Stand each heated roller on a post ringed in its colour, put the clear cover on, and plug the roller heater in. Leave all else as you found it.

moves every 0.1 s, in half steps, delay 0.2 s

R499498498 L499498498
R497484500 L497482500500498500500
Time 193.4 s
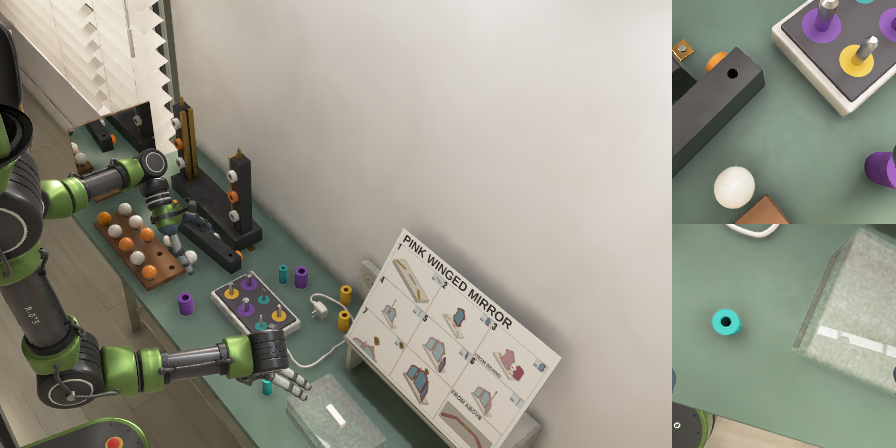C544 R487830475531592525589482458126t500425646i512574647m488574647e405756427 L433830572555584497490503401126t500575645i512426647m488426647e352757528

R494462502503502500500 L496456501500496500500
R489438508509506499500 L493428505500488497500
R483420514515512497500 L487406506499480496500
R477406519519518496500 L483388510499472496500
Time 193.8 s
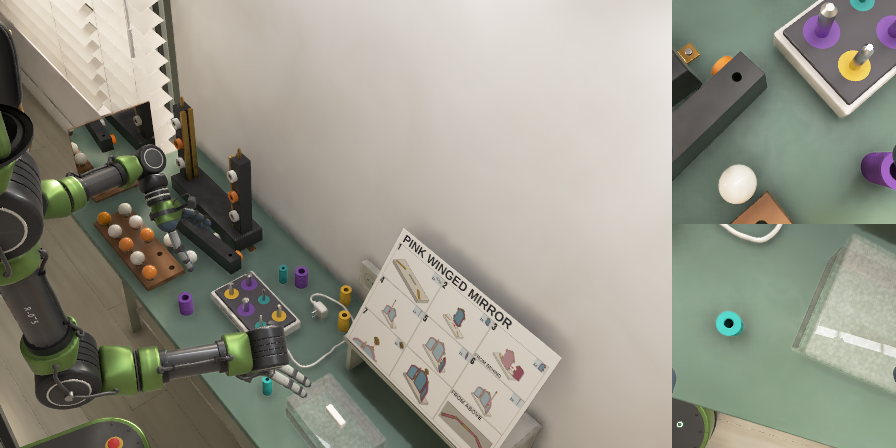C544 R486826476531592526589482458126t500425646i512574647m488574647e405757427 L433825572554584498492503400126t500575645i512426647m488426647e351757527

R473396524524520495500 L481378511499468496500
R470392526527520493500 L480374514498464494500
R469390529527522493500 L482372516498464494500
R469390529527522493500 L482370516498462494500
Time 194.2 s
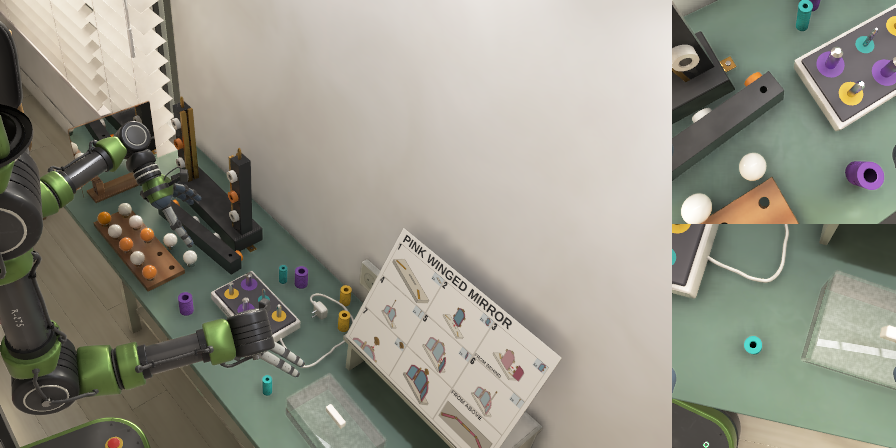C544 R483809480536587533583486446126t500425646i512574647m488574647e396757424 L430805574556582507509502400126t500575645i512426647m488426647e346757520

R469388529527522490500 L480370514501462494500
R468388528527522490500 L480374514501464494500
R468388528526522489500 L482380513501466494500
R468394528526522489500 L484398512501472494500
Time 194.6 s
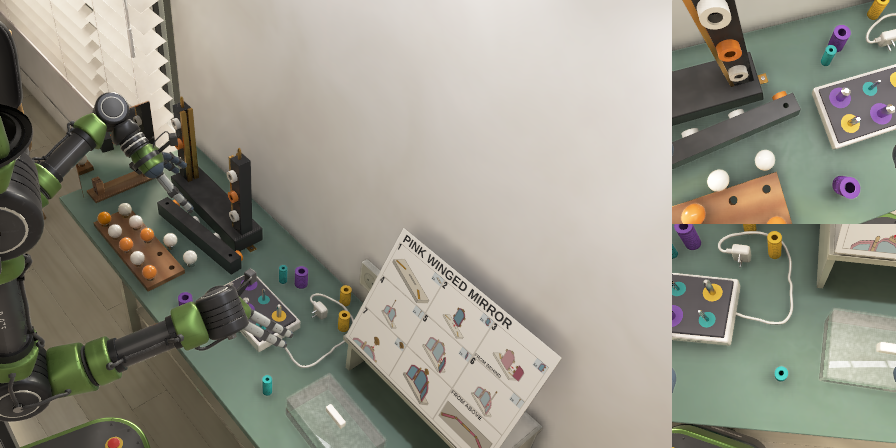C544 R477788485546579541574492433126t500425646i512574647m488574647e386756420 L427782578556581520533501405126t500575645i512426647m488426647e342756514

R470400526525520487500 L489422508499478496500
R475416523519518489500 L492452506500486497500
R482438516514512492500
R490462510509508496500
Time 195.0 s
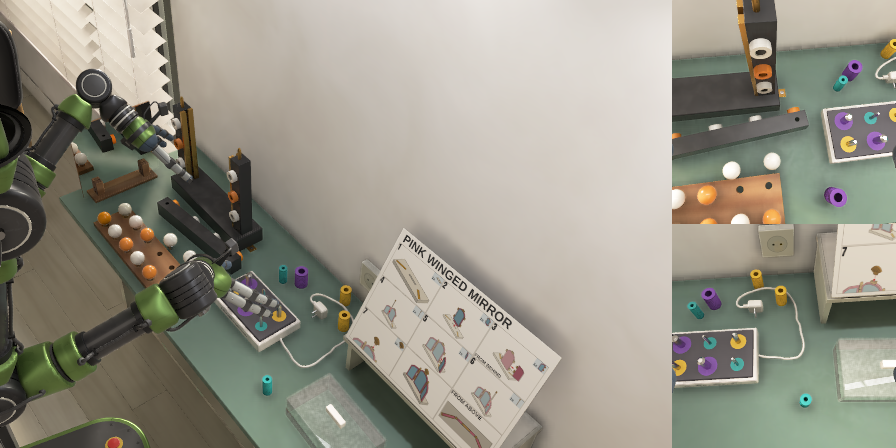C544 R472769490557568545564498423126t500425646i512574647m488574647e378754415 L424764580553579530548500412126t500575645i512426647m488426647e342756514

R495482503505504497500 L499498498
hold
hold
L499500498
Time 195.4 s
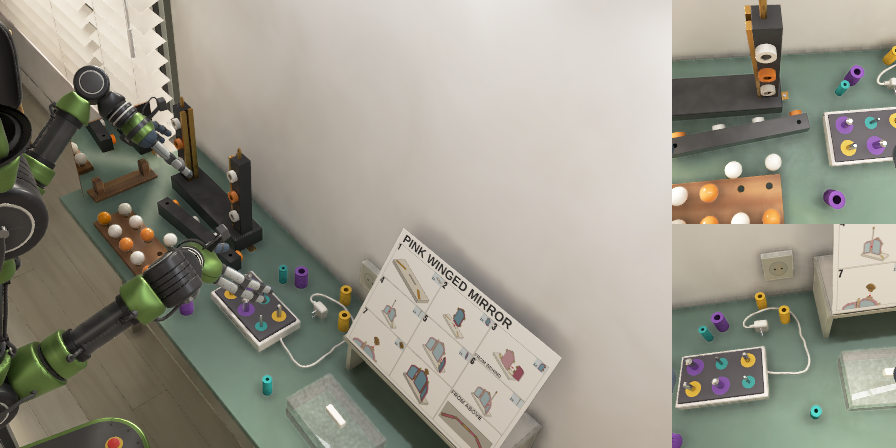C544 R471763492561564546560500420126t500425646i512574647m488574647e376753412 L424763580553579531550500413126t500575645i512426647m488426647e342756514

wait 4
B501499499
B506491496
R499500498 B514478490
B522466484
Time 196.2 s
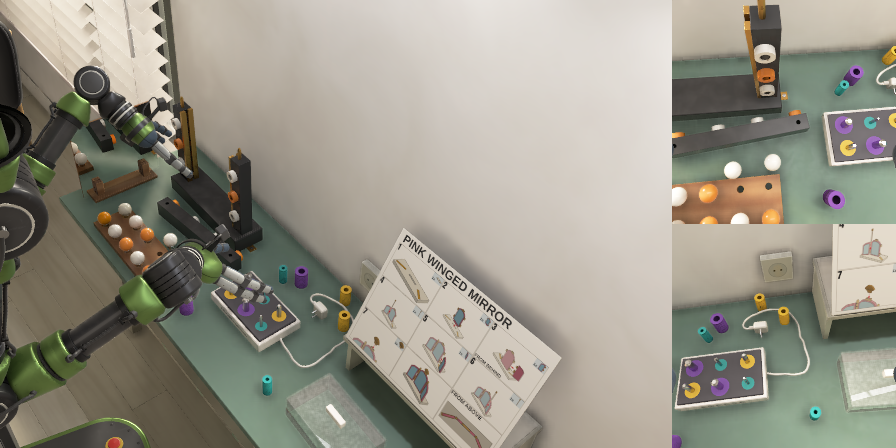C544 R471762492562564546560500420126t500425646i512574647m488574647e376753412 L424763580553579531549500413126t500575645i512426647m488426647e342756514

R512504489 B526460480
B526460480
B522467484
B514479490
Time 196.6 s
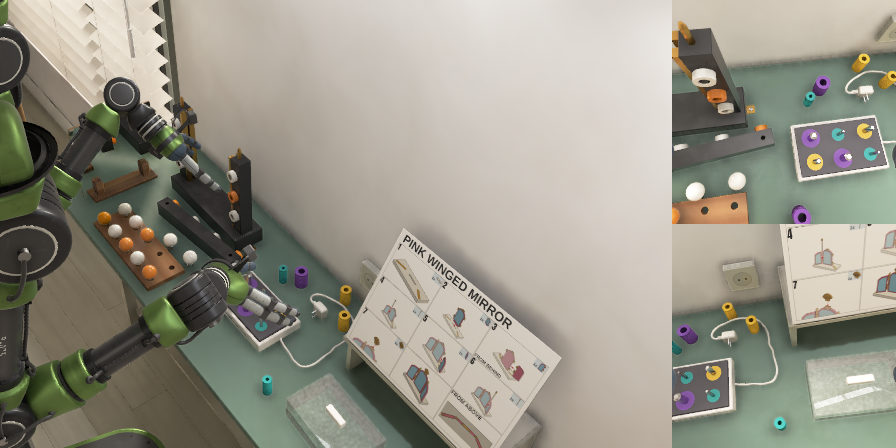C544 R488763477564564542555500417126t500425646i512574647m488574647e386753403 L446763567555579528545500411126t500575645i512426647m488426647e357756506

hold
hold
hold
hold
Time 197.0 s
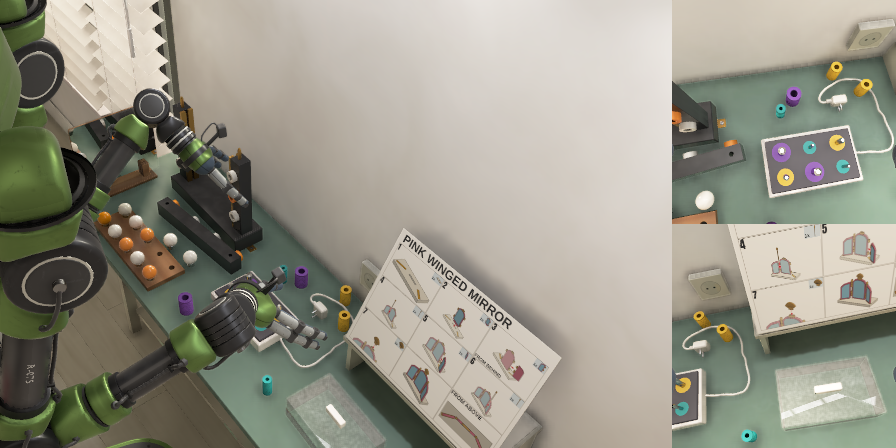C544 R497763468565564541553500415126t500425646i512574647m488574647e395752395 L457763560555579527543501410126t500575645i512426647m488426647e370756500

hold
hold
hold
hold
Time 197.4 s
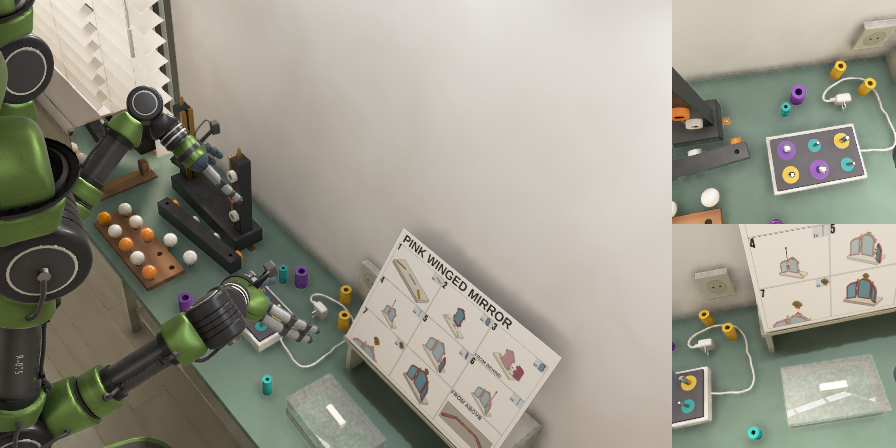C544 R495762470565564541553500415126t500425646i512574647m488574647e394753396 L455763561556579526543500410126t500575645i512426647m488426647e369756501

hold
hold
hold
hold
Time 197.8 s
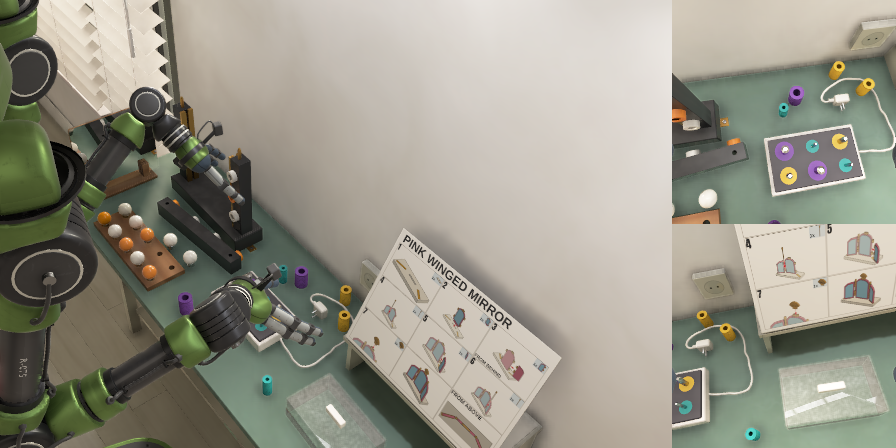C544 R495762469565564541553500415126t500425646i512574647m488574647e394753396 L456763561555579527543500410126t500575645i512426647m488426647e369756501

R500502497 L500500497
R499508498e500508500 L499508498e500508500
R499520498e500522500 L497520500e500522500
R497536500e500538500 L497536500e500538500
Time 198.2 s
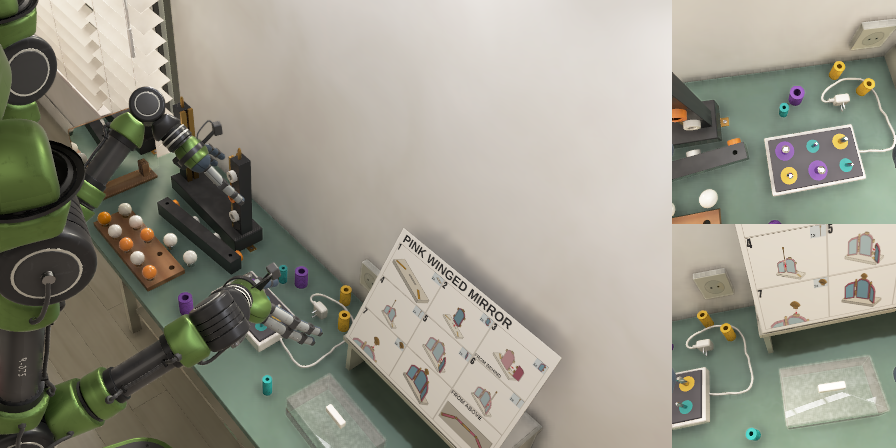C544 R495763469565564541553500415126t500425646i512574647m488574647e394753396 L456763561555579527543500410126t500575645i512426647m488426647e369756501

R497550500e499546498 L499550498e499546498
R499560498e496548498 L499562498e497550495
R499558498e497550500 L499558498e498550497
R499552498e500550500 L499552498e500550500
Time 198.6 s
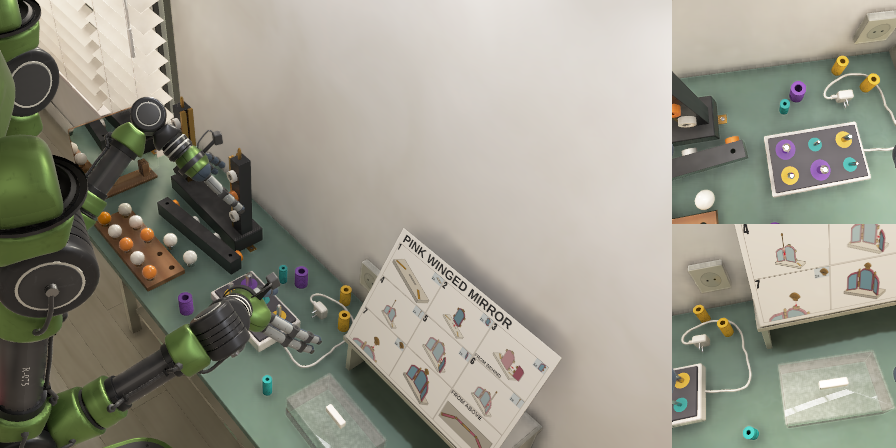C544 R495770469565564541553500415126t500425646i512574647m488574647e394758396 L456770561555579527543500410126t500575645i512426647m488426647e369762500

R499548498e500550500 L499546498e501550502
R499546498e500550500 L500546500e501550502
R500550500e500550500 L498550501e500550500
R498550501e500550500 L497550500e500550500
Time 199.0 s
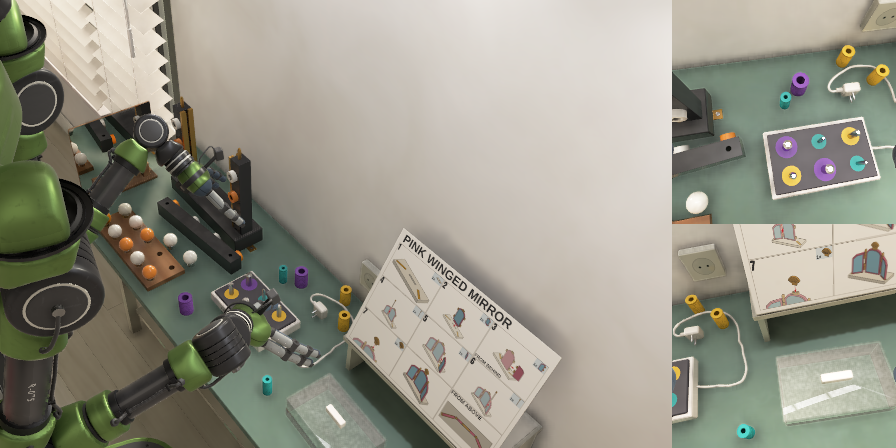C544 R495779469565564541553500415126t500425646i512574647m488574647e394767396 L456779560555579527543500410126t500575645i512426647m488426647e369771500

R497550500e500550500 L497550500e500550500
R499548498e500550500 L499546498e500550500
R499546498e500550500 L499546498e501550502
R499546498e500550500 L499546498e501550502
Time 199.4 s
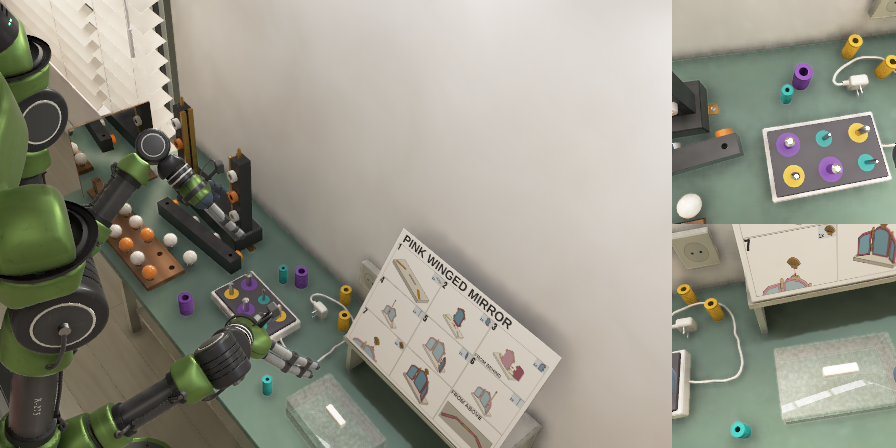C544 R495789469565564541553500415126t500425646i512574647m488574647e394776396 L456790561555579527543500410126t500575645i512426647m488426647e369780500

R499542498e503550500 L499542498e502550503
R499532498e504546502 L500532500e503546505
Re504530502 Le503530505
hold
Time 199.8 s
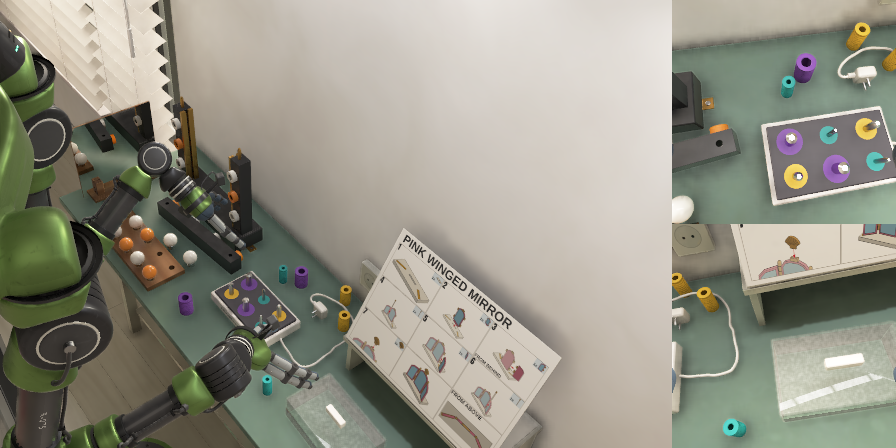C544 R495798469565564541553500415126t500425646i512574647m488574647e394786396 L456798561555579527543500410126t500575645i512426647m488426647e369789500

hold
hold
Rt500503500i500497500m500497500 L501502494498496501500t500497500i500504500m500504500
Rt500512500i500489500m500489500 L505504489500492503500t500488500i500512500m500512500
Ri500488500m500488500 L510508486499486506500t500488500i500512500m500512500
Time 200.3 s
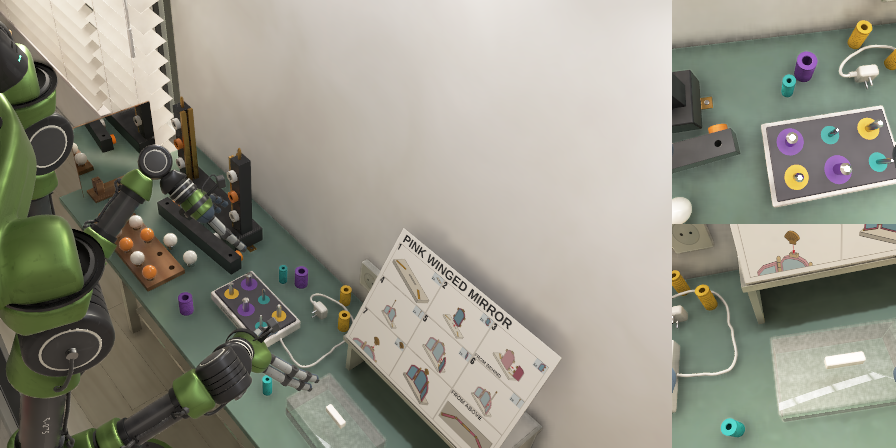C544 R495799469565564541553500415126t500425646i512574647m488574647e394789396 L456799561555579527543500410126t500575645i512426647m488426647e369793501

Rt500511499i500489499m500489499 L513510484499482506500t500489500i500511500m500511500
Rt500511499i500490499m500490499 L515512480497478507500t500489500i500511500m500511500
Rt500511500i500489500m500489500 L517514476497478507500t500489500i500511500m500511500
Rt500512500i500488500m500488500 L517518473496476508500t500489500i500511500m500511500
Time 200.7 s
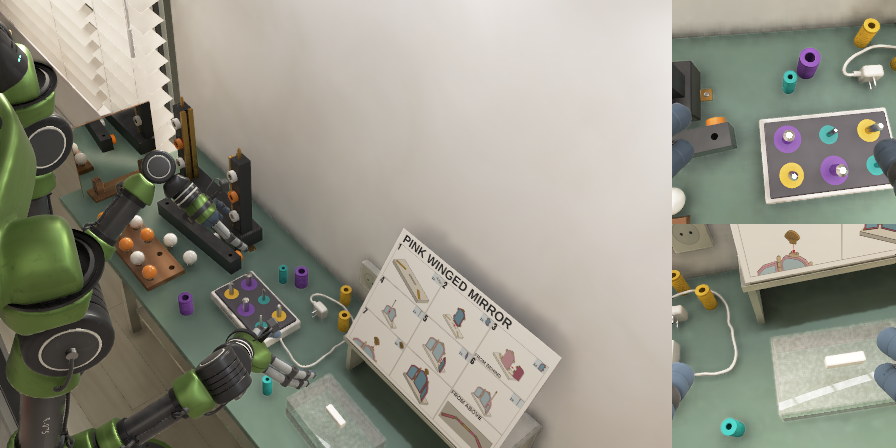C544 R495799469565564541553500415106t500438646i512561647m488561647e394789396 L457801559551581530550501413106t500562646i512439647m488439647e367792500

Rt500513500i500487500m500487500 L516522474497474510500t500489500i500511500m500511500
Rt500512500i500488500m500488500 L513524474497474510500t500489500i500511500m500511500
Rt500512500i500488500m500488500 L507526473497474507500t500489500i500511500m500511500
Rt500512500i500488500m500488500 L500528473496474505500t500489500i500512500m500512500
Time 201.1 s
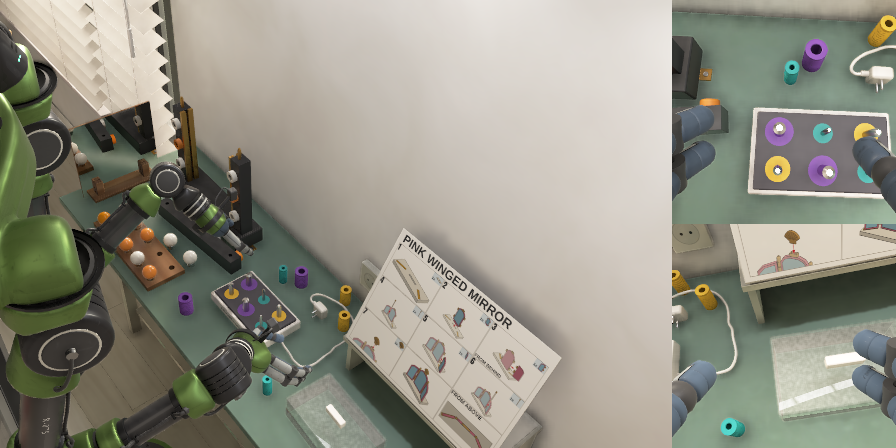C544 R495799469565564541553500415077t500453645i512546647m488546647e394789396 L460804554541584535562502422079t500549646i512453647m488453647e364792501

Rt500506500i500496500m500496500 L491530474496474505500i500506500m500506500
Ri500498500m500498500 L484532477496472505500t500493499i500505499m500505499
Rt500504499i500497499m500497499 L478532479498472504500t500497500i500503500m500503500
R498500501t500512497i500490498m500490498 L470534482497472502500t500494498i500505499m500505499
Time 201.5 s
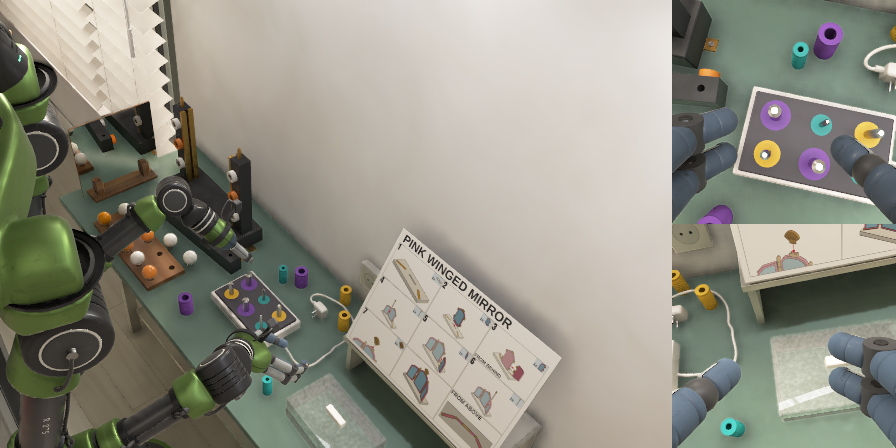C544 R495799469565564541553500415051t500466646i512534647m488534647e394789396 L461809550531586540574504433054t500536646i512465647m488465647e360792501

Rt500503500i500498500m500498500 L462534485497474502500t500486497i500511498m500511498
Rt500507499i500494500m500494500 L455536488496474501500t500498500i500502500m500502500
Rt500495501i500502501m500502501 L450536492496472501500t500504501
Rt500495501 L447536494494472499500
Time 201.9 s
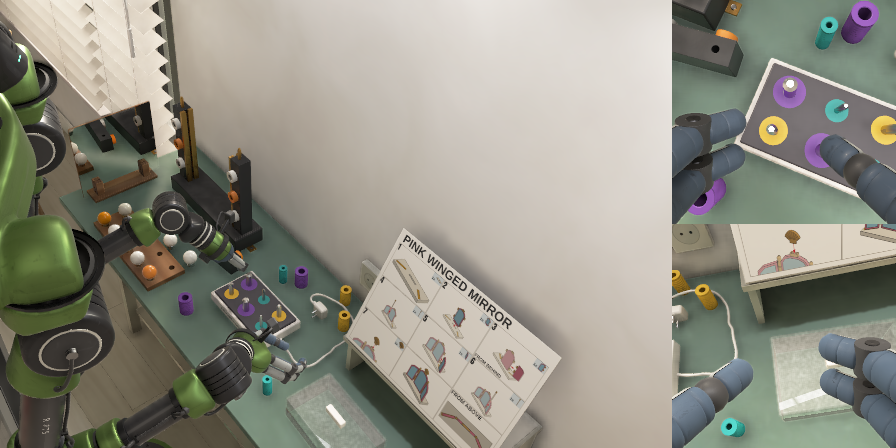C544 R495799469565564541553500415038t500473644i512528645m488528645e394789396 L456815547522588543585505447039t500527644i512472646m488472646e353790500

L447536494496472498500t500503501
L447538494496472498500
L445540495496472498500
L445540495496474498500
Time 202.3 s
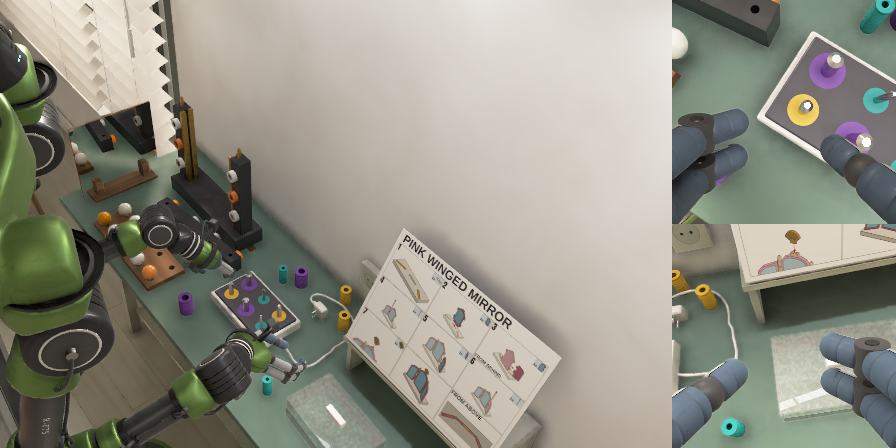C544 R495799469565564541553500415043t500469645i512529646m488529646e394789396 L446822545514589543593503463043t500531645i512471646m488471646e343786497

L446538497496474498500
L448534496496474498500
L452534498494474499500
L462538498497478500500
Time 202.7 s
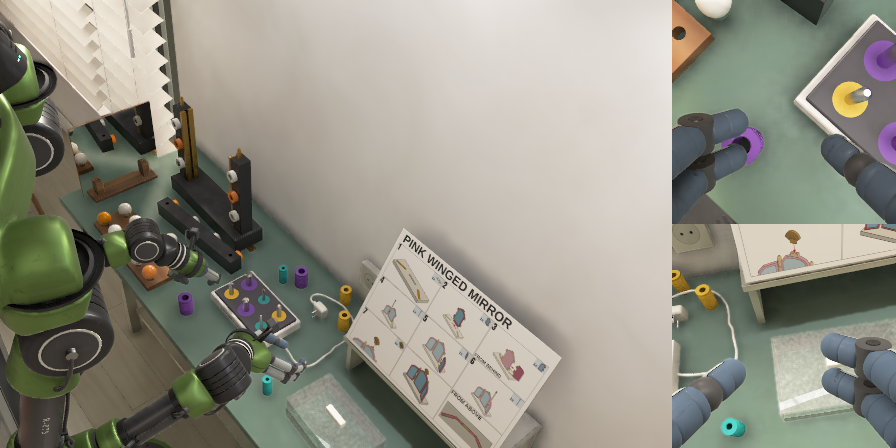C544 R495799469565564541553500415044t500468645i512530646m488530646e394789396 L436829544508590542598501479043t500531646i512471646m488471646e334782494

L476540500497484500500
L487536499
L494528499500496500500
L497516500
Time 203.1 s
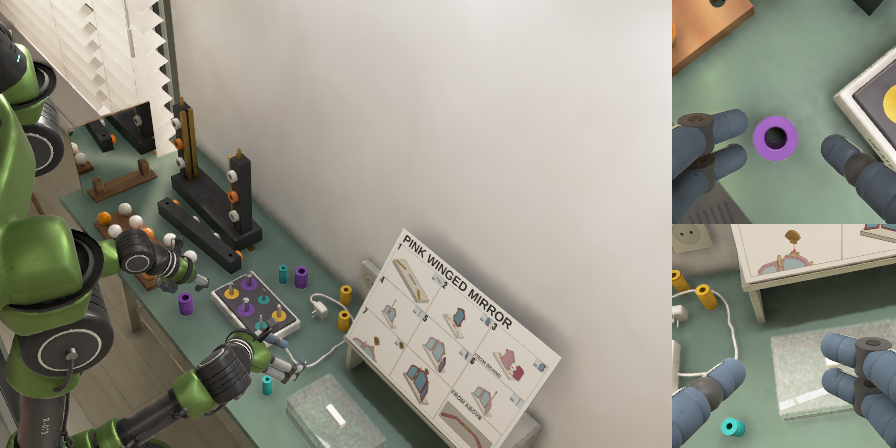C544 R495799469565564541553500415044t500468645i512530646m488530646e394789396 L429836544503591541600500493043t500531646i512471646m488471646e329779492

hold
hold
hold
L500518500
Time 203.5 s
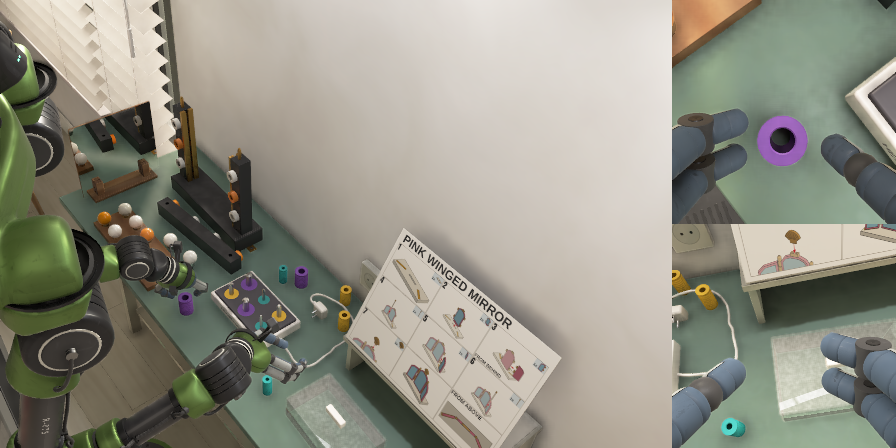C544 R495799469565564541553500415044t500468645i512530646m488530646e394789396 L428840544502591541600500495043t500531646i512471646m488471646e329779493

L502534499
L502544499
L502540499
L500526500
L500512500
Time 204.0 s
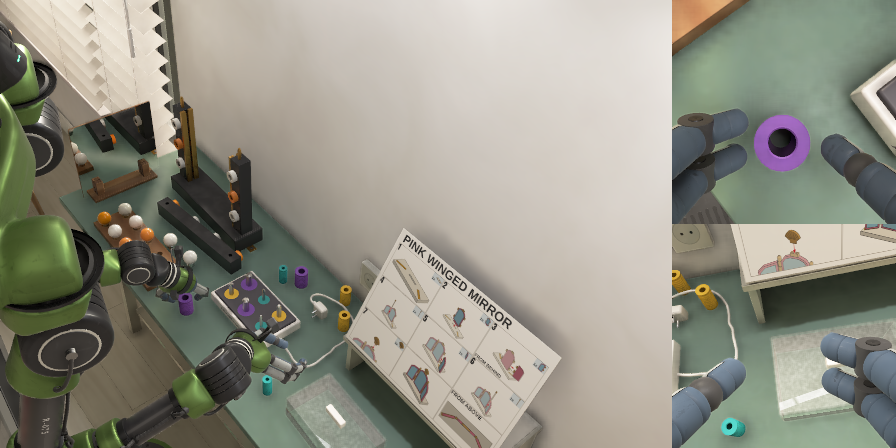C544 R495799469565564541553500415044t500468645i512530646m488530646e394789396 L428845544502591541600500495043t500531646i512471646m488471646e330779493

hold
hold
hold
Lt500491500i500508500m500508500
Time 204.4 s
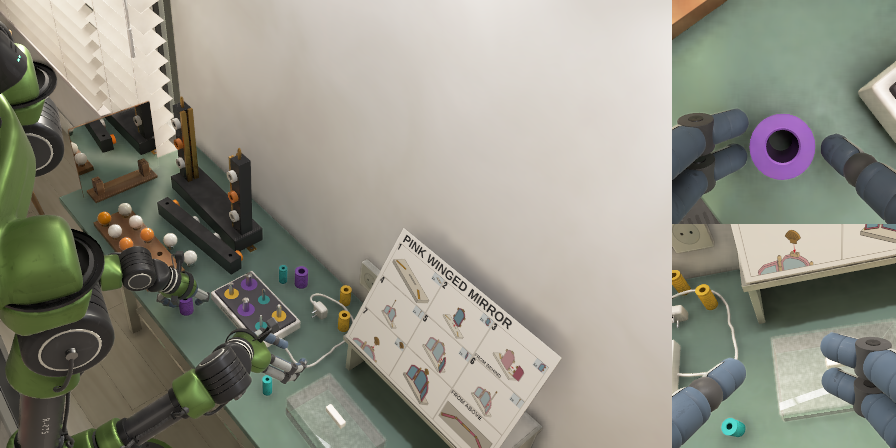C544 R495799469565564541553500415044t500468645i512530646m488530646e394789396 L428848544502591541600500495043t500531646i512471646m488471646e331780493

Lt500497499i500501500m500501500
Lt500494498i500504499m500504499
Lt500495500i500505500m500505500
Lt500496500i500504500m500504500
Lt500500501i500500501m500504501
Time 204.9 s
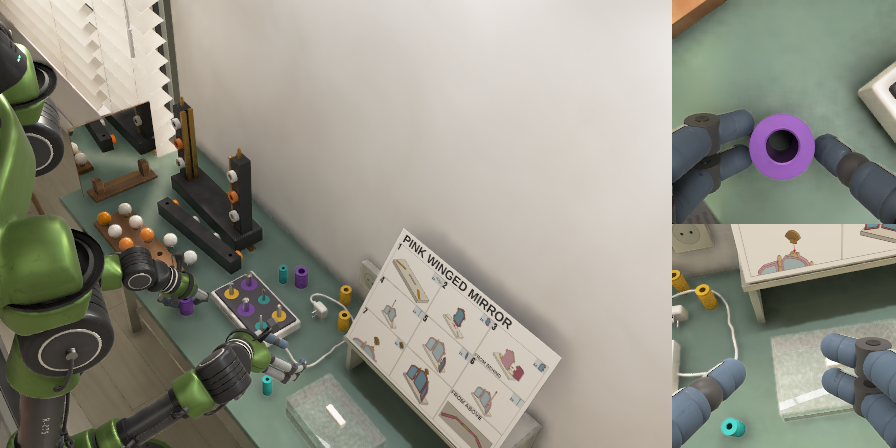C544 R495799469565564541553500415044t500468645i512530646m488530646e394789396 L429848544502591541600500495033t500525645i512475646m488475646e331780493

Lt500499500i500501500m500501500
Lt500494499i500505499m500503499
Lt500490497i500507498m500506498
Lt500493497i500505498m500505498
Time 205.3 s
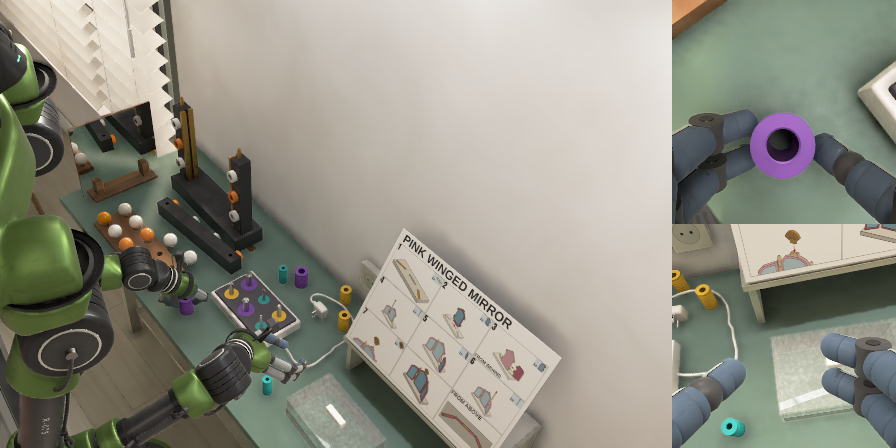C544 R495799469565564541553500415044t500468645i512530646m488530646e394789396 L429848544502591541600500495029t500523645i512477647m488478647e331780493

L500486500t500492497i500507498m500506498
L500462500t500493498
L509438499498504501500
L527426496498512501500
L550428494498524501500t500491497i500508498m500507498
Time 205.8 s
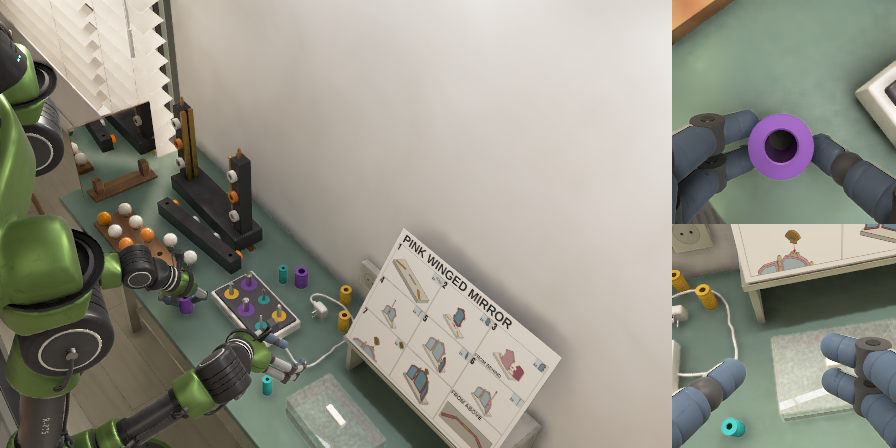C544 R495799469565564541553500415044t500468645i512530646m488530646e394789396 L429846544502591541600500495028t500522645i512477646m488478646e330780493

L569440490498534501500t500490497i500509498m500508498
L581454489498542504500
L588460489498546504500t500490497
L590464488500546503500
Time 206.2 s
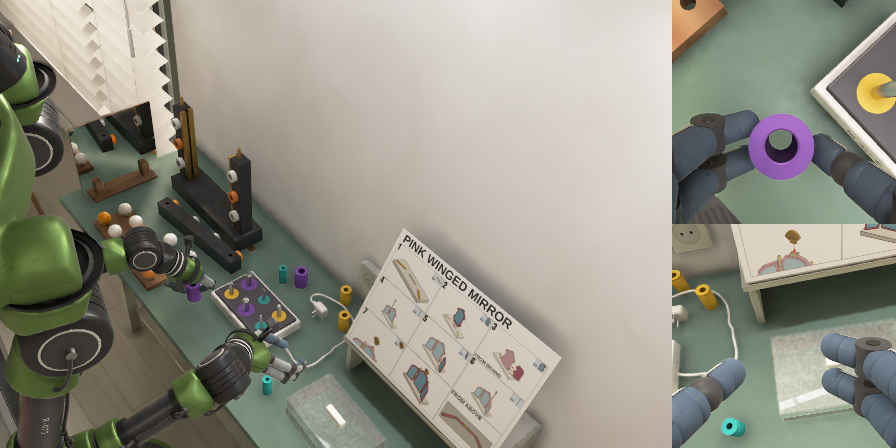C544 R495799469565564541553500415044t500468645i512530646m488530646e394789396 L436833543506592539598501482027t500522645i512477646m488478646e334782495

L590464488500546503500
L585470488500544503500
L579478490498542504500
L560494491497536502500
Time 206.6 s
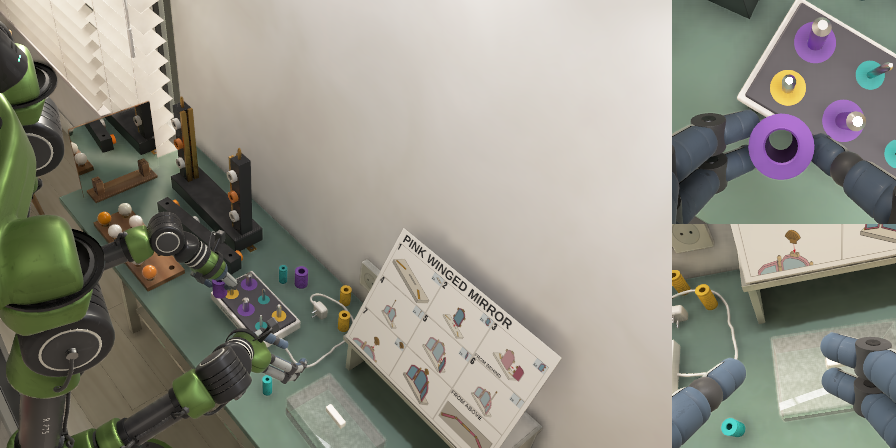C544 R495799469565564541553500415044t500468645i512530646m488530646e394789396 L453827541515592536589503455027t500522645i512477646m488478646e348789500

L540510494498528501500
L519516496500518500500
L506512498500510500500
hold
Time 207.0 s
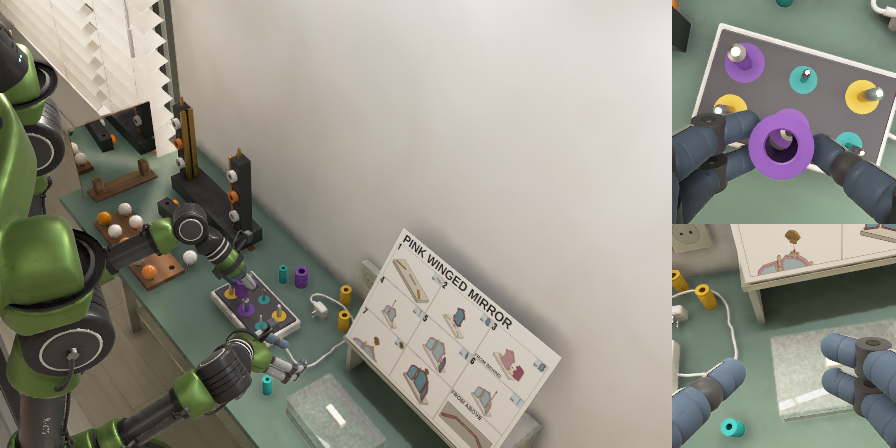C544 R495799469565564541553500415044t500468645i512530646m488530646e394789396 L465825539521593531576504436027t500522645i512477646m488478646e361792504

hold
hold
L497504500499500496500
L496510498500500490500
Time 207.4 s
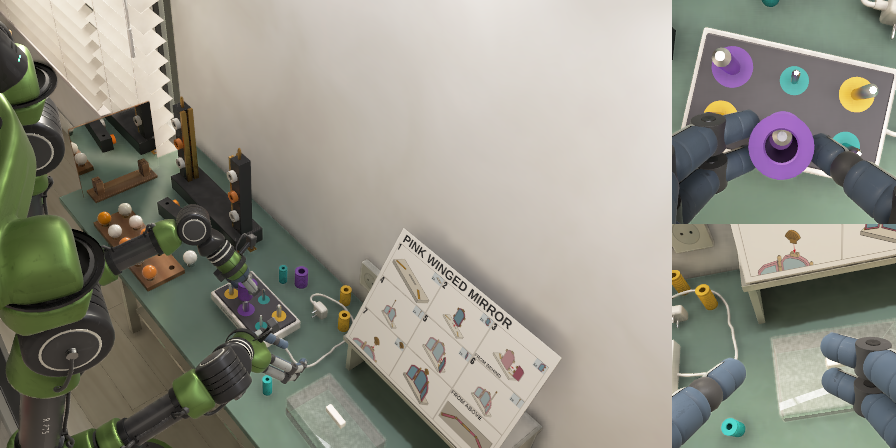C544 R495799469565564541553500415044t500468645i512530646m488530646e394789396 L466827539522593530573504432027t500522645i512477646m488478646e362792504

L494518499
L496524498
L497534500
L499544498
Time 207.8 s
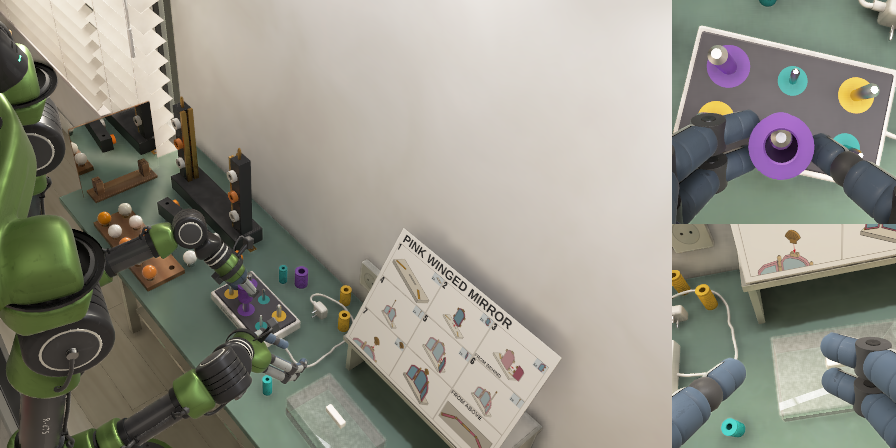C544 R495799469565564541553500415044t500468645i512530646m488530646e394789396 L466829539526592530573501432027t500522645i512477646m488478646e359792503

L499548498
L499544498
L497528500
hold
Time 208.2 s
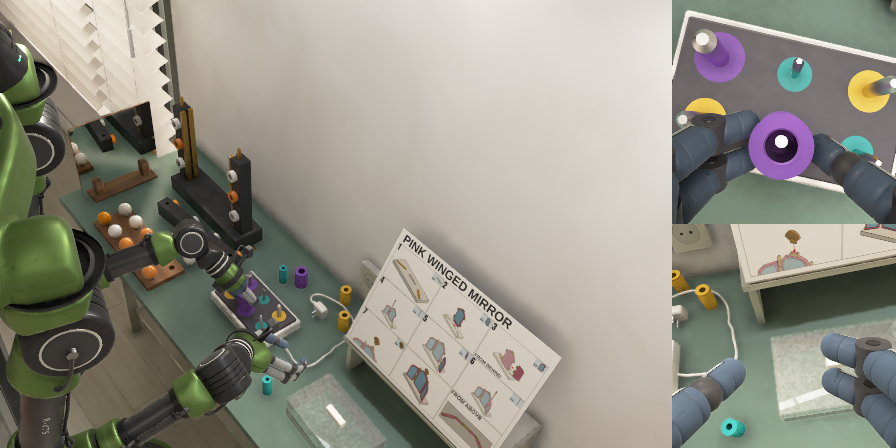C544 R495799469565564541553500415044t500468645i512530646m488530646e394789396 L466837539526592530574501432027t500522645i512477646m488478646e358791503

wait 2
Lt500492498i500506498m500506498
Lt500497500i500502500m500502500
Lt500501500i500499500m500499500
Lt500502500i500498500m500498500
Lt500503500i500497500m500497500
L500500500t500504500i500496500m500496500
Lt500505500i500496500m500495500
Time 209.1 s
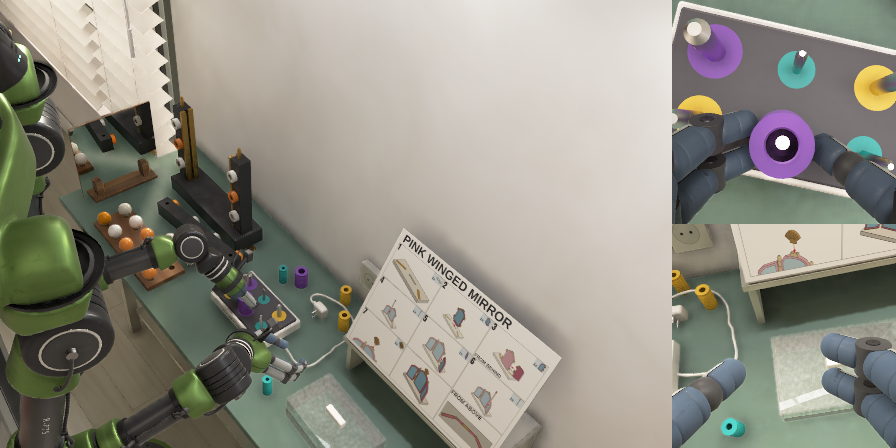C544 R495799469565564541553500415044t500468645i512530646m488530646e394789396 L465839539526592530573501432030t500524645i512476647m488477646e358791502

Lt500504500i500497500m500496500
Lt500503500
hold
L500494500m500499500
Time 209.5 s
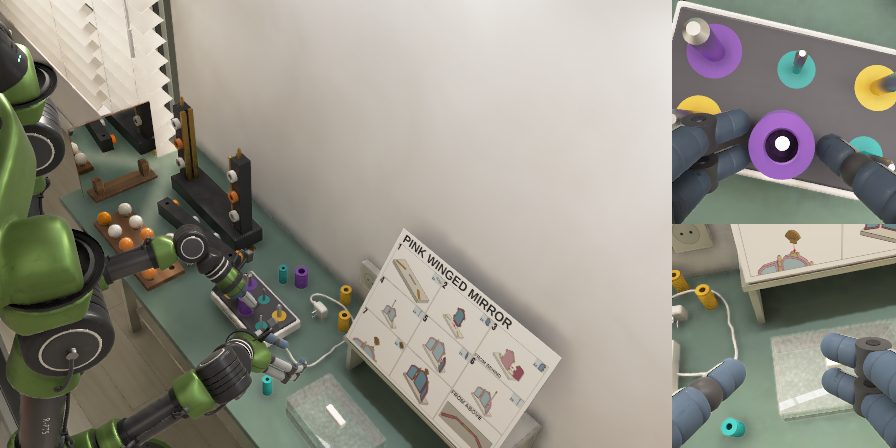C544 R495799469565564541553500415044t500468645i512530646m488530646e394789396 L465840539526592530573501432040t500529645i512472647m488472646e358791503

L500474500
L502450499
L514432502
L531428510500502497500
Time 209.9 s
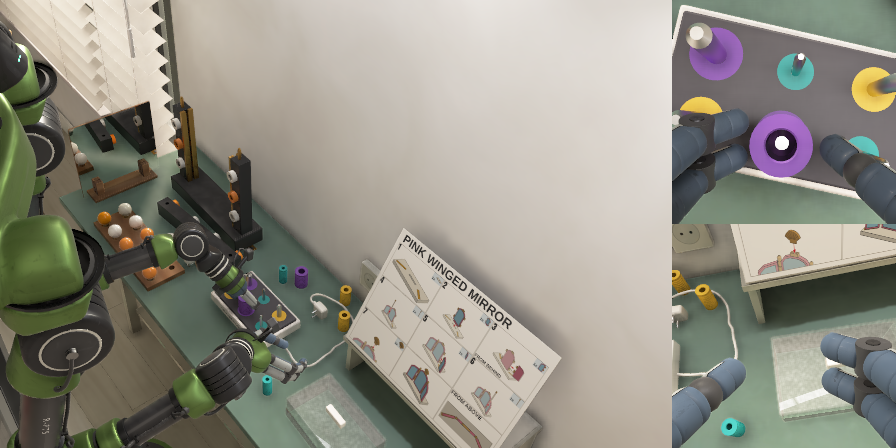C544 R495799469565564541553500415044t500468645i512530646m488530646e394789396 L466837539526592530573501432042t500530645i512471647m488471646e358791503

L564442518502504496500
L592462525502508496500
L612484530505510497500
L623498535505510497500
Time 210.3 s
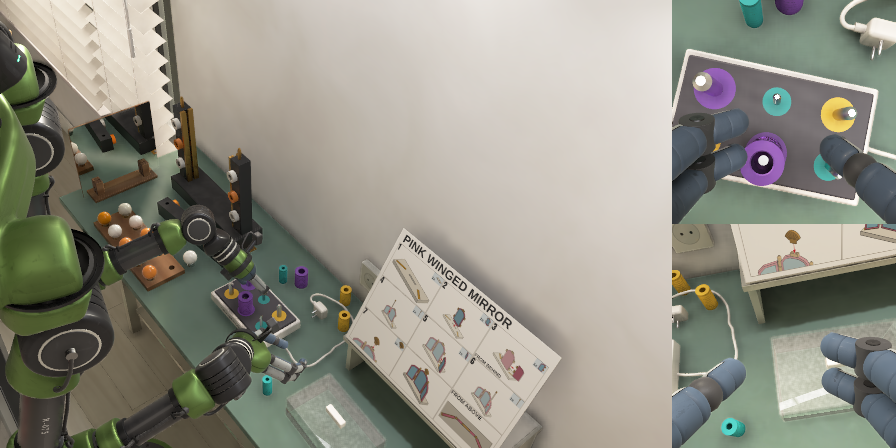C544 R495799469565564541553500415044t500468645i512530646m488530646e394789396 L473826541528591530572500431042t500530645i512471647m488471646e364792505

L625512534504510495500
L625518534504510495500
L622528533504510492500
L621534532504510492500
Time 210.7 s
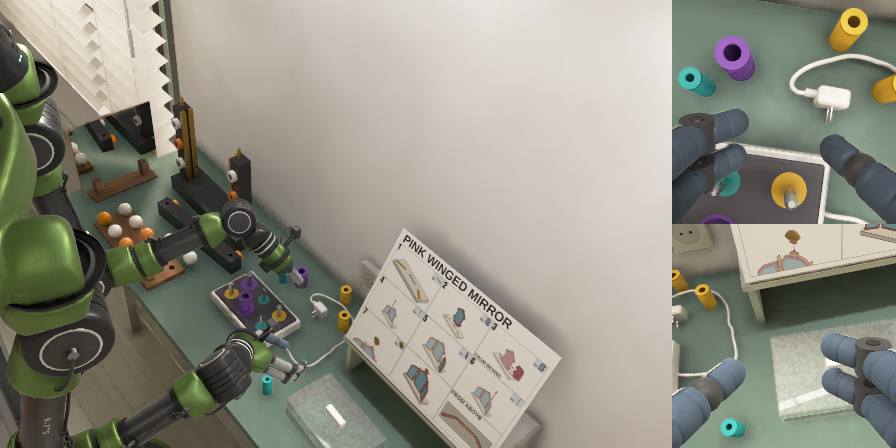C544 R495799469565564541553500415044t500468645i512530646m488530646e394789396 L496826547532590531568501427042t500530645i512471647m488471646e384793513

L611544529503510493500
L599548525504510495500
L570548519504508495500
L543542511
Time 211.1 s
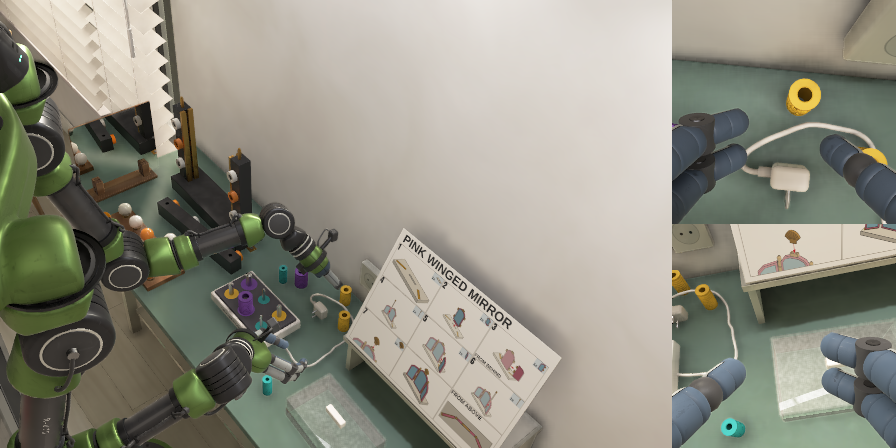C544 R495799469565564541553500415044t500468645i512530646m488530646e394789396 L518833553537588530563500422042t500530645i512471647m488471646e403789520

L516528506
L504512502
hold
hold
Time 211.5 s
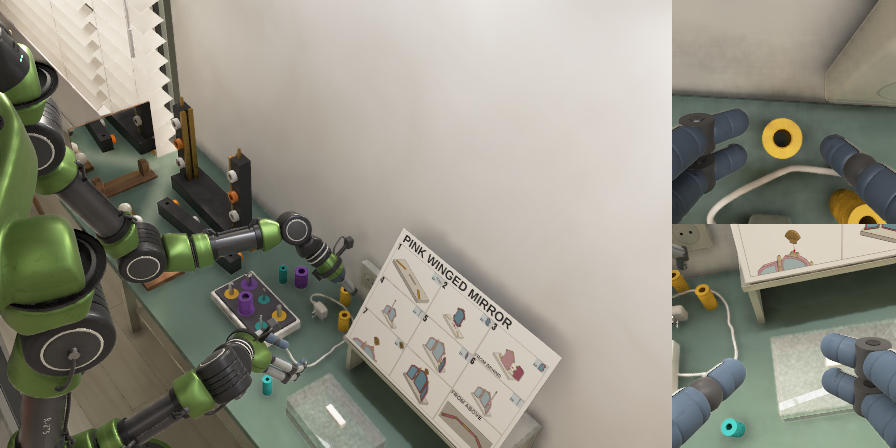C544 R495799469565564541553500415044t500468645i512530646m488530646e394789396 L526840555539587531561500421042t500530645i512471647m488471646e412785523

hold
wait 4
L502516499t500499500i500502500m500501500
L506532501500502500500t500495499i500504499m500504499
L506544501t500499500i500502500m500501500
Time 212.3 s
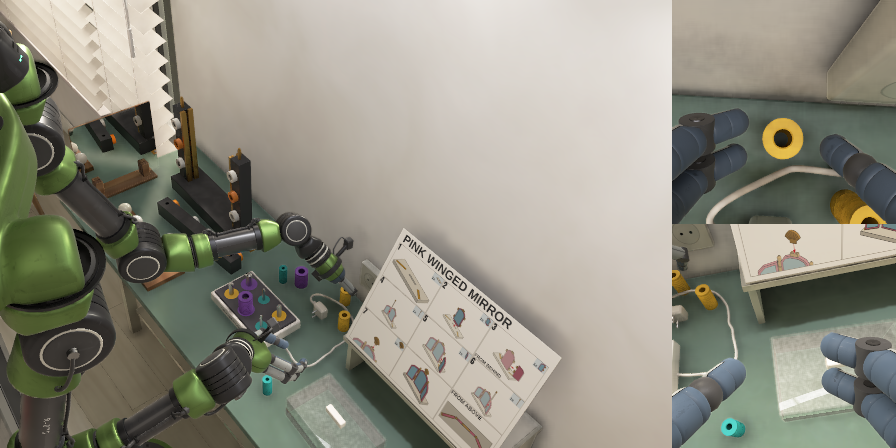C544 R495799469565564541553500415044t500468645i512530646m488530646e394789396 L526840555539587531561500421042t500530645i512471647m488471646e412785523

L501540502t500495499i500504499m500504499
L498526501t500499500i500501500m500500501
Lt500496500i500503500m500503500
Lt500502501i500499501m500500501
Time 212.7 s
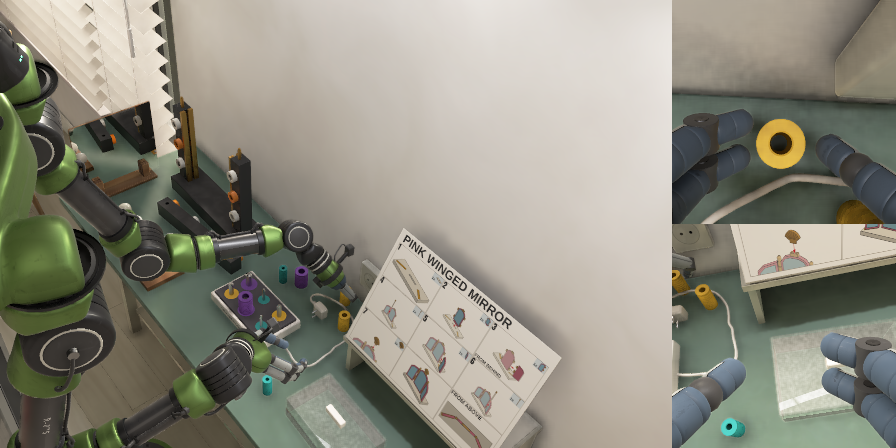C544 R495799469565564541553500415044t500468645i512530646m488530646e394789396 L527847556540587530560500420037t500527645i512474646m488473646e414784524

hold
L499500498i500498500m500499500
Lt500496500i500505500m500504500
Lt500489500m500511500
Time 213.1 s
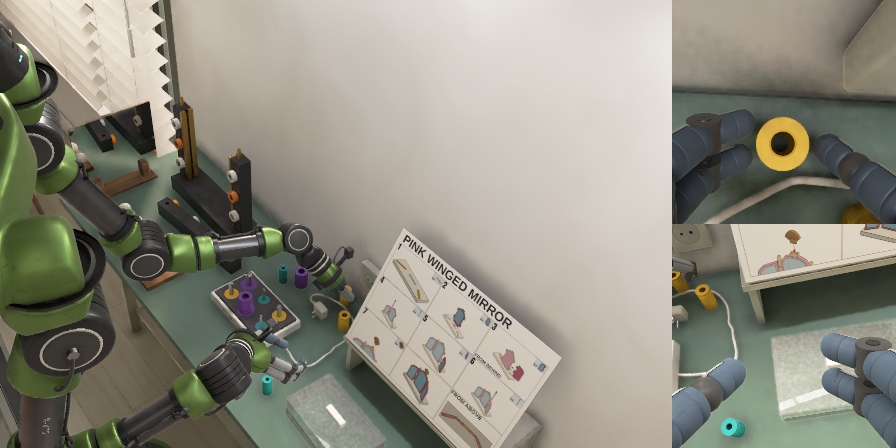C544 R495799469565564541553500415044t500468645i512530646m488530646e394789396 L527848556540587530560500420036t500527645i512474647m488474647e414784524

Lt500497500i500501500m500501500
Lt500496499i500505499m500504499
Lt500493497i500508498m500506498
Lt500489496i500511497m500510497
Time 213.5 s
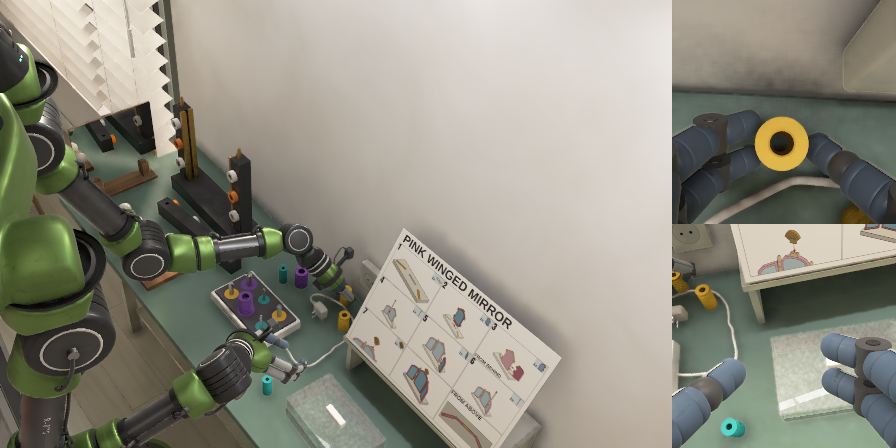C544 R495799469565564541553500415044t500468645i512530646m488530646e394789396 L527849556540587530560500420026t500521645i512478647m488479647e414784524

L498494501
L498476501m500507498
L497452500
L495426496500502500500
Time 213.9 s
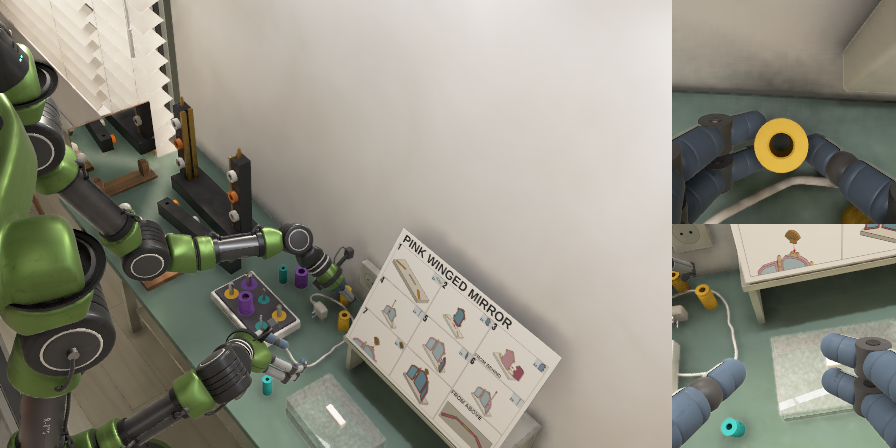C544 R495799469565564541553500415044t500468645i512530646m488530646e394789396 L527848556540587530560500420020t500519644i512481646m488482646e414784524

L484410492500504500500
L463406480500510500500
L441408469500514503500
L423414461501518504500
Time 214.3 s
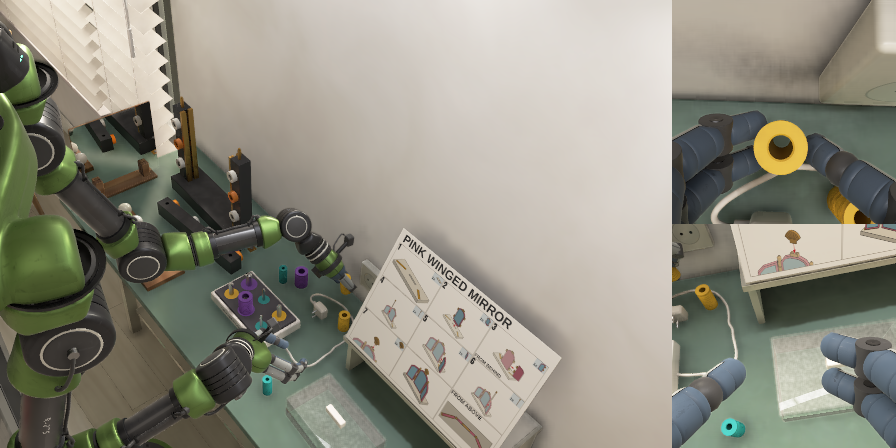C544 R495799469565564541553500415044t500468645i512530646m488530646e394789396 L525835555540587529559500419020t500519644i512481646m488482646e412785523

L414422458501520504500
L406438454499522506500
L399454452500522507500
L394476451500524507500
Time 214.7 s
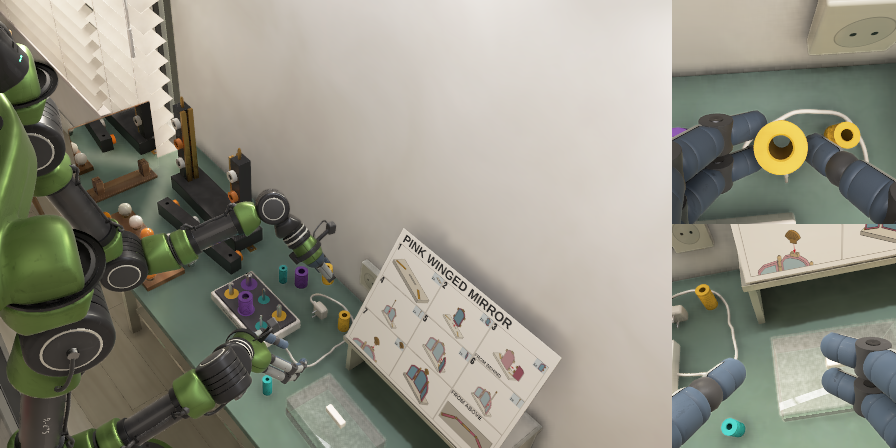C544 R495799469565564541553500415044t500468645i512530646m488530646e394789396 L512820548542587525549501413020t500519644i512481646m488482646e402789520

L394496451500524507500
L408526457499522506500
L428550465499518506500
L458558479
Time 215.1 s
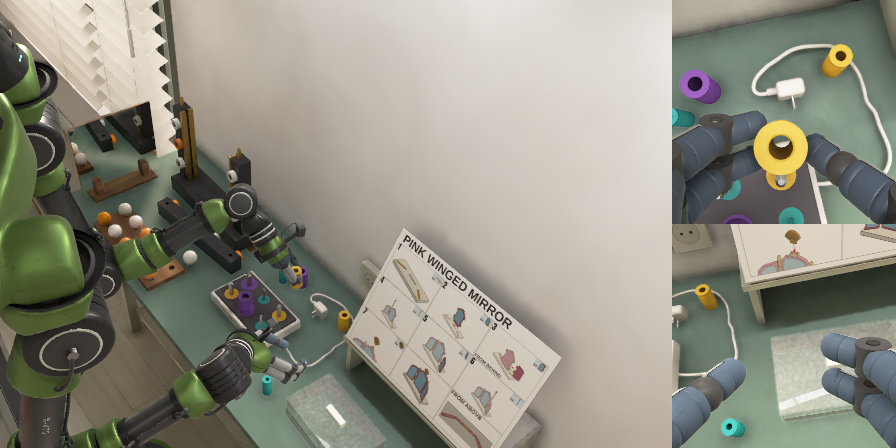C544 R495799469565564541553500415044t500468645i512530646m488530646e394789396 L493816539542589519536503407020t500519644i512481646m488482646e389792515

L480550490
L495530496
L497514500
L497502500500502500500
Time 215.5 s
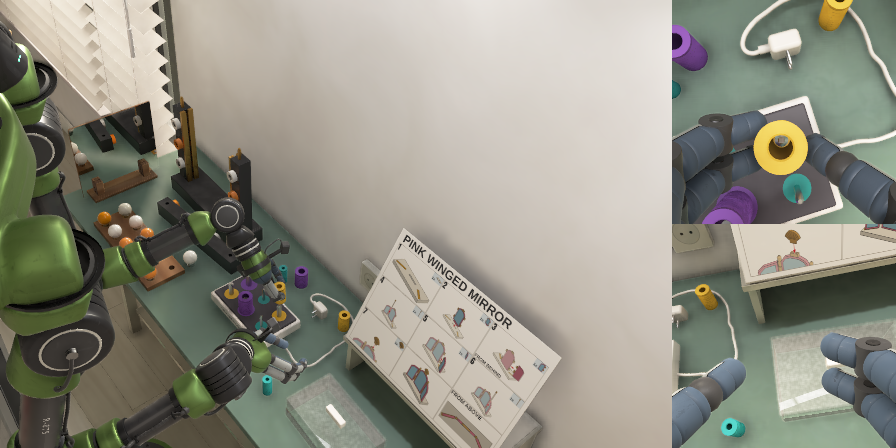C544 R495799469565564541553500415044t500468645i512530646m488530646e394789396 L486826535541590516530504405020t500519644i512481646m488482646e380793511

hold
hold
L500504500499500506500
L500512500497500510500
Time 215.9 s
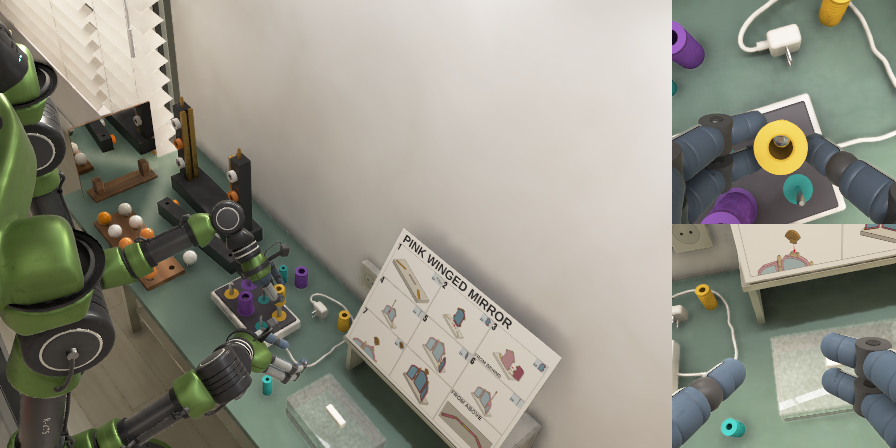C544 R495799469565564541553500415044t500468645i512530646m488530646e394789396 L486827535541590516529504404020t500519644i512481646m488482646e379793511

L500520500
L500526500
L500534500501500502500
L497544500
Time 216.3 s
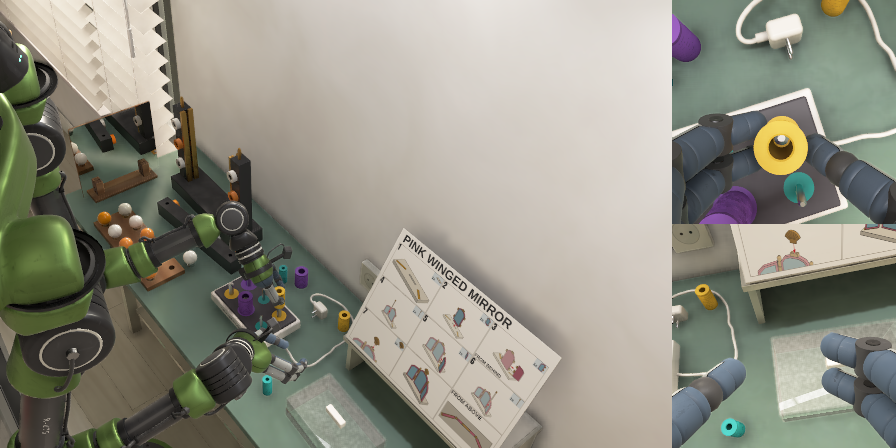C544 R495799469565564541553500415044t500468645i512530646m488530646e394789396 L486829535537592515529504404020t500519644i512481646m488482646e381793512

L497546500
L499544498
L499528498
hold
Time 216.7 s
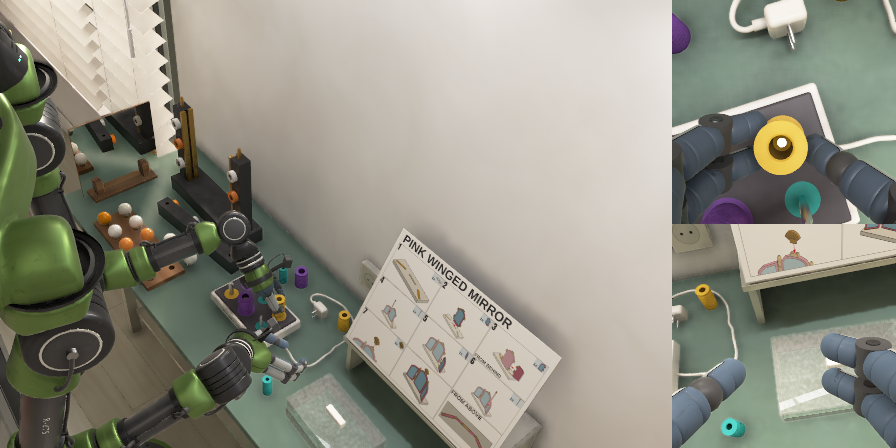C544 R495799469565564541553500415044t500468645i512530646m488530646e394789396 L486837535536592515529504404020t500519644i512481646m488482646e381793512

hold
Lt500493498m500507498
hold
Lt500494498i500506498m500505498
Lt500498500i500502500m500502500
Lt500501500i500499500m500499500
Lt500502500i500498500m500498500
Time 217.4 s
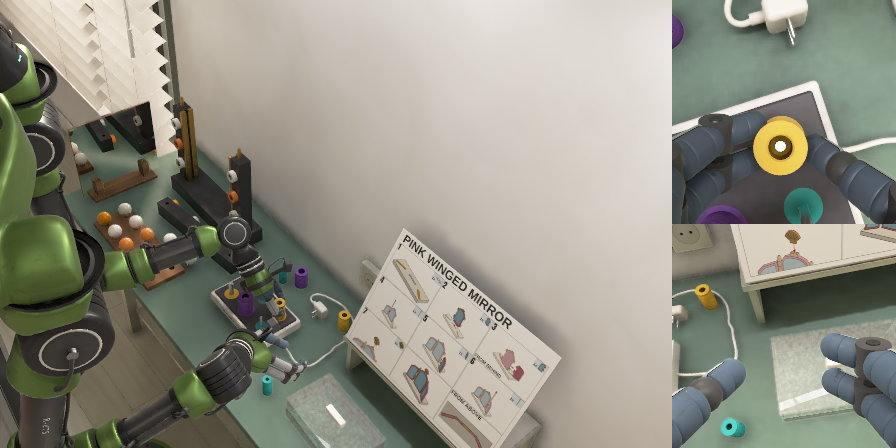C544 R495799469565564541553500415044t500468645i512530646m488530646e394789396 L486840535537592515529504404021t500519644i512481646m488481646e381793512

Lt500503500i500497500m500497500
Lt500504500i500496500m500496500
Lt500506500i500494500m500494500
Lt500505501
hold
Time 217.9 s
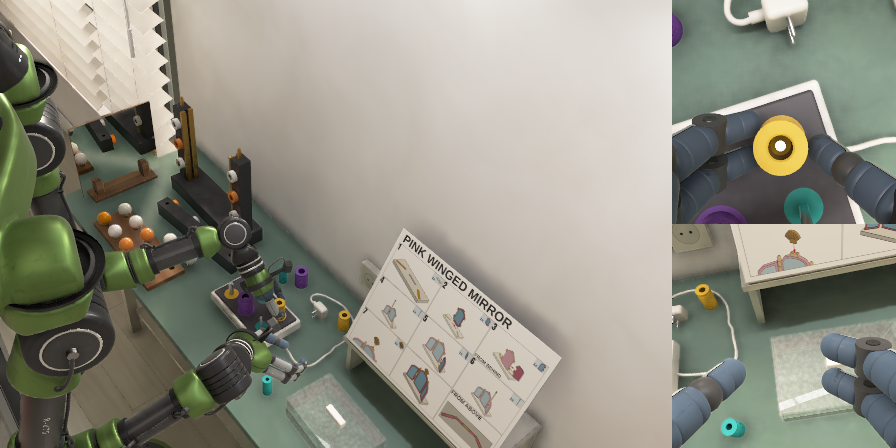C544 R495799469565564541553500415044t500468645i512530646m488530646e394789396 L486840535536592515529504404029t500523644i512477646m488478646e380793512

Lt500502501
L497496500
L497478500
L500458500
L504438499499498498500
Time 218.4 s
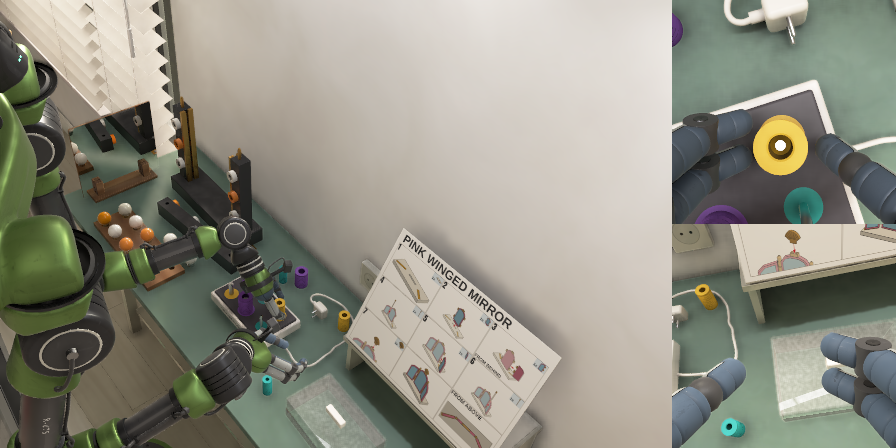C544 R495799469565564541553500415044t500468645i512530646m488530646e394789396 L486840535537592515529504404037t500527645i512473646m488474646e380793511

L516432498499494498500
L545450497499486498500
L575476498499478498500
L598502499499472496500
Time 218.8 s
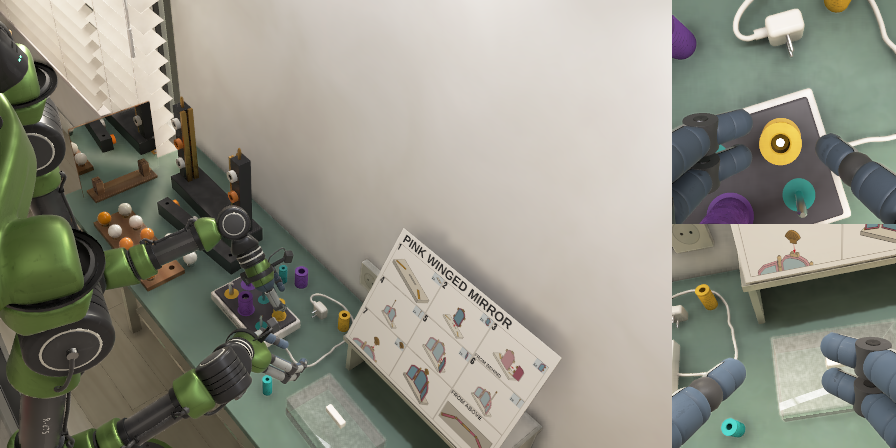C544 R495799469565564541553500415044t500468645i512530646m488530646e394789396 L487831535537592515531504405037t500528646i512473646m488474646e382793512

L606518498499468496500
L609526498501468494500
L609528498501468494500
L599532498501468494500
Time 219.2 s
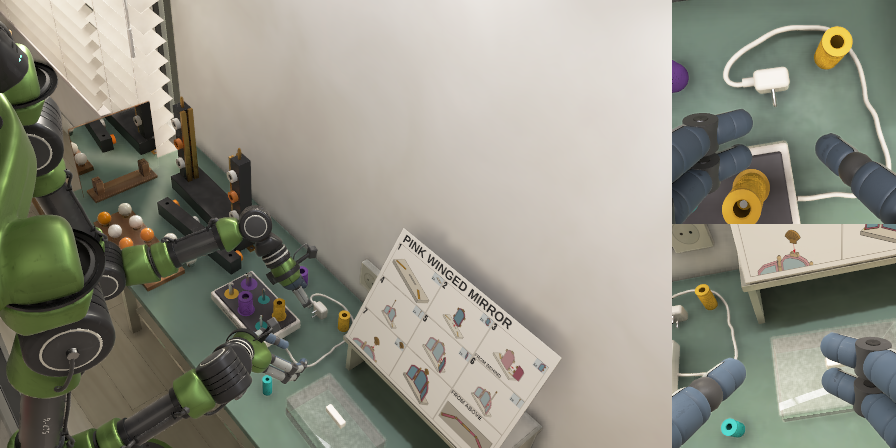C544 R495799469565564541553500415044t500468645i512530646m488530646e394789396 L503829535535591521545503411037t500528646i512473646m488474646e394792515

L586536497501470494500
L558538498499478496500
L532536500499486496500
L510524500
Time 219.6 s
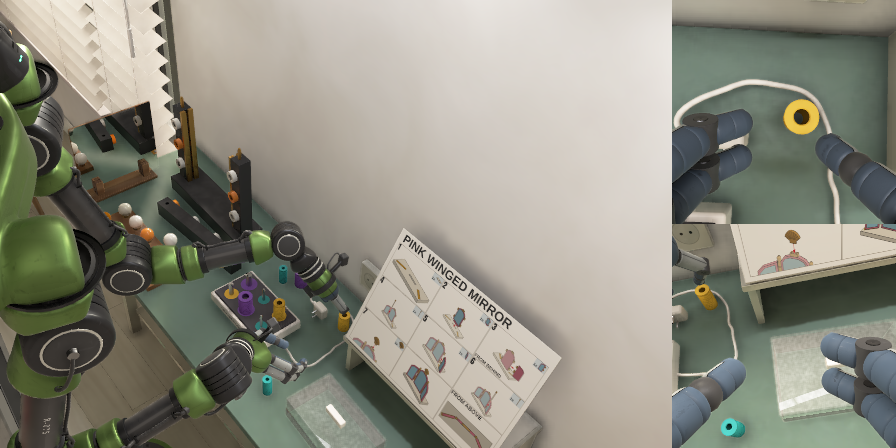C544 R495799469565564541553500415044t500468645i512530646m488530646e394789396 L520834535533591527561502421037t500528646i512473646m488474646e408788516

hold
L498502501
hold
hold
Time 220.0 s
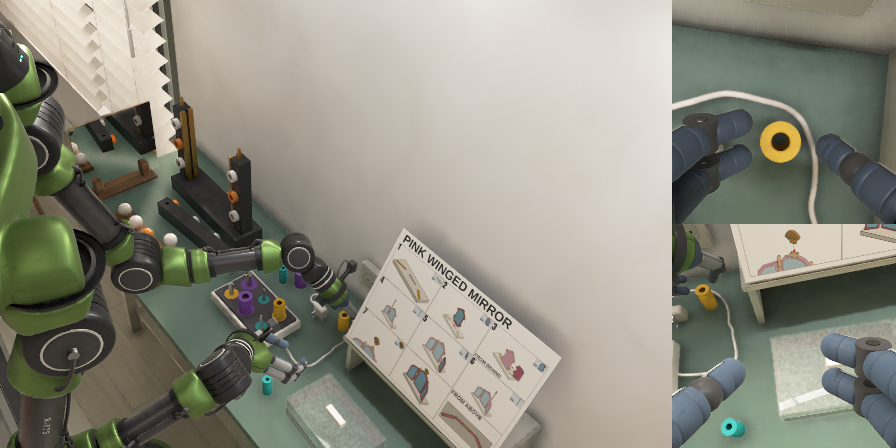C544 R495799469565564541553500415044t500468645i512530646m488530646e394789396 L526840535532590529567500426037t500528646i512473646m488474646e411786516

L499516498
L499534498
L497544500500498500500
L498540501
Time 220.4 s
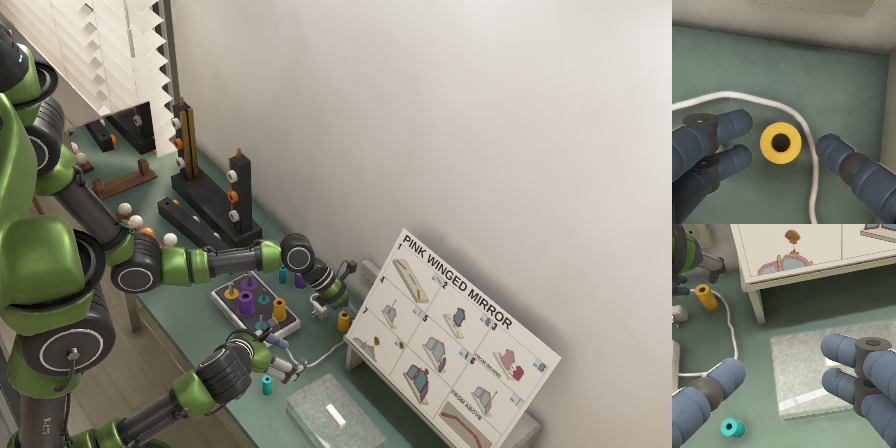C544 R495799469565564541553500415044t500468645i512530646m488530646e394789396 L526841535532590529567500426037t500528646i512473646m488474646e411786516

L498526501
hold
hold
hold
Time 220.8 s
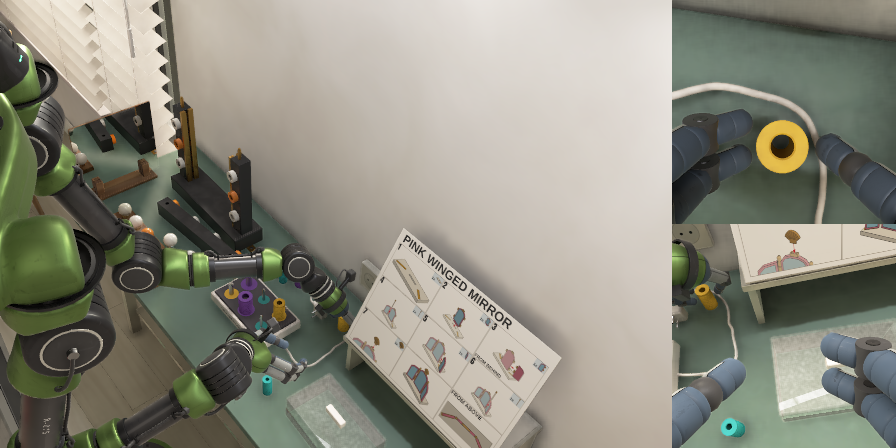C544 R495799469565564541553500415044t500468645i512530646m488530646e394789396 L526848535532590530568500426037t500528646i512473646m488474646e412786516

Lt500496500i500504500m500503500
Lt500489500i500512500m500511500
Lt500497499i500502500m500502500
Lt500498500i500502500m500501500
Lt500495500i500505500m500504500
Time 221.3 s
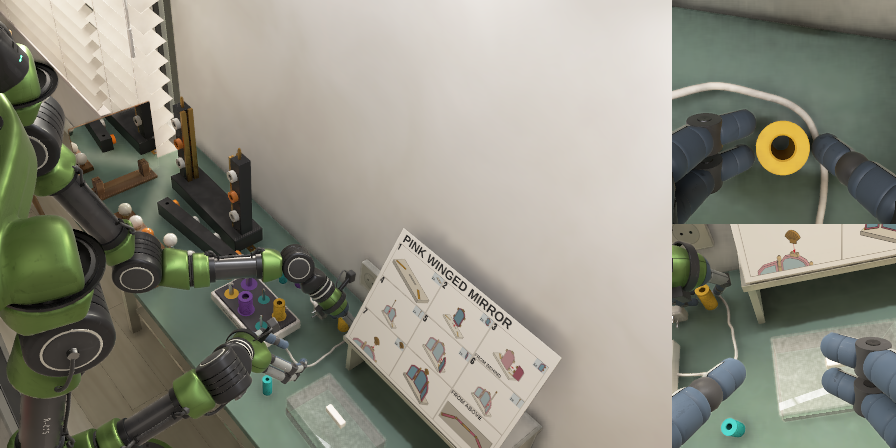C544 R495799469565564541553500415044t500468645i512530646m488530646e394789396 L526849535532590530568500426029t500523646i512477647m488477646e412786516

Lt500496500i500505500m500504500
Lt500496500i500505500m500504500
Lt500497499i500502499m500502500
Lt500492497i500505498m500504498
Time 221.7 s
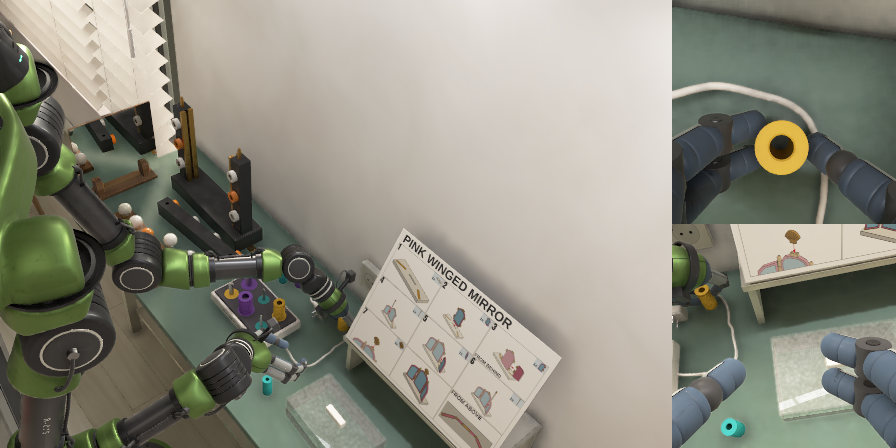C544 R495799469565564541553500415044t500468645i512530646m488530646e394789396 L526849535532590530568500426022t500520646i512481647m488480647e412786516

Lt500488495i500508497m500507497
L499496498t500489496m500508497
L499476498i500509497
L496452501
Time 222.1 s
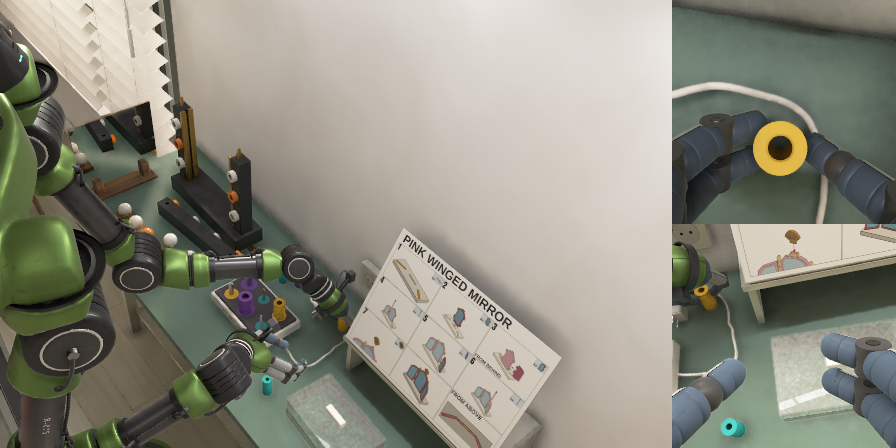C544 R495799469565564541553500415044t500468645i512530646m488530646e394789396 L526849535532590530568500426020t500518645i512482647m488481646e412786516

L479432505500504500500
L458426510500508500500
L433430516500512500500
L413438520500514503500
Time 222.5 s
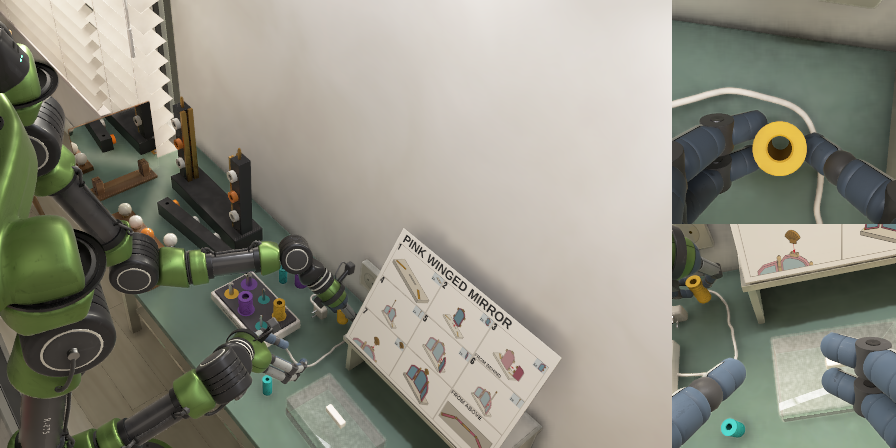C544 R495799469565564541553500415044t500468645i512530646m488530646e394789396 L524840536532590529567500425020t500518645i512482647m488481646e410787516

L397446524501518504500
L388452526501520504500
L382458528501520504500
L378464528501520504500
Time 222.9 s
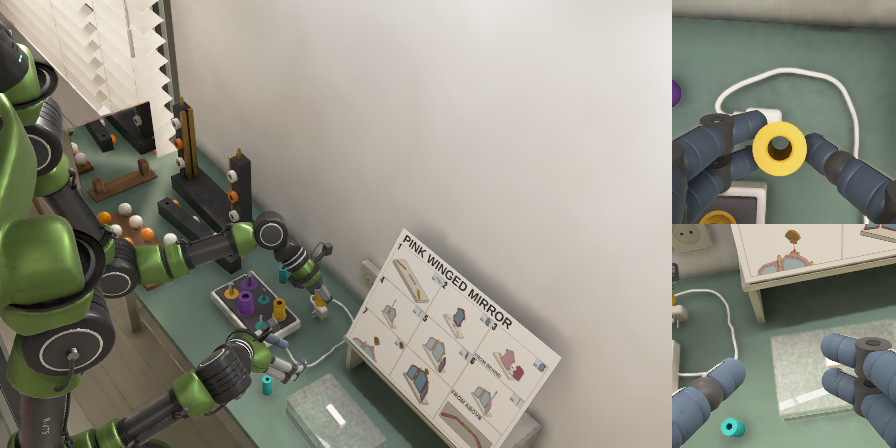C544 R495799469565564541553500415044t500468645i512530646m488530646e394789396 L508829539534590526559501419020t500518645i512482647m488481646e399791516

L376472529501520504500
L374480531501520504500
L374488531501520504500
L375496528501520504500
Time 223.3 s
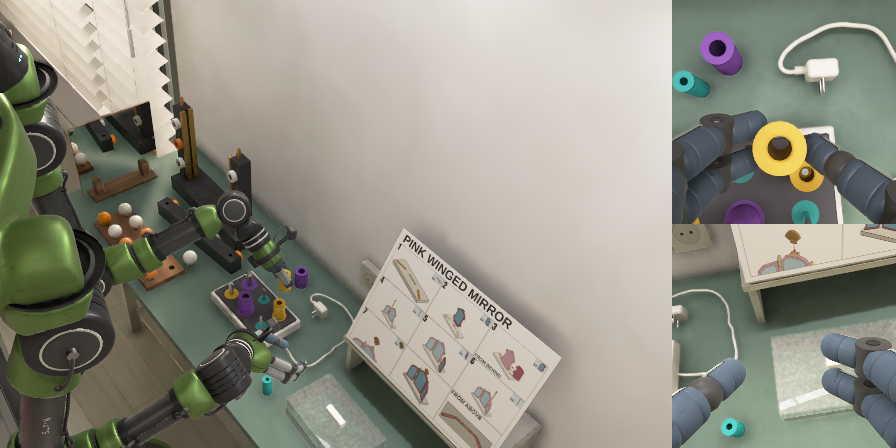C544 R495799469565564541553500415044t500468645i512530646m488530646e394789396 L486823544535591522548502412020t500518645i512482647m488481646e384793513

L381506526501520504500
L391514526501520504500
L418524519501516504500
L449528512500512503500
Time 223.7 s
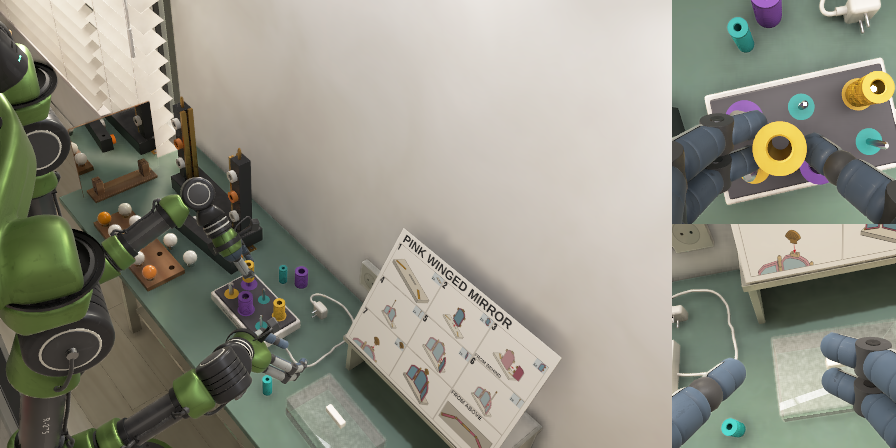C544 R495799469565564541553500415044t500468645i512530646m488530646e394789396 L464822550536592518536503407020t500518645i512482647m488481646e372793507

L476522505500506503500
hold
L497502500
hold
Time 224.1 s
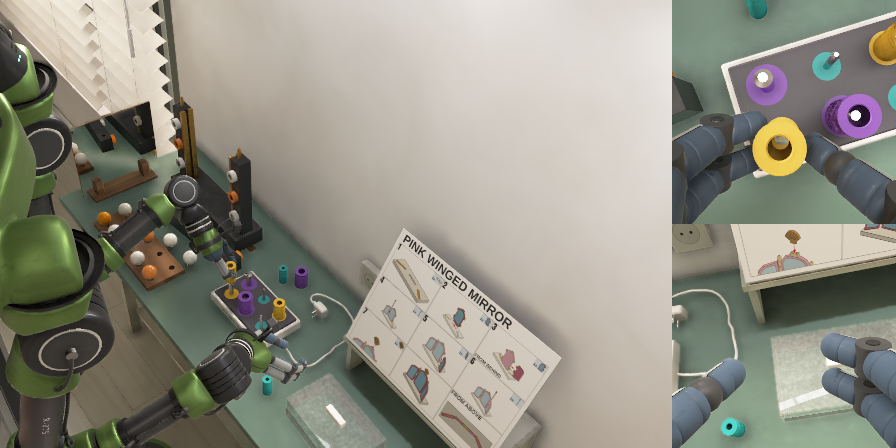C544 R495799469565564541553500415044t500468645i512530646m488530646e394789396 L455826552536592515530504405020t500518645i512482647m488481646e369793503

hold
L497508500502500496500
L497516500503500493500
L496522498
L499524498499500496500
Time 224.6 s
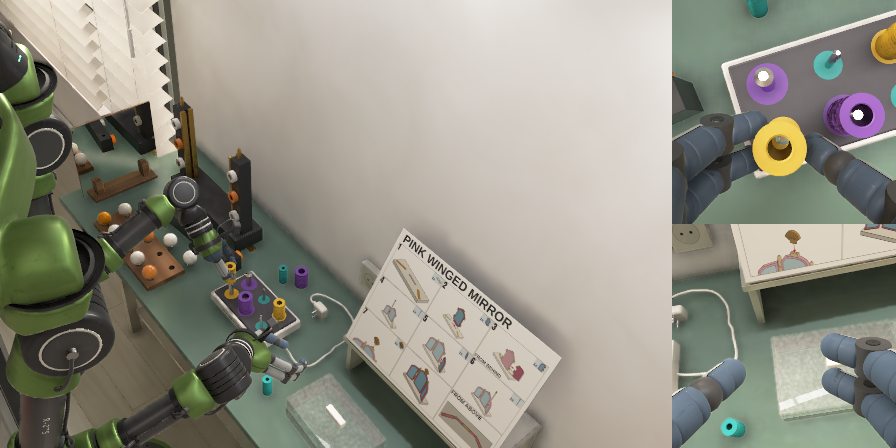C544 R495799469565564541553500415044t500468645i512530646m488530646e394789396 L455828552537592515530504405020t500518645i512482647m488481646e368793502

L499534498500500497500
L500544500
L499548498
L499542498
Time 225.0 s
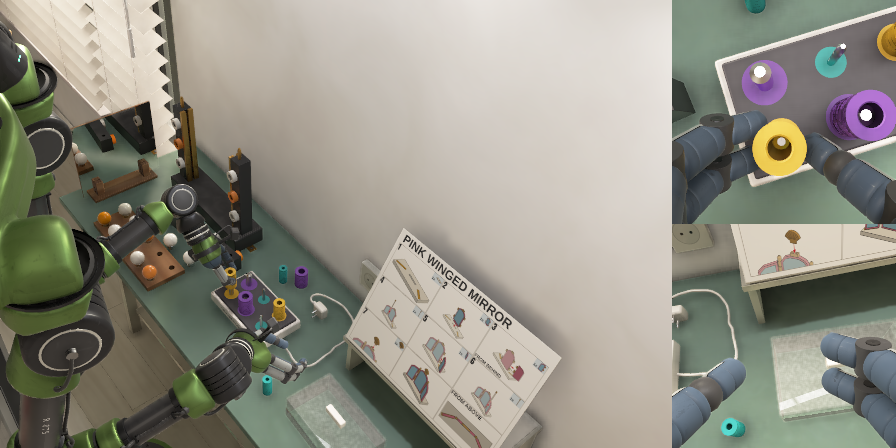C544 R495799469565564541553500415044t500468645i512530646m488530646e394789396 L455833552539591516530504405020t500518645i512482647m488481646e367792501

L497526500
hold
hold
hold
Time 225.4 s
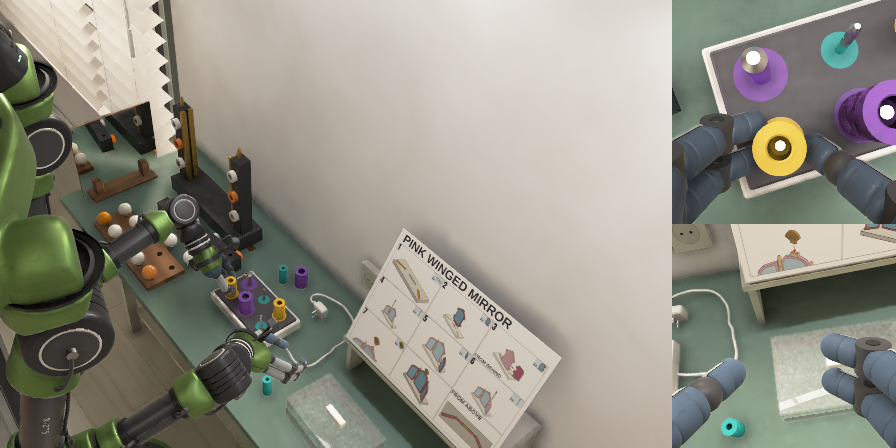C544 R495799469565564541553500415044t500468645i512530646m488530646e394789396 L455840552539591516530504405020t500518645i512482647m488481646e366792500

L500502500t500495499i500505499m500504499
Lt500501500i500501500m500501500
Lt500502500i500498500m500498500
Lt500503500i500497500m500497500
Lt500503500i500496500m500496500
Lt500505500i500495500m500495500
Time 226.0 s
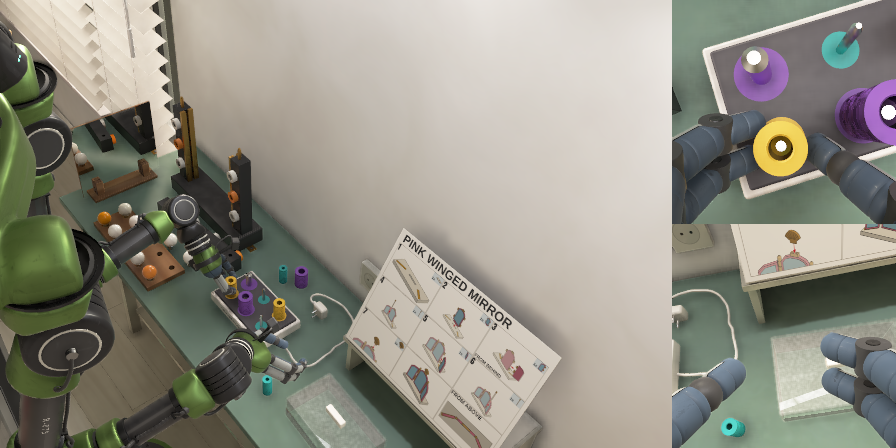C544 R495799469565564541553500415044t500468645i512530646m488530646e394789396 L455840552539591516530504405023t500520645i512480647m488480646e366792500

Lm500497500
Lt500503500
Lt500502500
hold
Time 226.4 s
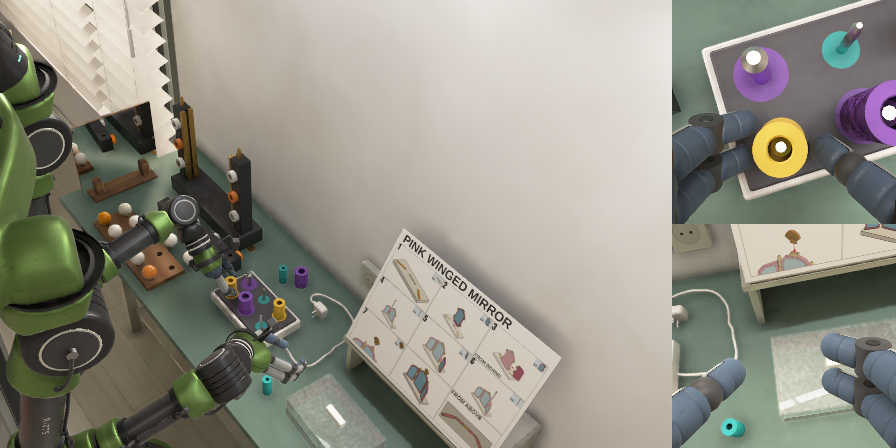C544 R495799469565564541553500415044t500468645i512530646m488530646e394789396 L455840552539591516530504405033t500525645i512475647m488475646e366792500

L499486498
L499462498
L505440504500498500500
L515428511500494500500
L539442527499488498500
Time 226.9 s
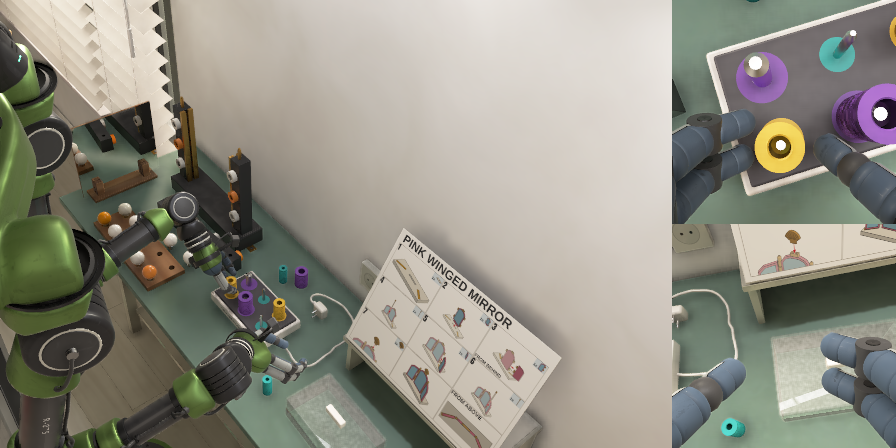C544 R495799469565564541553500415044t500468645i512530646m488530646e394789396 L455836552539591516530504405035t500526645i512475647m488475646e366792500

L567474543498480497500
L591508558498474497500
L601526566499470496500
L599534567499470496500
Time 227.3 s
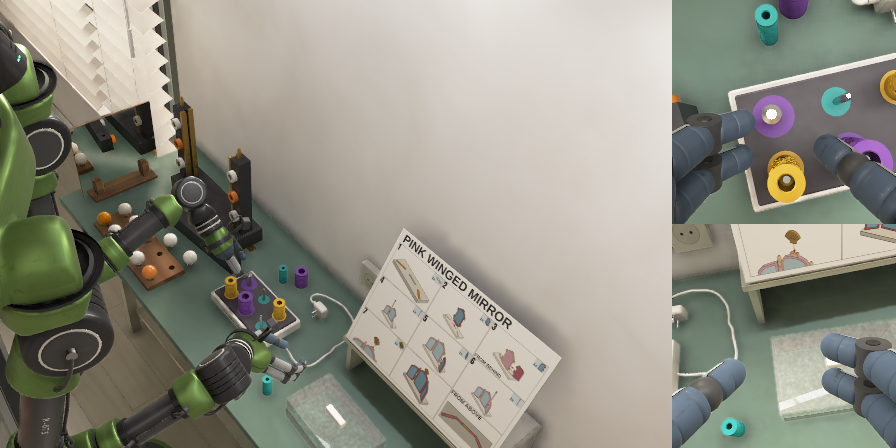C544 R495799469565564541553500415044t500468645i512530646m488530646e394789396 L464828557538590519539503408035t500526645i512475647m488475646e371793505

L593540561501470494500
L574542548501474494500
L548544530502482496500
L523534515500490497500
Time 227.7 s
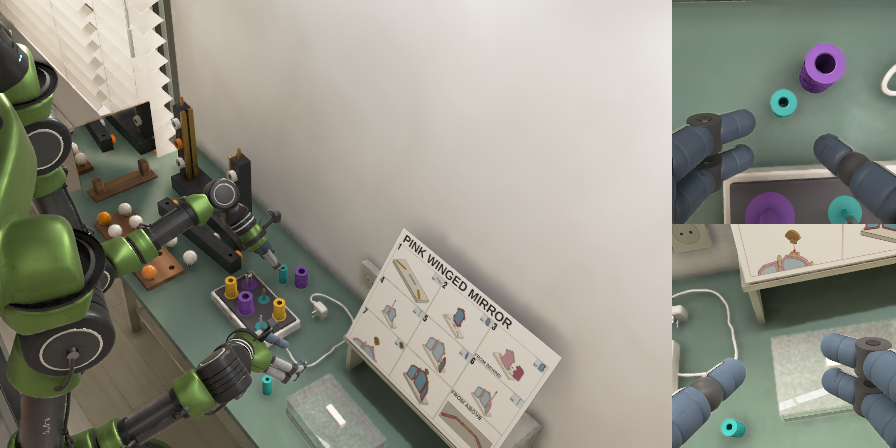C544 R495799469565564541553500415044t500468645i512530646m488530646e394789396 L482835569536590525555501417035t500526645i512475647m488475646e383793516

L506520505
hold
hold
hold
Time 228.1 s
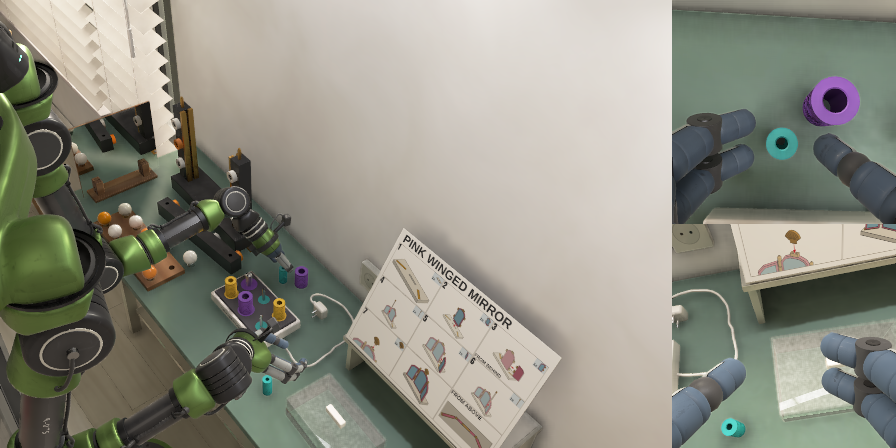C544 R495799469565564541553500415044t500468645i512530646m488530646e394789396 L486840572536589528560501420035t500526645i512475647m488475646e388792519

L499518498500498500500t500499500i500502499m500501500
L500534497t500495499i500505499m500504499
L499544496t500499500i500502500m500501500
L499538496500500497500t500496499i500504499m500503499
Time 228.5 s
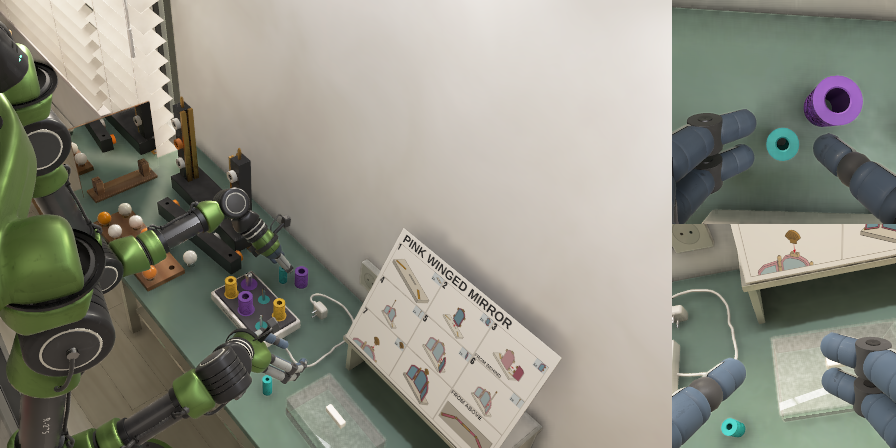C544 R495799469565564541553500415044t500468645i512530646m488530646e394789396 L486842572535589528561501421033t500526645i512476647m488475646e387792518

L498526497t500501501i500499501m500499501
hold
hold
Li500499500
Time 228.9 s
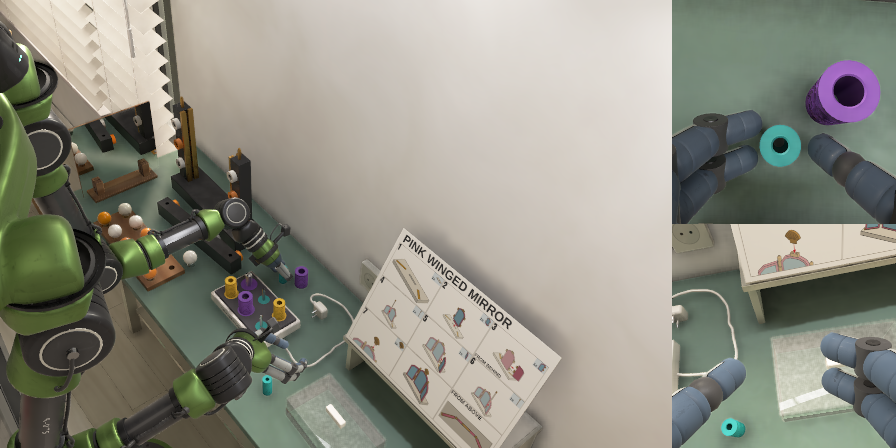C544 R495799469565564541553500415044t500468645i512530646m488530646e394789396 L487849572536589528561500421029t500524645i512478647m488477646e387792518

hold
Lt500495500i500506500m500505500
Lt500488500i500511500m500512500
Lt500496499i500504499m500503499
Lt500497500i500504500m500503500
Lt500497499i500503499m500502499
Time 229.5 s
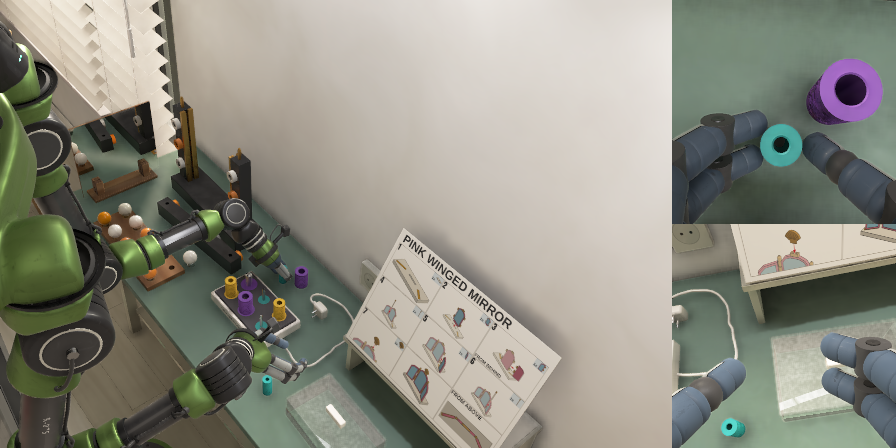C544 R495799469565564541553500415044t500468645i512530646m488530646e394789396 L486849572536589528561500421018t500518646i512483647m488483647e387792518

Lt500493498i500506498m500506498
Lt500490496i500508497m500509497
Li500508497
L500494500t500491497
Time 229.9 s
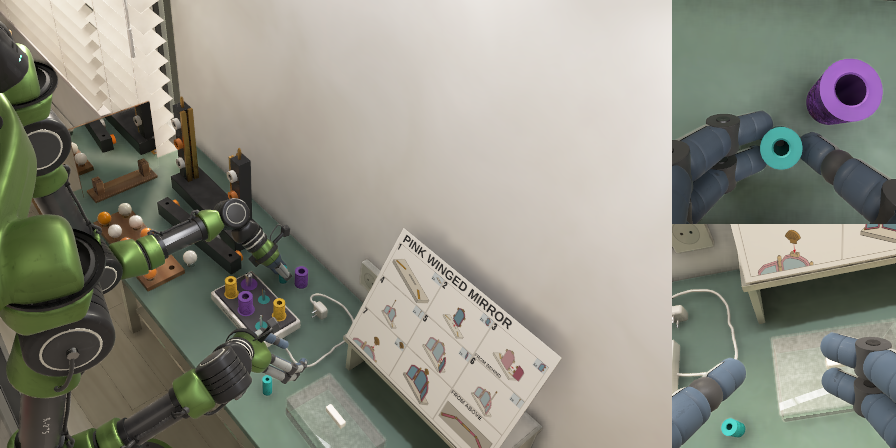C544 R495799469565564541553500415044t500468645i512530646m488530646e394789396 L486849572536589528561500421015t500516645i512485646m488484646e387792518

L500478500
L499458498
L494440492498502501500
L490430483500506503500
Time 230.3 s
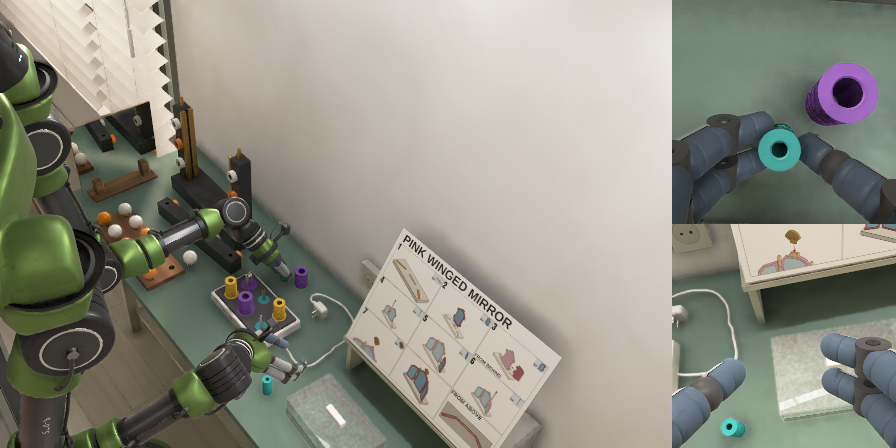C544 R495799469565564541553500415044t500468645i512530646m488530646e394789396 L487847572536589528561500421013t500515645i512485646m488485646e387792518

L482428461499514506500
L473432438499522508500
L464438422498530511500t500491497
L462444416497532512500i500509497m500508497
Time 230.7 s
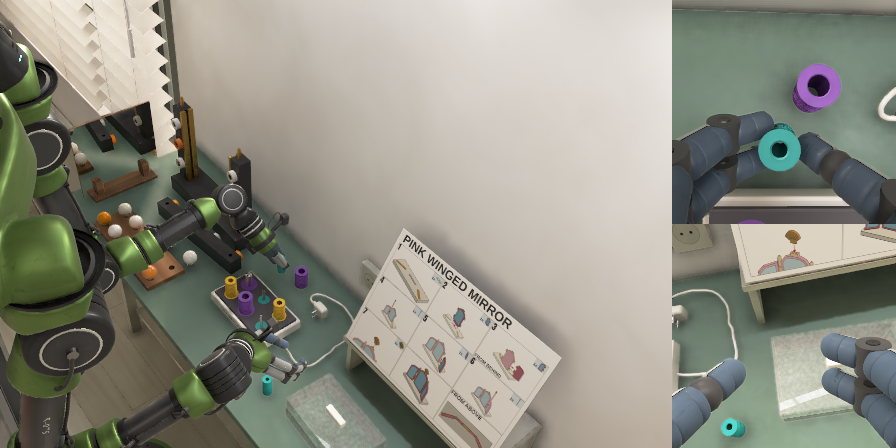C544 R495799469565564541553500415044t500468645i512530646m488530646e394789396 L485835567536590525556501417013t500515645i512485646m488485646e386793517

L464456418497532512500
L468470427498530511500
L477492450499524508500
L487512472499516506500
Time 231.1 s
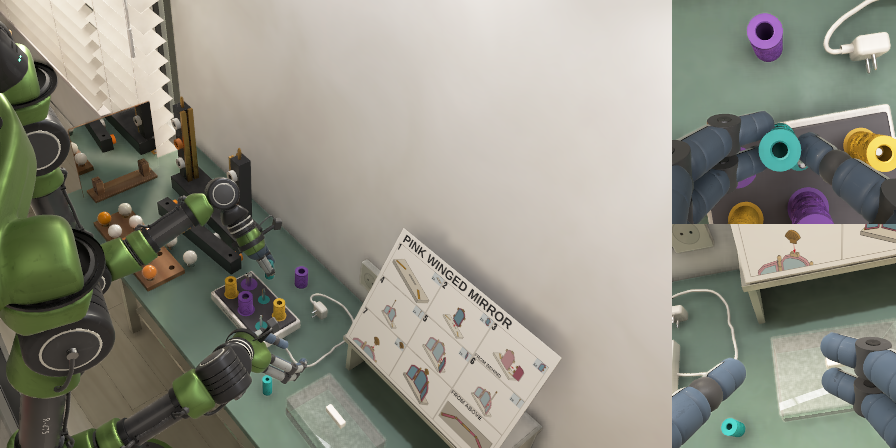C544 R495799469565564541553500415044t500468645i512530646m488530646e394789396 L478825553533593518539503408013t500515645i512486646m488485646e382793514

L495514489498508504500
L497508495
hold
hold
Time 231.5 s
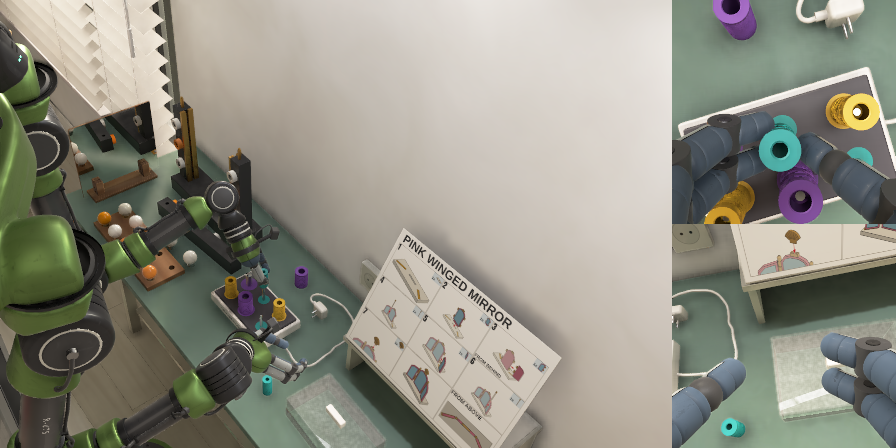C544 R495799469565564541553500415044t500468645i512530646m488530646e394789396 L476827548531594514530504405013t500515645i512486646m488485646e381793513

L498510501499500498500
L498520501498500497500
L498528501
L500530500
L499534498
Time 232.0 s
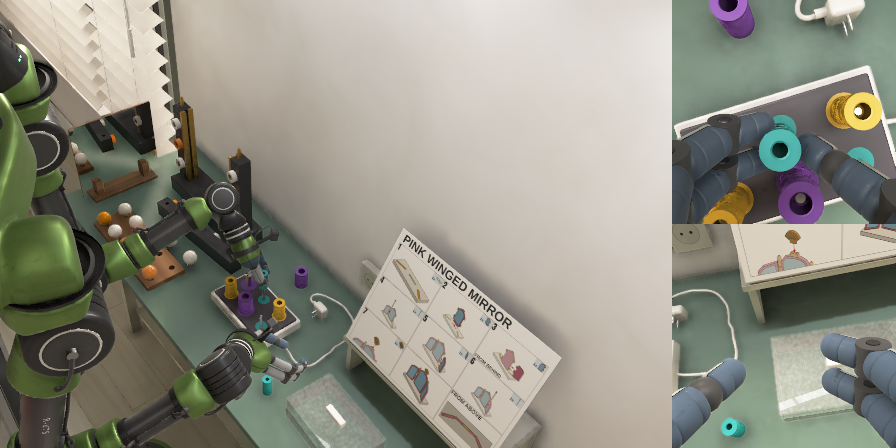C544 R495799469565564541553500415044t500468645i512530646m488530646e394789396 L476828548532594513530503405013t500515645i512486646m488485646e381793513

L499540498
L497542500
L497536500
L497522500
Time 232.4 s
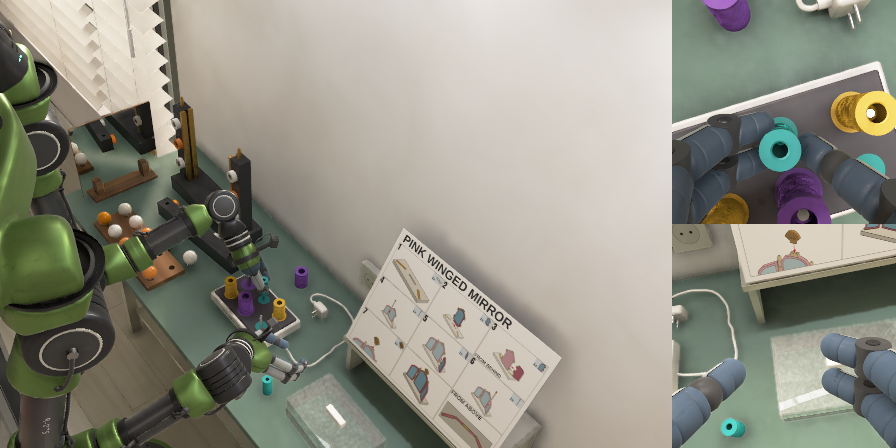C544 R495799469565564541553500415044t500468645i512530646m488530646e394789396 L476835548533594513530502405013t500515645i512486646m488485646e380793512

hold
L499502498
hold
hold
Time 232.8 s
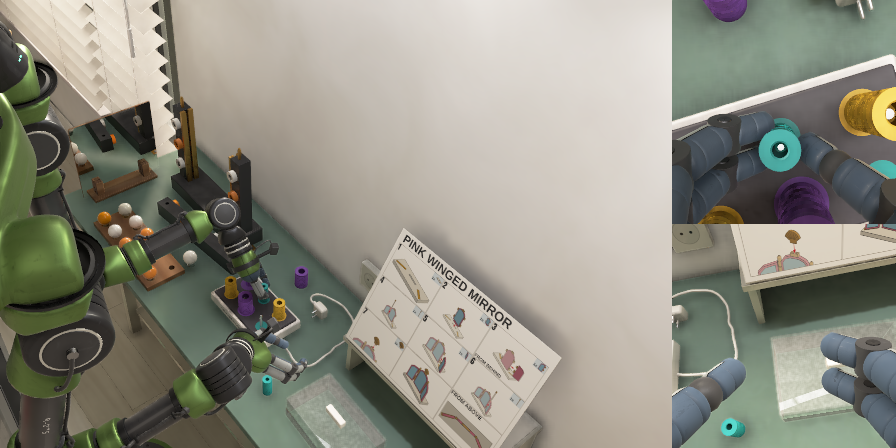C544 R495799469565564541553500415044t500468645i512530646m488530646e394789396 L476840548533594513530502405013t500515645i512486646m488485646e379793512

Lt500495498i500504499m500504499
Lt500501500i500501500m500500501
Lt500502500i500499500m500498500
Lt500502500i500497500m500497500
Lt500503500i500496500m500496500
Lt500508500i500491500m500492500
Lt500512500i500488500m500489500
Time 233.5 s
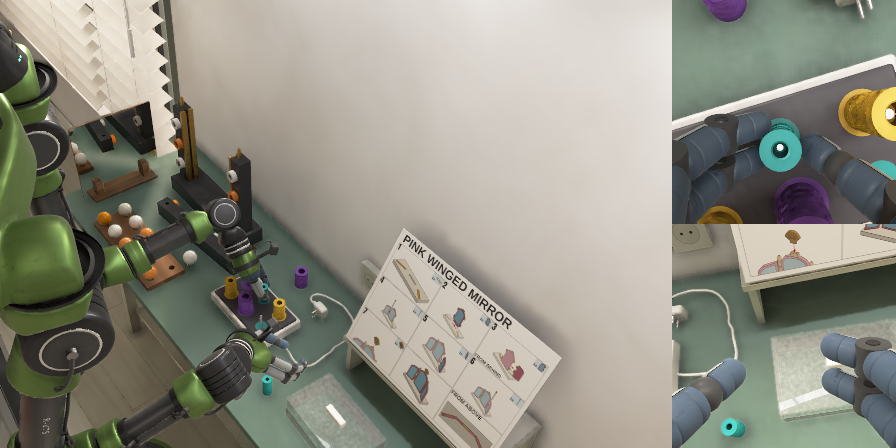C544 R495799469565564541553500415044t500468645i512530646m488530646e394789396 L476840548533594513530502405018t500518645i512483647m488482646e379793512

Li500490500
Lt500506500
hold
hold
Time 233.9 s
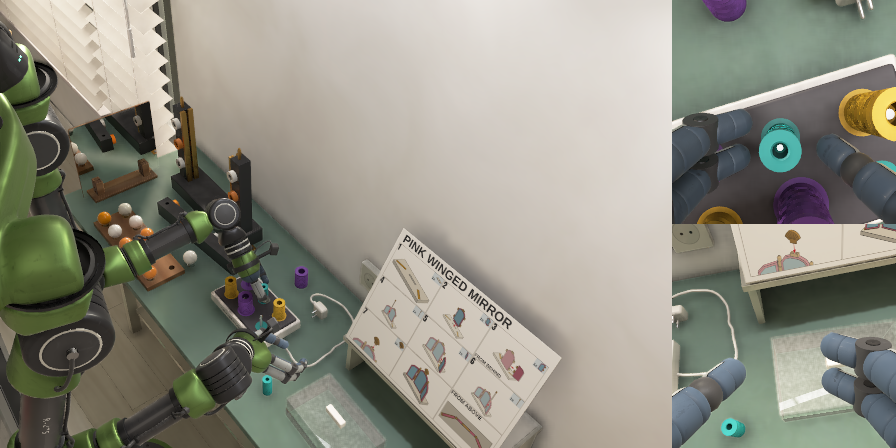C544 R495799469565564541553500415044t500468645i512530646m488530646e394789396 L476840548533594513530502405040t500529645i512472647m488472647e379793512

hold
L497486500
L497466500
L501444502
L507430507502498499500
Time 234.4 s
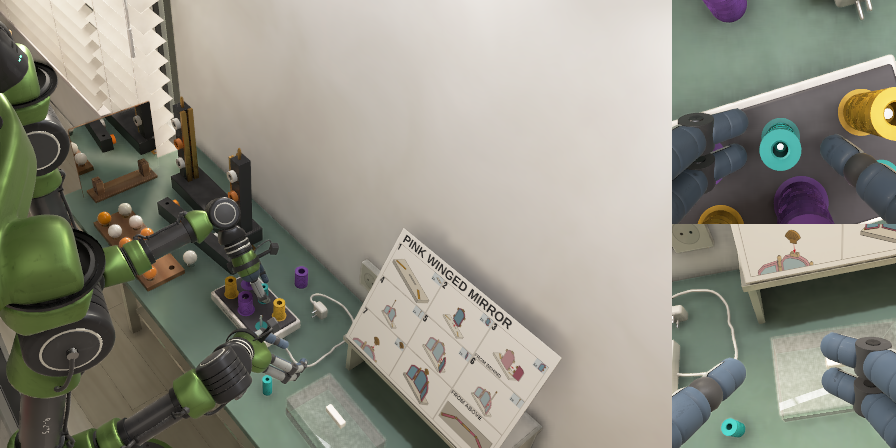C544 R495799469565564541553500415044t500468645i512530646m488530646e394789396 L476839548533594513530502405043t500531645i512471647m488471647e379793512

L525440524500492497500
L546470548501486494500
L565504567501480492500
L575524577503476490500
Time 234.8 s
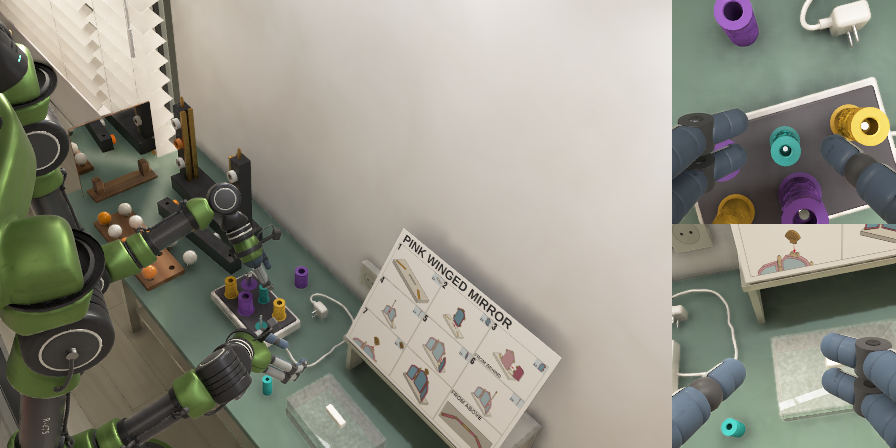C544 R495799469565564541553500415044t500468645i512530646m488530646e394789396 L479828550533593514533502406043t500531645i512471647m488471647e382793513

L575536577503476490500
L568542572503478490500
L554544555501480492500
L533542533503486493500
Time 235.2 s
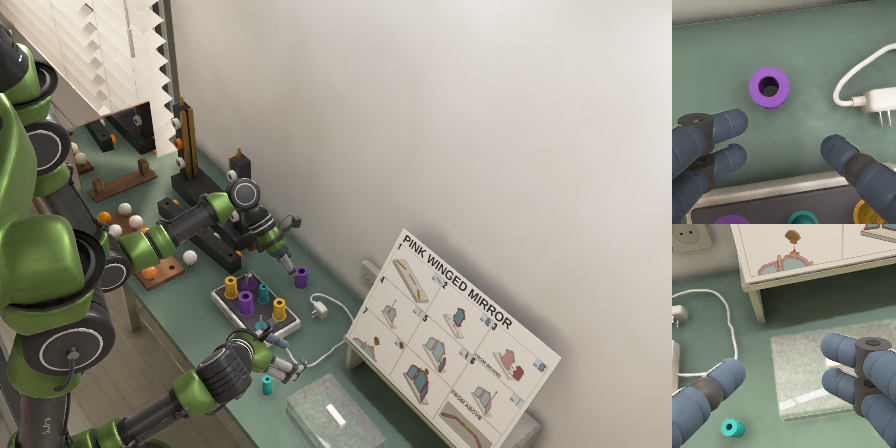C544 R495799469565564541553500415044t500468645i512530646m488530646e394789396 L492833564535591520546501411043t500531645i512471647m488471647e392792520

L515532514502492496500
L502518503
hold
hold
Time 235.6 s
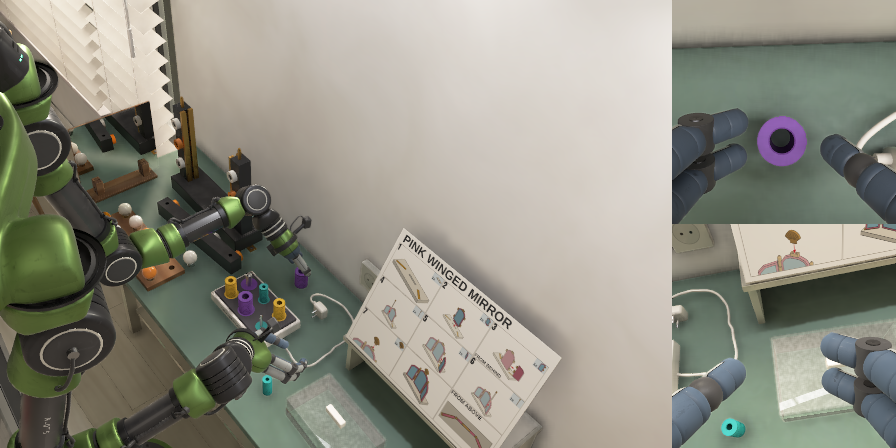C544 R495799469565564541553500415044t500468645i512530646m488530646e394789396 L498840570537590523553500415043t500531645i512471647m488471647e397790524

hold
L499516498
L499534498
L499544498499498498500
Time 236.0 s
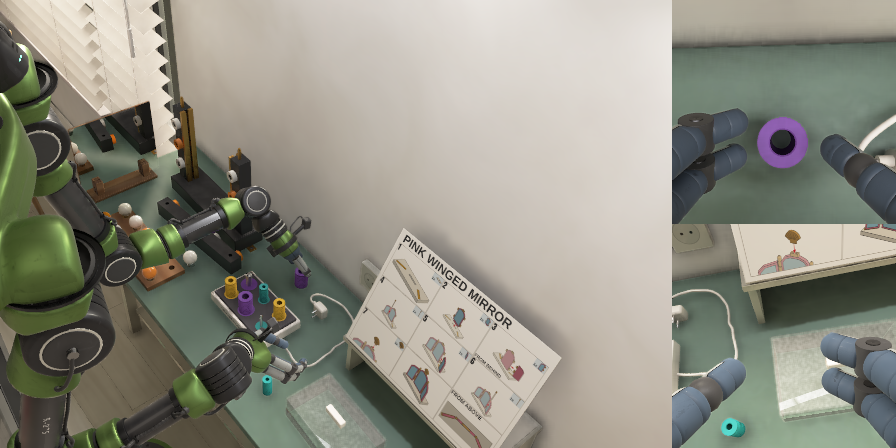C544 R495799469565564541553500415044t500468645i512530646m488530646e394789396 L498840570537590524553500415043t500531645i512471647m488471647e397790524

L499540498
L499526498
hold
hold
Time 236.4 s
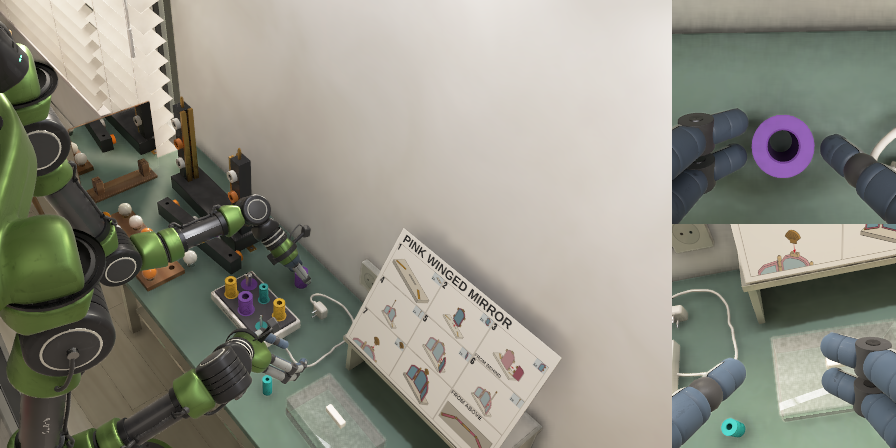C544 R495799469565564541553500415044t500468645i512530646m488530646e394789396 L498848570537590523554500416043t500531645i512471647m488471647e397790524

hold
Lt500496500i500504500m500504500
Lt500489500i500511500m500511500
Lt500497500i500503500m500502500
Lt500499500i500502500m500502500
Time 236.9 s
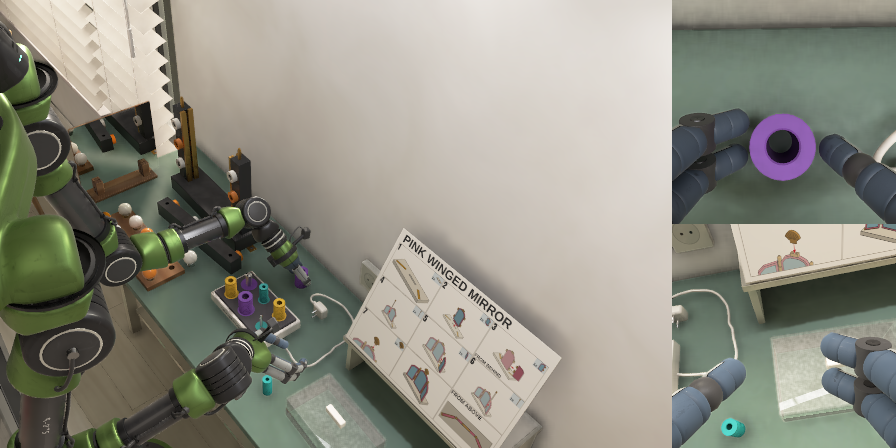C544 R495799469565564541553500415044t500468645i512530646m488530646e394789396 L498849570537590523554500416039t500528645i512473647m488473647e397790524

Lt500498500i500502500m500502500
Lt500493499i500506499m500506499
Lt500490497i500508498m500508498
Lt500489496i500509497m500509497
L499494498i500509497m500510497
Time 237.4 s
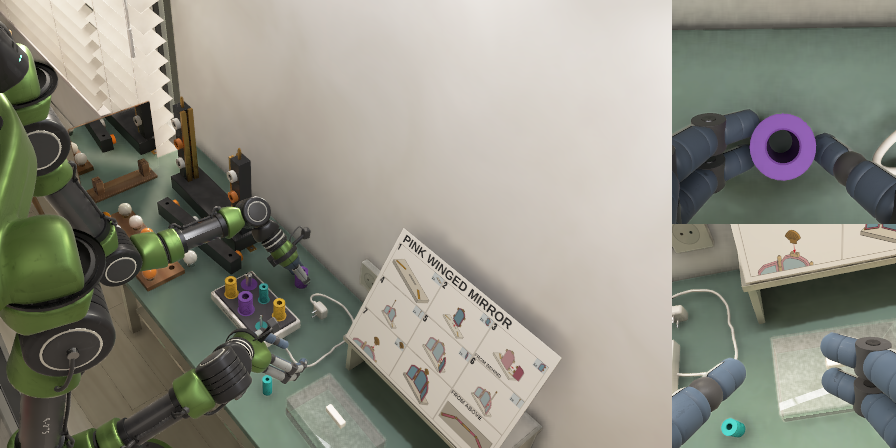C544 R495799469565564541553500415044t500468645i512530646m488530646e394789396 L498849570537590523554500416029t500524645i512478647m488477647e397790524

L499476498
L497454500
L487434495501504502500
L469426490501506502500
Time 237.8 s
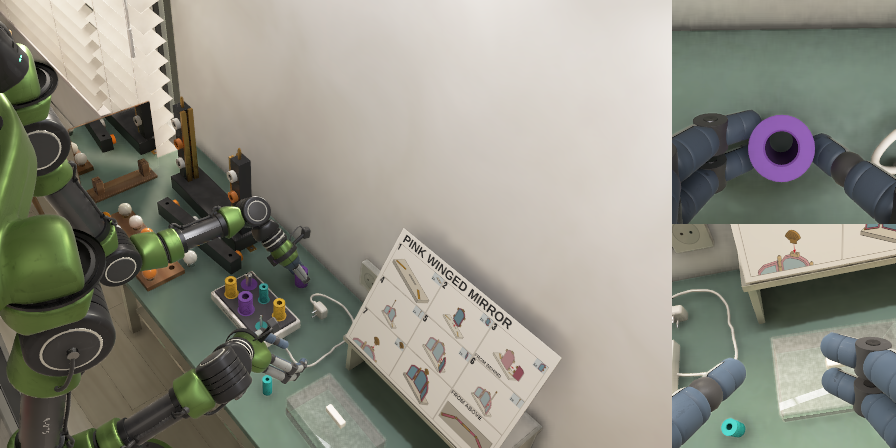C544 R495799469565564541553500415044t500468645i512530646m488530646e394789396 L498847570537590523554500416027t500522645i512478646m488478646e397790524

L443430482501512502500
L419438476502516503500
L400446470501520504500
L394452468501522504500
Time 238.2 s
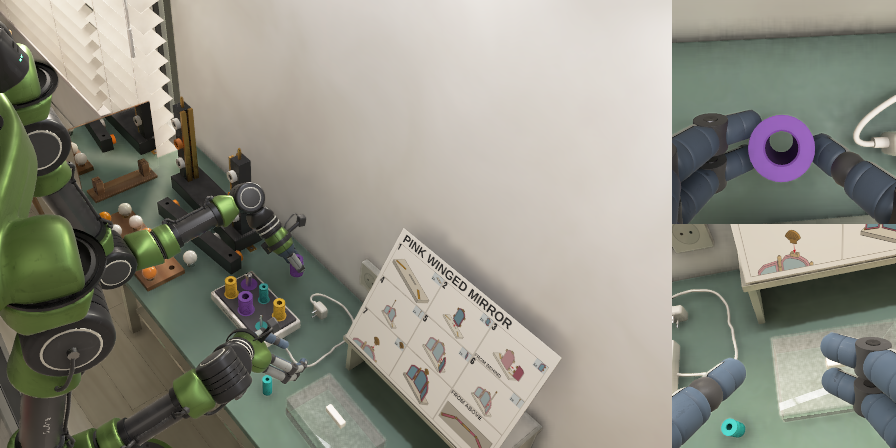C544 R495799469565564541553500415044t500468645i512530646m488530646e394789396 L494835569538590523551500414027t500522645i512479646m488478646e393791522

L396460468501522504500
L406470471502522506500
L431492478502518506500
L456512487502514503500
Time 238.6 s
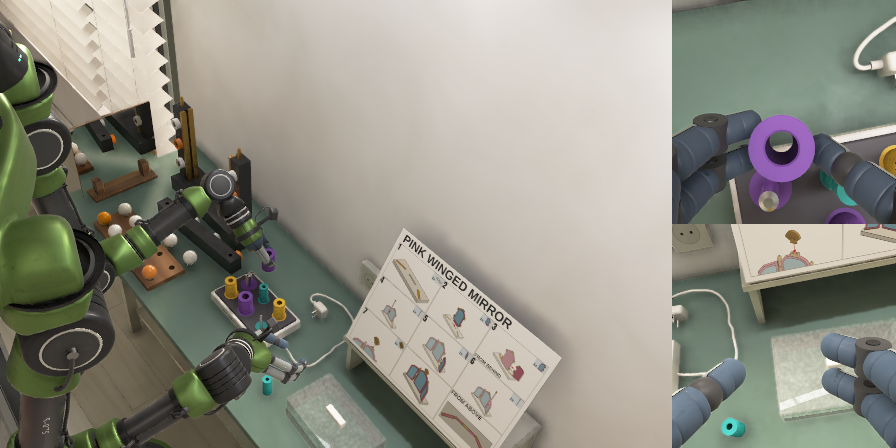C544 R495799469565564541553500415044t500468645i512530646m488530646e394789396 L475826563538590518539502408027t500522645i512479646m488478646e382793515

L478516493
hold
hold
hold
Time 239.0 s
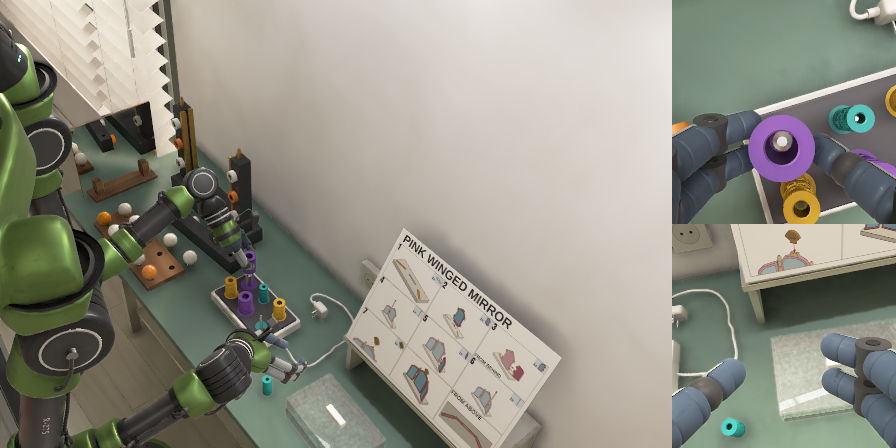C544 R495799469565564541553500415044t500468645i512530646m488530646e394789396 L466826560538591516530504405027t500522645i512479646m488478646e377793511

L499508498497500500500
L499516498494500499500
L499524498
L499528498
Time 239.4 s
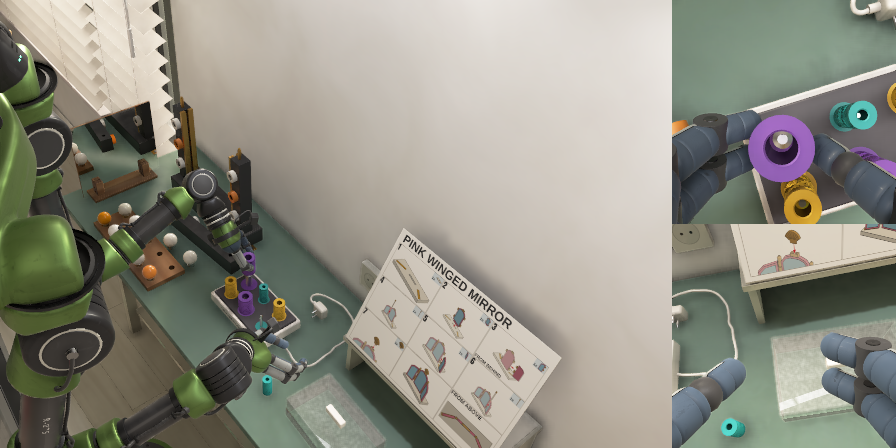C544 R495799469565564541553500415044t500468645i512530646m488530646e394789396 L465828560538591515530503405027t500522645i512479646m488478646e377793511

L497536500
L497542500
L499542498
L499538498
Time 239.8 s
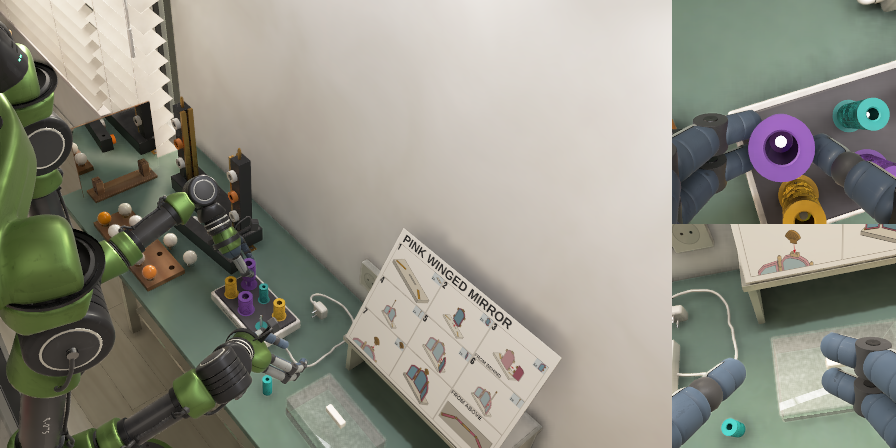C544 R495799469565564541553500415044t500468645i512530646m488530646e394789396 L466834560538591514530502405027t500522645i512479646m488478646e377793510

L499524498
hold
hold
hold
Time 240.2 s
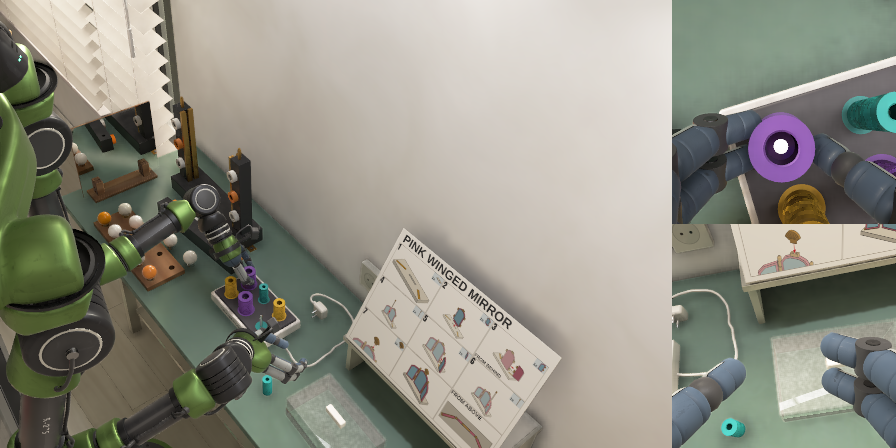C544 R495799469565564541553500415044t500468645i512530646m488530646e394789396 L466840560538591514530502405027t500522644i512479646m488478646e376793510

Rt500505500i500495500m500495500 Lt500495499i500504499m500505499
Lt500500501i500501500m500501500
Rt500505500 Lt500501500i500499500m500498500
Rt500502500i500499500m500499500 Lt500502500i500497500m500497500
Rt500507498i500495499m500495499 Lt500503499i500496500m500496500
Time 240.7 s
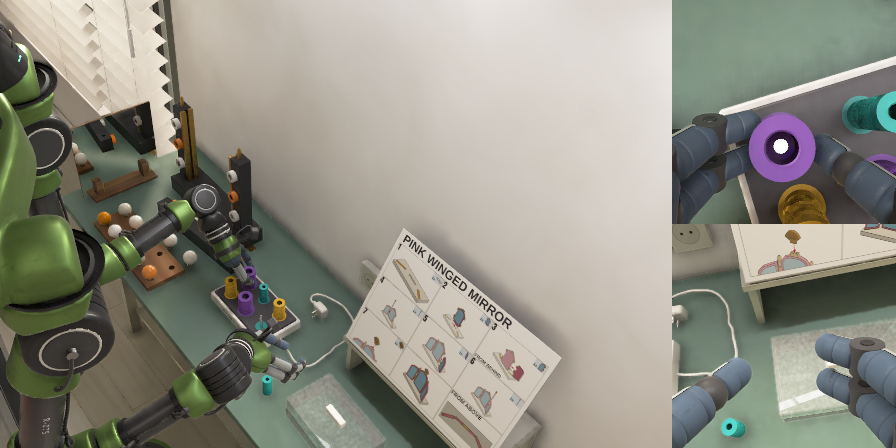C544 R495799469565564541553500415036t500472645i512526646m488526646e394789396 L466840560538591514530502405029t500524645i512478647m488477647e376793510

Rt500502500i500498500m500498500 Lt500506500i500494500m500495500
Rt500506498i500495499m500495499
Rt500500501i500499500m500499500
Rt500498501i500501501m500501501
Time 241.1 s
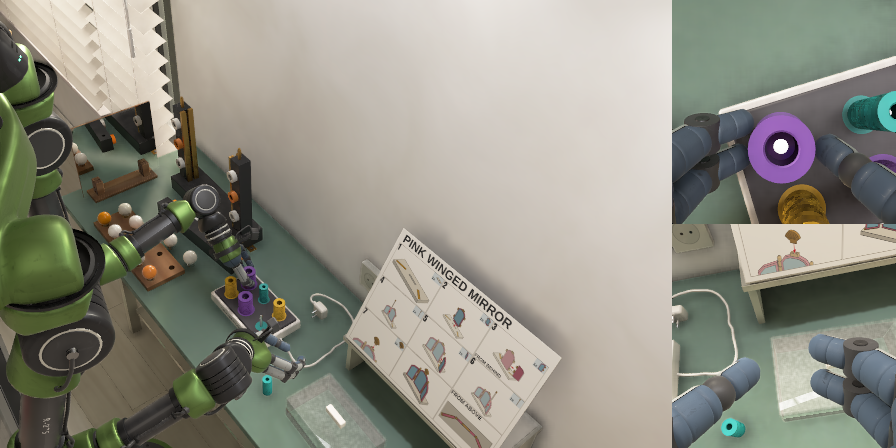C544 R495799469565564541553500415029t500477645i512523646m488523646e394789396 L466840560538591514530502405038t500528645i512473647m488472647e376793510

Ri500502501m500502501 Li500499500
R495508503500498503500 L499486498
R488522511495494506500 L499462498
R482544523491490511500 L492440503499498498500
R473568534488486518500 L483428510499492498500
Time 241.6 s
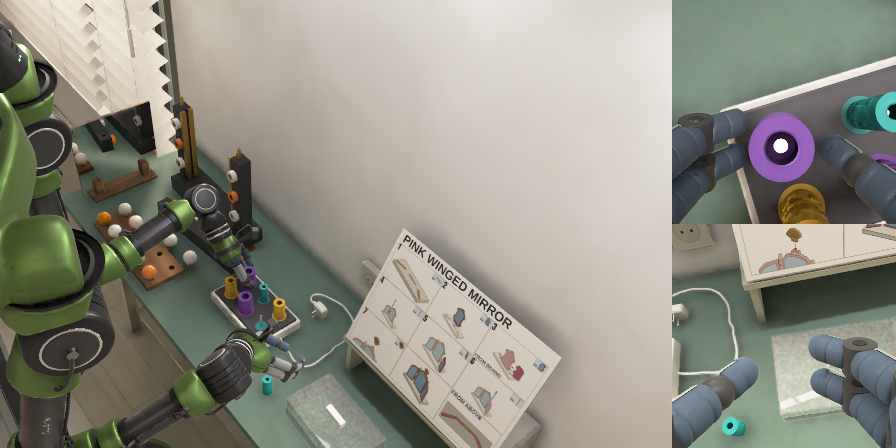C544 R495800470564565541554500416030t500476645i512523647m488523647e394789396 L466839560538591514530502405042t500530645i512471647m488471647e376793510

R469582542485484520500 L462432522499484498500
R465590544483482522500 L440446536500474500500
R464592546483482522500 L419460548502466499500
R464592546483482522500 L408474553502460499500
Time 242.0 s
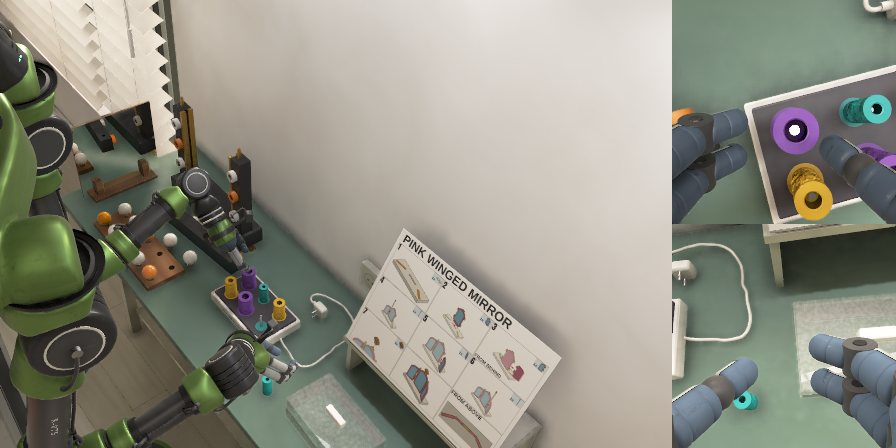C544 R490813476553575540561500421030t500476645i512523647m488523647e399790396 L461827563538591516536501407042t500530645i512471647m488471647e376793510

R467588543482482520500 L402480555500456497500
R472584537484484519500 L400486556500456497500
R479574525486486515500 L400486559502456499500
R488558514491490511500 L400488559502456499500
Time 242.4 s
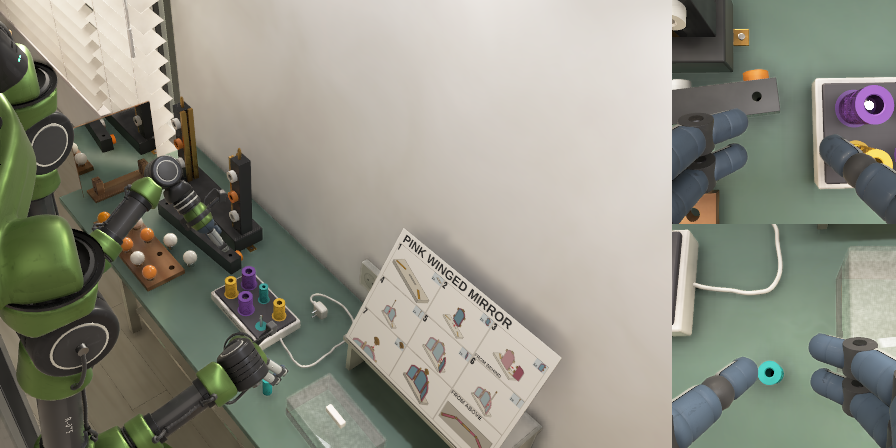C544 R484830485538585537570500428030t500476645i512523647m488523647e406792398 L445822573534591525558500419042t500530645i512471647m488471647e372793503

R495536506495494506500 L398488560503456500500
L398486560503454500500
R497504500 L400486559503454500500
L400488559502456499500
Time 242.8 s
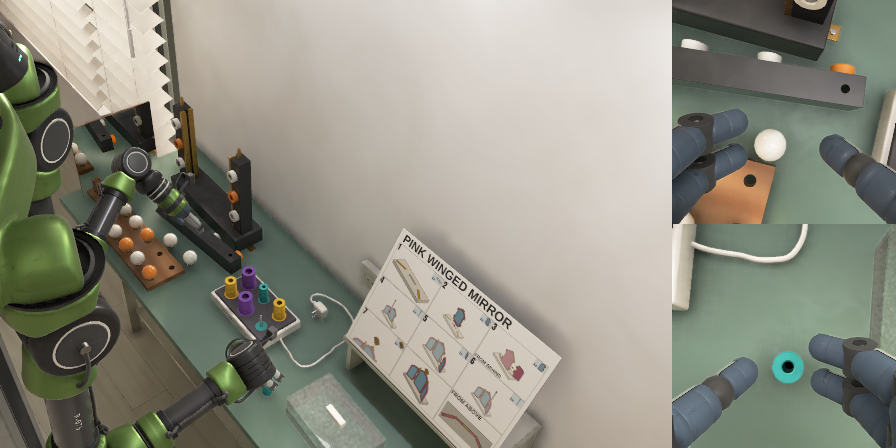C544 R482840487531589534573500432030t500476645i512523647m488523647e411793401 L426820584527590534578500438042t500530645i512471647m488471647e372792497

L403488557502458499500
L407488556503458500500
L420490547503464500500
L438492537503472500500
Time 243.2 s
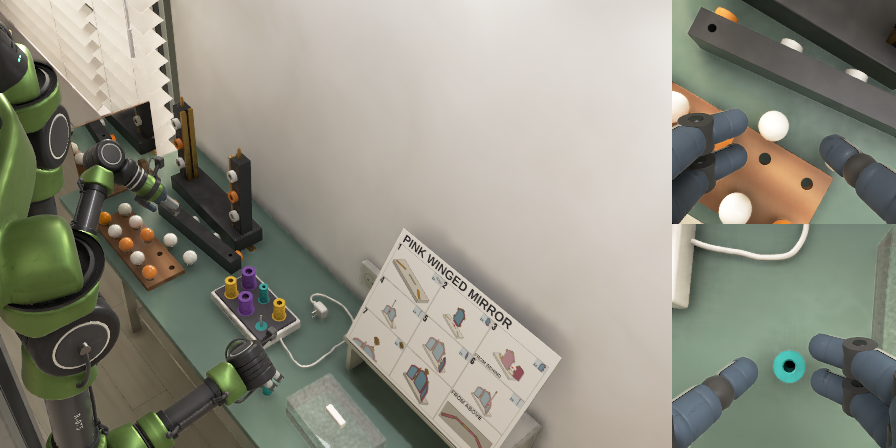C544 R482840487531589534574500432030t500476645i512523647m488523647e411793401 L408818595518590540592499461042t500530645i512471647m488471647e375792497

L459494522501482502500
hold
hold
hold
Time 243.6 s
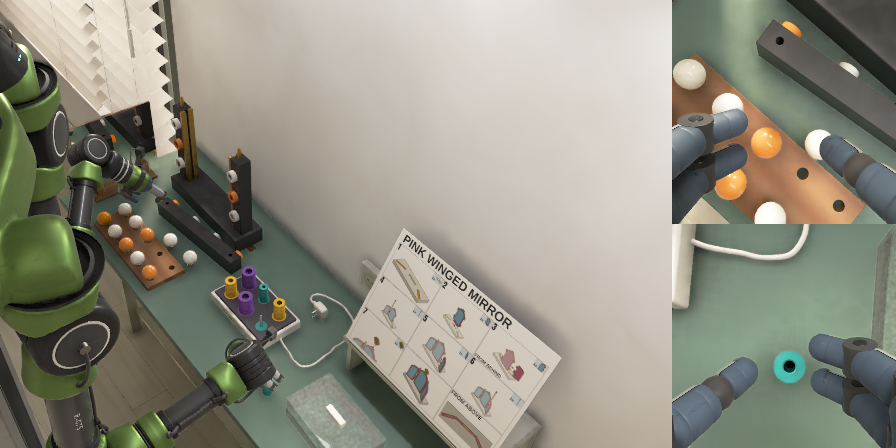C544 R482840487531589534574500432030t500476645i512523647m488523647e411793401 L398816602511589544597500477042t500530645i512471647m488471647e377793499

hold
hold
R500516497
R500534497
R500544497
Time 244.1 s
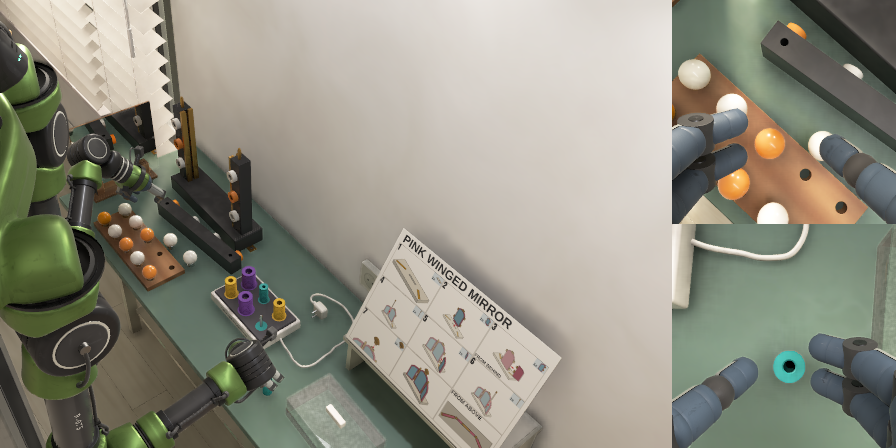C544 R482840487531589534574500432030t500476645i512523647m488523647e411793401 L397816602510589544597500478042t500530645i512471647m488471647e377793499

R500540497
R499526498
hold
hold
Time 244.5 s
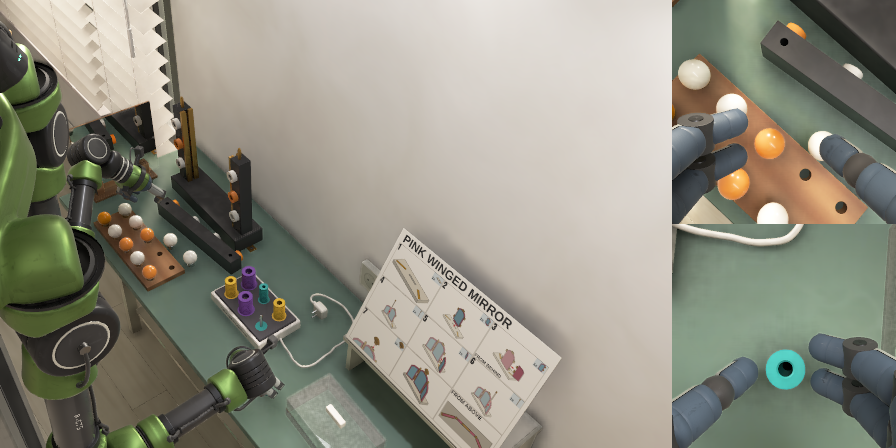C544 R482848487531589534574500432030t500476645i512523647m488523647e411793402 L397816602510589544597500478042t500530645i512471647m488471647e377793499

hold
Rt500504500i500496500m500496500
Rt500511500i500489500m500489500
Rt500503499i500497499m500497499
Rt500502500i500498500m500498500
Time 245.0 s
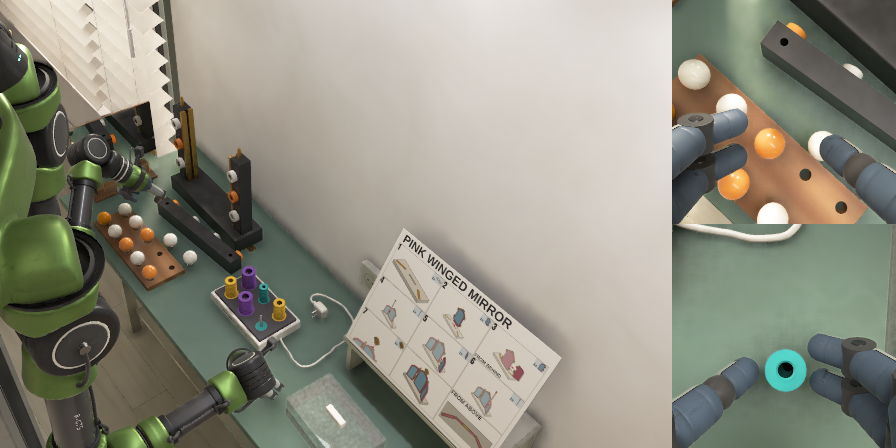C544 R482848487531589534574500432026t500478645i512521647m488521647e411793402 L397816602510589544597500478042t500530645i512471647m488471647e377793499

Rt500501500i500499500m500499500
Rt500506499i500495499m500495499
Rt500510497i500492498m500492498
Rt500499500i500500501m500499500
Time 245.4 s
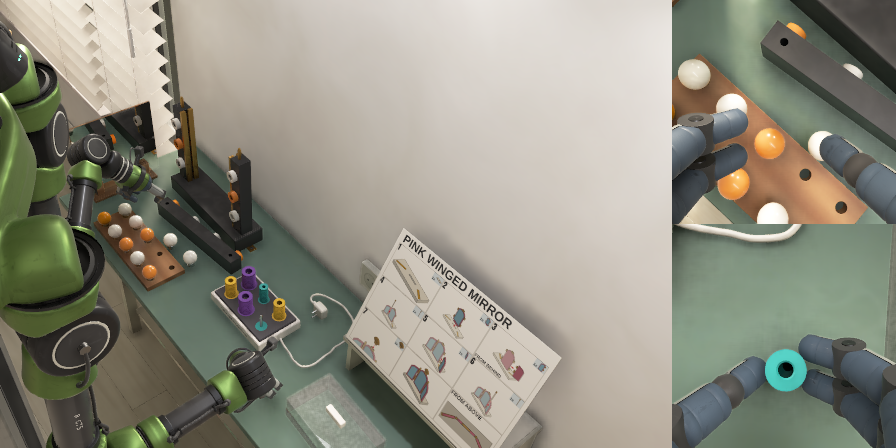C544 R482848487531589534574500432017t500482645i512517647m488517647e411793402 L397816602510589544597500478042t500530645i512471647m488471647e377793499

Rt500503499i500498499m500497499
Rt500507498i500494498m500494498
R499496498t500510496i500492497m500492497
R499476498
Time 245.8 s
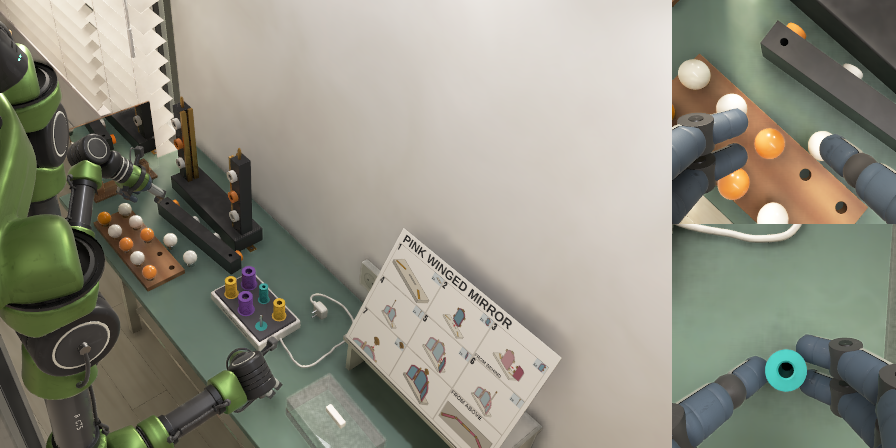C544 R482848487531589534574500432015t500483645i512515646m488516646e411793402 L397816602510589544597500478042t500530645i512471647m488471647e377793499

R500450503t500509496i500492497m500492497
R498430518497496500500t500509497
R493424539496490501500
R489430571494482502500
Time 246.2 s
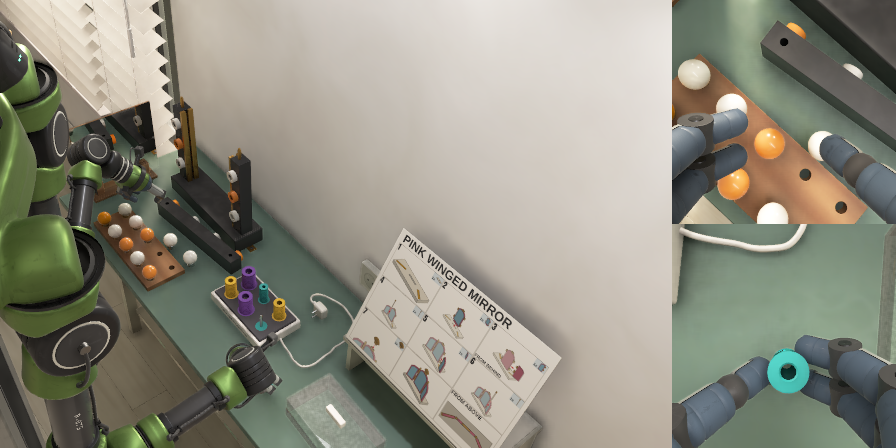C544 R482843488530589534574500432013t500485644i512515646m488515646e411793402 L397816602510589544597500478042t500530645i512471647m488471647e377793499

R485440596492478503500
R482448613491474504500
R482452619491472504500
R480458617490470503500
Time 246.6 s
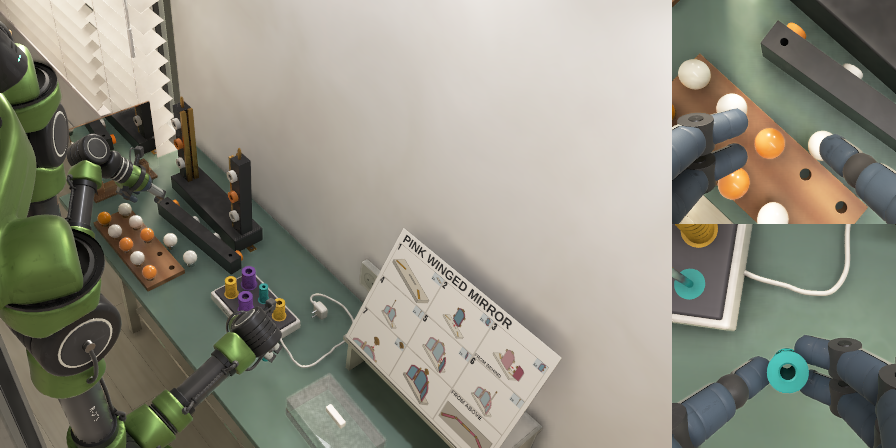C544 R480831501526591533581498441013t500485645i512515646m488515646e420793408 L397816602510589544597500478042t500530645i512471647m488471647e377793499

R482468609490472503500 L497498500
R485488582492478503500
R490508551496484501500
R495514523498490501500
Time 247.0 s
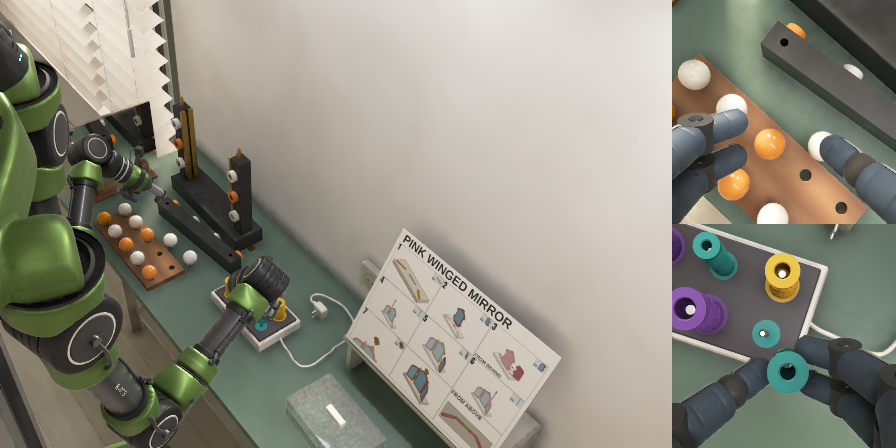C544 R477824522519593530590496456013t500485645i512515646m488515646e432791426 L397816602510589544597500478042t500530645i512471647m488471647e377793499

hold
hold
hold
hold
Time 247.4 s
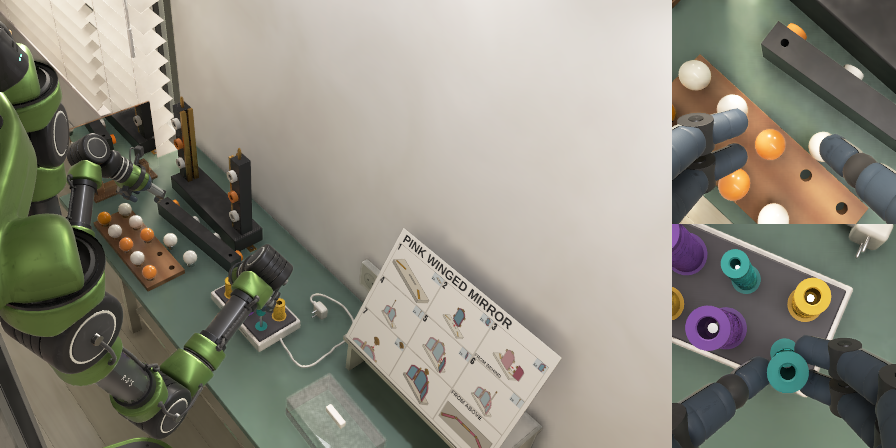C544 R476826527516594530592496461013t500485645i512515646m488515646e436789433 L397816602510589544597500478042t500530645i512471647m488471647e377793499

hold
R499498496
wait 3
R499504498505500497500
R499508498508500494500
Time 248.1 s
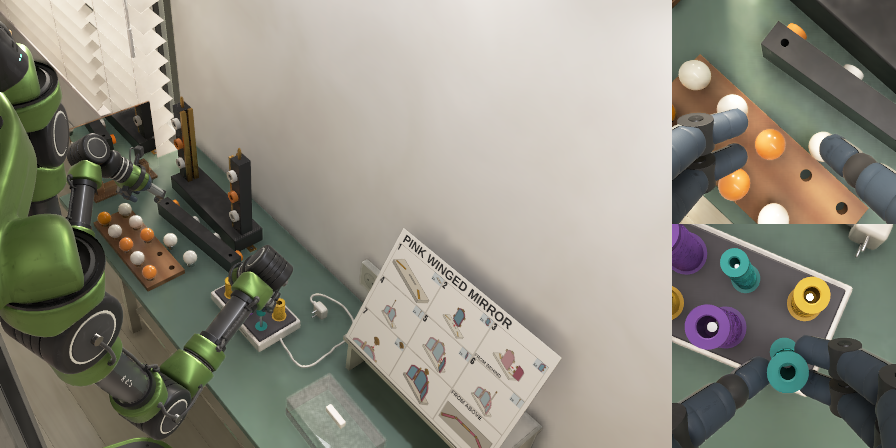C544 R476826527516594530592496461013t500485645i512515646m488515646e436789433 L397816602510589544597500478042t500530645i512471647m488471647e377793499

R498514497508500494500
R498516497507500495500
R498522497
R499528498
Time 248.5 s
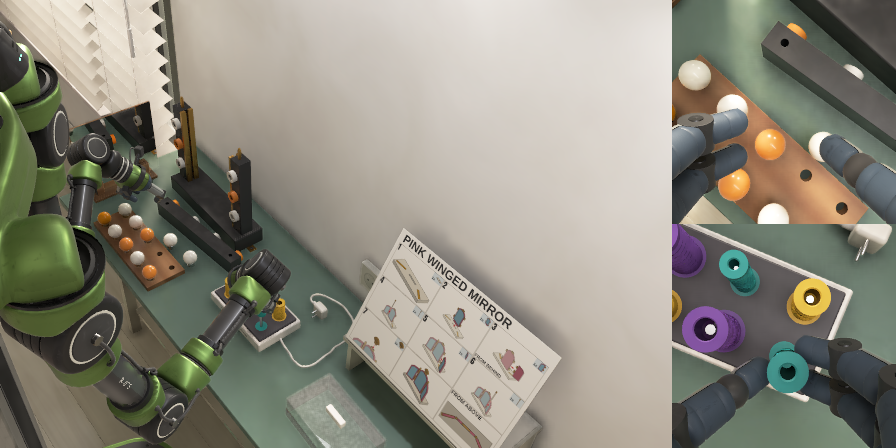C544 R476828527519593533592495461013t500485645i512515646m488515646e434789431 L397816602510589544597500478042t500530645i512471647m488471647e377793499

R499534498
R499540498
R499540498
R500536497
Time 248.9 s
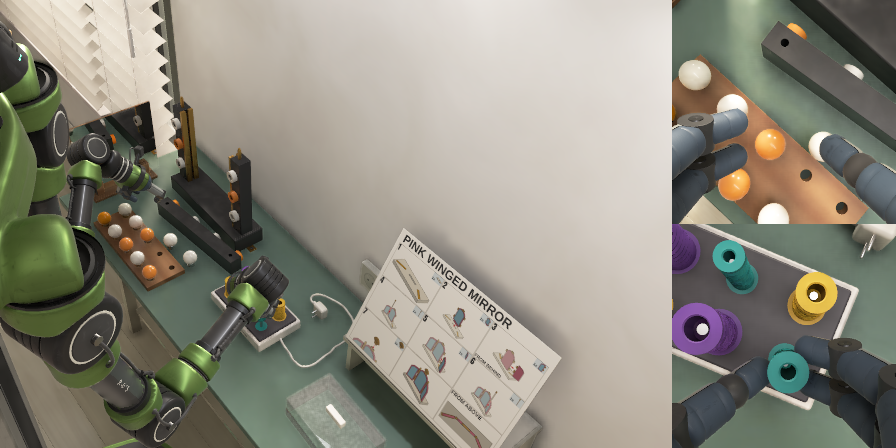C544 R476833527519592534592495461013t500485645i512515646m488515646e433790429 L397816602510589544597500478042t500530645i512471647m488471647e377793499

R500522497
hold
hold
Rt500506498i500494498m500494498
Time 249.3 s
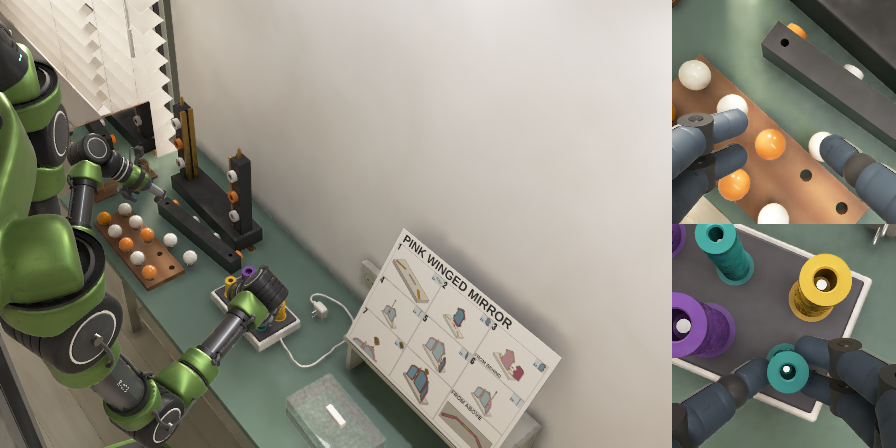C544 R476839527519592534592495461013t500485645i512515646m488515646e433790429 L397816602510589544597500478042t500530645i512471647m488471647e377793499

Rt500502499i500498499m500498499
Rt500499500i500501500m500501500
Rt500498500i500502500m500502500
R499500498t500497500i500503500m500503500
Rt500496500i500504500m500505500
Rt500488500i500512500m500512500
Rt500488500i500512500m500512500
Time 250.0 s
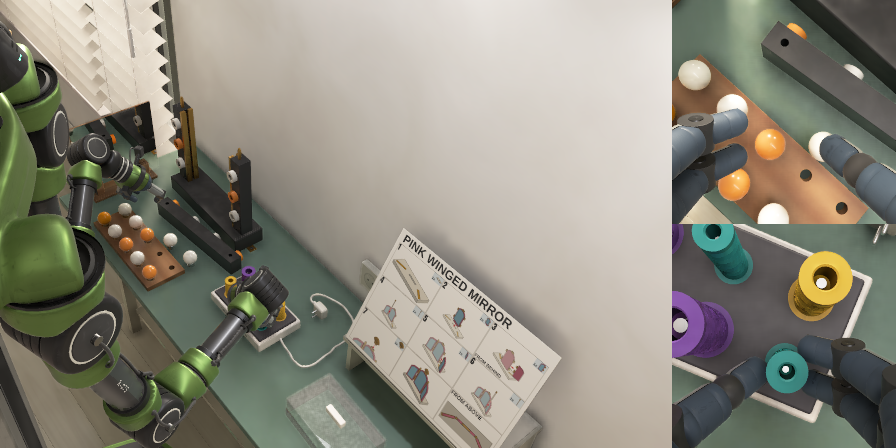C544 R476840527520592534592495461018t500482645i512517646m488517646e433790429 L397816602510589544597500477042t500530645i512471647m488471647e377793499

hold
Ri500505500
R499494498
R499476498
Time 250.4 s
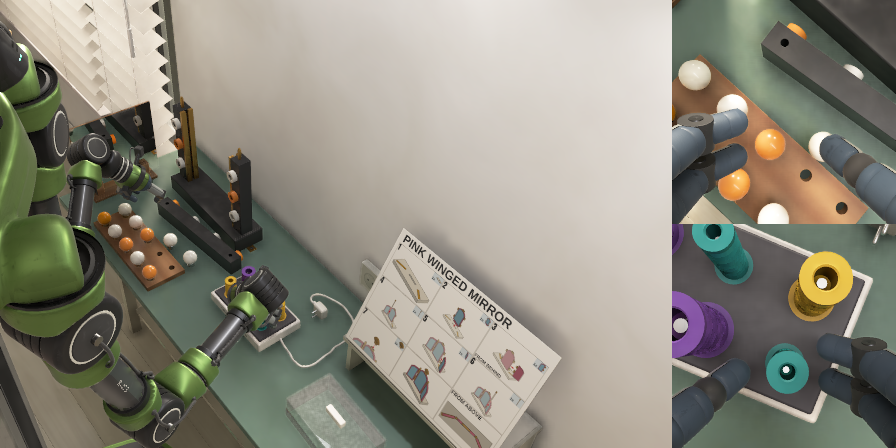C544 R476840527520592534592495461041t500470645i512529646m488529646e433790429 L397816602510589544597500478042t500530645i512471647m488471647e377793499

R499454496
R506438488500502500500
R515432477500504500500
R530442456500508500500
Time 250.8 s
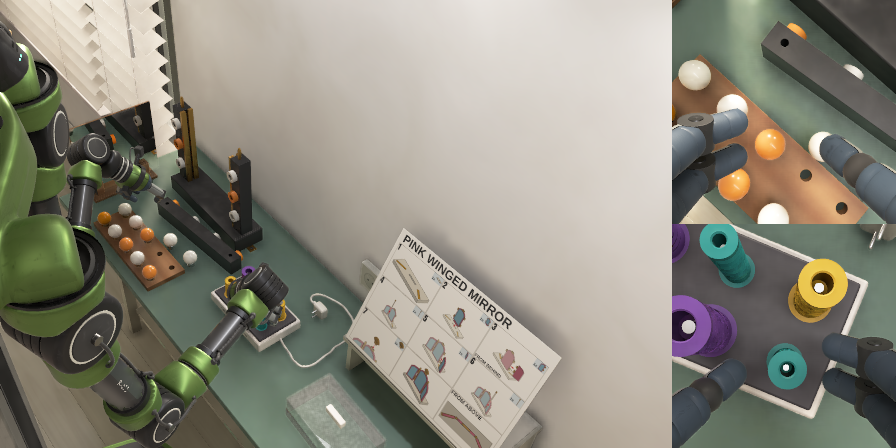C544 R476836527520592534592495461044t500469645i512531646m488530646e433790429 L397816602510589544597500478042t500530645i512471647m488471647e377793499

R544458434499510498500
R557478415499514498500
R563488406499516498500
R567496401499516498500
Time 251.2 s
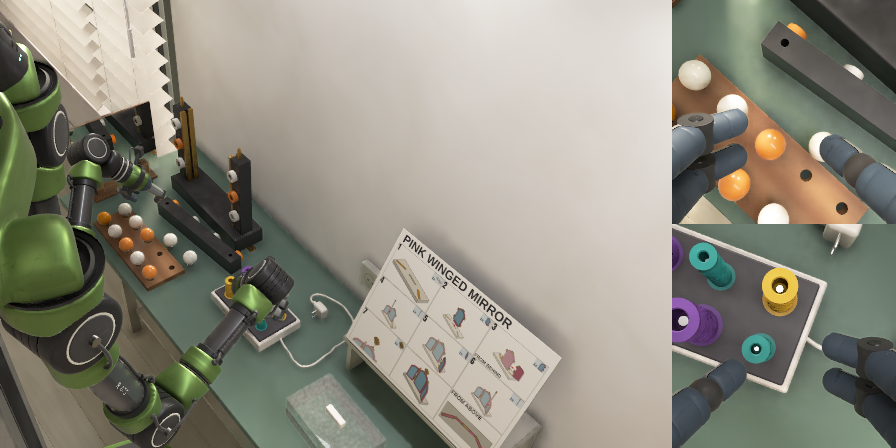C544 R481826520521592534590495458044t500469645i512531646m488530646e433790427 L397816602510589544597500477042t500530645i512471647m488471647e377793499

R567498401499516498500
R568500400499516498500
R568500400499518498500
R568500400499518498500
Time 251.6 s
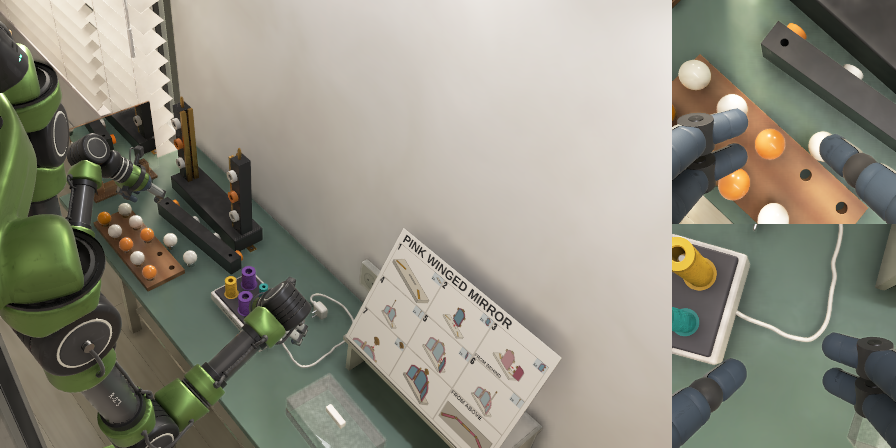C544 R493824503525592531586494449044t500469645i512531646m488530646e432792420 L397816602510589544597500477042t500530645i512471647m488471647e377793499

R567500398497518500500
R568500400497516500500
R568502402497516500500
R563508409499516498500
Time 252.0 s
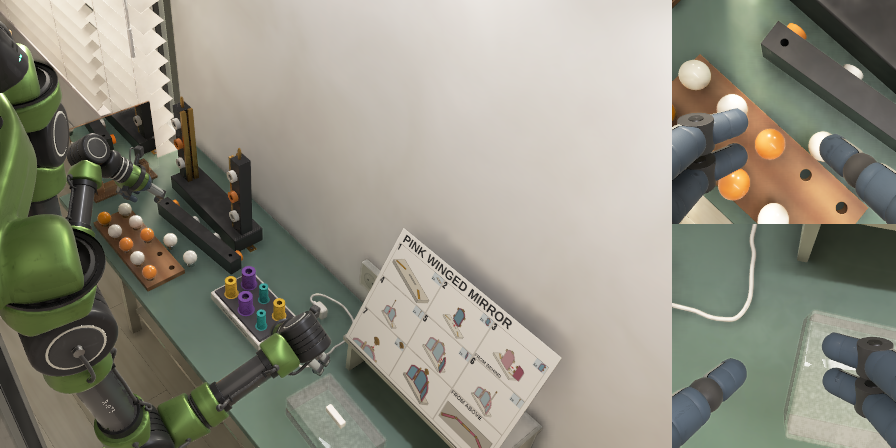C544 R506825484528592528580494440044t500469645i512531646m488530646e432792415 L397816602510589544597500477042t500530645i512471647m488471647e377793499

R556514416499516498500
R539522438499514498500
R524526461
R510520483499504498500
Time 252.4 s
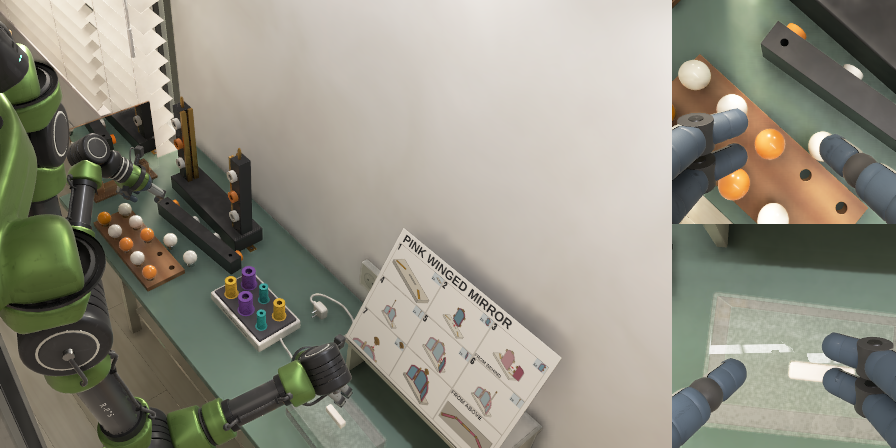C544 R518826467531592524573493432044t500469645i512531646m488530646e434792413 L397816602510589544597500477042t500530645i512471647m488471647e377793499

hold
hold
R499498498
hold
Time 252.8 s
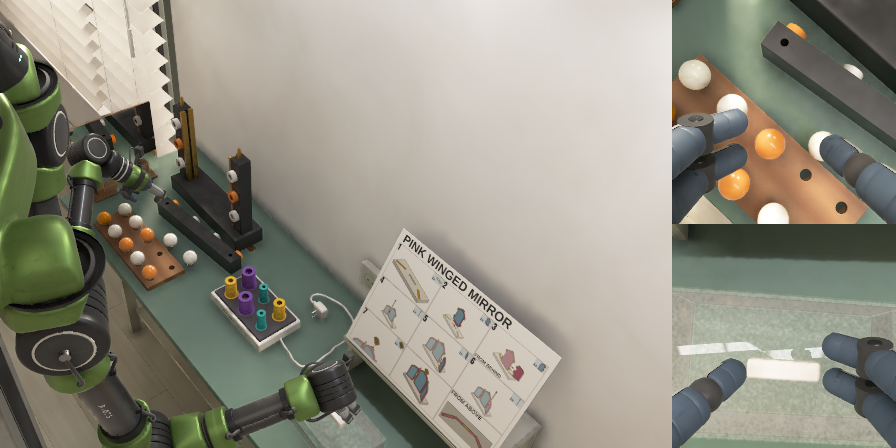C544 R521830463532592523571493430044t500469645i512531646m488530646e434792413 L397816602510589544597500478042t500530645i512471647m488471647e377793499

Rt500495500i500505500m500505500
Rt500487500i500512500m500513500
hold
hold
Rm500503500
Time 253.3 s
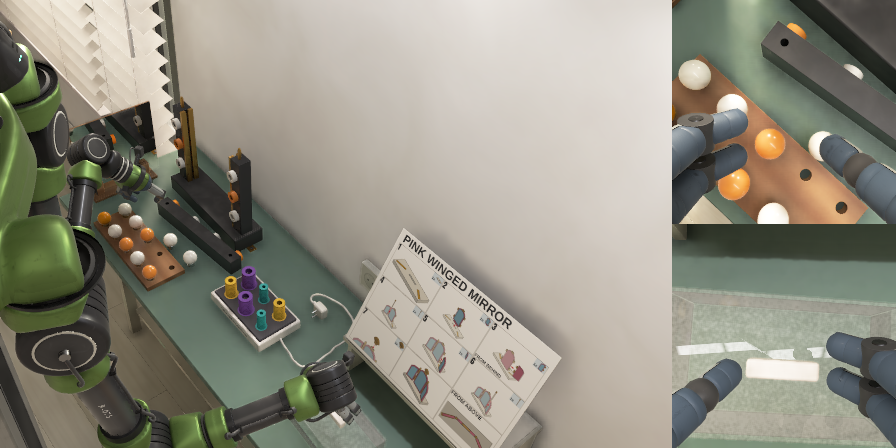C544 R521830462533592523571492430054t500464645i512535646m488535646e434792413 L397816602510589544597500478042t500530645i512471647m488471647e377793499

hold
R499502498
R499516498
R499532498498502501500
R500540500
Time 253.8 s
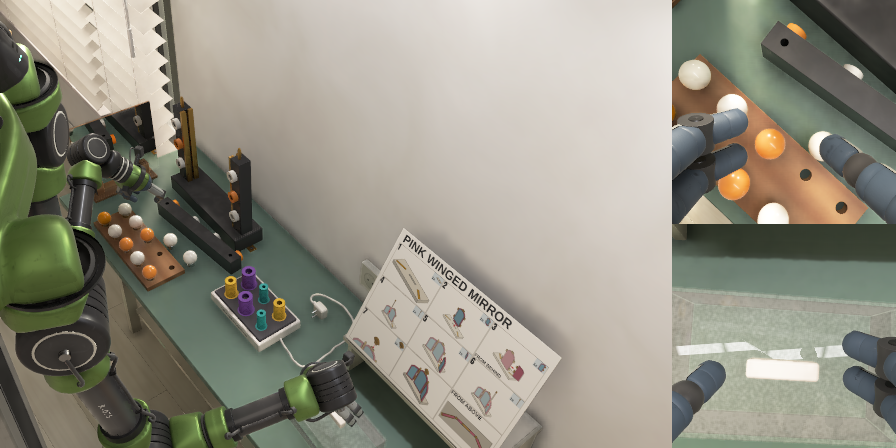C544 R521830462533592523571492430069t500456645i512542646m488543646e434792413 L397816602510589544597500478042t500530645i512471647m488471647e377793499

R498538501
R497526500
hold
R499502498
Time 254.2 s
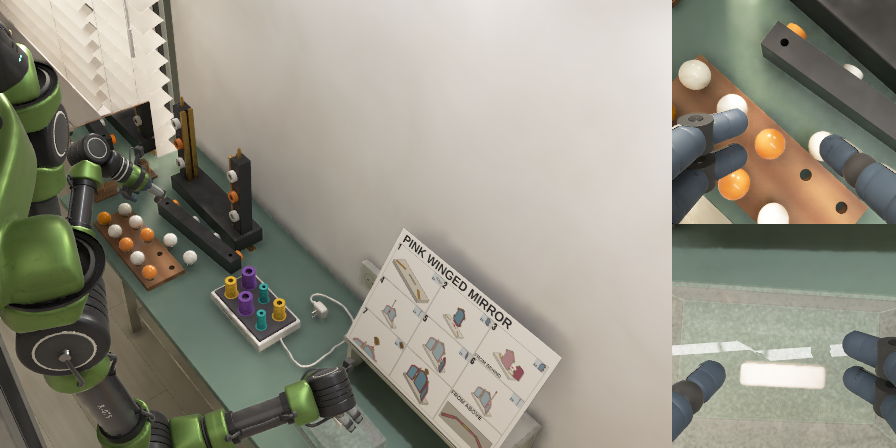C544 R521836463532592522570492429069t500456645i512542646m488543646e434792413 L397816602510589544597500478042t500530645i512471647m488471647e377793499

hold
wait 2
Rt500505500i500496500m500496500
Rt500513500i500488500m500488500
Ri500488500m500488500
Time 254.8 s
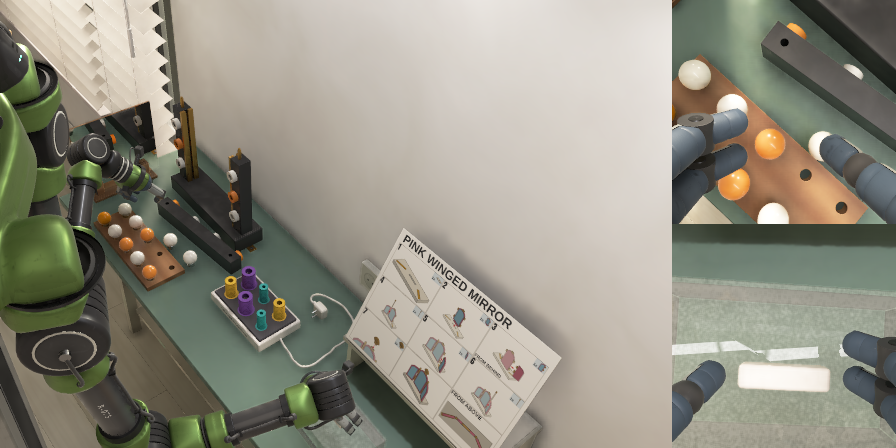C544 R521838462532592522570492429069t500456645i512542646m488543646e433792412 L397816602510589544597500478042t500530645i512471647m488471647e377793499

Rt500502500i500498500m500498500
Rt500505499i500497499m500496499
Rt500511498i500493499m500491499
R499494498t500514497i500490498m500489498
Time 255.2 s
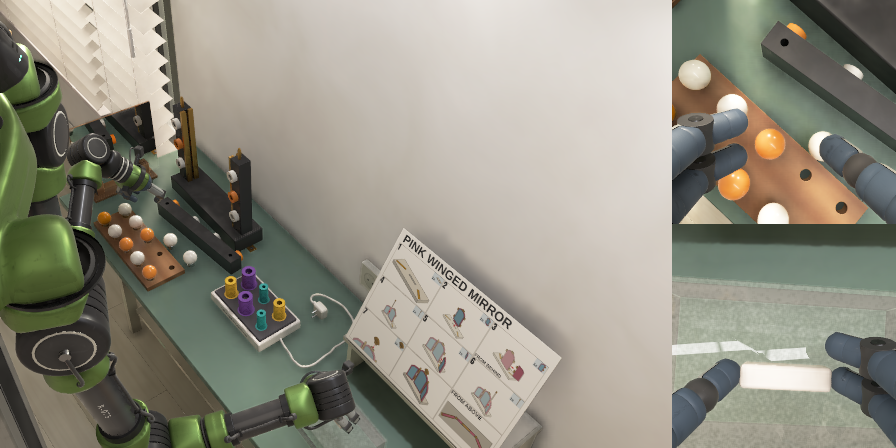C544 R521838462532592522570492429052t500465645i512533646m488535647e433792412 L397816602510589544597500478042t500530645i512471647m488471647e377793499

R499474498
R497452502t500513497i500493499m500483497
R486434515t500511498i500496500
R470430531t500510498i500498500m500485498
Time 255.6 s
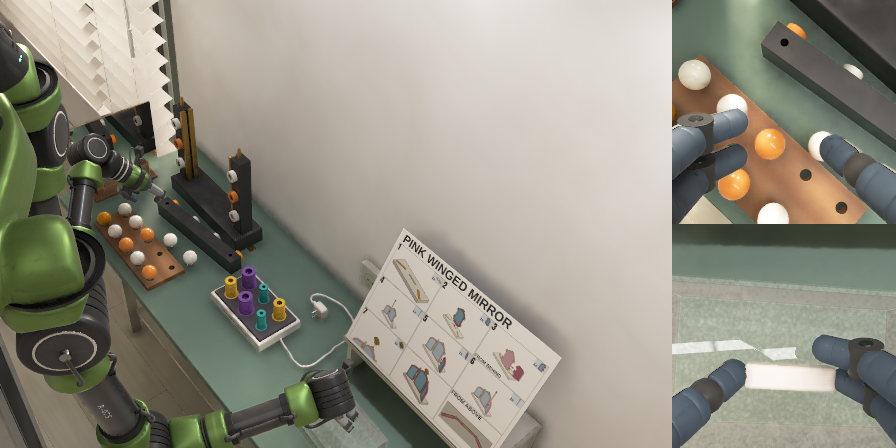C544 R521835462532592522570492429043t500470644i512524644m488536646e433792412 L397816602510589544597500478042t500530645i512471647m488471647e377793499

R453434551t500508499i500501500m500486498
R442444566500498500500t500506500i500503501m500488499
R431450579t500505500i500503501
R427456587t500505500i500503501m500489499
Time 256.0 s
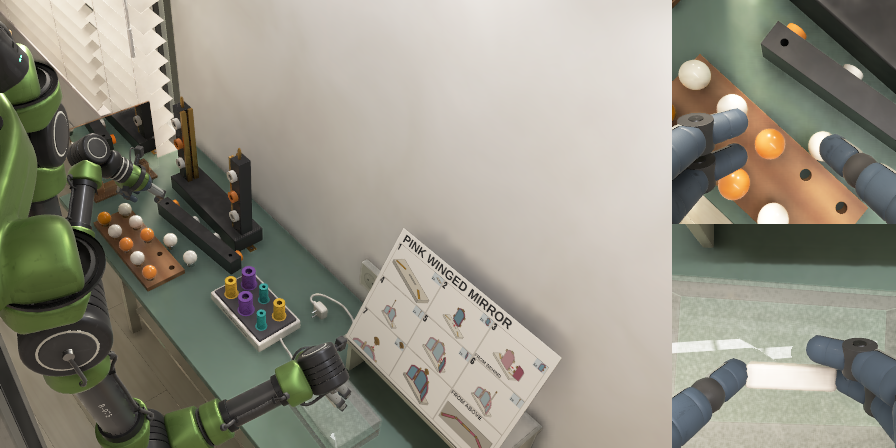C544 R515823469532592521570492429042t500470645i512522644m488536647e433792413 L397816602510589544597500478042t500530645i512471647m488471647e377793499

R423460592502498499500t500504499i500503500m500490498
R425464595m500491499
R426466599501496502500t500504499i500502501m500492499
R430470602501496502500t500505499m500490498
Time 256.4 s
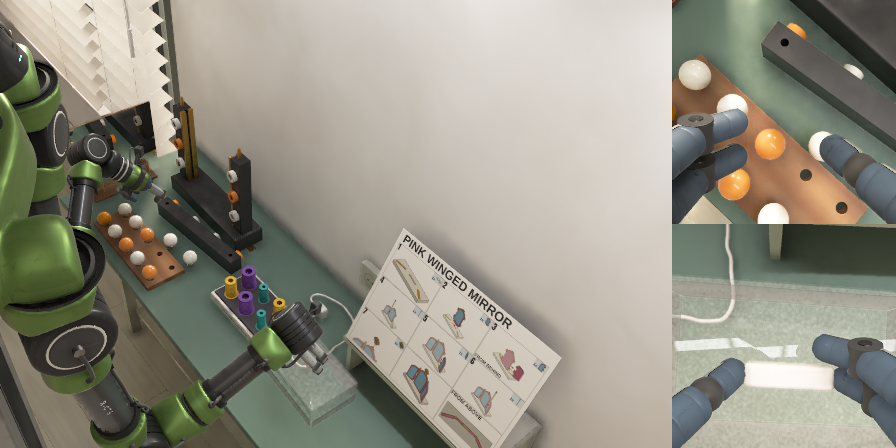C544 R502816485533592522571491430045t500469645i512525645m488535647e430793415 L397816602510589544597500478042t500530645i512471647m488471647e377793499

R432474605t500506499i500499500m500489498
R436480607
R440486612
R442492612503496500500
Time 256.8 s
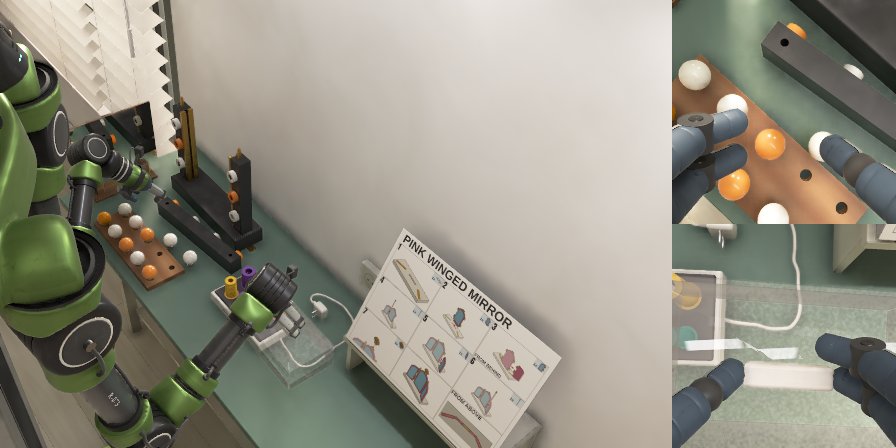C544 R490811504532592522572491431045t500469645i512526646m488535647e431792420 L397816602510589544597500478042t500530645i512471647m488471647e377793499

R445494613
R450498612
R453500607500498500500
R458504599
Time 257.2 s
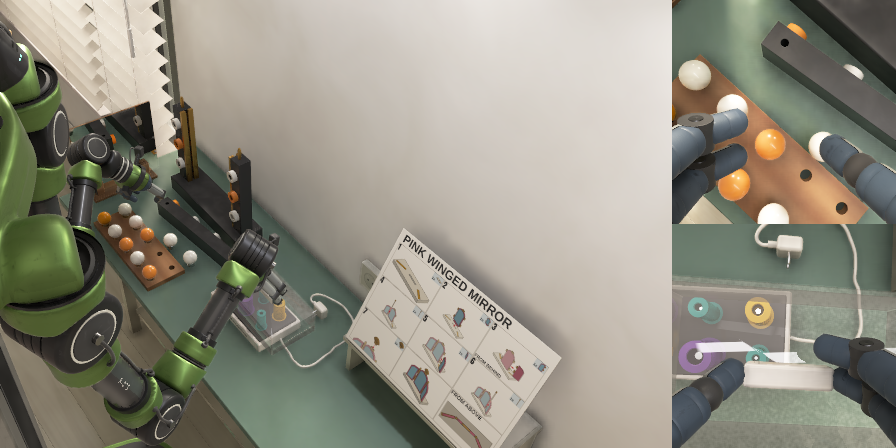C544 R480810525532592523573492432045t500469645i512526646m488535647e433790430 L397816602510589544597500478042t500530645i512471647m488471647e377793499

R466510576
R477514551503498500500
R487510524
R495504506
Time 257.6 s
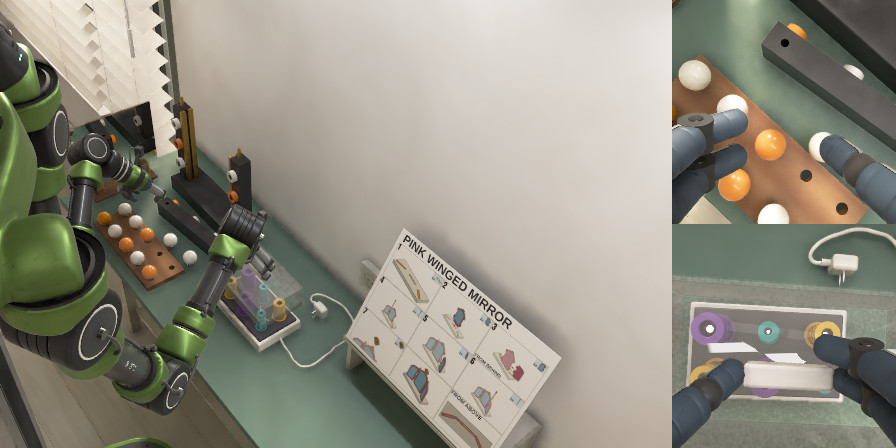C544 R472811543532592522573491433045t500469645i512526646m488535647e435786442 L397816602510589544597500478042t500530645i512471647m488471647e377793499

hold
hold
R499522498
R497546500502500499500
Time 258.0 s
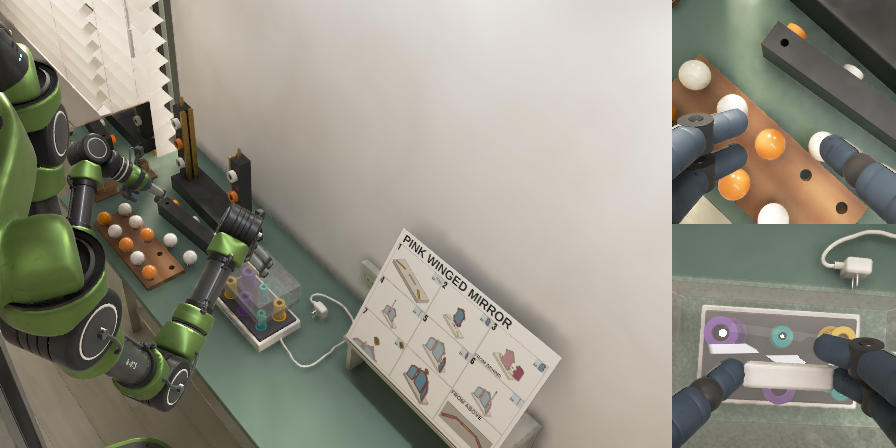C544 R471813545531592524574492433045t500469645i512526646m488535647e435785444 L397816602510589544597500478042t500530645i512471647m488471647e377793499

R496566498
R498568497
R499558496
R500544497
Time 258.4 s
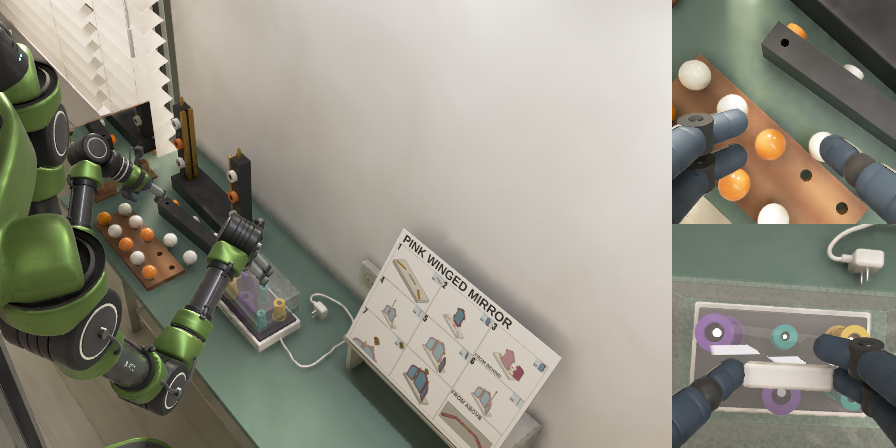C544 R471821545531592524574492433045t500469645i512526646m488535647e434786442 L397816602510589544597500478042t500530645i512471647m488471647e377793499

R499532498
R499524498
R498514497
R498506497i500501500m500491499
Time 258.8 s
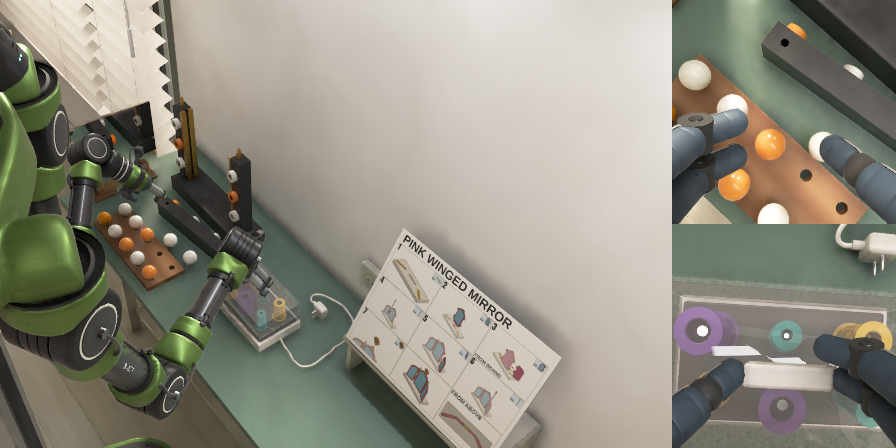C544 R471830545532592524574492433045t500469645i512526646m488535647e433786441 L397816602510589544597500478042t500530645i512471647m488471647e377793499

hold
hold
Rt500503499m500495499 Lt500505501i500495500m500495500
Rt500499500i500499500m500499500
Rt500498500i500501500m500501500 Lt500504500
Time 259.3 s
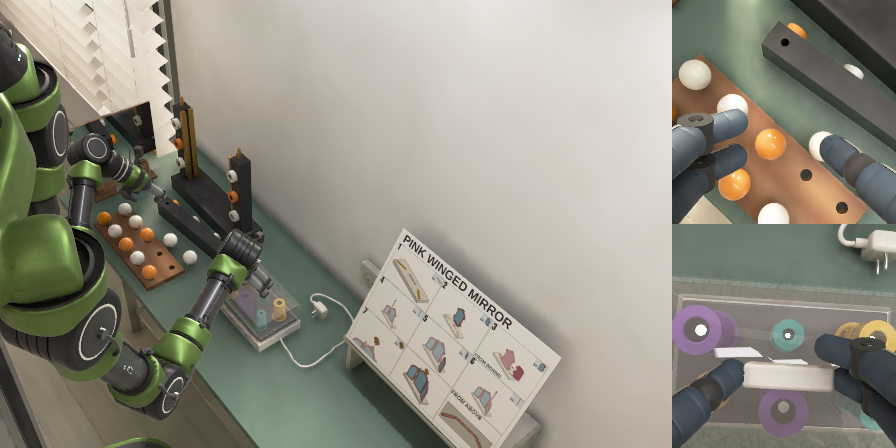C544 R471830545532592524574492433045t500469645i512526646m488535647e433787441 L397816602510589544597500478042t500530645i512471647m488471647e377793499

Rt500497500i500503500m500502500
Rt500496500i500505500m500504500
Rt500491500i500512500m500508500
Rt500487501i500513501
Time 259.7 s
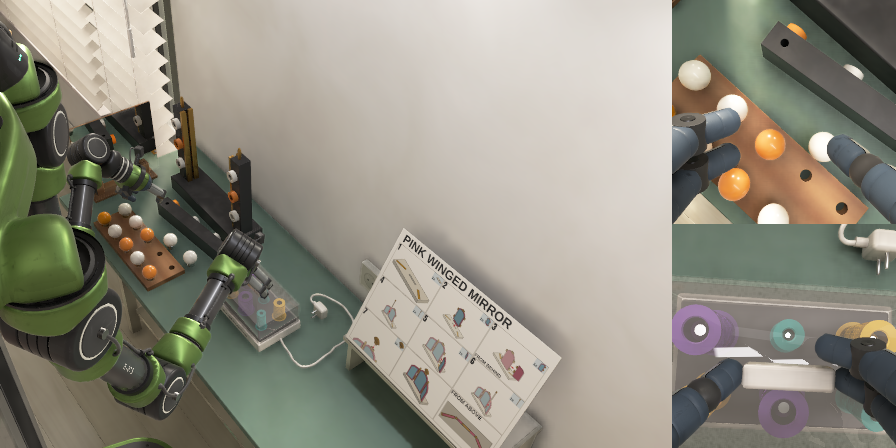C544 R471831545532592524574492433048t500467645i512527646m488537647e433787440 L397816602510589544597500477052t500535645i512466647m488466647e377793499

Rt500487501m500502500
Rt500490501
Rt500493500i500503500m500499500
R498492497 L511496492499502498500
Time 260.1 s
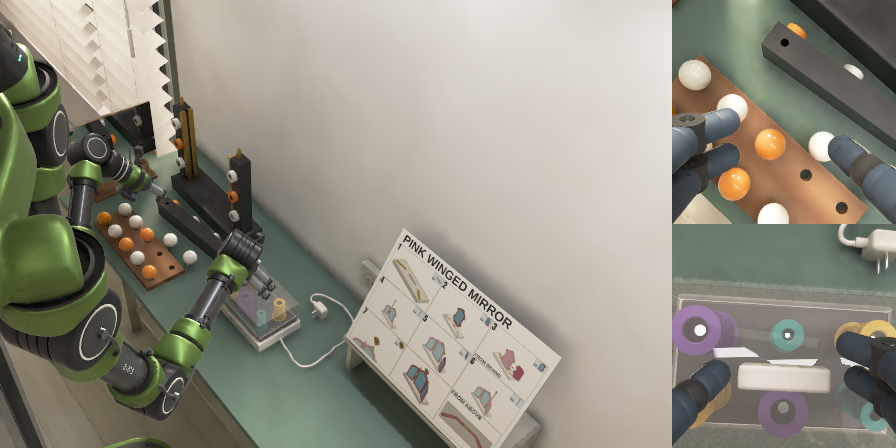C544 R471831545531592525574493433067t500457646i512540647m488543647e433787440 L397816602510589544597500477052t500535645i512466647m488466647e377793499

R498468497i500501500 L532494482497504500500
R501450494499494496500t500500499 L560490470496508501500
R505446487502488489500t500504500 L580488458492514503500
R509460479504480482500t500505500 L596488449490516503500
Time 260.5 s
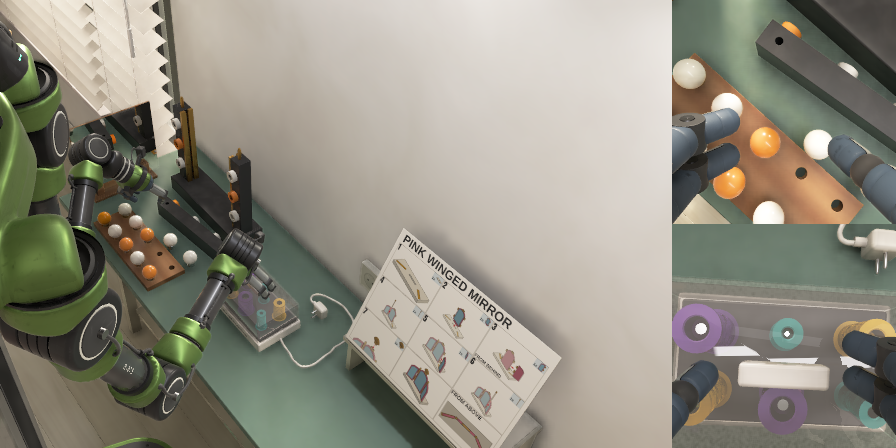C544 R471830545531592524574493433074t500452646i512542647m488543647e433787440 L399816601511590543597500477052t500535645i512466647m488466647e376793499

R511472475505476477500 L604488446490518503500
R513482474506472474500 L610488444490518503500
R514488471506470474500 L611490443490518503500
R515492470506468474500 L611492443490518503500
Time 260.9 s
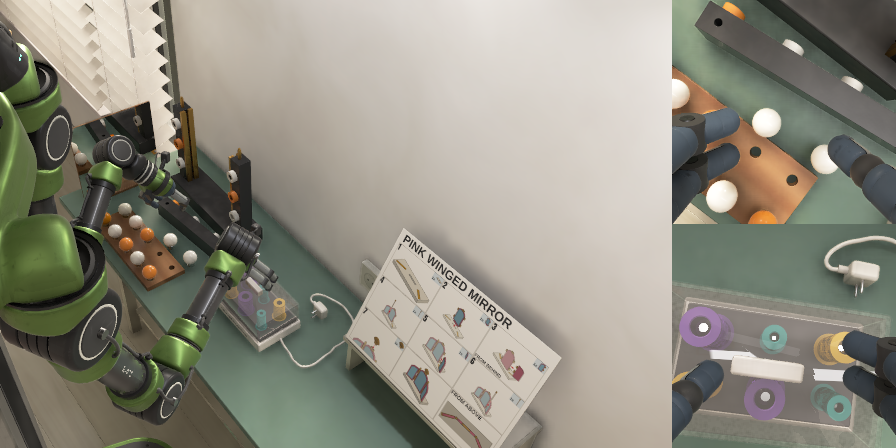C544 R473821542537588530580487441070t500455645i512542647m488543647e432788438 L416814593512592537595500468052t500535645i512466647m488466647e374793499

R514494468505466472500 L613496444490518503500
R516494467506466471500 L613502444488520504500
R516496467506466471500 L613506444488520504500
R516498467506464471500 L611512443489520505500
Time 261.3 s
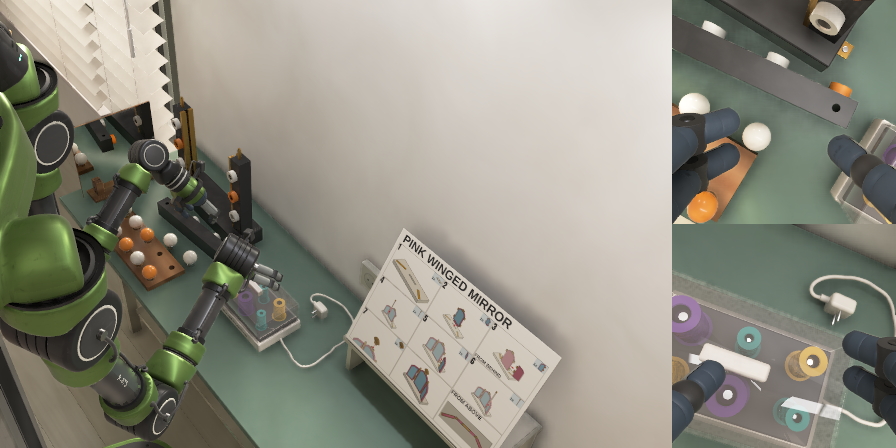C544 R476819537544580541587474457070t500456645i512542647m488543647e430790431 L437813583513595529591501458052t500535645i512466647m488466647e373793505

R517498468505464472500 L611518443491518504500
R517498468505464472500 L610524444491518504500
R516500467505464472500 L608528445489518505500
R516500467507464473500 L608534445489518505500
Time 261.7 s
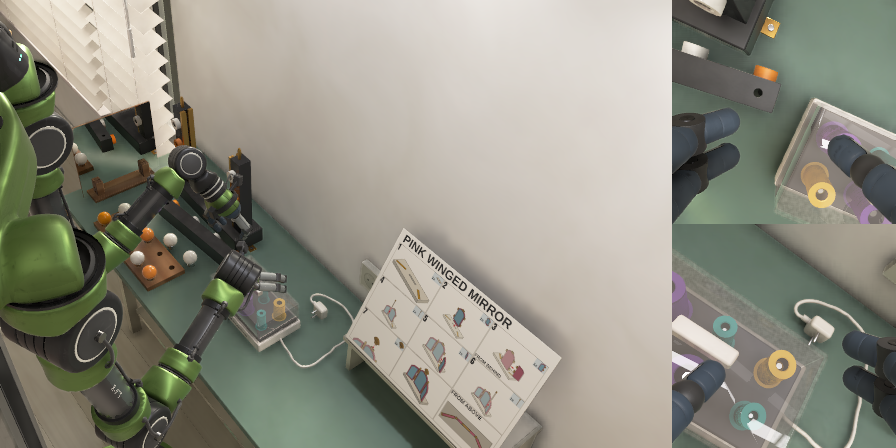C544 R479819532547569555588459476070t500456645i512542647m488543647e428792423 L457815572512597521585501447052t500535645i512466647m488466647e379793513

R517500466507464473500 L607538446489518505500
R518500467506464474500 L605542447491518504500
R518500467505462472500 L605544447492518506500
R518500467506462474500 L603546448492518506500
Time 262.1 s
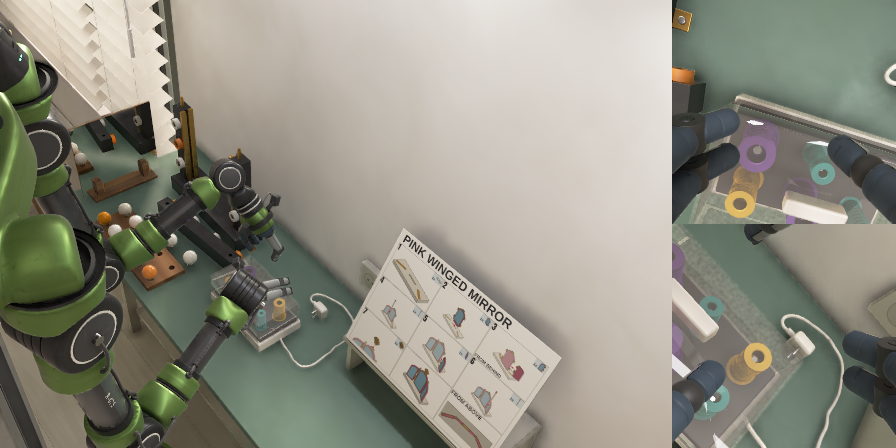C544 R482818527544559568583445494070t500456645i512542647m488543647e425793417 L478822562510599514578501438052t500535645i512466647m488466647e390792519

R518500467506462474500 L600548448492518506500
R520498469506462474500 L596550452492518506500
R520500469506462474500 L591552455492518506500
R517500468506462474500 L572550463493514505500
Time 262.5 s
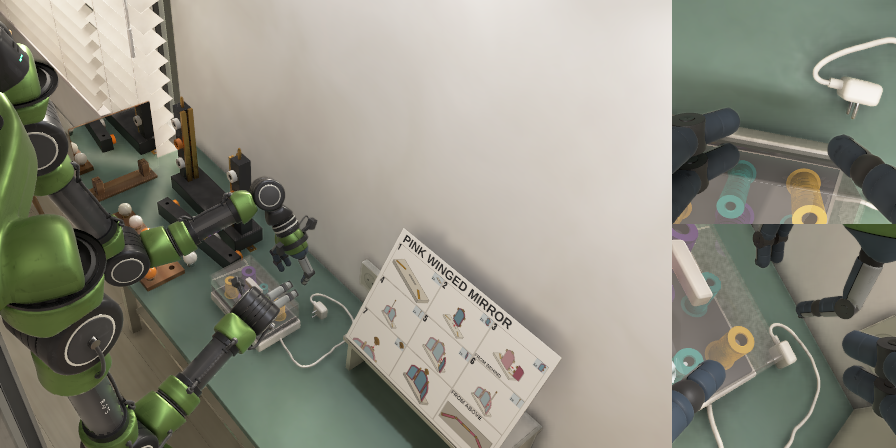C544 R485818521535550579572432510070t500456645i512542647m488543647e424793413 L497831553507599508571501429052t500535645i512466647m488466647e404788523

R517500468505462477500 L546544475495510503500
R518498470505462477500 L522532487497506502500
R520498469507462475500 L508516494
R520498469507462475500
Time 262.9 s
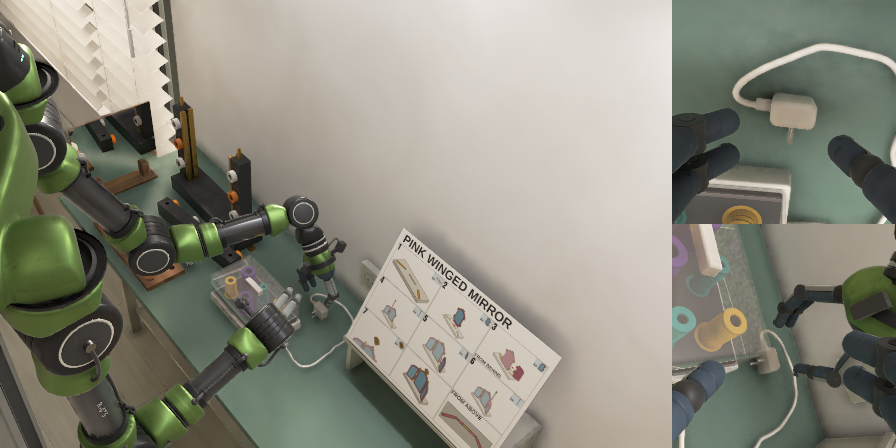C544 R489818516522542588556421523070t500456645i512542647m488543647e424793412 L511840546503600503564500423052t500535645i512466647m488466647e417783526

R520500469505462477500
R521498470505462477500
R519498472507460475500
R518500470507462475500
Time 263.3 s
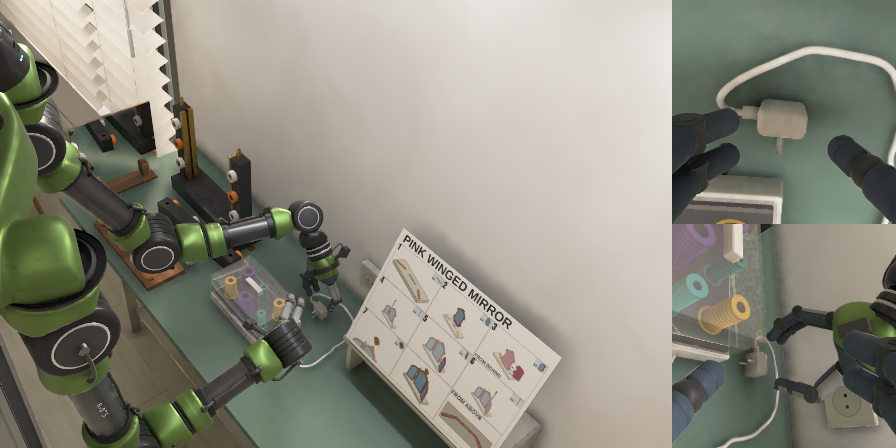C544 R492818510506536593537412531070t500456645i512542647m488543647e426793413 L512842545503600502563500422052t500535645i512466647m488466647e419782526

R517498473507462478500
R514498475504468482500
R512498482504476485500
R506498488503484490500
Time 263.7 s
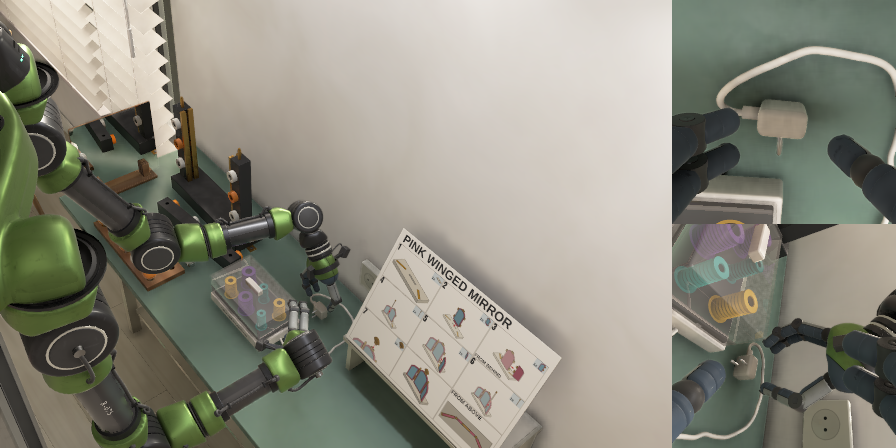C544 R496818505488532594515407534070t500456645i512542647m488543647e431792415 L512842545503600502563500422052t500535645i512466647m488466647e419782526

R503500493
hold
hold
hold
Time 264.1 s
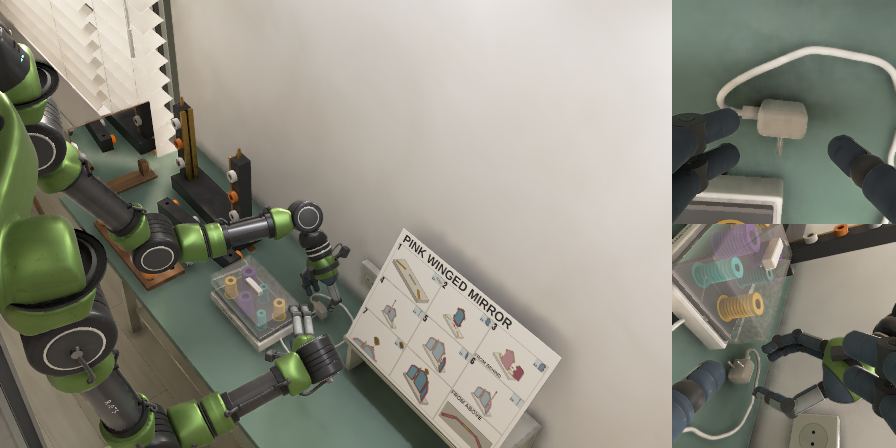C544 R497818502478531592505406533070t500456645i512542647m488543647e434792416 L512842545503600502563500422052t500535645i512466647m488466647e419782526

hold
hold
R497498502
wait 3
L499516498502502499500
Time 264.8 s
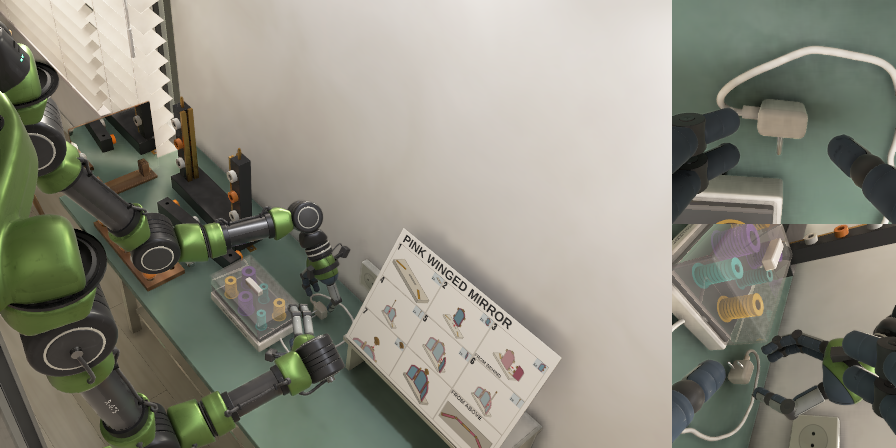C544 R497818503478531592505406533070t500456645i512542647m488543647e434792416 L512842545503600502563500422052t500535645i512466647m488466647e419782526

R499498498 L499534498
L497544500
L498540501
L498526501
hold
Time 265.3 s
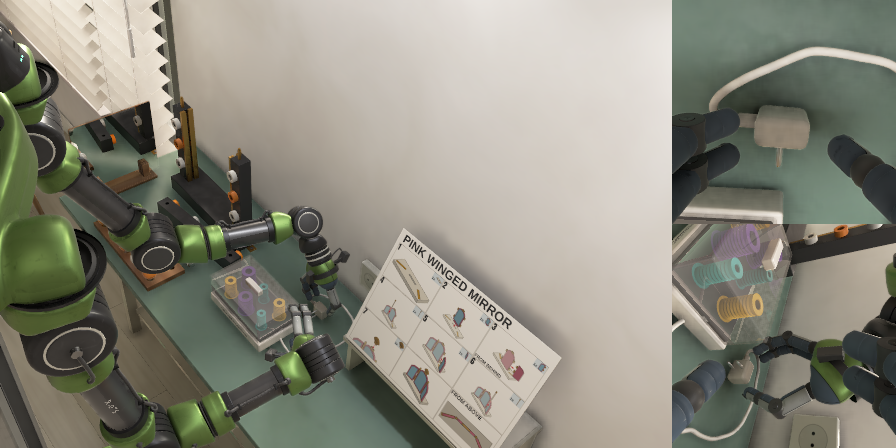C544 R497818503478531592505406533070t500456645i512542647m488543647e434792416 L512847545503600503562500421052t500535645i512466647m488466647e419781526

hold
hold
Rt500504500i500496500m500496500 Lt500496500i500504500m500504500
Rt500505500i500495500m500495500 Lt500488500i500512500m500512500
Rt500505500i500495500m500495500 Lt500488500i500512500m500512500
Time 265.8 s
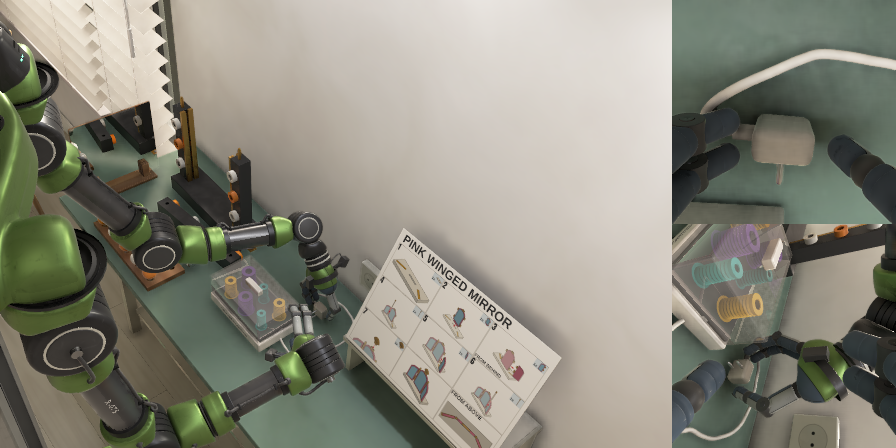C544 R497818503478531592505406533070t500456645i512542647m488543647e434792416 L512851545503600503562500422052t500535645i512466647m488466647e420781527

Rt500505500i500495500m500495500 Lt500499500i500502500m500501500
Rt500505500i500495500m500495500 Lt500494498i500505498m500505498
Rt500502500i500498500m500498500 Lt500487496i500509497m500510497
Rt500508499i500494499m500494499 Lt500482494i500514496m500514496
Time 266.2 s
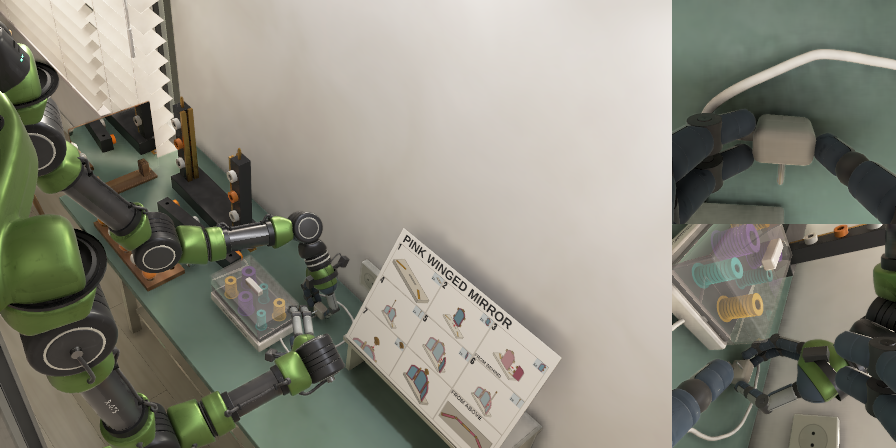C544 R497818503478531592505406533059t500462645i512537647m488537647e434792416 L512851545503600503562500422035t500526646i512475647m488475647e420781527

Rt500503500i500498500m500498500 L499498498
Rt500507499i500494499m500494499 L499494498
Rt500498500i500501500m500501500 L499472498502502499500t500485495
R499498498499498498500 L497446500
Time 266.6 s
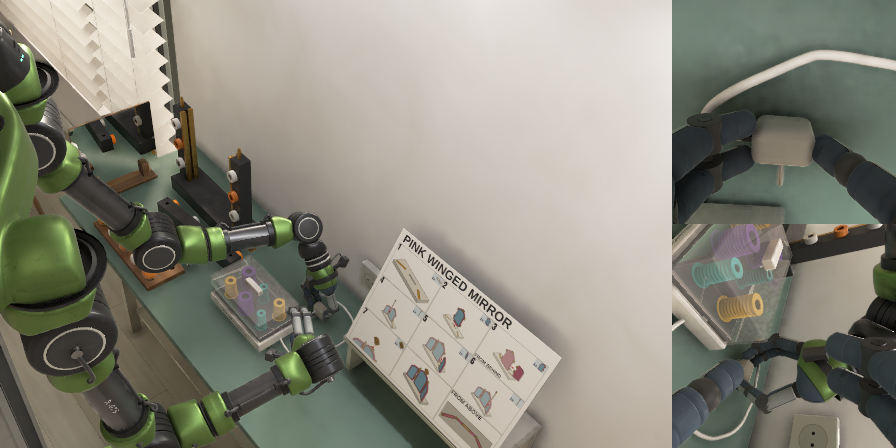C544 R497818503478531592505406533047t500468645i512532646m488532646e434792416 L512851545503600503562500422031t500524644i512476646m488476646e419781527

R501498494499492496500 L497418495502506496500
R505496489500486490500 L492398489504512495500
R509498481501478487500 L484392470507522490500
R511500477501470484500 L471400452511532485500
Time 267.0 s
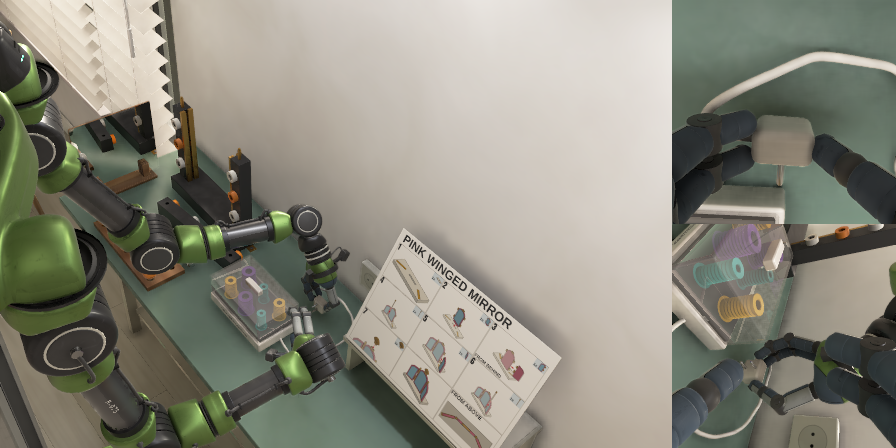C544 R497818503477532592503406534049t500467645i512532646m488533646e435792416 L512843545504600503561500421031t500524644i512476646m488476646e418782526

R513502474502466482500 L463416438514536482500
R513502474502464479500 L460432433513538481500
R512504472505464479500 L458454431513538481500
R513504474505462479500 L458470431513538481500
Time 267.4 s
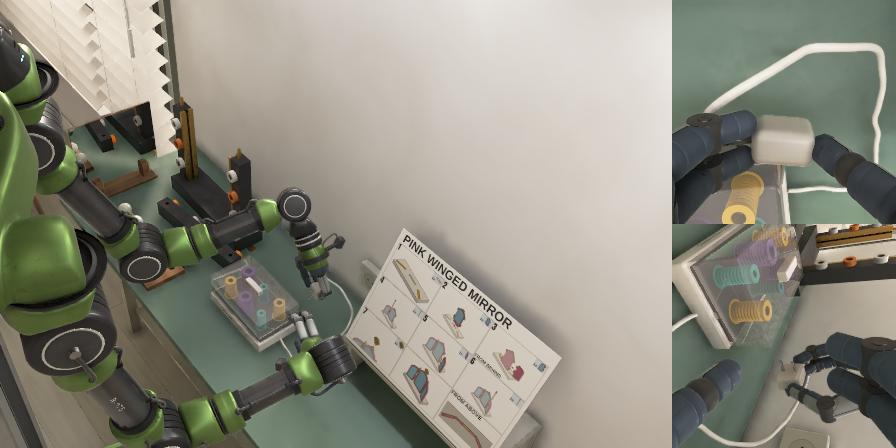C544 R499818499465534587489406532050t500466645i512533646m488533646e439791418 L508825538514599508546501411031t500524644i512476646m488476646e411786522

R513504474506462481500 L457486430513538481500
R511502475506464481500 L457496430513538481500
R509504479509464481500 L455506429513538481500
R506504481509464481500 L456512431513538481500
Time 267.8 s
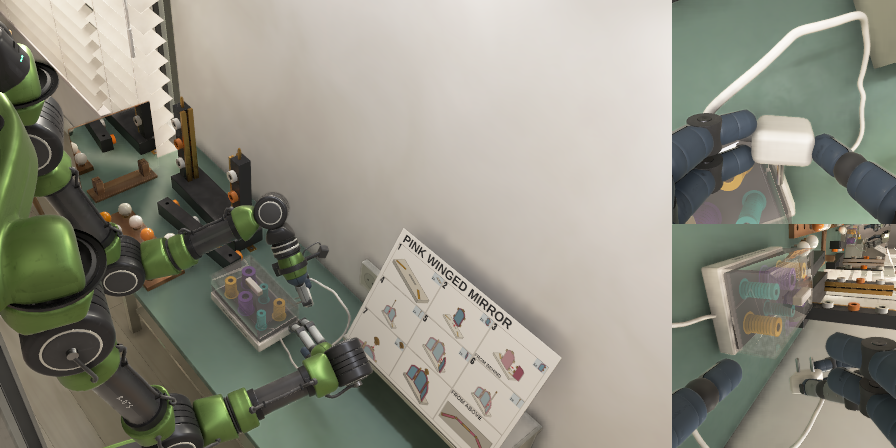C544 R501819494450537578470408524050t500466645i512533646m488533646e445789420 L501818526529595512524505403031t500524644i512476646m488476646e401790516

R500506490510466483500 L456516431513538481500
R493508497511468485500 L457520433513538481500
R485510506511468485500 L458524434512536479500
R481510511511470487500 L461526439510534480500
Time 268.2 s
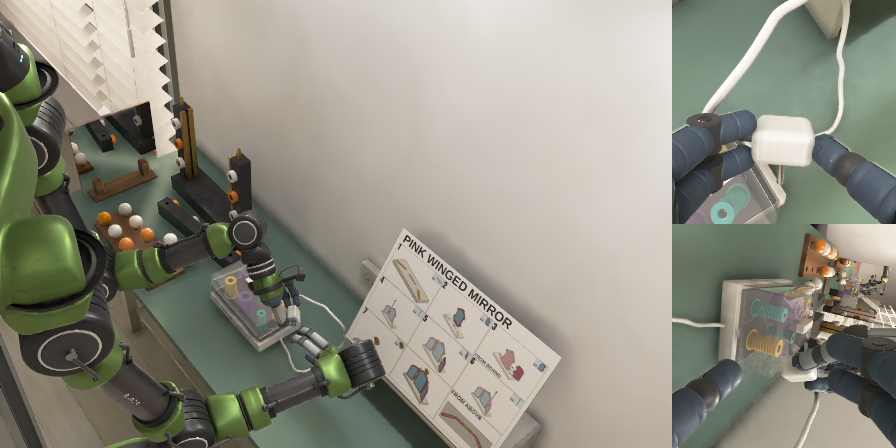C544 R503820490437539568456411510050t500466645i512533646m488533646e450787421 L494820513543589512501512401031t500524644i512476646m488476646e387793512

R482510513509476489500 L468522452508528484500
R485508510507482493500 L477514465506520491500
R489504505 L486508480502512496500
hold
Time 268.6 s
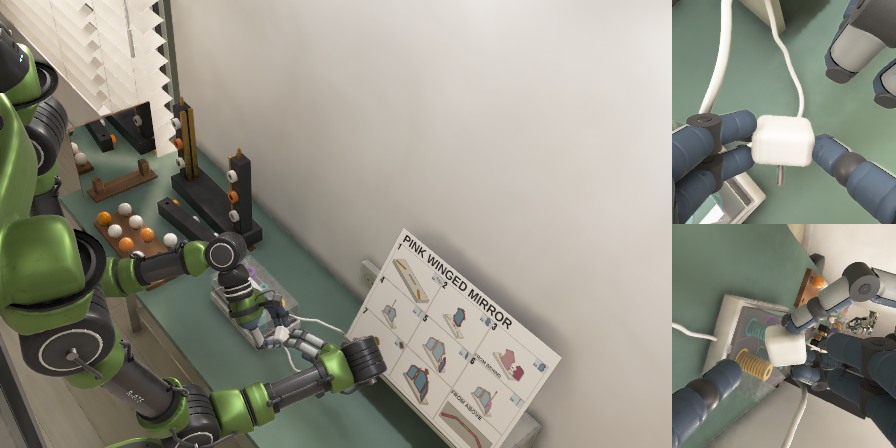C544 R500822491429540558448415495050t500466645i512533646m488533646e452786423 L487825502556583508482521404031t500524644i512476646m488476646e375793510

hold
hold
R486506508498500501500t500503500i500497500m500497500
R473512517496498501500t500504500
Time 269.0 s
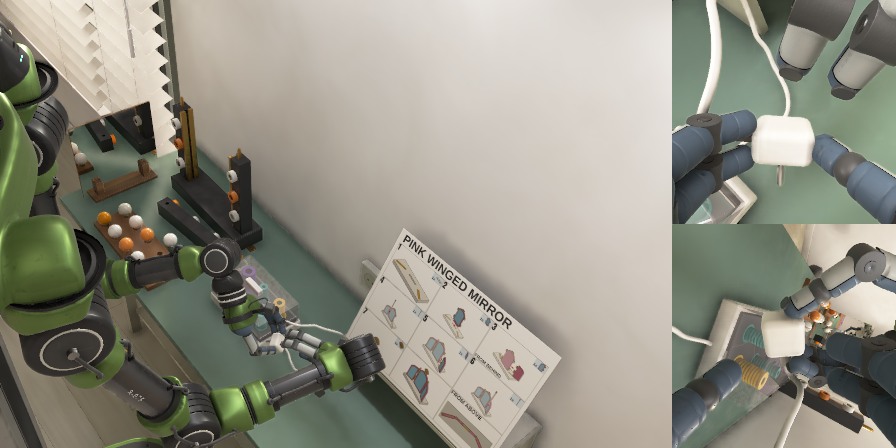C544 R499823492427540555447416491050t500466645i512533646m488533646e452786423 L486826499557582505478522405031t500524644i512476646m488476646e373793510

R465518523t500502500
R464518526t500504500i500497500m500497500 L500498500502500499500
R467516523498500501500t500500501i500500501m500499500
R472512520 L499498498
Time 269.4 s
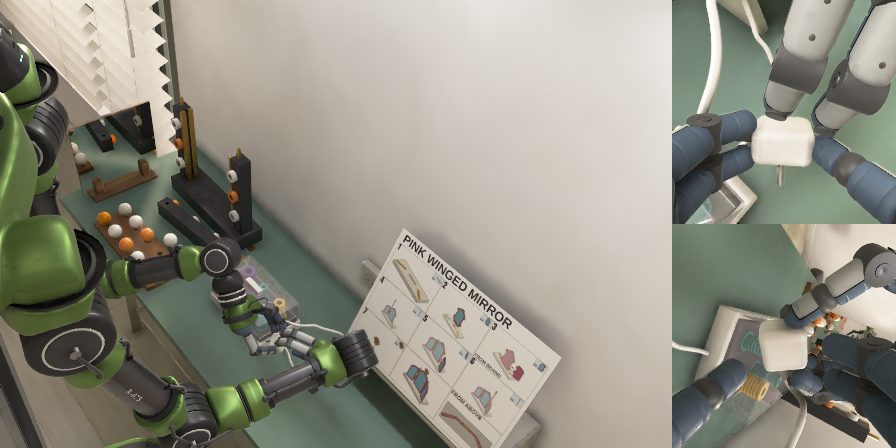C544 R494825495426541554447415493044t500469645i512530646m488531646e450787424 L486826499557582506478522405031t500524644i512476646m488476646e373793510

R483506510t500498500i500501500
hold
hold
hold
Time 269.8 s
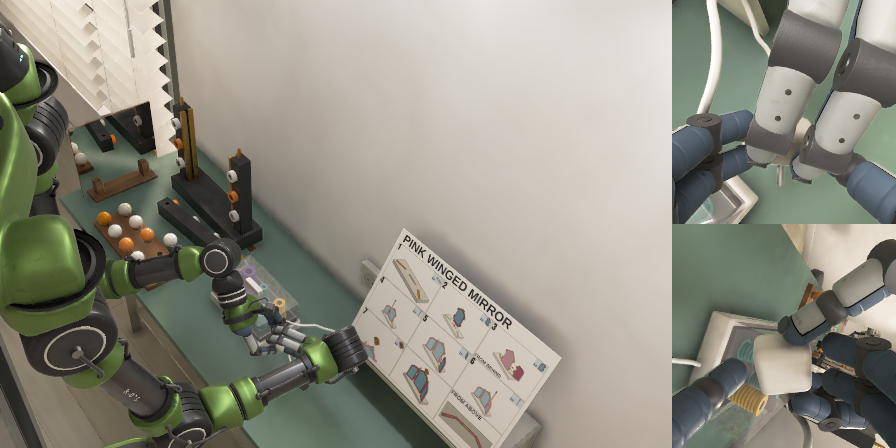C544 R490828498426541553448415493044t500469646i512530647m488530646e447788424 L486826499558581506478523405031t500524644i512476646m488476646e373793510

Rt500504500i500496500m500496500
Rt500512500i500488500m500488500
Rt500512500
Rt500502500i500499500m500499500
Rt500506497i500497498m500496498
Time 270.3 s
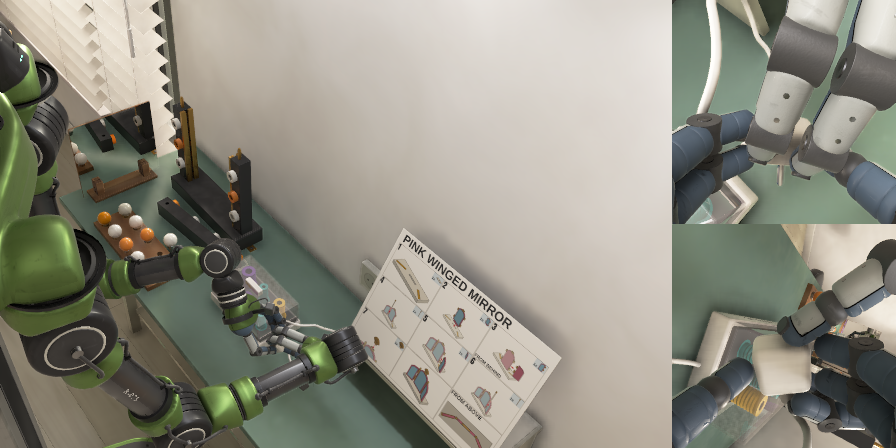C544 R490828498426541554448415493031t500475646i512524647m488523647e447788424 L486826499558581506478523405031t500524644i512476646m488476646e373793510

Rt500515494i500490496m500489496
Rt500522491i500483494m500482494
hold
Rt500521492i500483495m500482494
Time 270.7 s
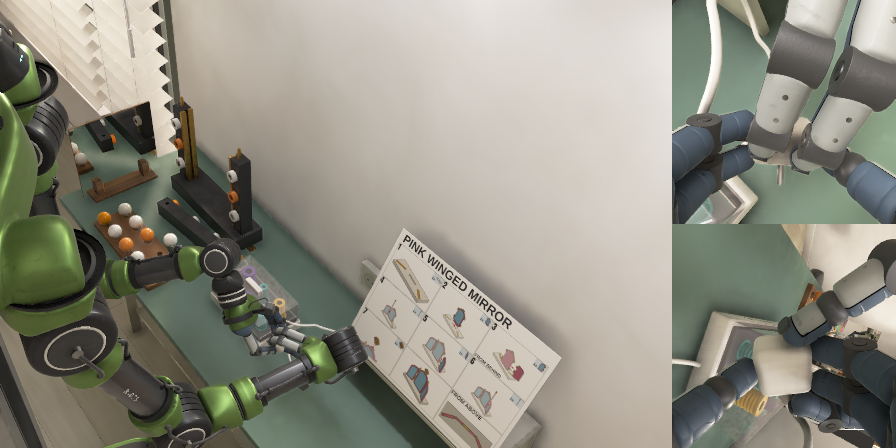C544 R490828498426541554448415493028t500477645i512522646m488523646e447788424 L486826499558581506478523405031t500524644i512476646m488476646e373793510

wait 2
Lt500493498i500507498m500507498
Lt500499500i500501500m500501500
Lt500501500i500499500m500498500
Lt500502500i500497500m500497500
Lt500503500i500496500m500496500
Lt500506500i500495500m500495500
Lt500506500
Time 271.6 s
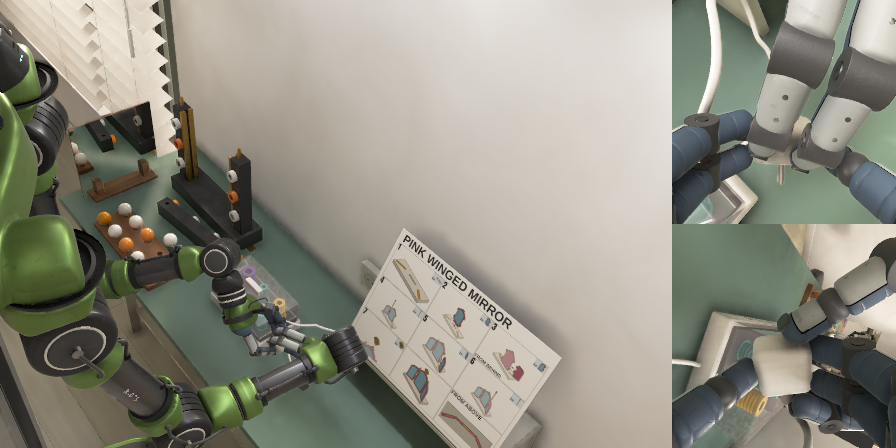C544 R490828498426541553448415493027t500478644i512522646m488522646e447788424 L486826499558581506478523405035t500526645i512474646m488474646e373793510

Li500497500m500497500
hold
hold
L487494499
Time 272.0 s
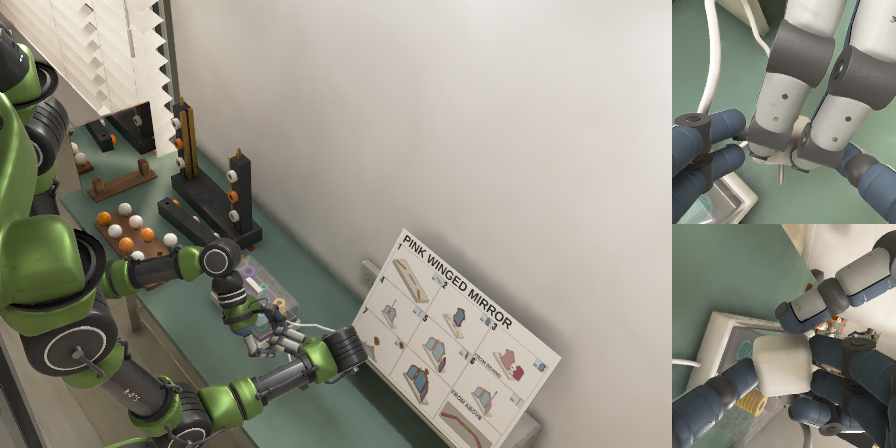C544 R490828498426541553448415493027t500478644i512522646m488522646e447788424 L486826499558581506478523405047t500532645i512469646m488469646e373793510

L467486502
L440478506499498498500
L419468511498496497500
R498498501501504504500 L418460529497492492500
R500500503501508509500 L431454559495488489500
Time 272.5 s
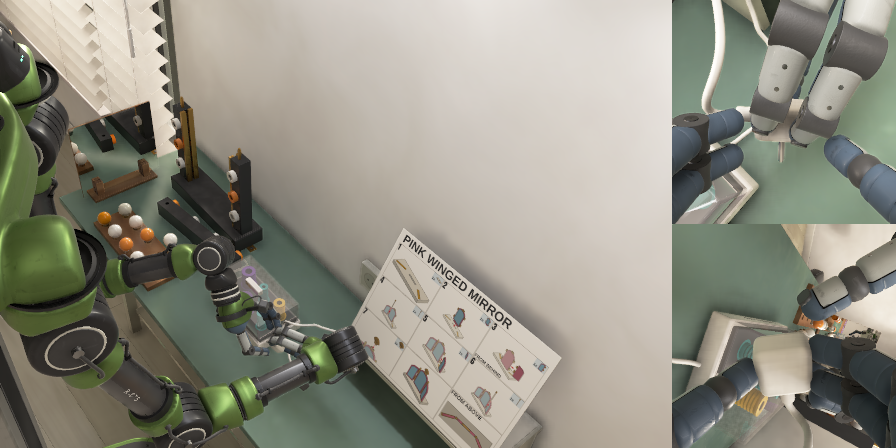C544 R490828498426541553448415493027t500478644i512522646m488522646e447788424 L481824500558581506478523405047t500533645i512468646m488469646e368793510

R502500506502514516500 L456452586494482485500
R506500508502520523500 L483454603492478481500
R507500510501524529500 L512462610492476479500
R508500511500526532500 L536470609491474477500
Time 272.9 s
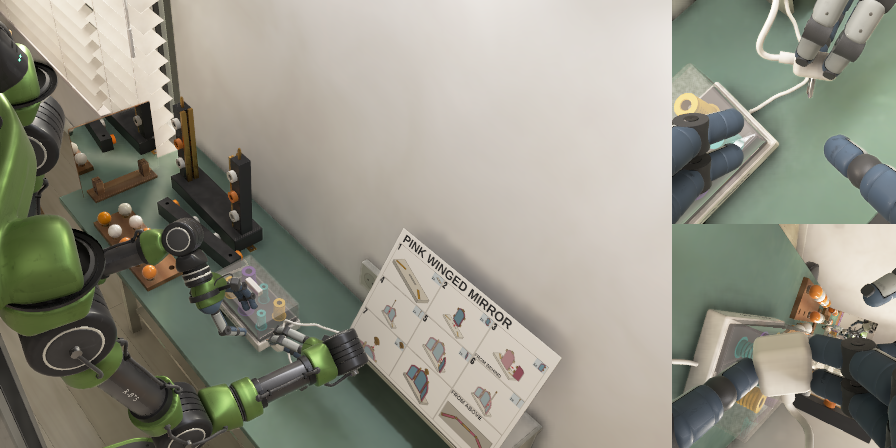C544 R490828499426537557452412495027t500478644i512522646m488522646e448788424 L468816509563578507486520403047t500533645i512468646m488469646e354791505

R508500514502528533500 L553478605493474476500
R507500517503528535500 L562484601493474476500
R507500517501528536500 L568486599494474475500
R509498516501528536500 L571486597495474476500
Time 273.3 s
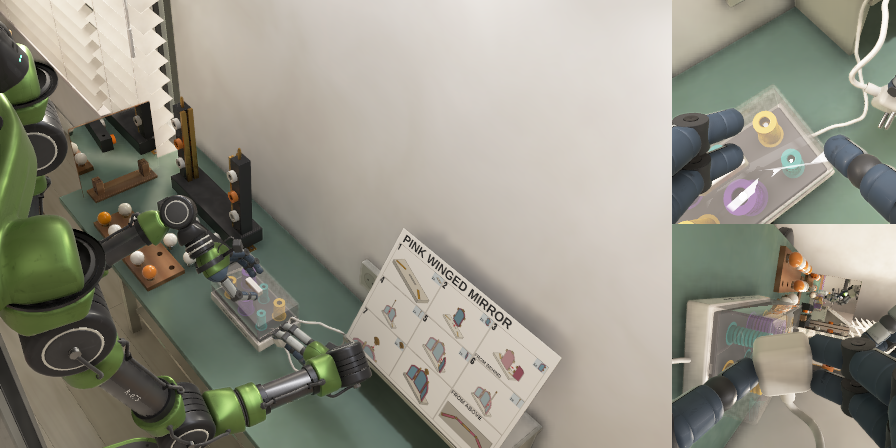C544 R492827502431523568469405500027t500478644i512522646m488522646e449787424 L473810529571569513504515401047t500533645i512468646m488469646e359791501

R509498516500528534500 L572488591495474476500
R510498517502530533500 L572490587497476478500
R508500519503530535500 L562494574498480480500
R508500519503528535500 L547494555500484486500
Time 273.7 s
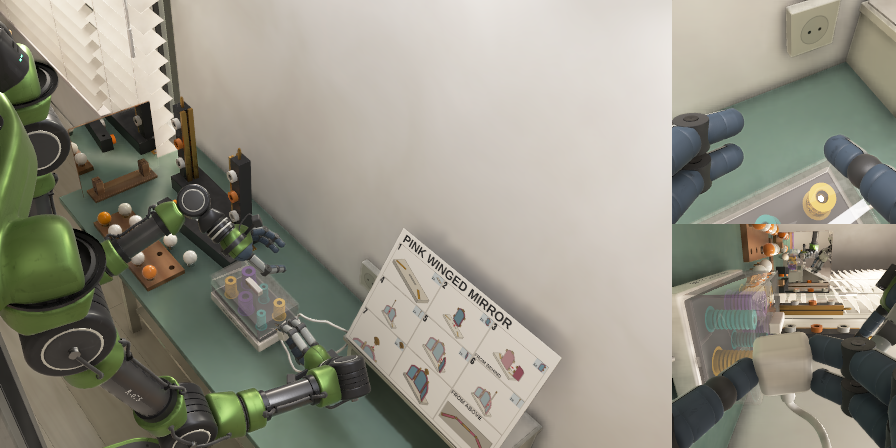C544 R494827505440507580492400503027t500478644i512522646m488522646e450787423 L487807547578559523521509403047t500533645i512468646m488469646e369793505

R510498517501528536500 L528496532499490491500
R510498517501528536500 L512498513
R511498519501528536500 L502498503500498497500
R511498519503528535500
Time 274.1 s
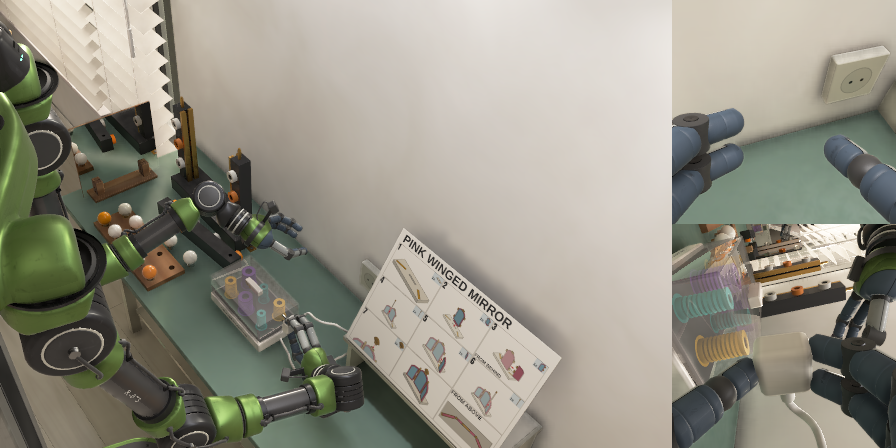C544 R496827509455495589515401501027t500478644i512522646m488522646e449787423 L496806559580551530532505405047t500533645i512468646m488469646e376793510

R511498519502528533500
R511500519500530534500 L499498498
R511500519501530536500
R513498518501528536500i500483494m500481493
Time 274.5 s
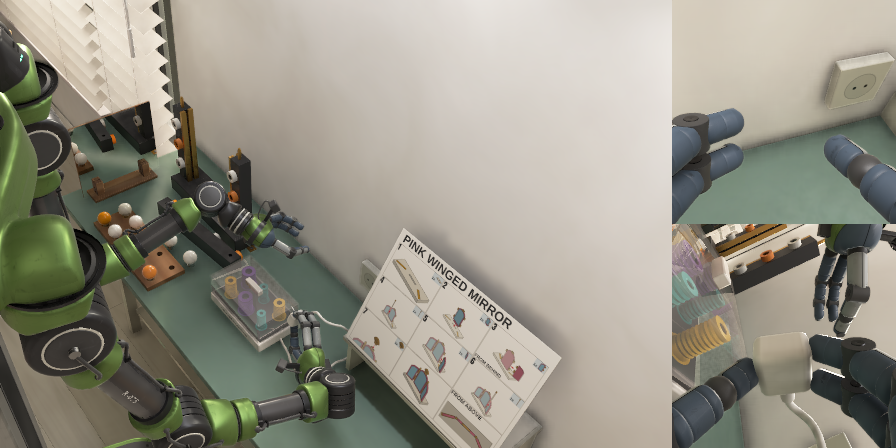C544 R499827513474486596536407496027t500478644i512522646m488522646e447788422 L497806559581550531533505406047t500533645i512468646m488469646e376793510

R513498518503528535500
R513498518503528535500
R513498518501530536500
R513498518501528536500
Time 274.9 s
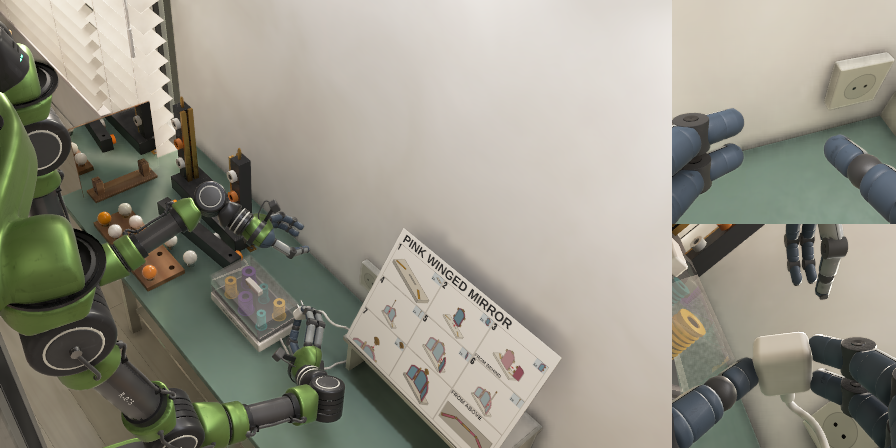C544 R502826517495482598554417487027t500478644i512521646m488522646e444789422 L497806559581550531533505406047t500533645i512468646m488469646e376793510

R513498518503528535500
R516498518503528535500
R518500519500528534500
R520500520500528534500
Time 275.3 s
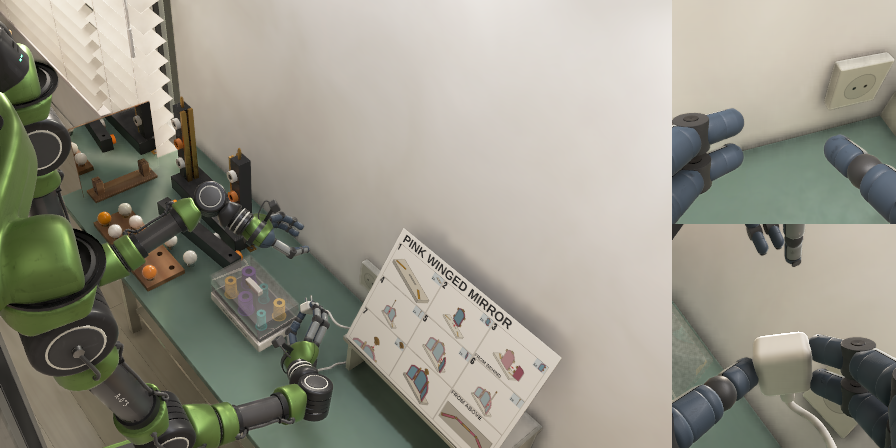C544 R505826521517482597568431475027t500478644i512521646m488522646e440790421 L497806559581550531533505406047t500533645i512468646m488469646e376793510

R521498519503530535500
R521500519503530535500
R524500520501528536500
R527502520501528536500
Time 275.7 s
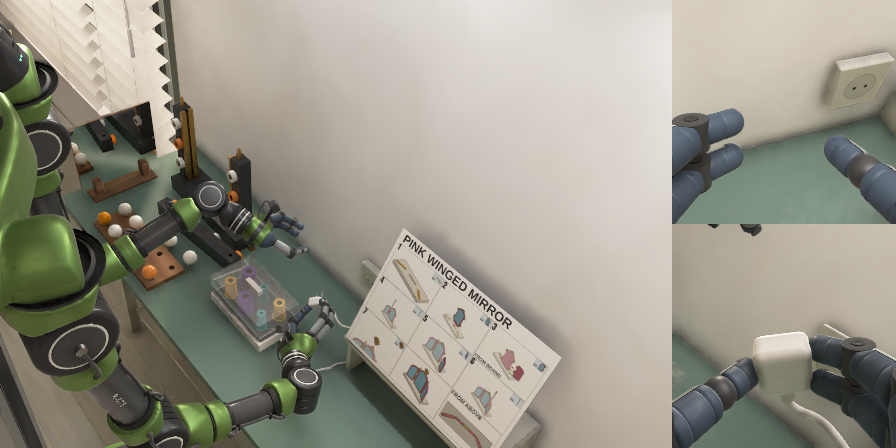C544 R509827525537487592576447462027t500478644i512521646m488522646e437791420 L497806559581550531533505406047t500533645i512468646m488469646e376793510

R527502520501528536500
R527502520503528535500
R527500520503528535500
R527502520501528536500
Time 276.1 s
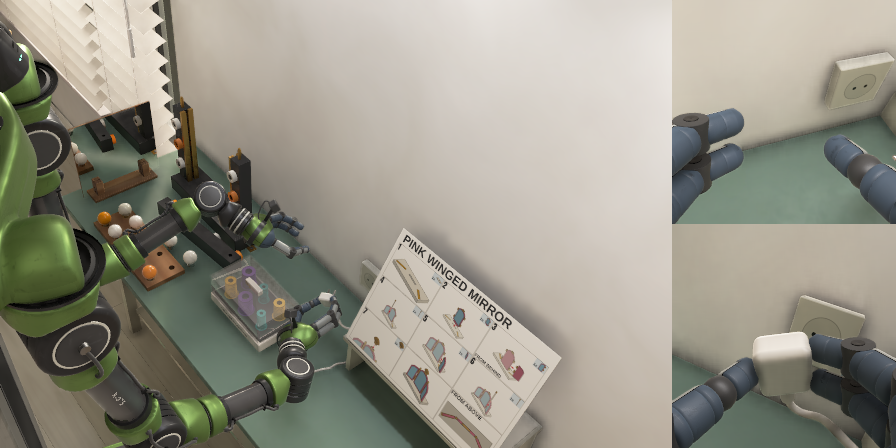C544 R515827528555497584578466448027t500478644i512521646m488522646e436791422 L497806559581550531533505406047t500533645i512468646m488469646e377793510

R527502517501528536500
R526500519503528535500
R530500521502528533500
R537500528502526533500
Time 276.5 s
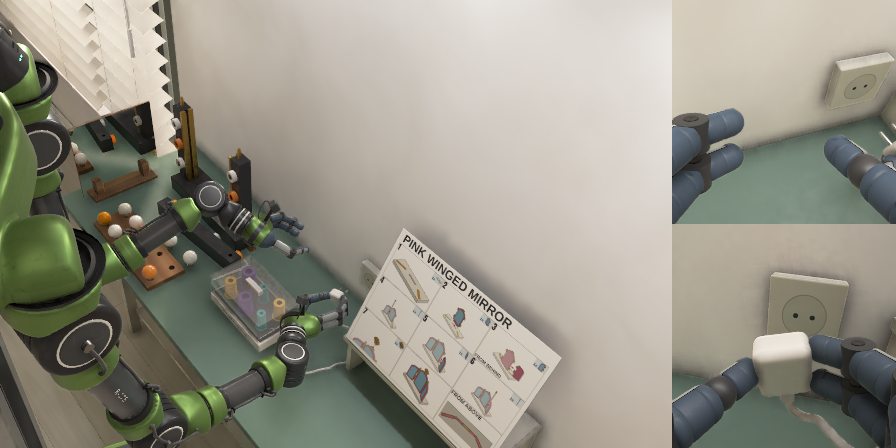C544 R520828532568511573573484434027t500478644i512521646m488522646e436791424 L497806559581550531533505406047t500533645i512468646m488469646e377793510

R542500531500522527500
R540498533501514519500
R530498525
hold
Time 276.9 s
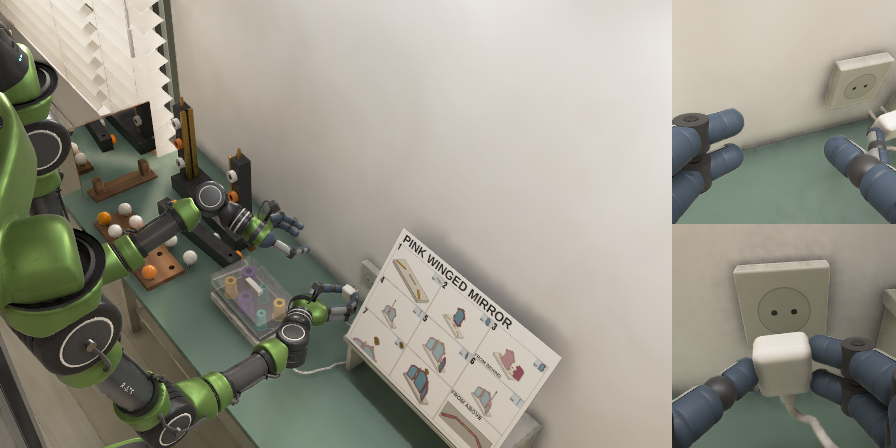C544 R527829537575525561563498423027t500478644i512521646m488522646e439789429 L497806559581550531533505406047t500533645i512468646m488469646e376793510

R504498502500502500500
hold
hold
hold
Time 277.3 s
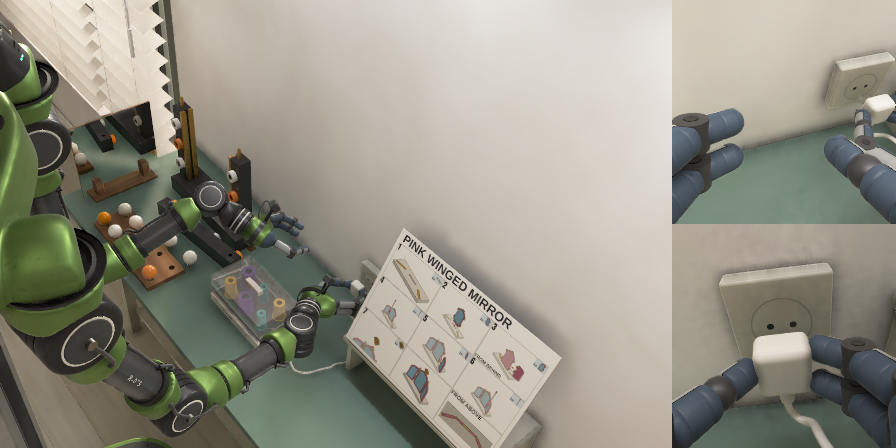C544 R531829540576528559561501421027t500478644i512521646m488522646e443787434 L497806559581550531533505406047t500533645i512468646m488469646e376793510

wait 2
R499498496
hold
Rt500520493
hold
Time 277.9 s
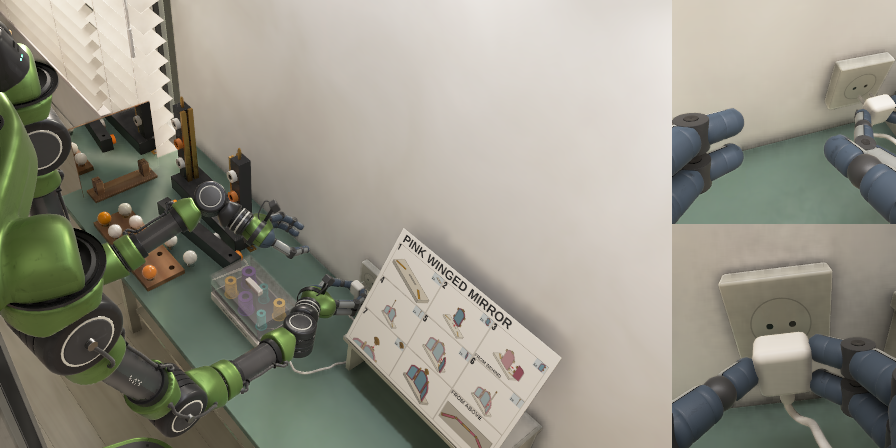C544 R531829540576528558561501420027t500478644i512521646m488522646e443787434 L497806559581550531533505406047t500533645i512468646m488469646e376793510

hold
R508498504
R514496510497502500500
R516496513
R511496509
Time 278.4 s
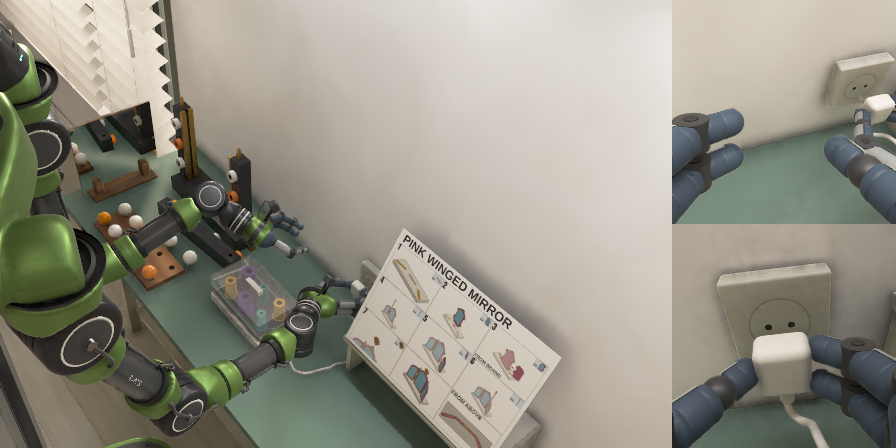C544 R532829541576528558561501420027t500478644i512521646m488522646e443787434 L497806559581550531533505406047t500533645i512468646m488469646e376793510

R510498507
R509498506
R511496509
R516496513
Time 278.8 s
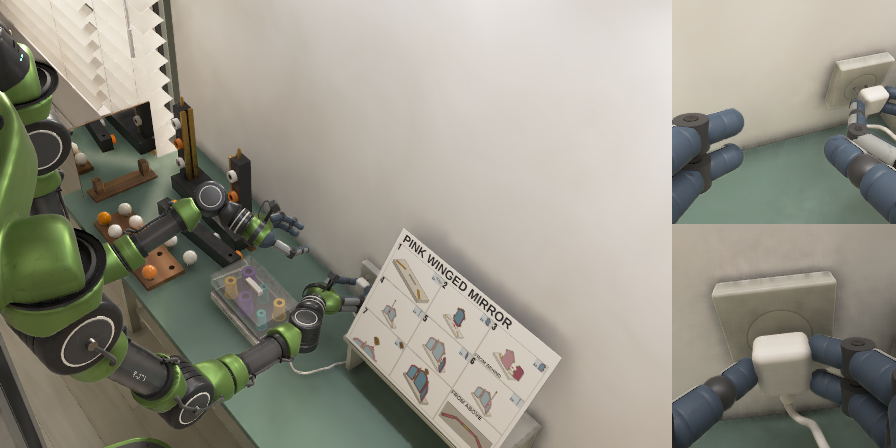C544 R534829543577528557560500420027t500478644i512521646m488522646e446785437 L497806559581550531533505406047t500533645i512468646m488469646e376793510

R520498515
R522498517
R523496518
R522496517
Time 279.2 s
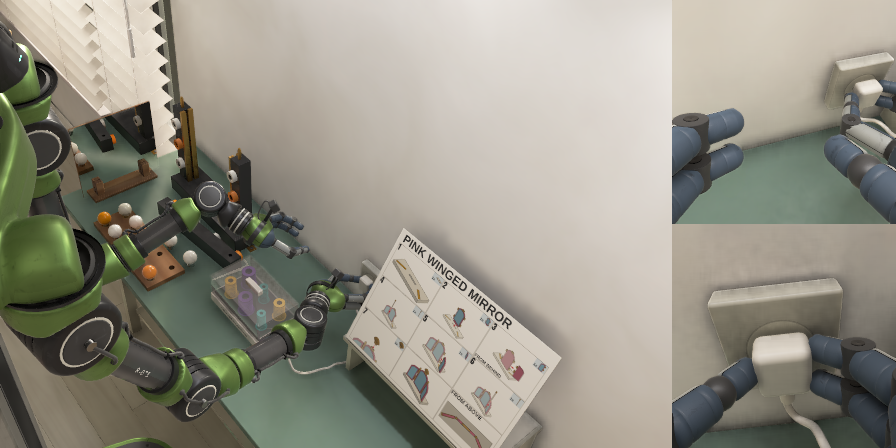C544 R537829545577528557560500420027t500478644i512521646m488521646e449783439 L497806559581550531533505406047t500533645i512468646m488469646e376793510

R523496515t500521492i500484495m500483495
hold
R522496514
hold
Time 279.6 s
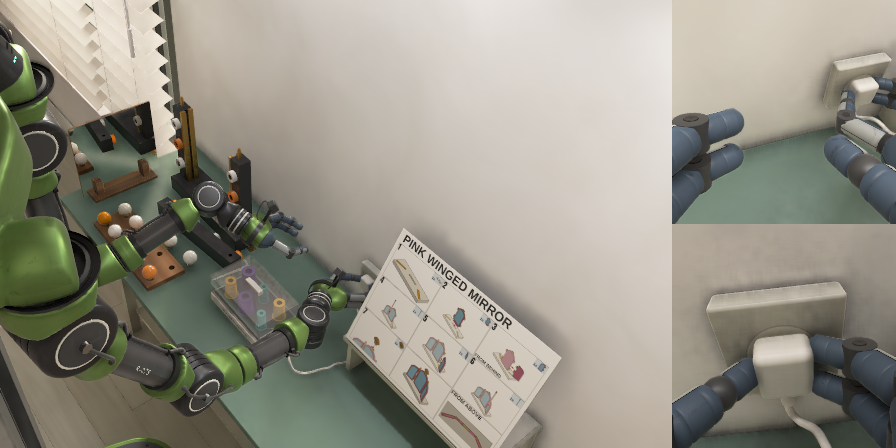C544 R537829545577528558560500420026t500478644i512522645m488522646e451781442 L496806559581550531533505406047t500533645i512468646m488469646e377793510

hold
R515496507
R508496501
R500496497
R498496494
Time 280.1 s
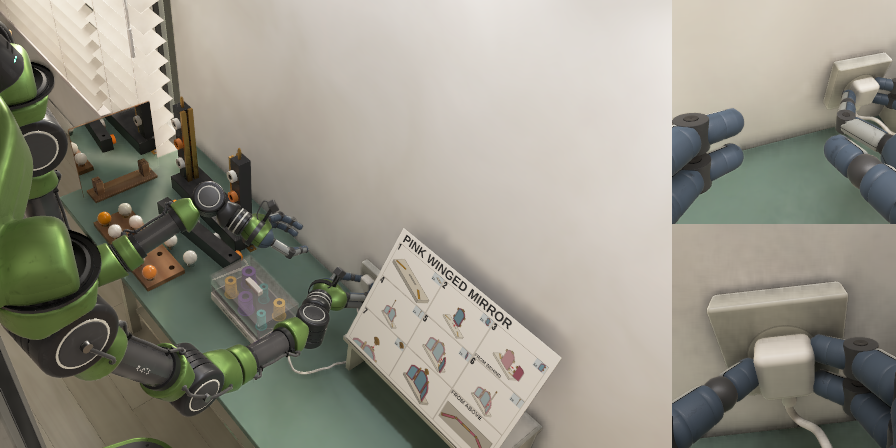C544 R537829546577528557560500420026t500479643i512522645m488522646e451782441 L496806559581550531533505406047t500533645i512468646m488469646e377793510

R497496495
hold
hold
hold
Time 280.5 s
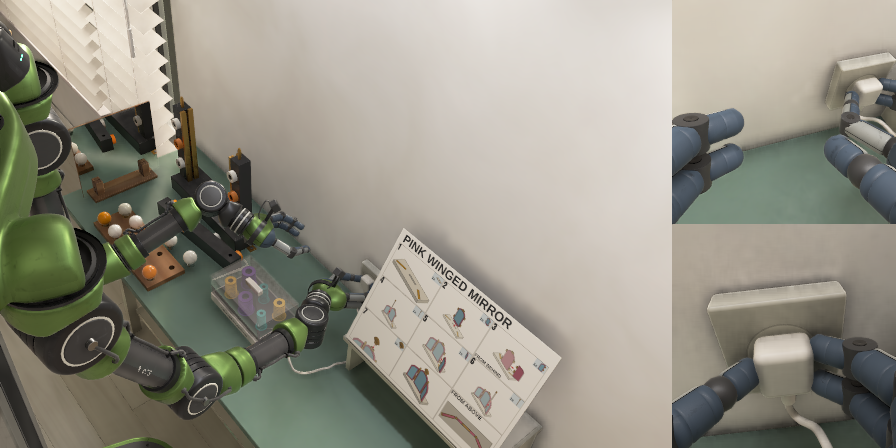C544 R537829545577528557560500420027t500478644i512522646m488522646e449783440 L497806560581550531533505406047t500533645i512468646m488469646e377793510

hold
R500498497t500516494i500487496m500487496
R502498499t500506498i500496499m500495499
Rt500499500i500501500m500501500
R498498497t500498500i500502500m500502500
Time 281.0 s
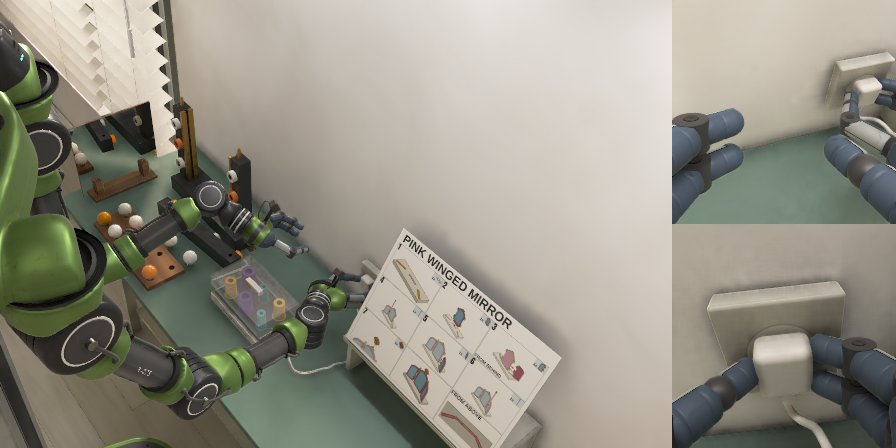C544 R537829545577528557560500420027t500478644i512522646m488522646e449783440 L497806559581550531533505406047t500533645i512468646m488469646e376793510

R485498486t500497500i500503500m500503500
R469496473t500497500i500504500m500504500
R452492460t500491500i500508500m500509500
R446482455t500492501i500507500
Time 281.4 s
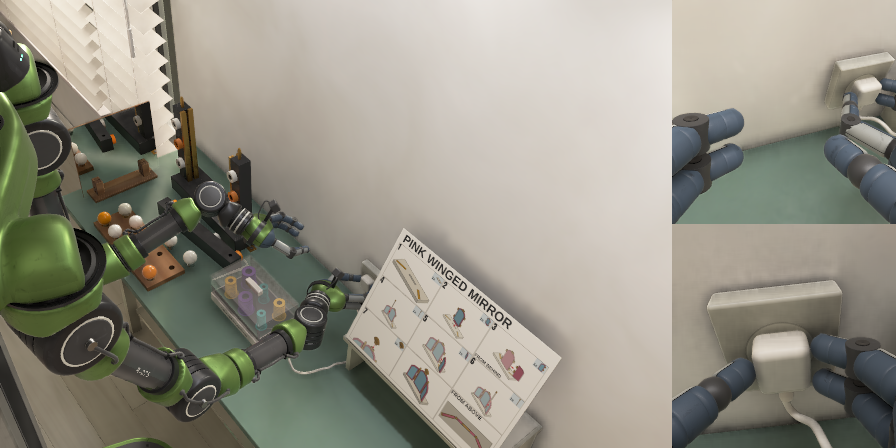C544 R536829544577528557560500420033t500474644i512525646m488525647e448783439 L497806559581550531533505406047t500533645i512468646m488469646e376793510

R450478457i500506500
R458478466
R475486479
hold
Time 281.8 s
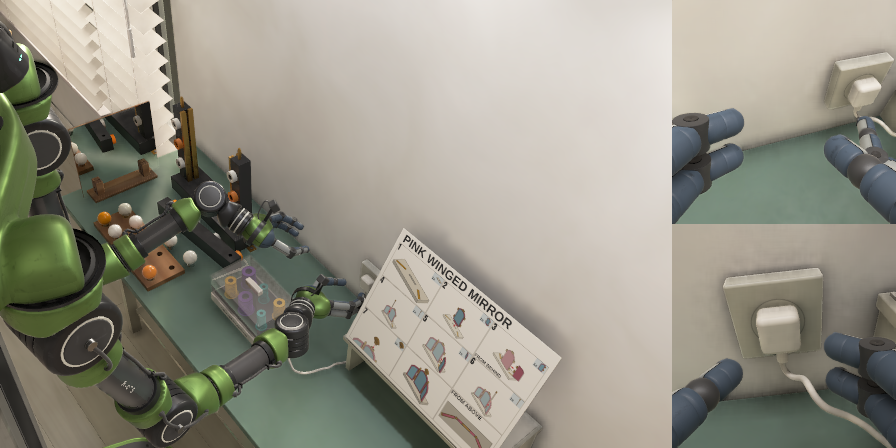C544 R527826536577528557560500420049t500466645i512532646m488533647e439789430 L497806559581550531533505406047t500533645i512468646m488469646e376793510

R496498498
hold
hold
hold
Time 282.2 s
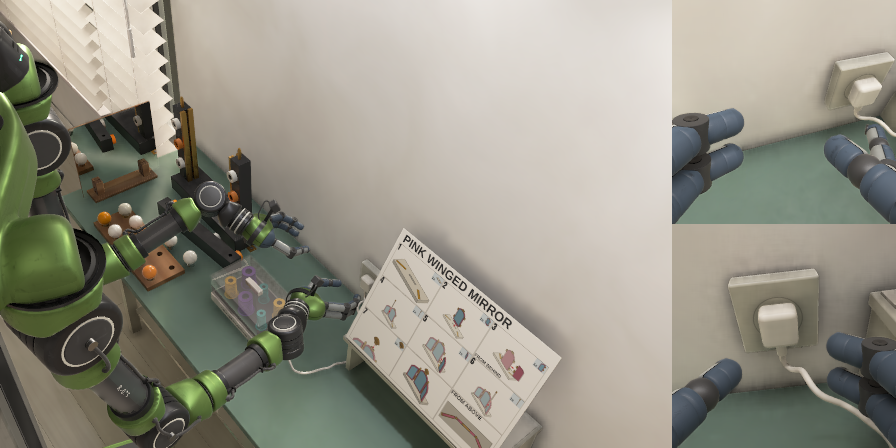C544 R525825535577528557560500420050t500466645i512533646m488533647e436790426 L497806559581550531533505406047t500533645i512468646m488469646e377793510

hold
R499498498
hold
hold
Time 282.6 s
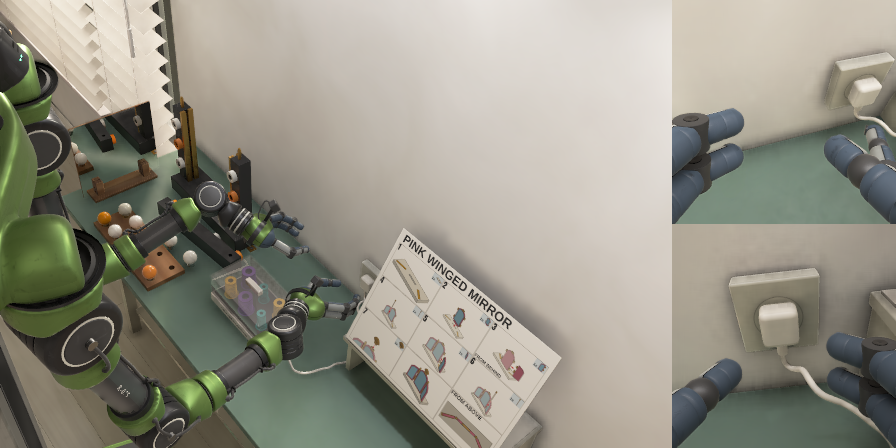C544 R525825535577528557560500420050t500466645i512533646m488533647e436790426 L497806559581550531533505406047t500533645i512468646m488469646e376793510

hold
hold
hold
hold
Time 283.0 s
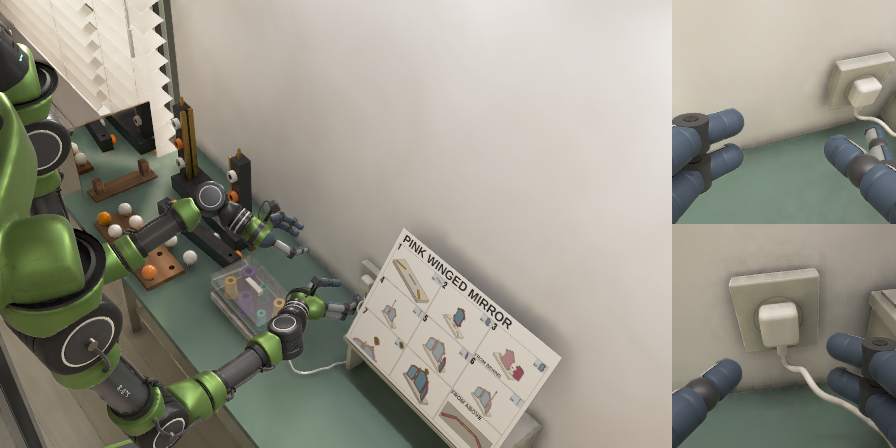C544 R525825535577528557560500420050t500466645i512533646m488533647e436790426 L497806559581550531533505406047t500533645i512468646m488469646e376793510

done
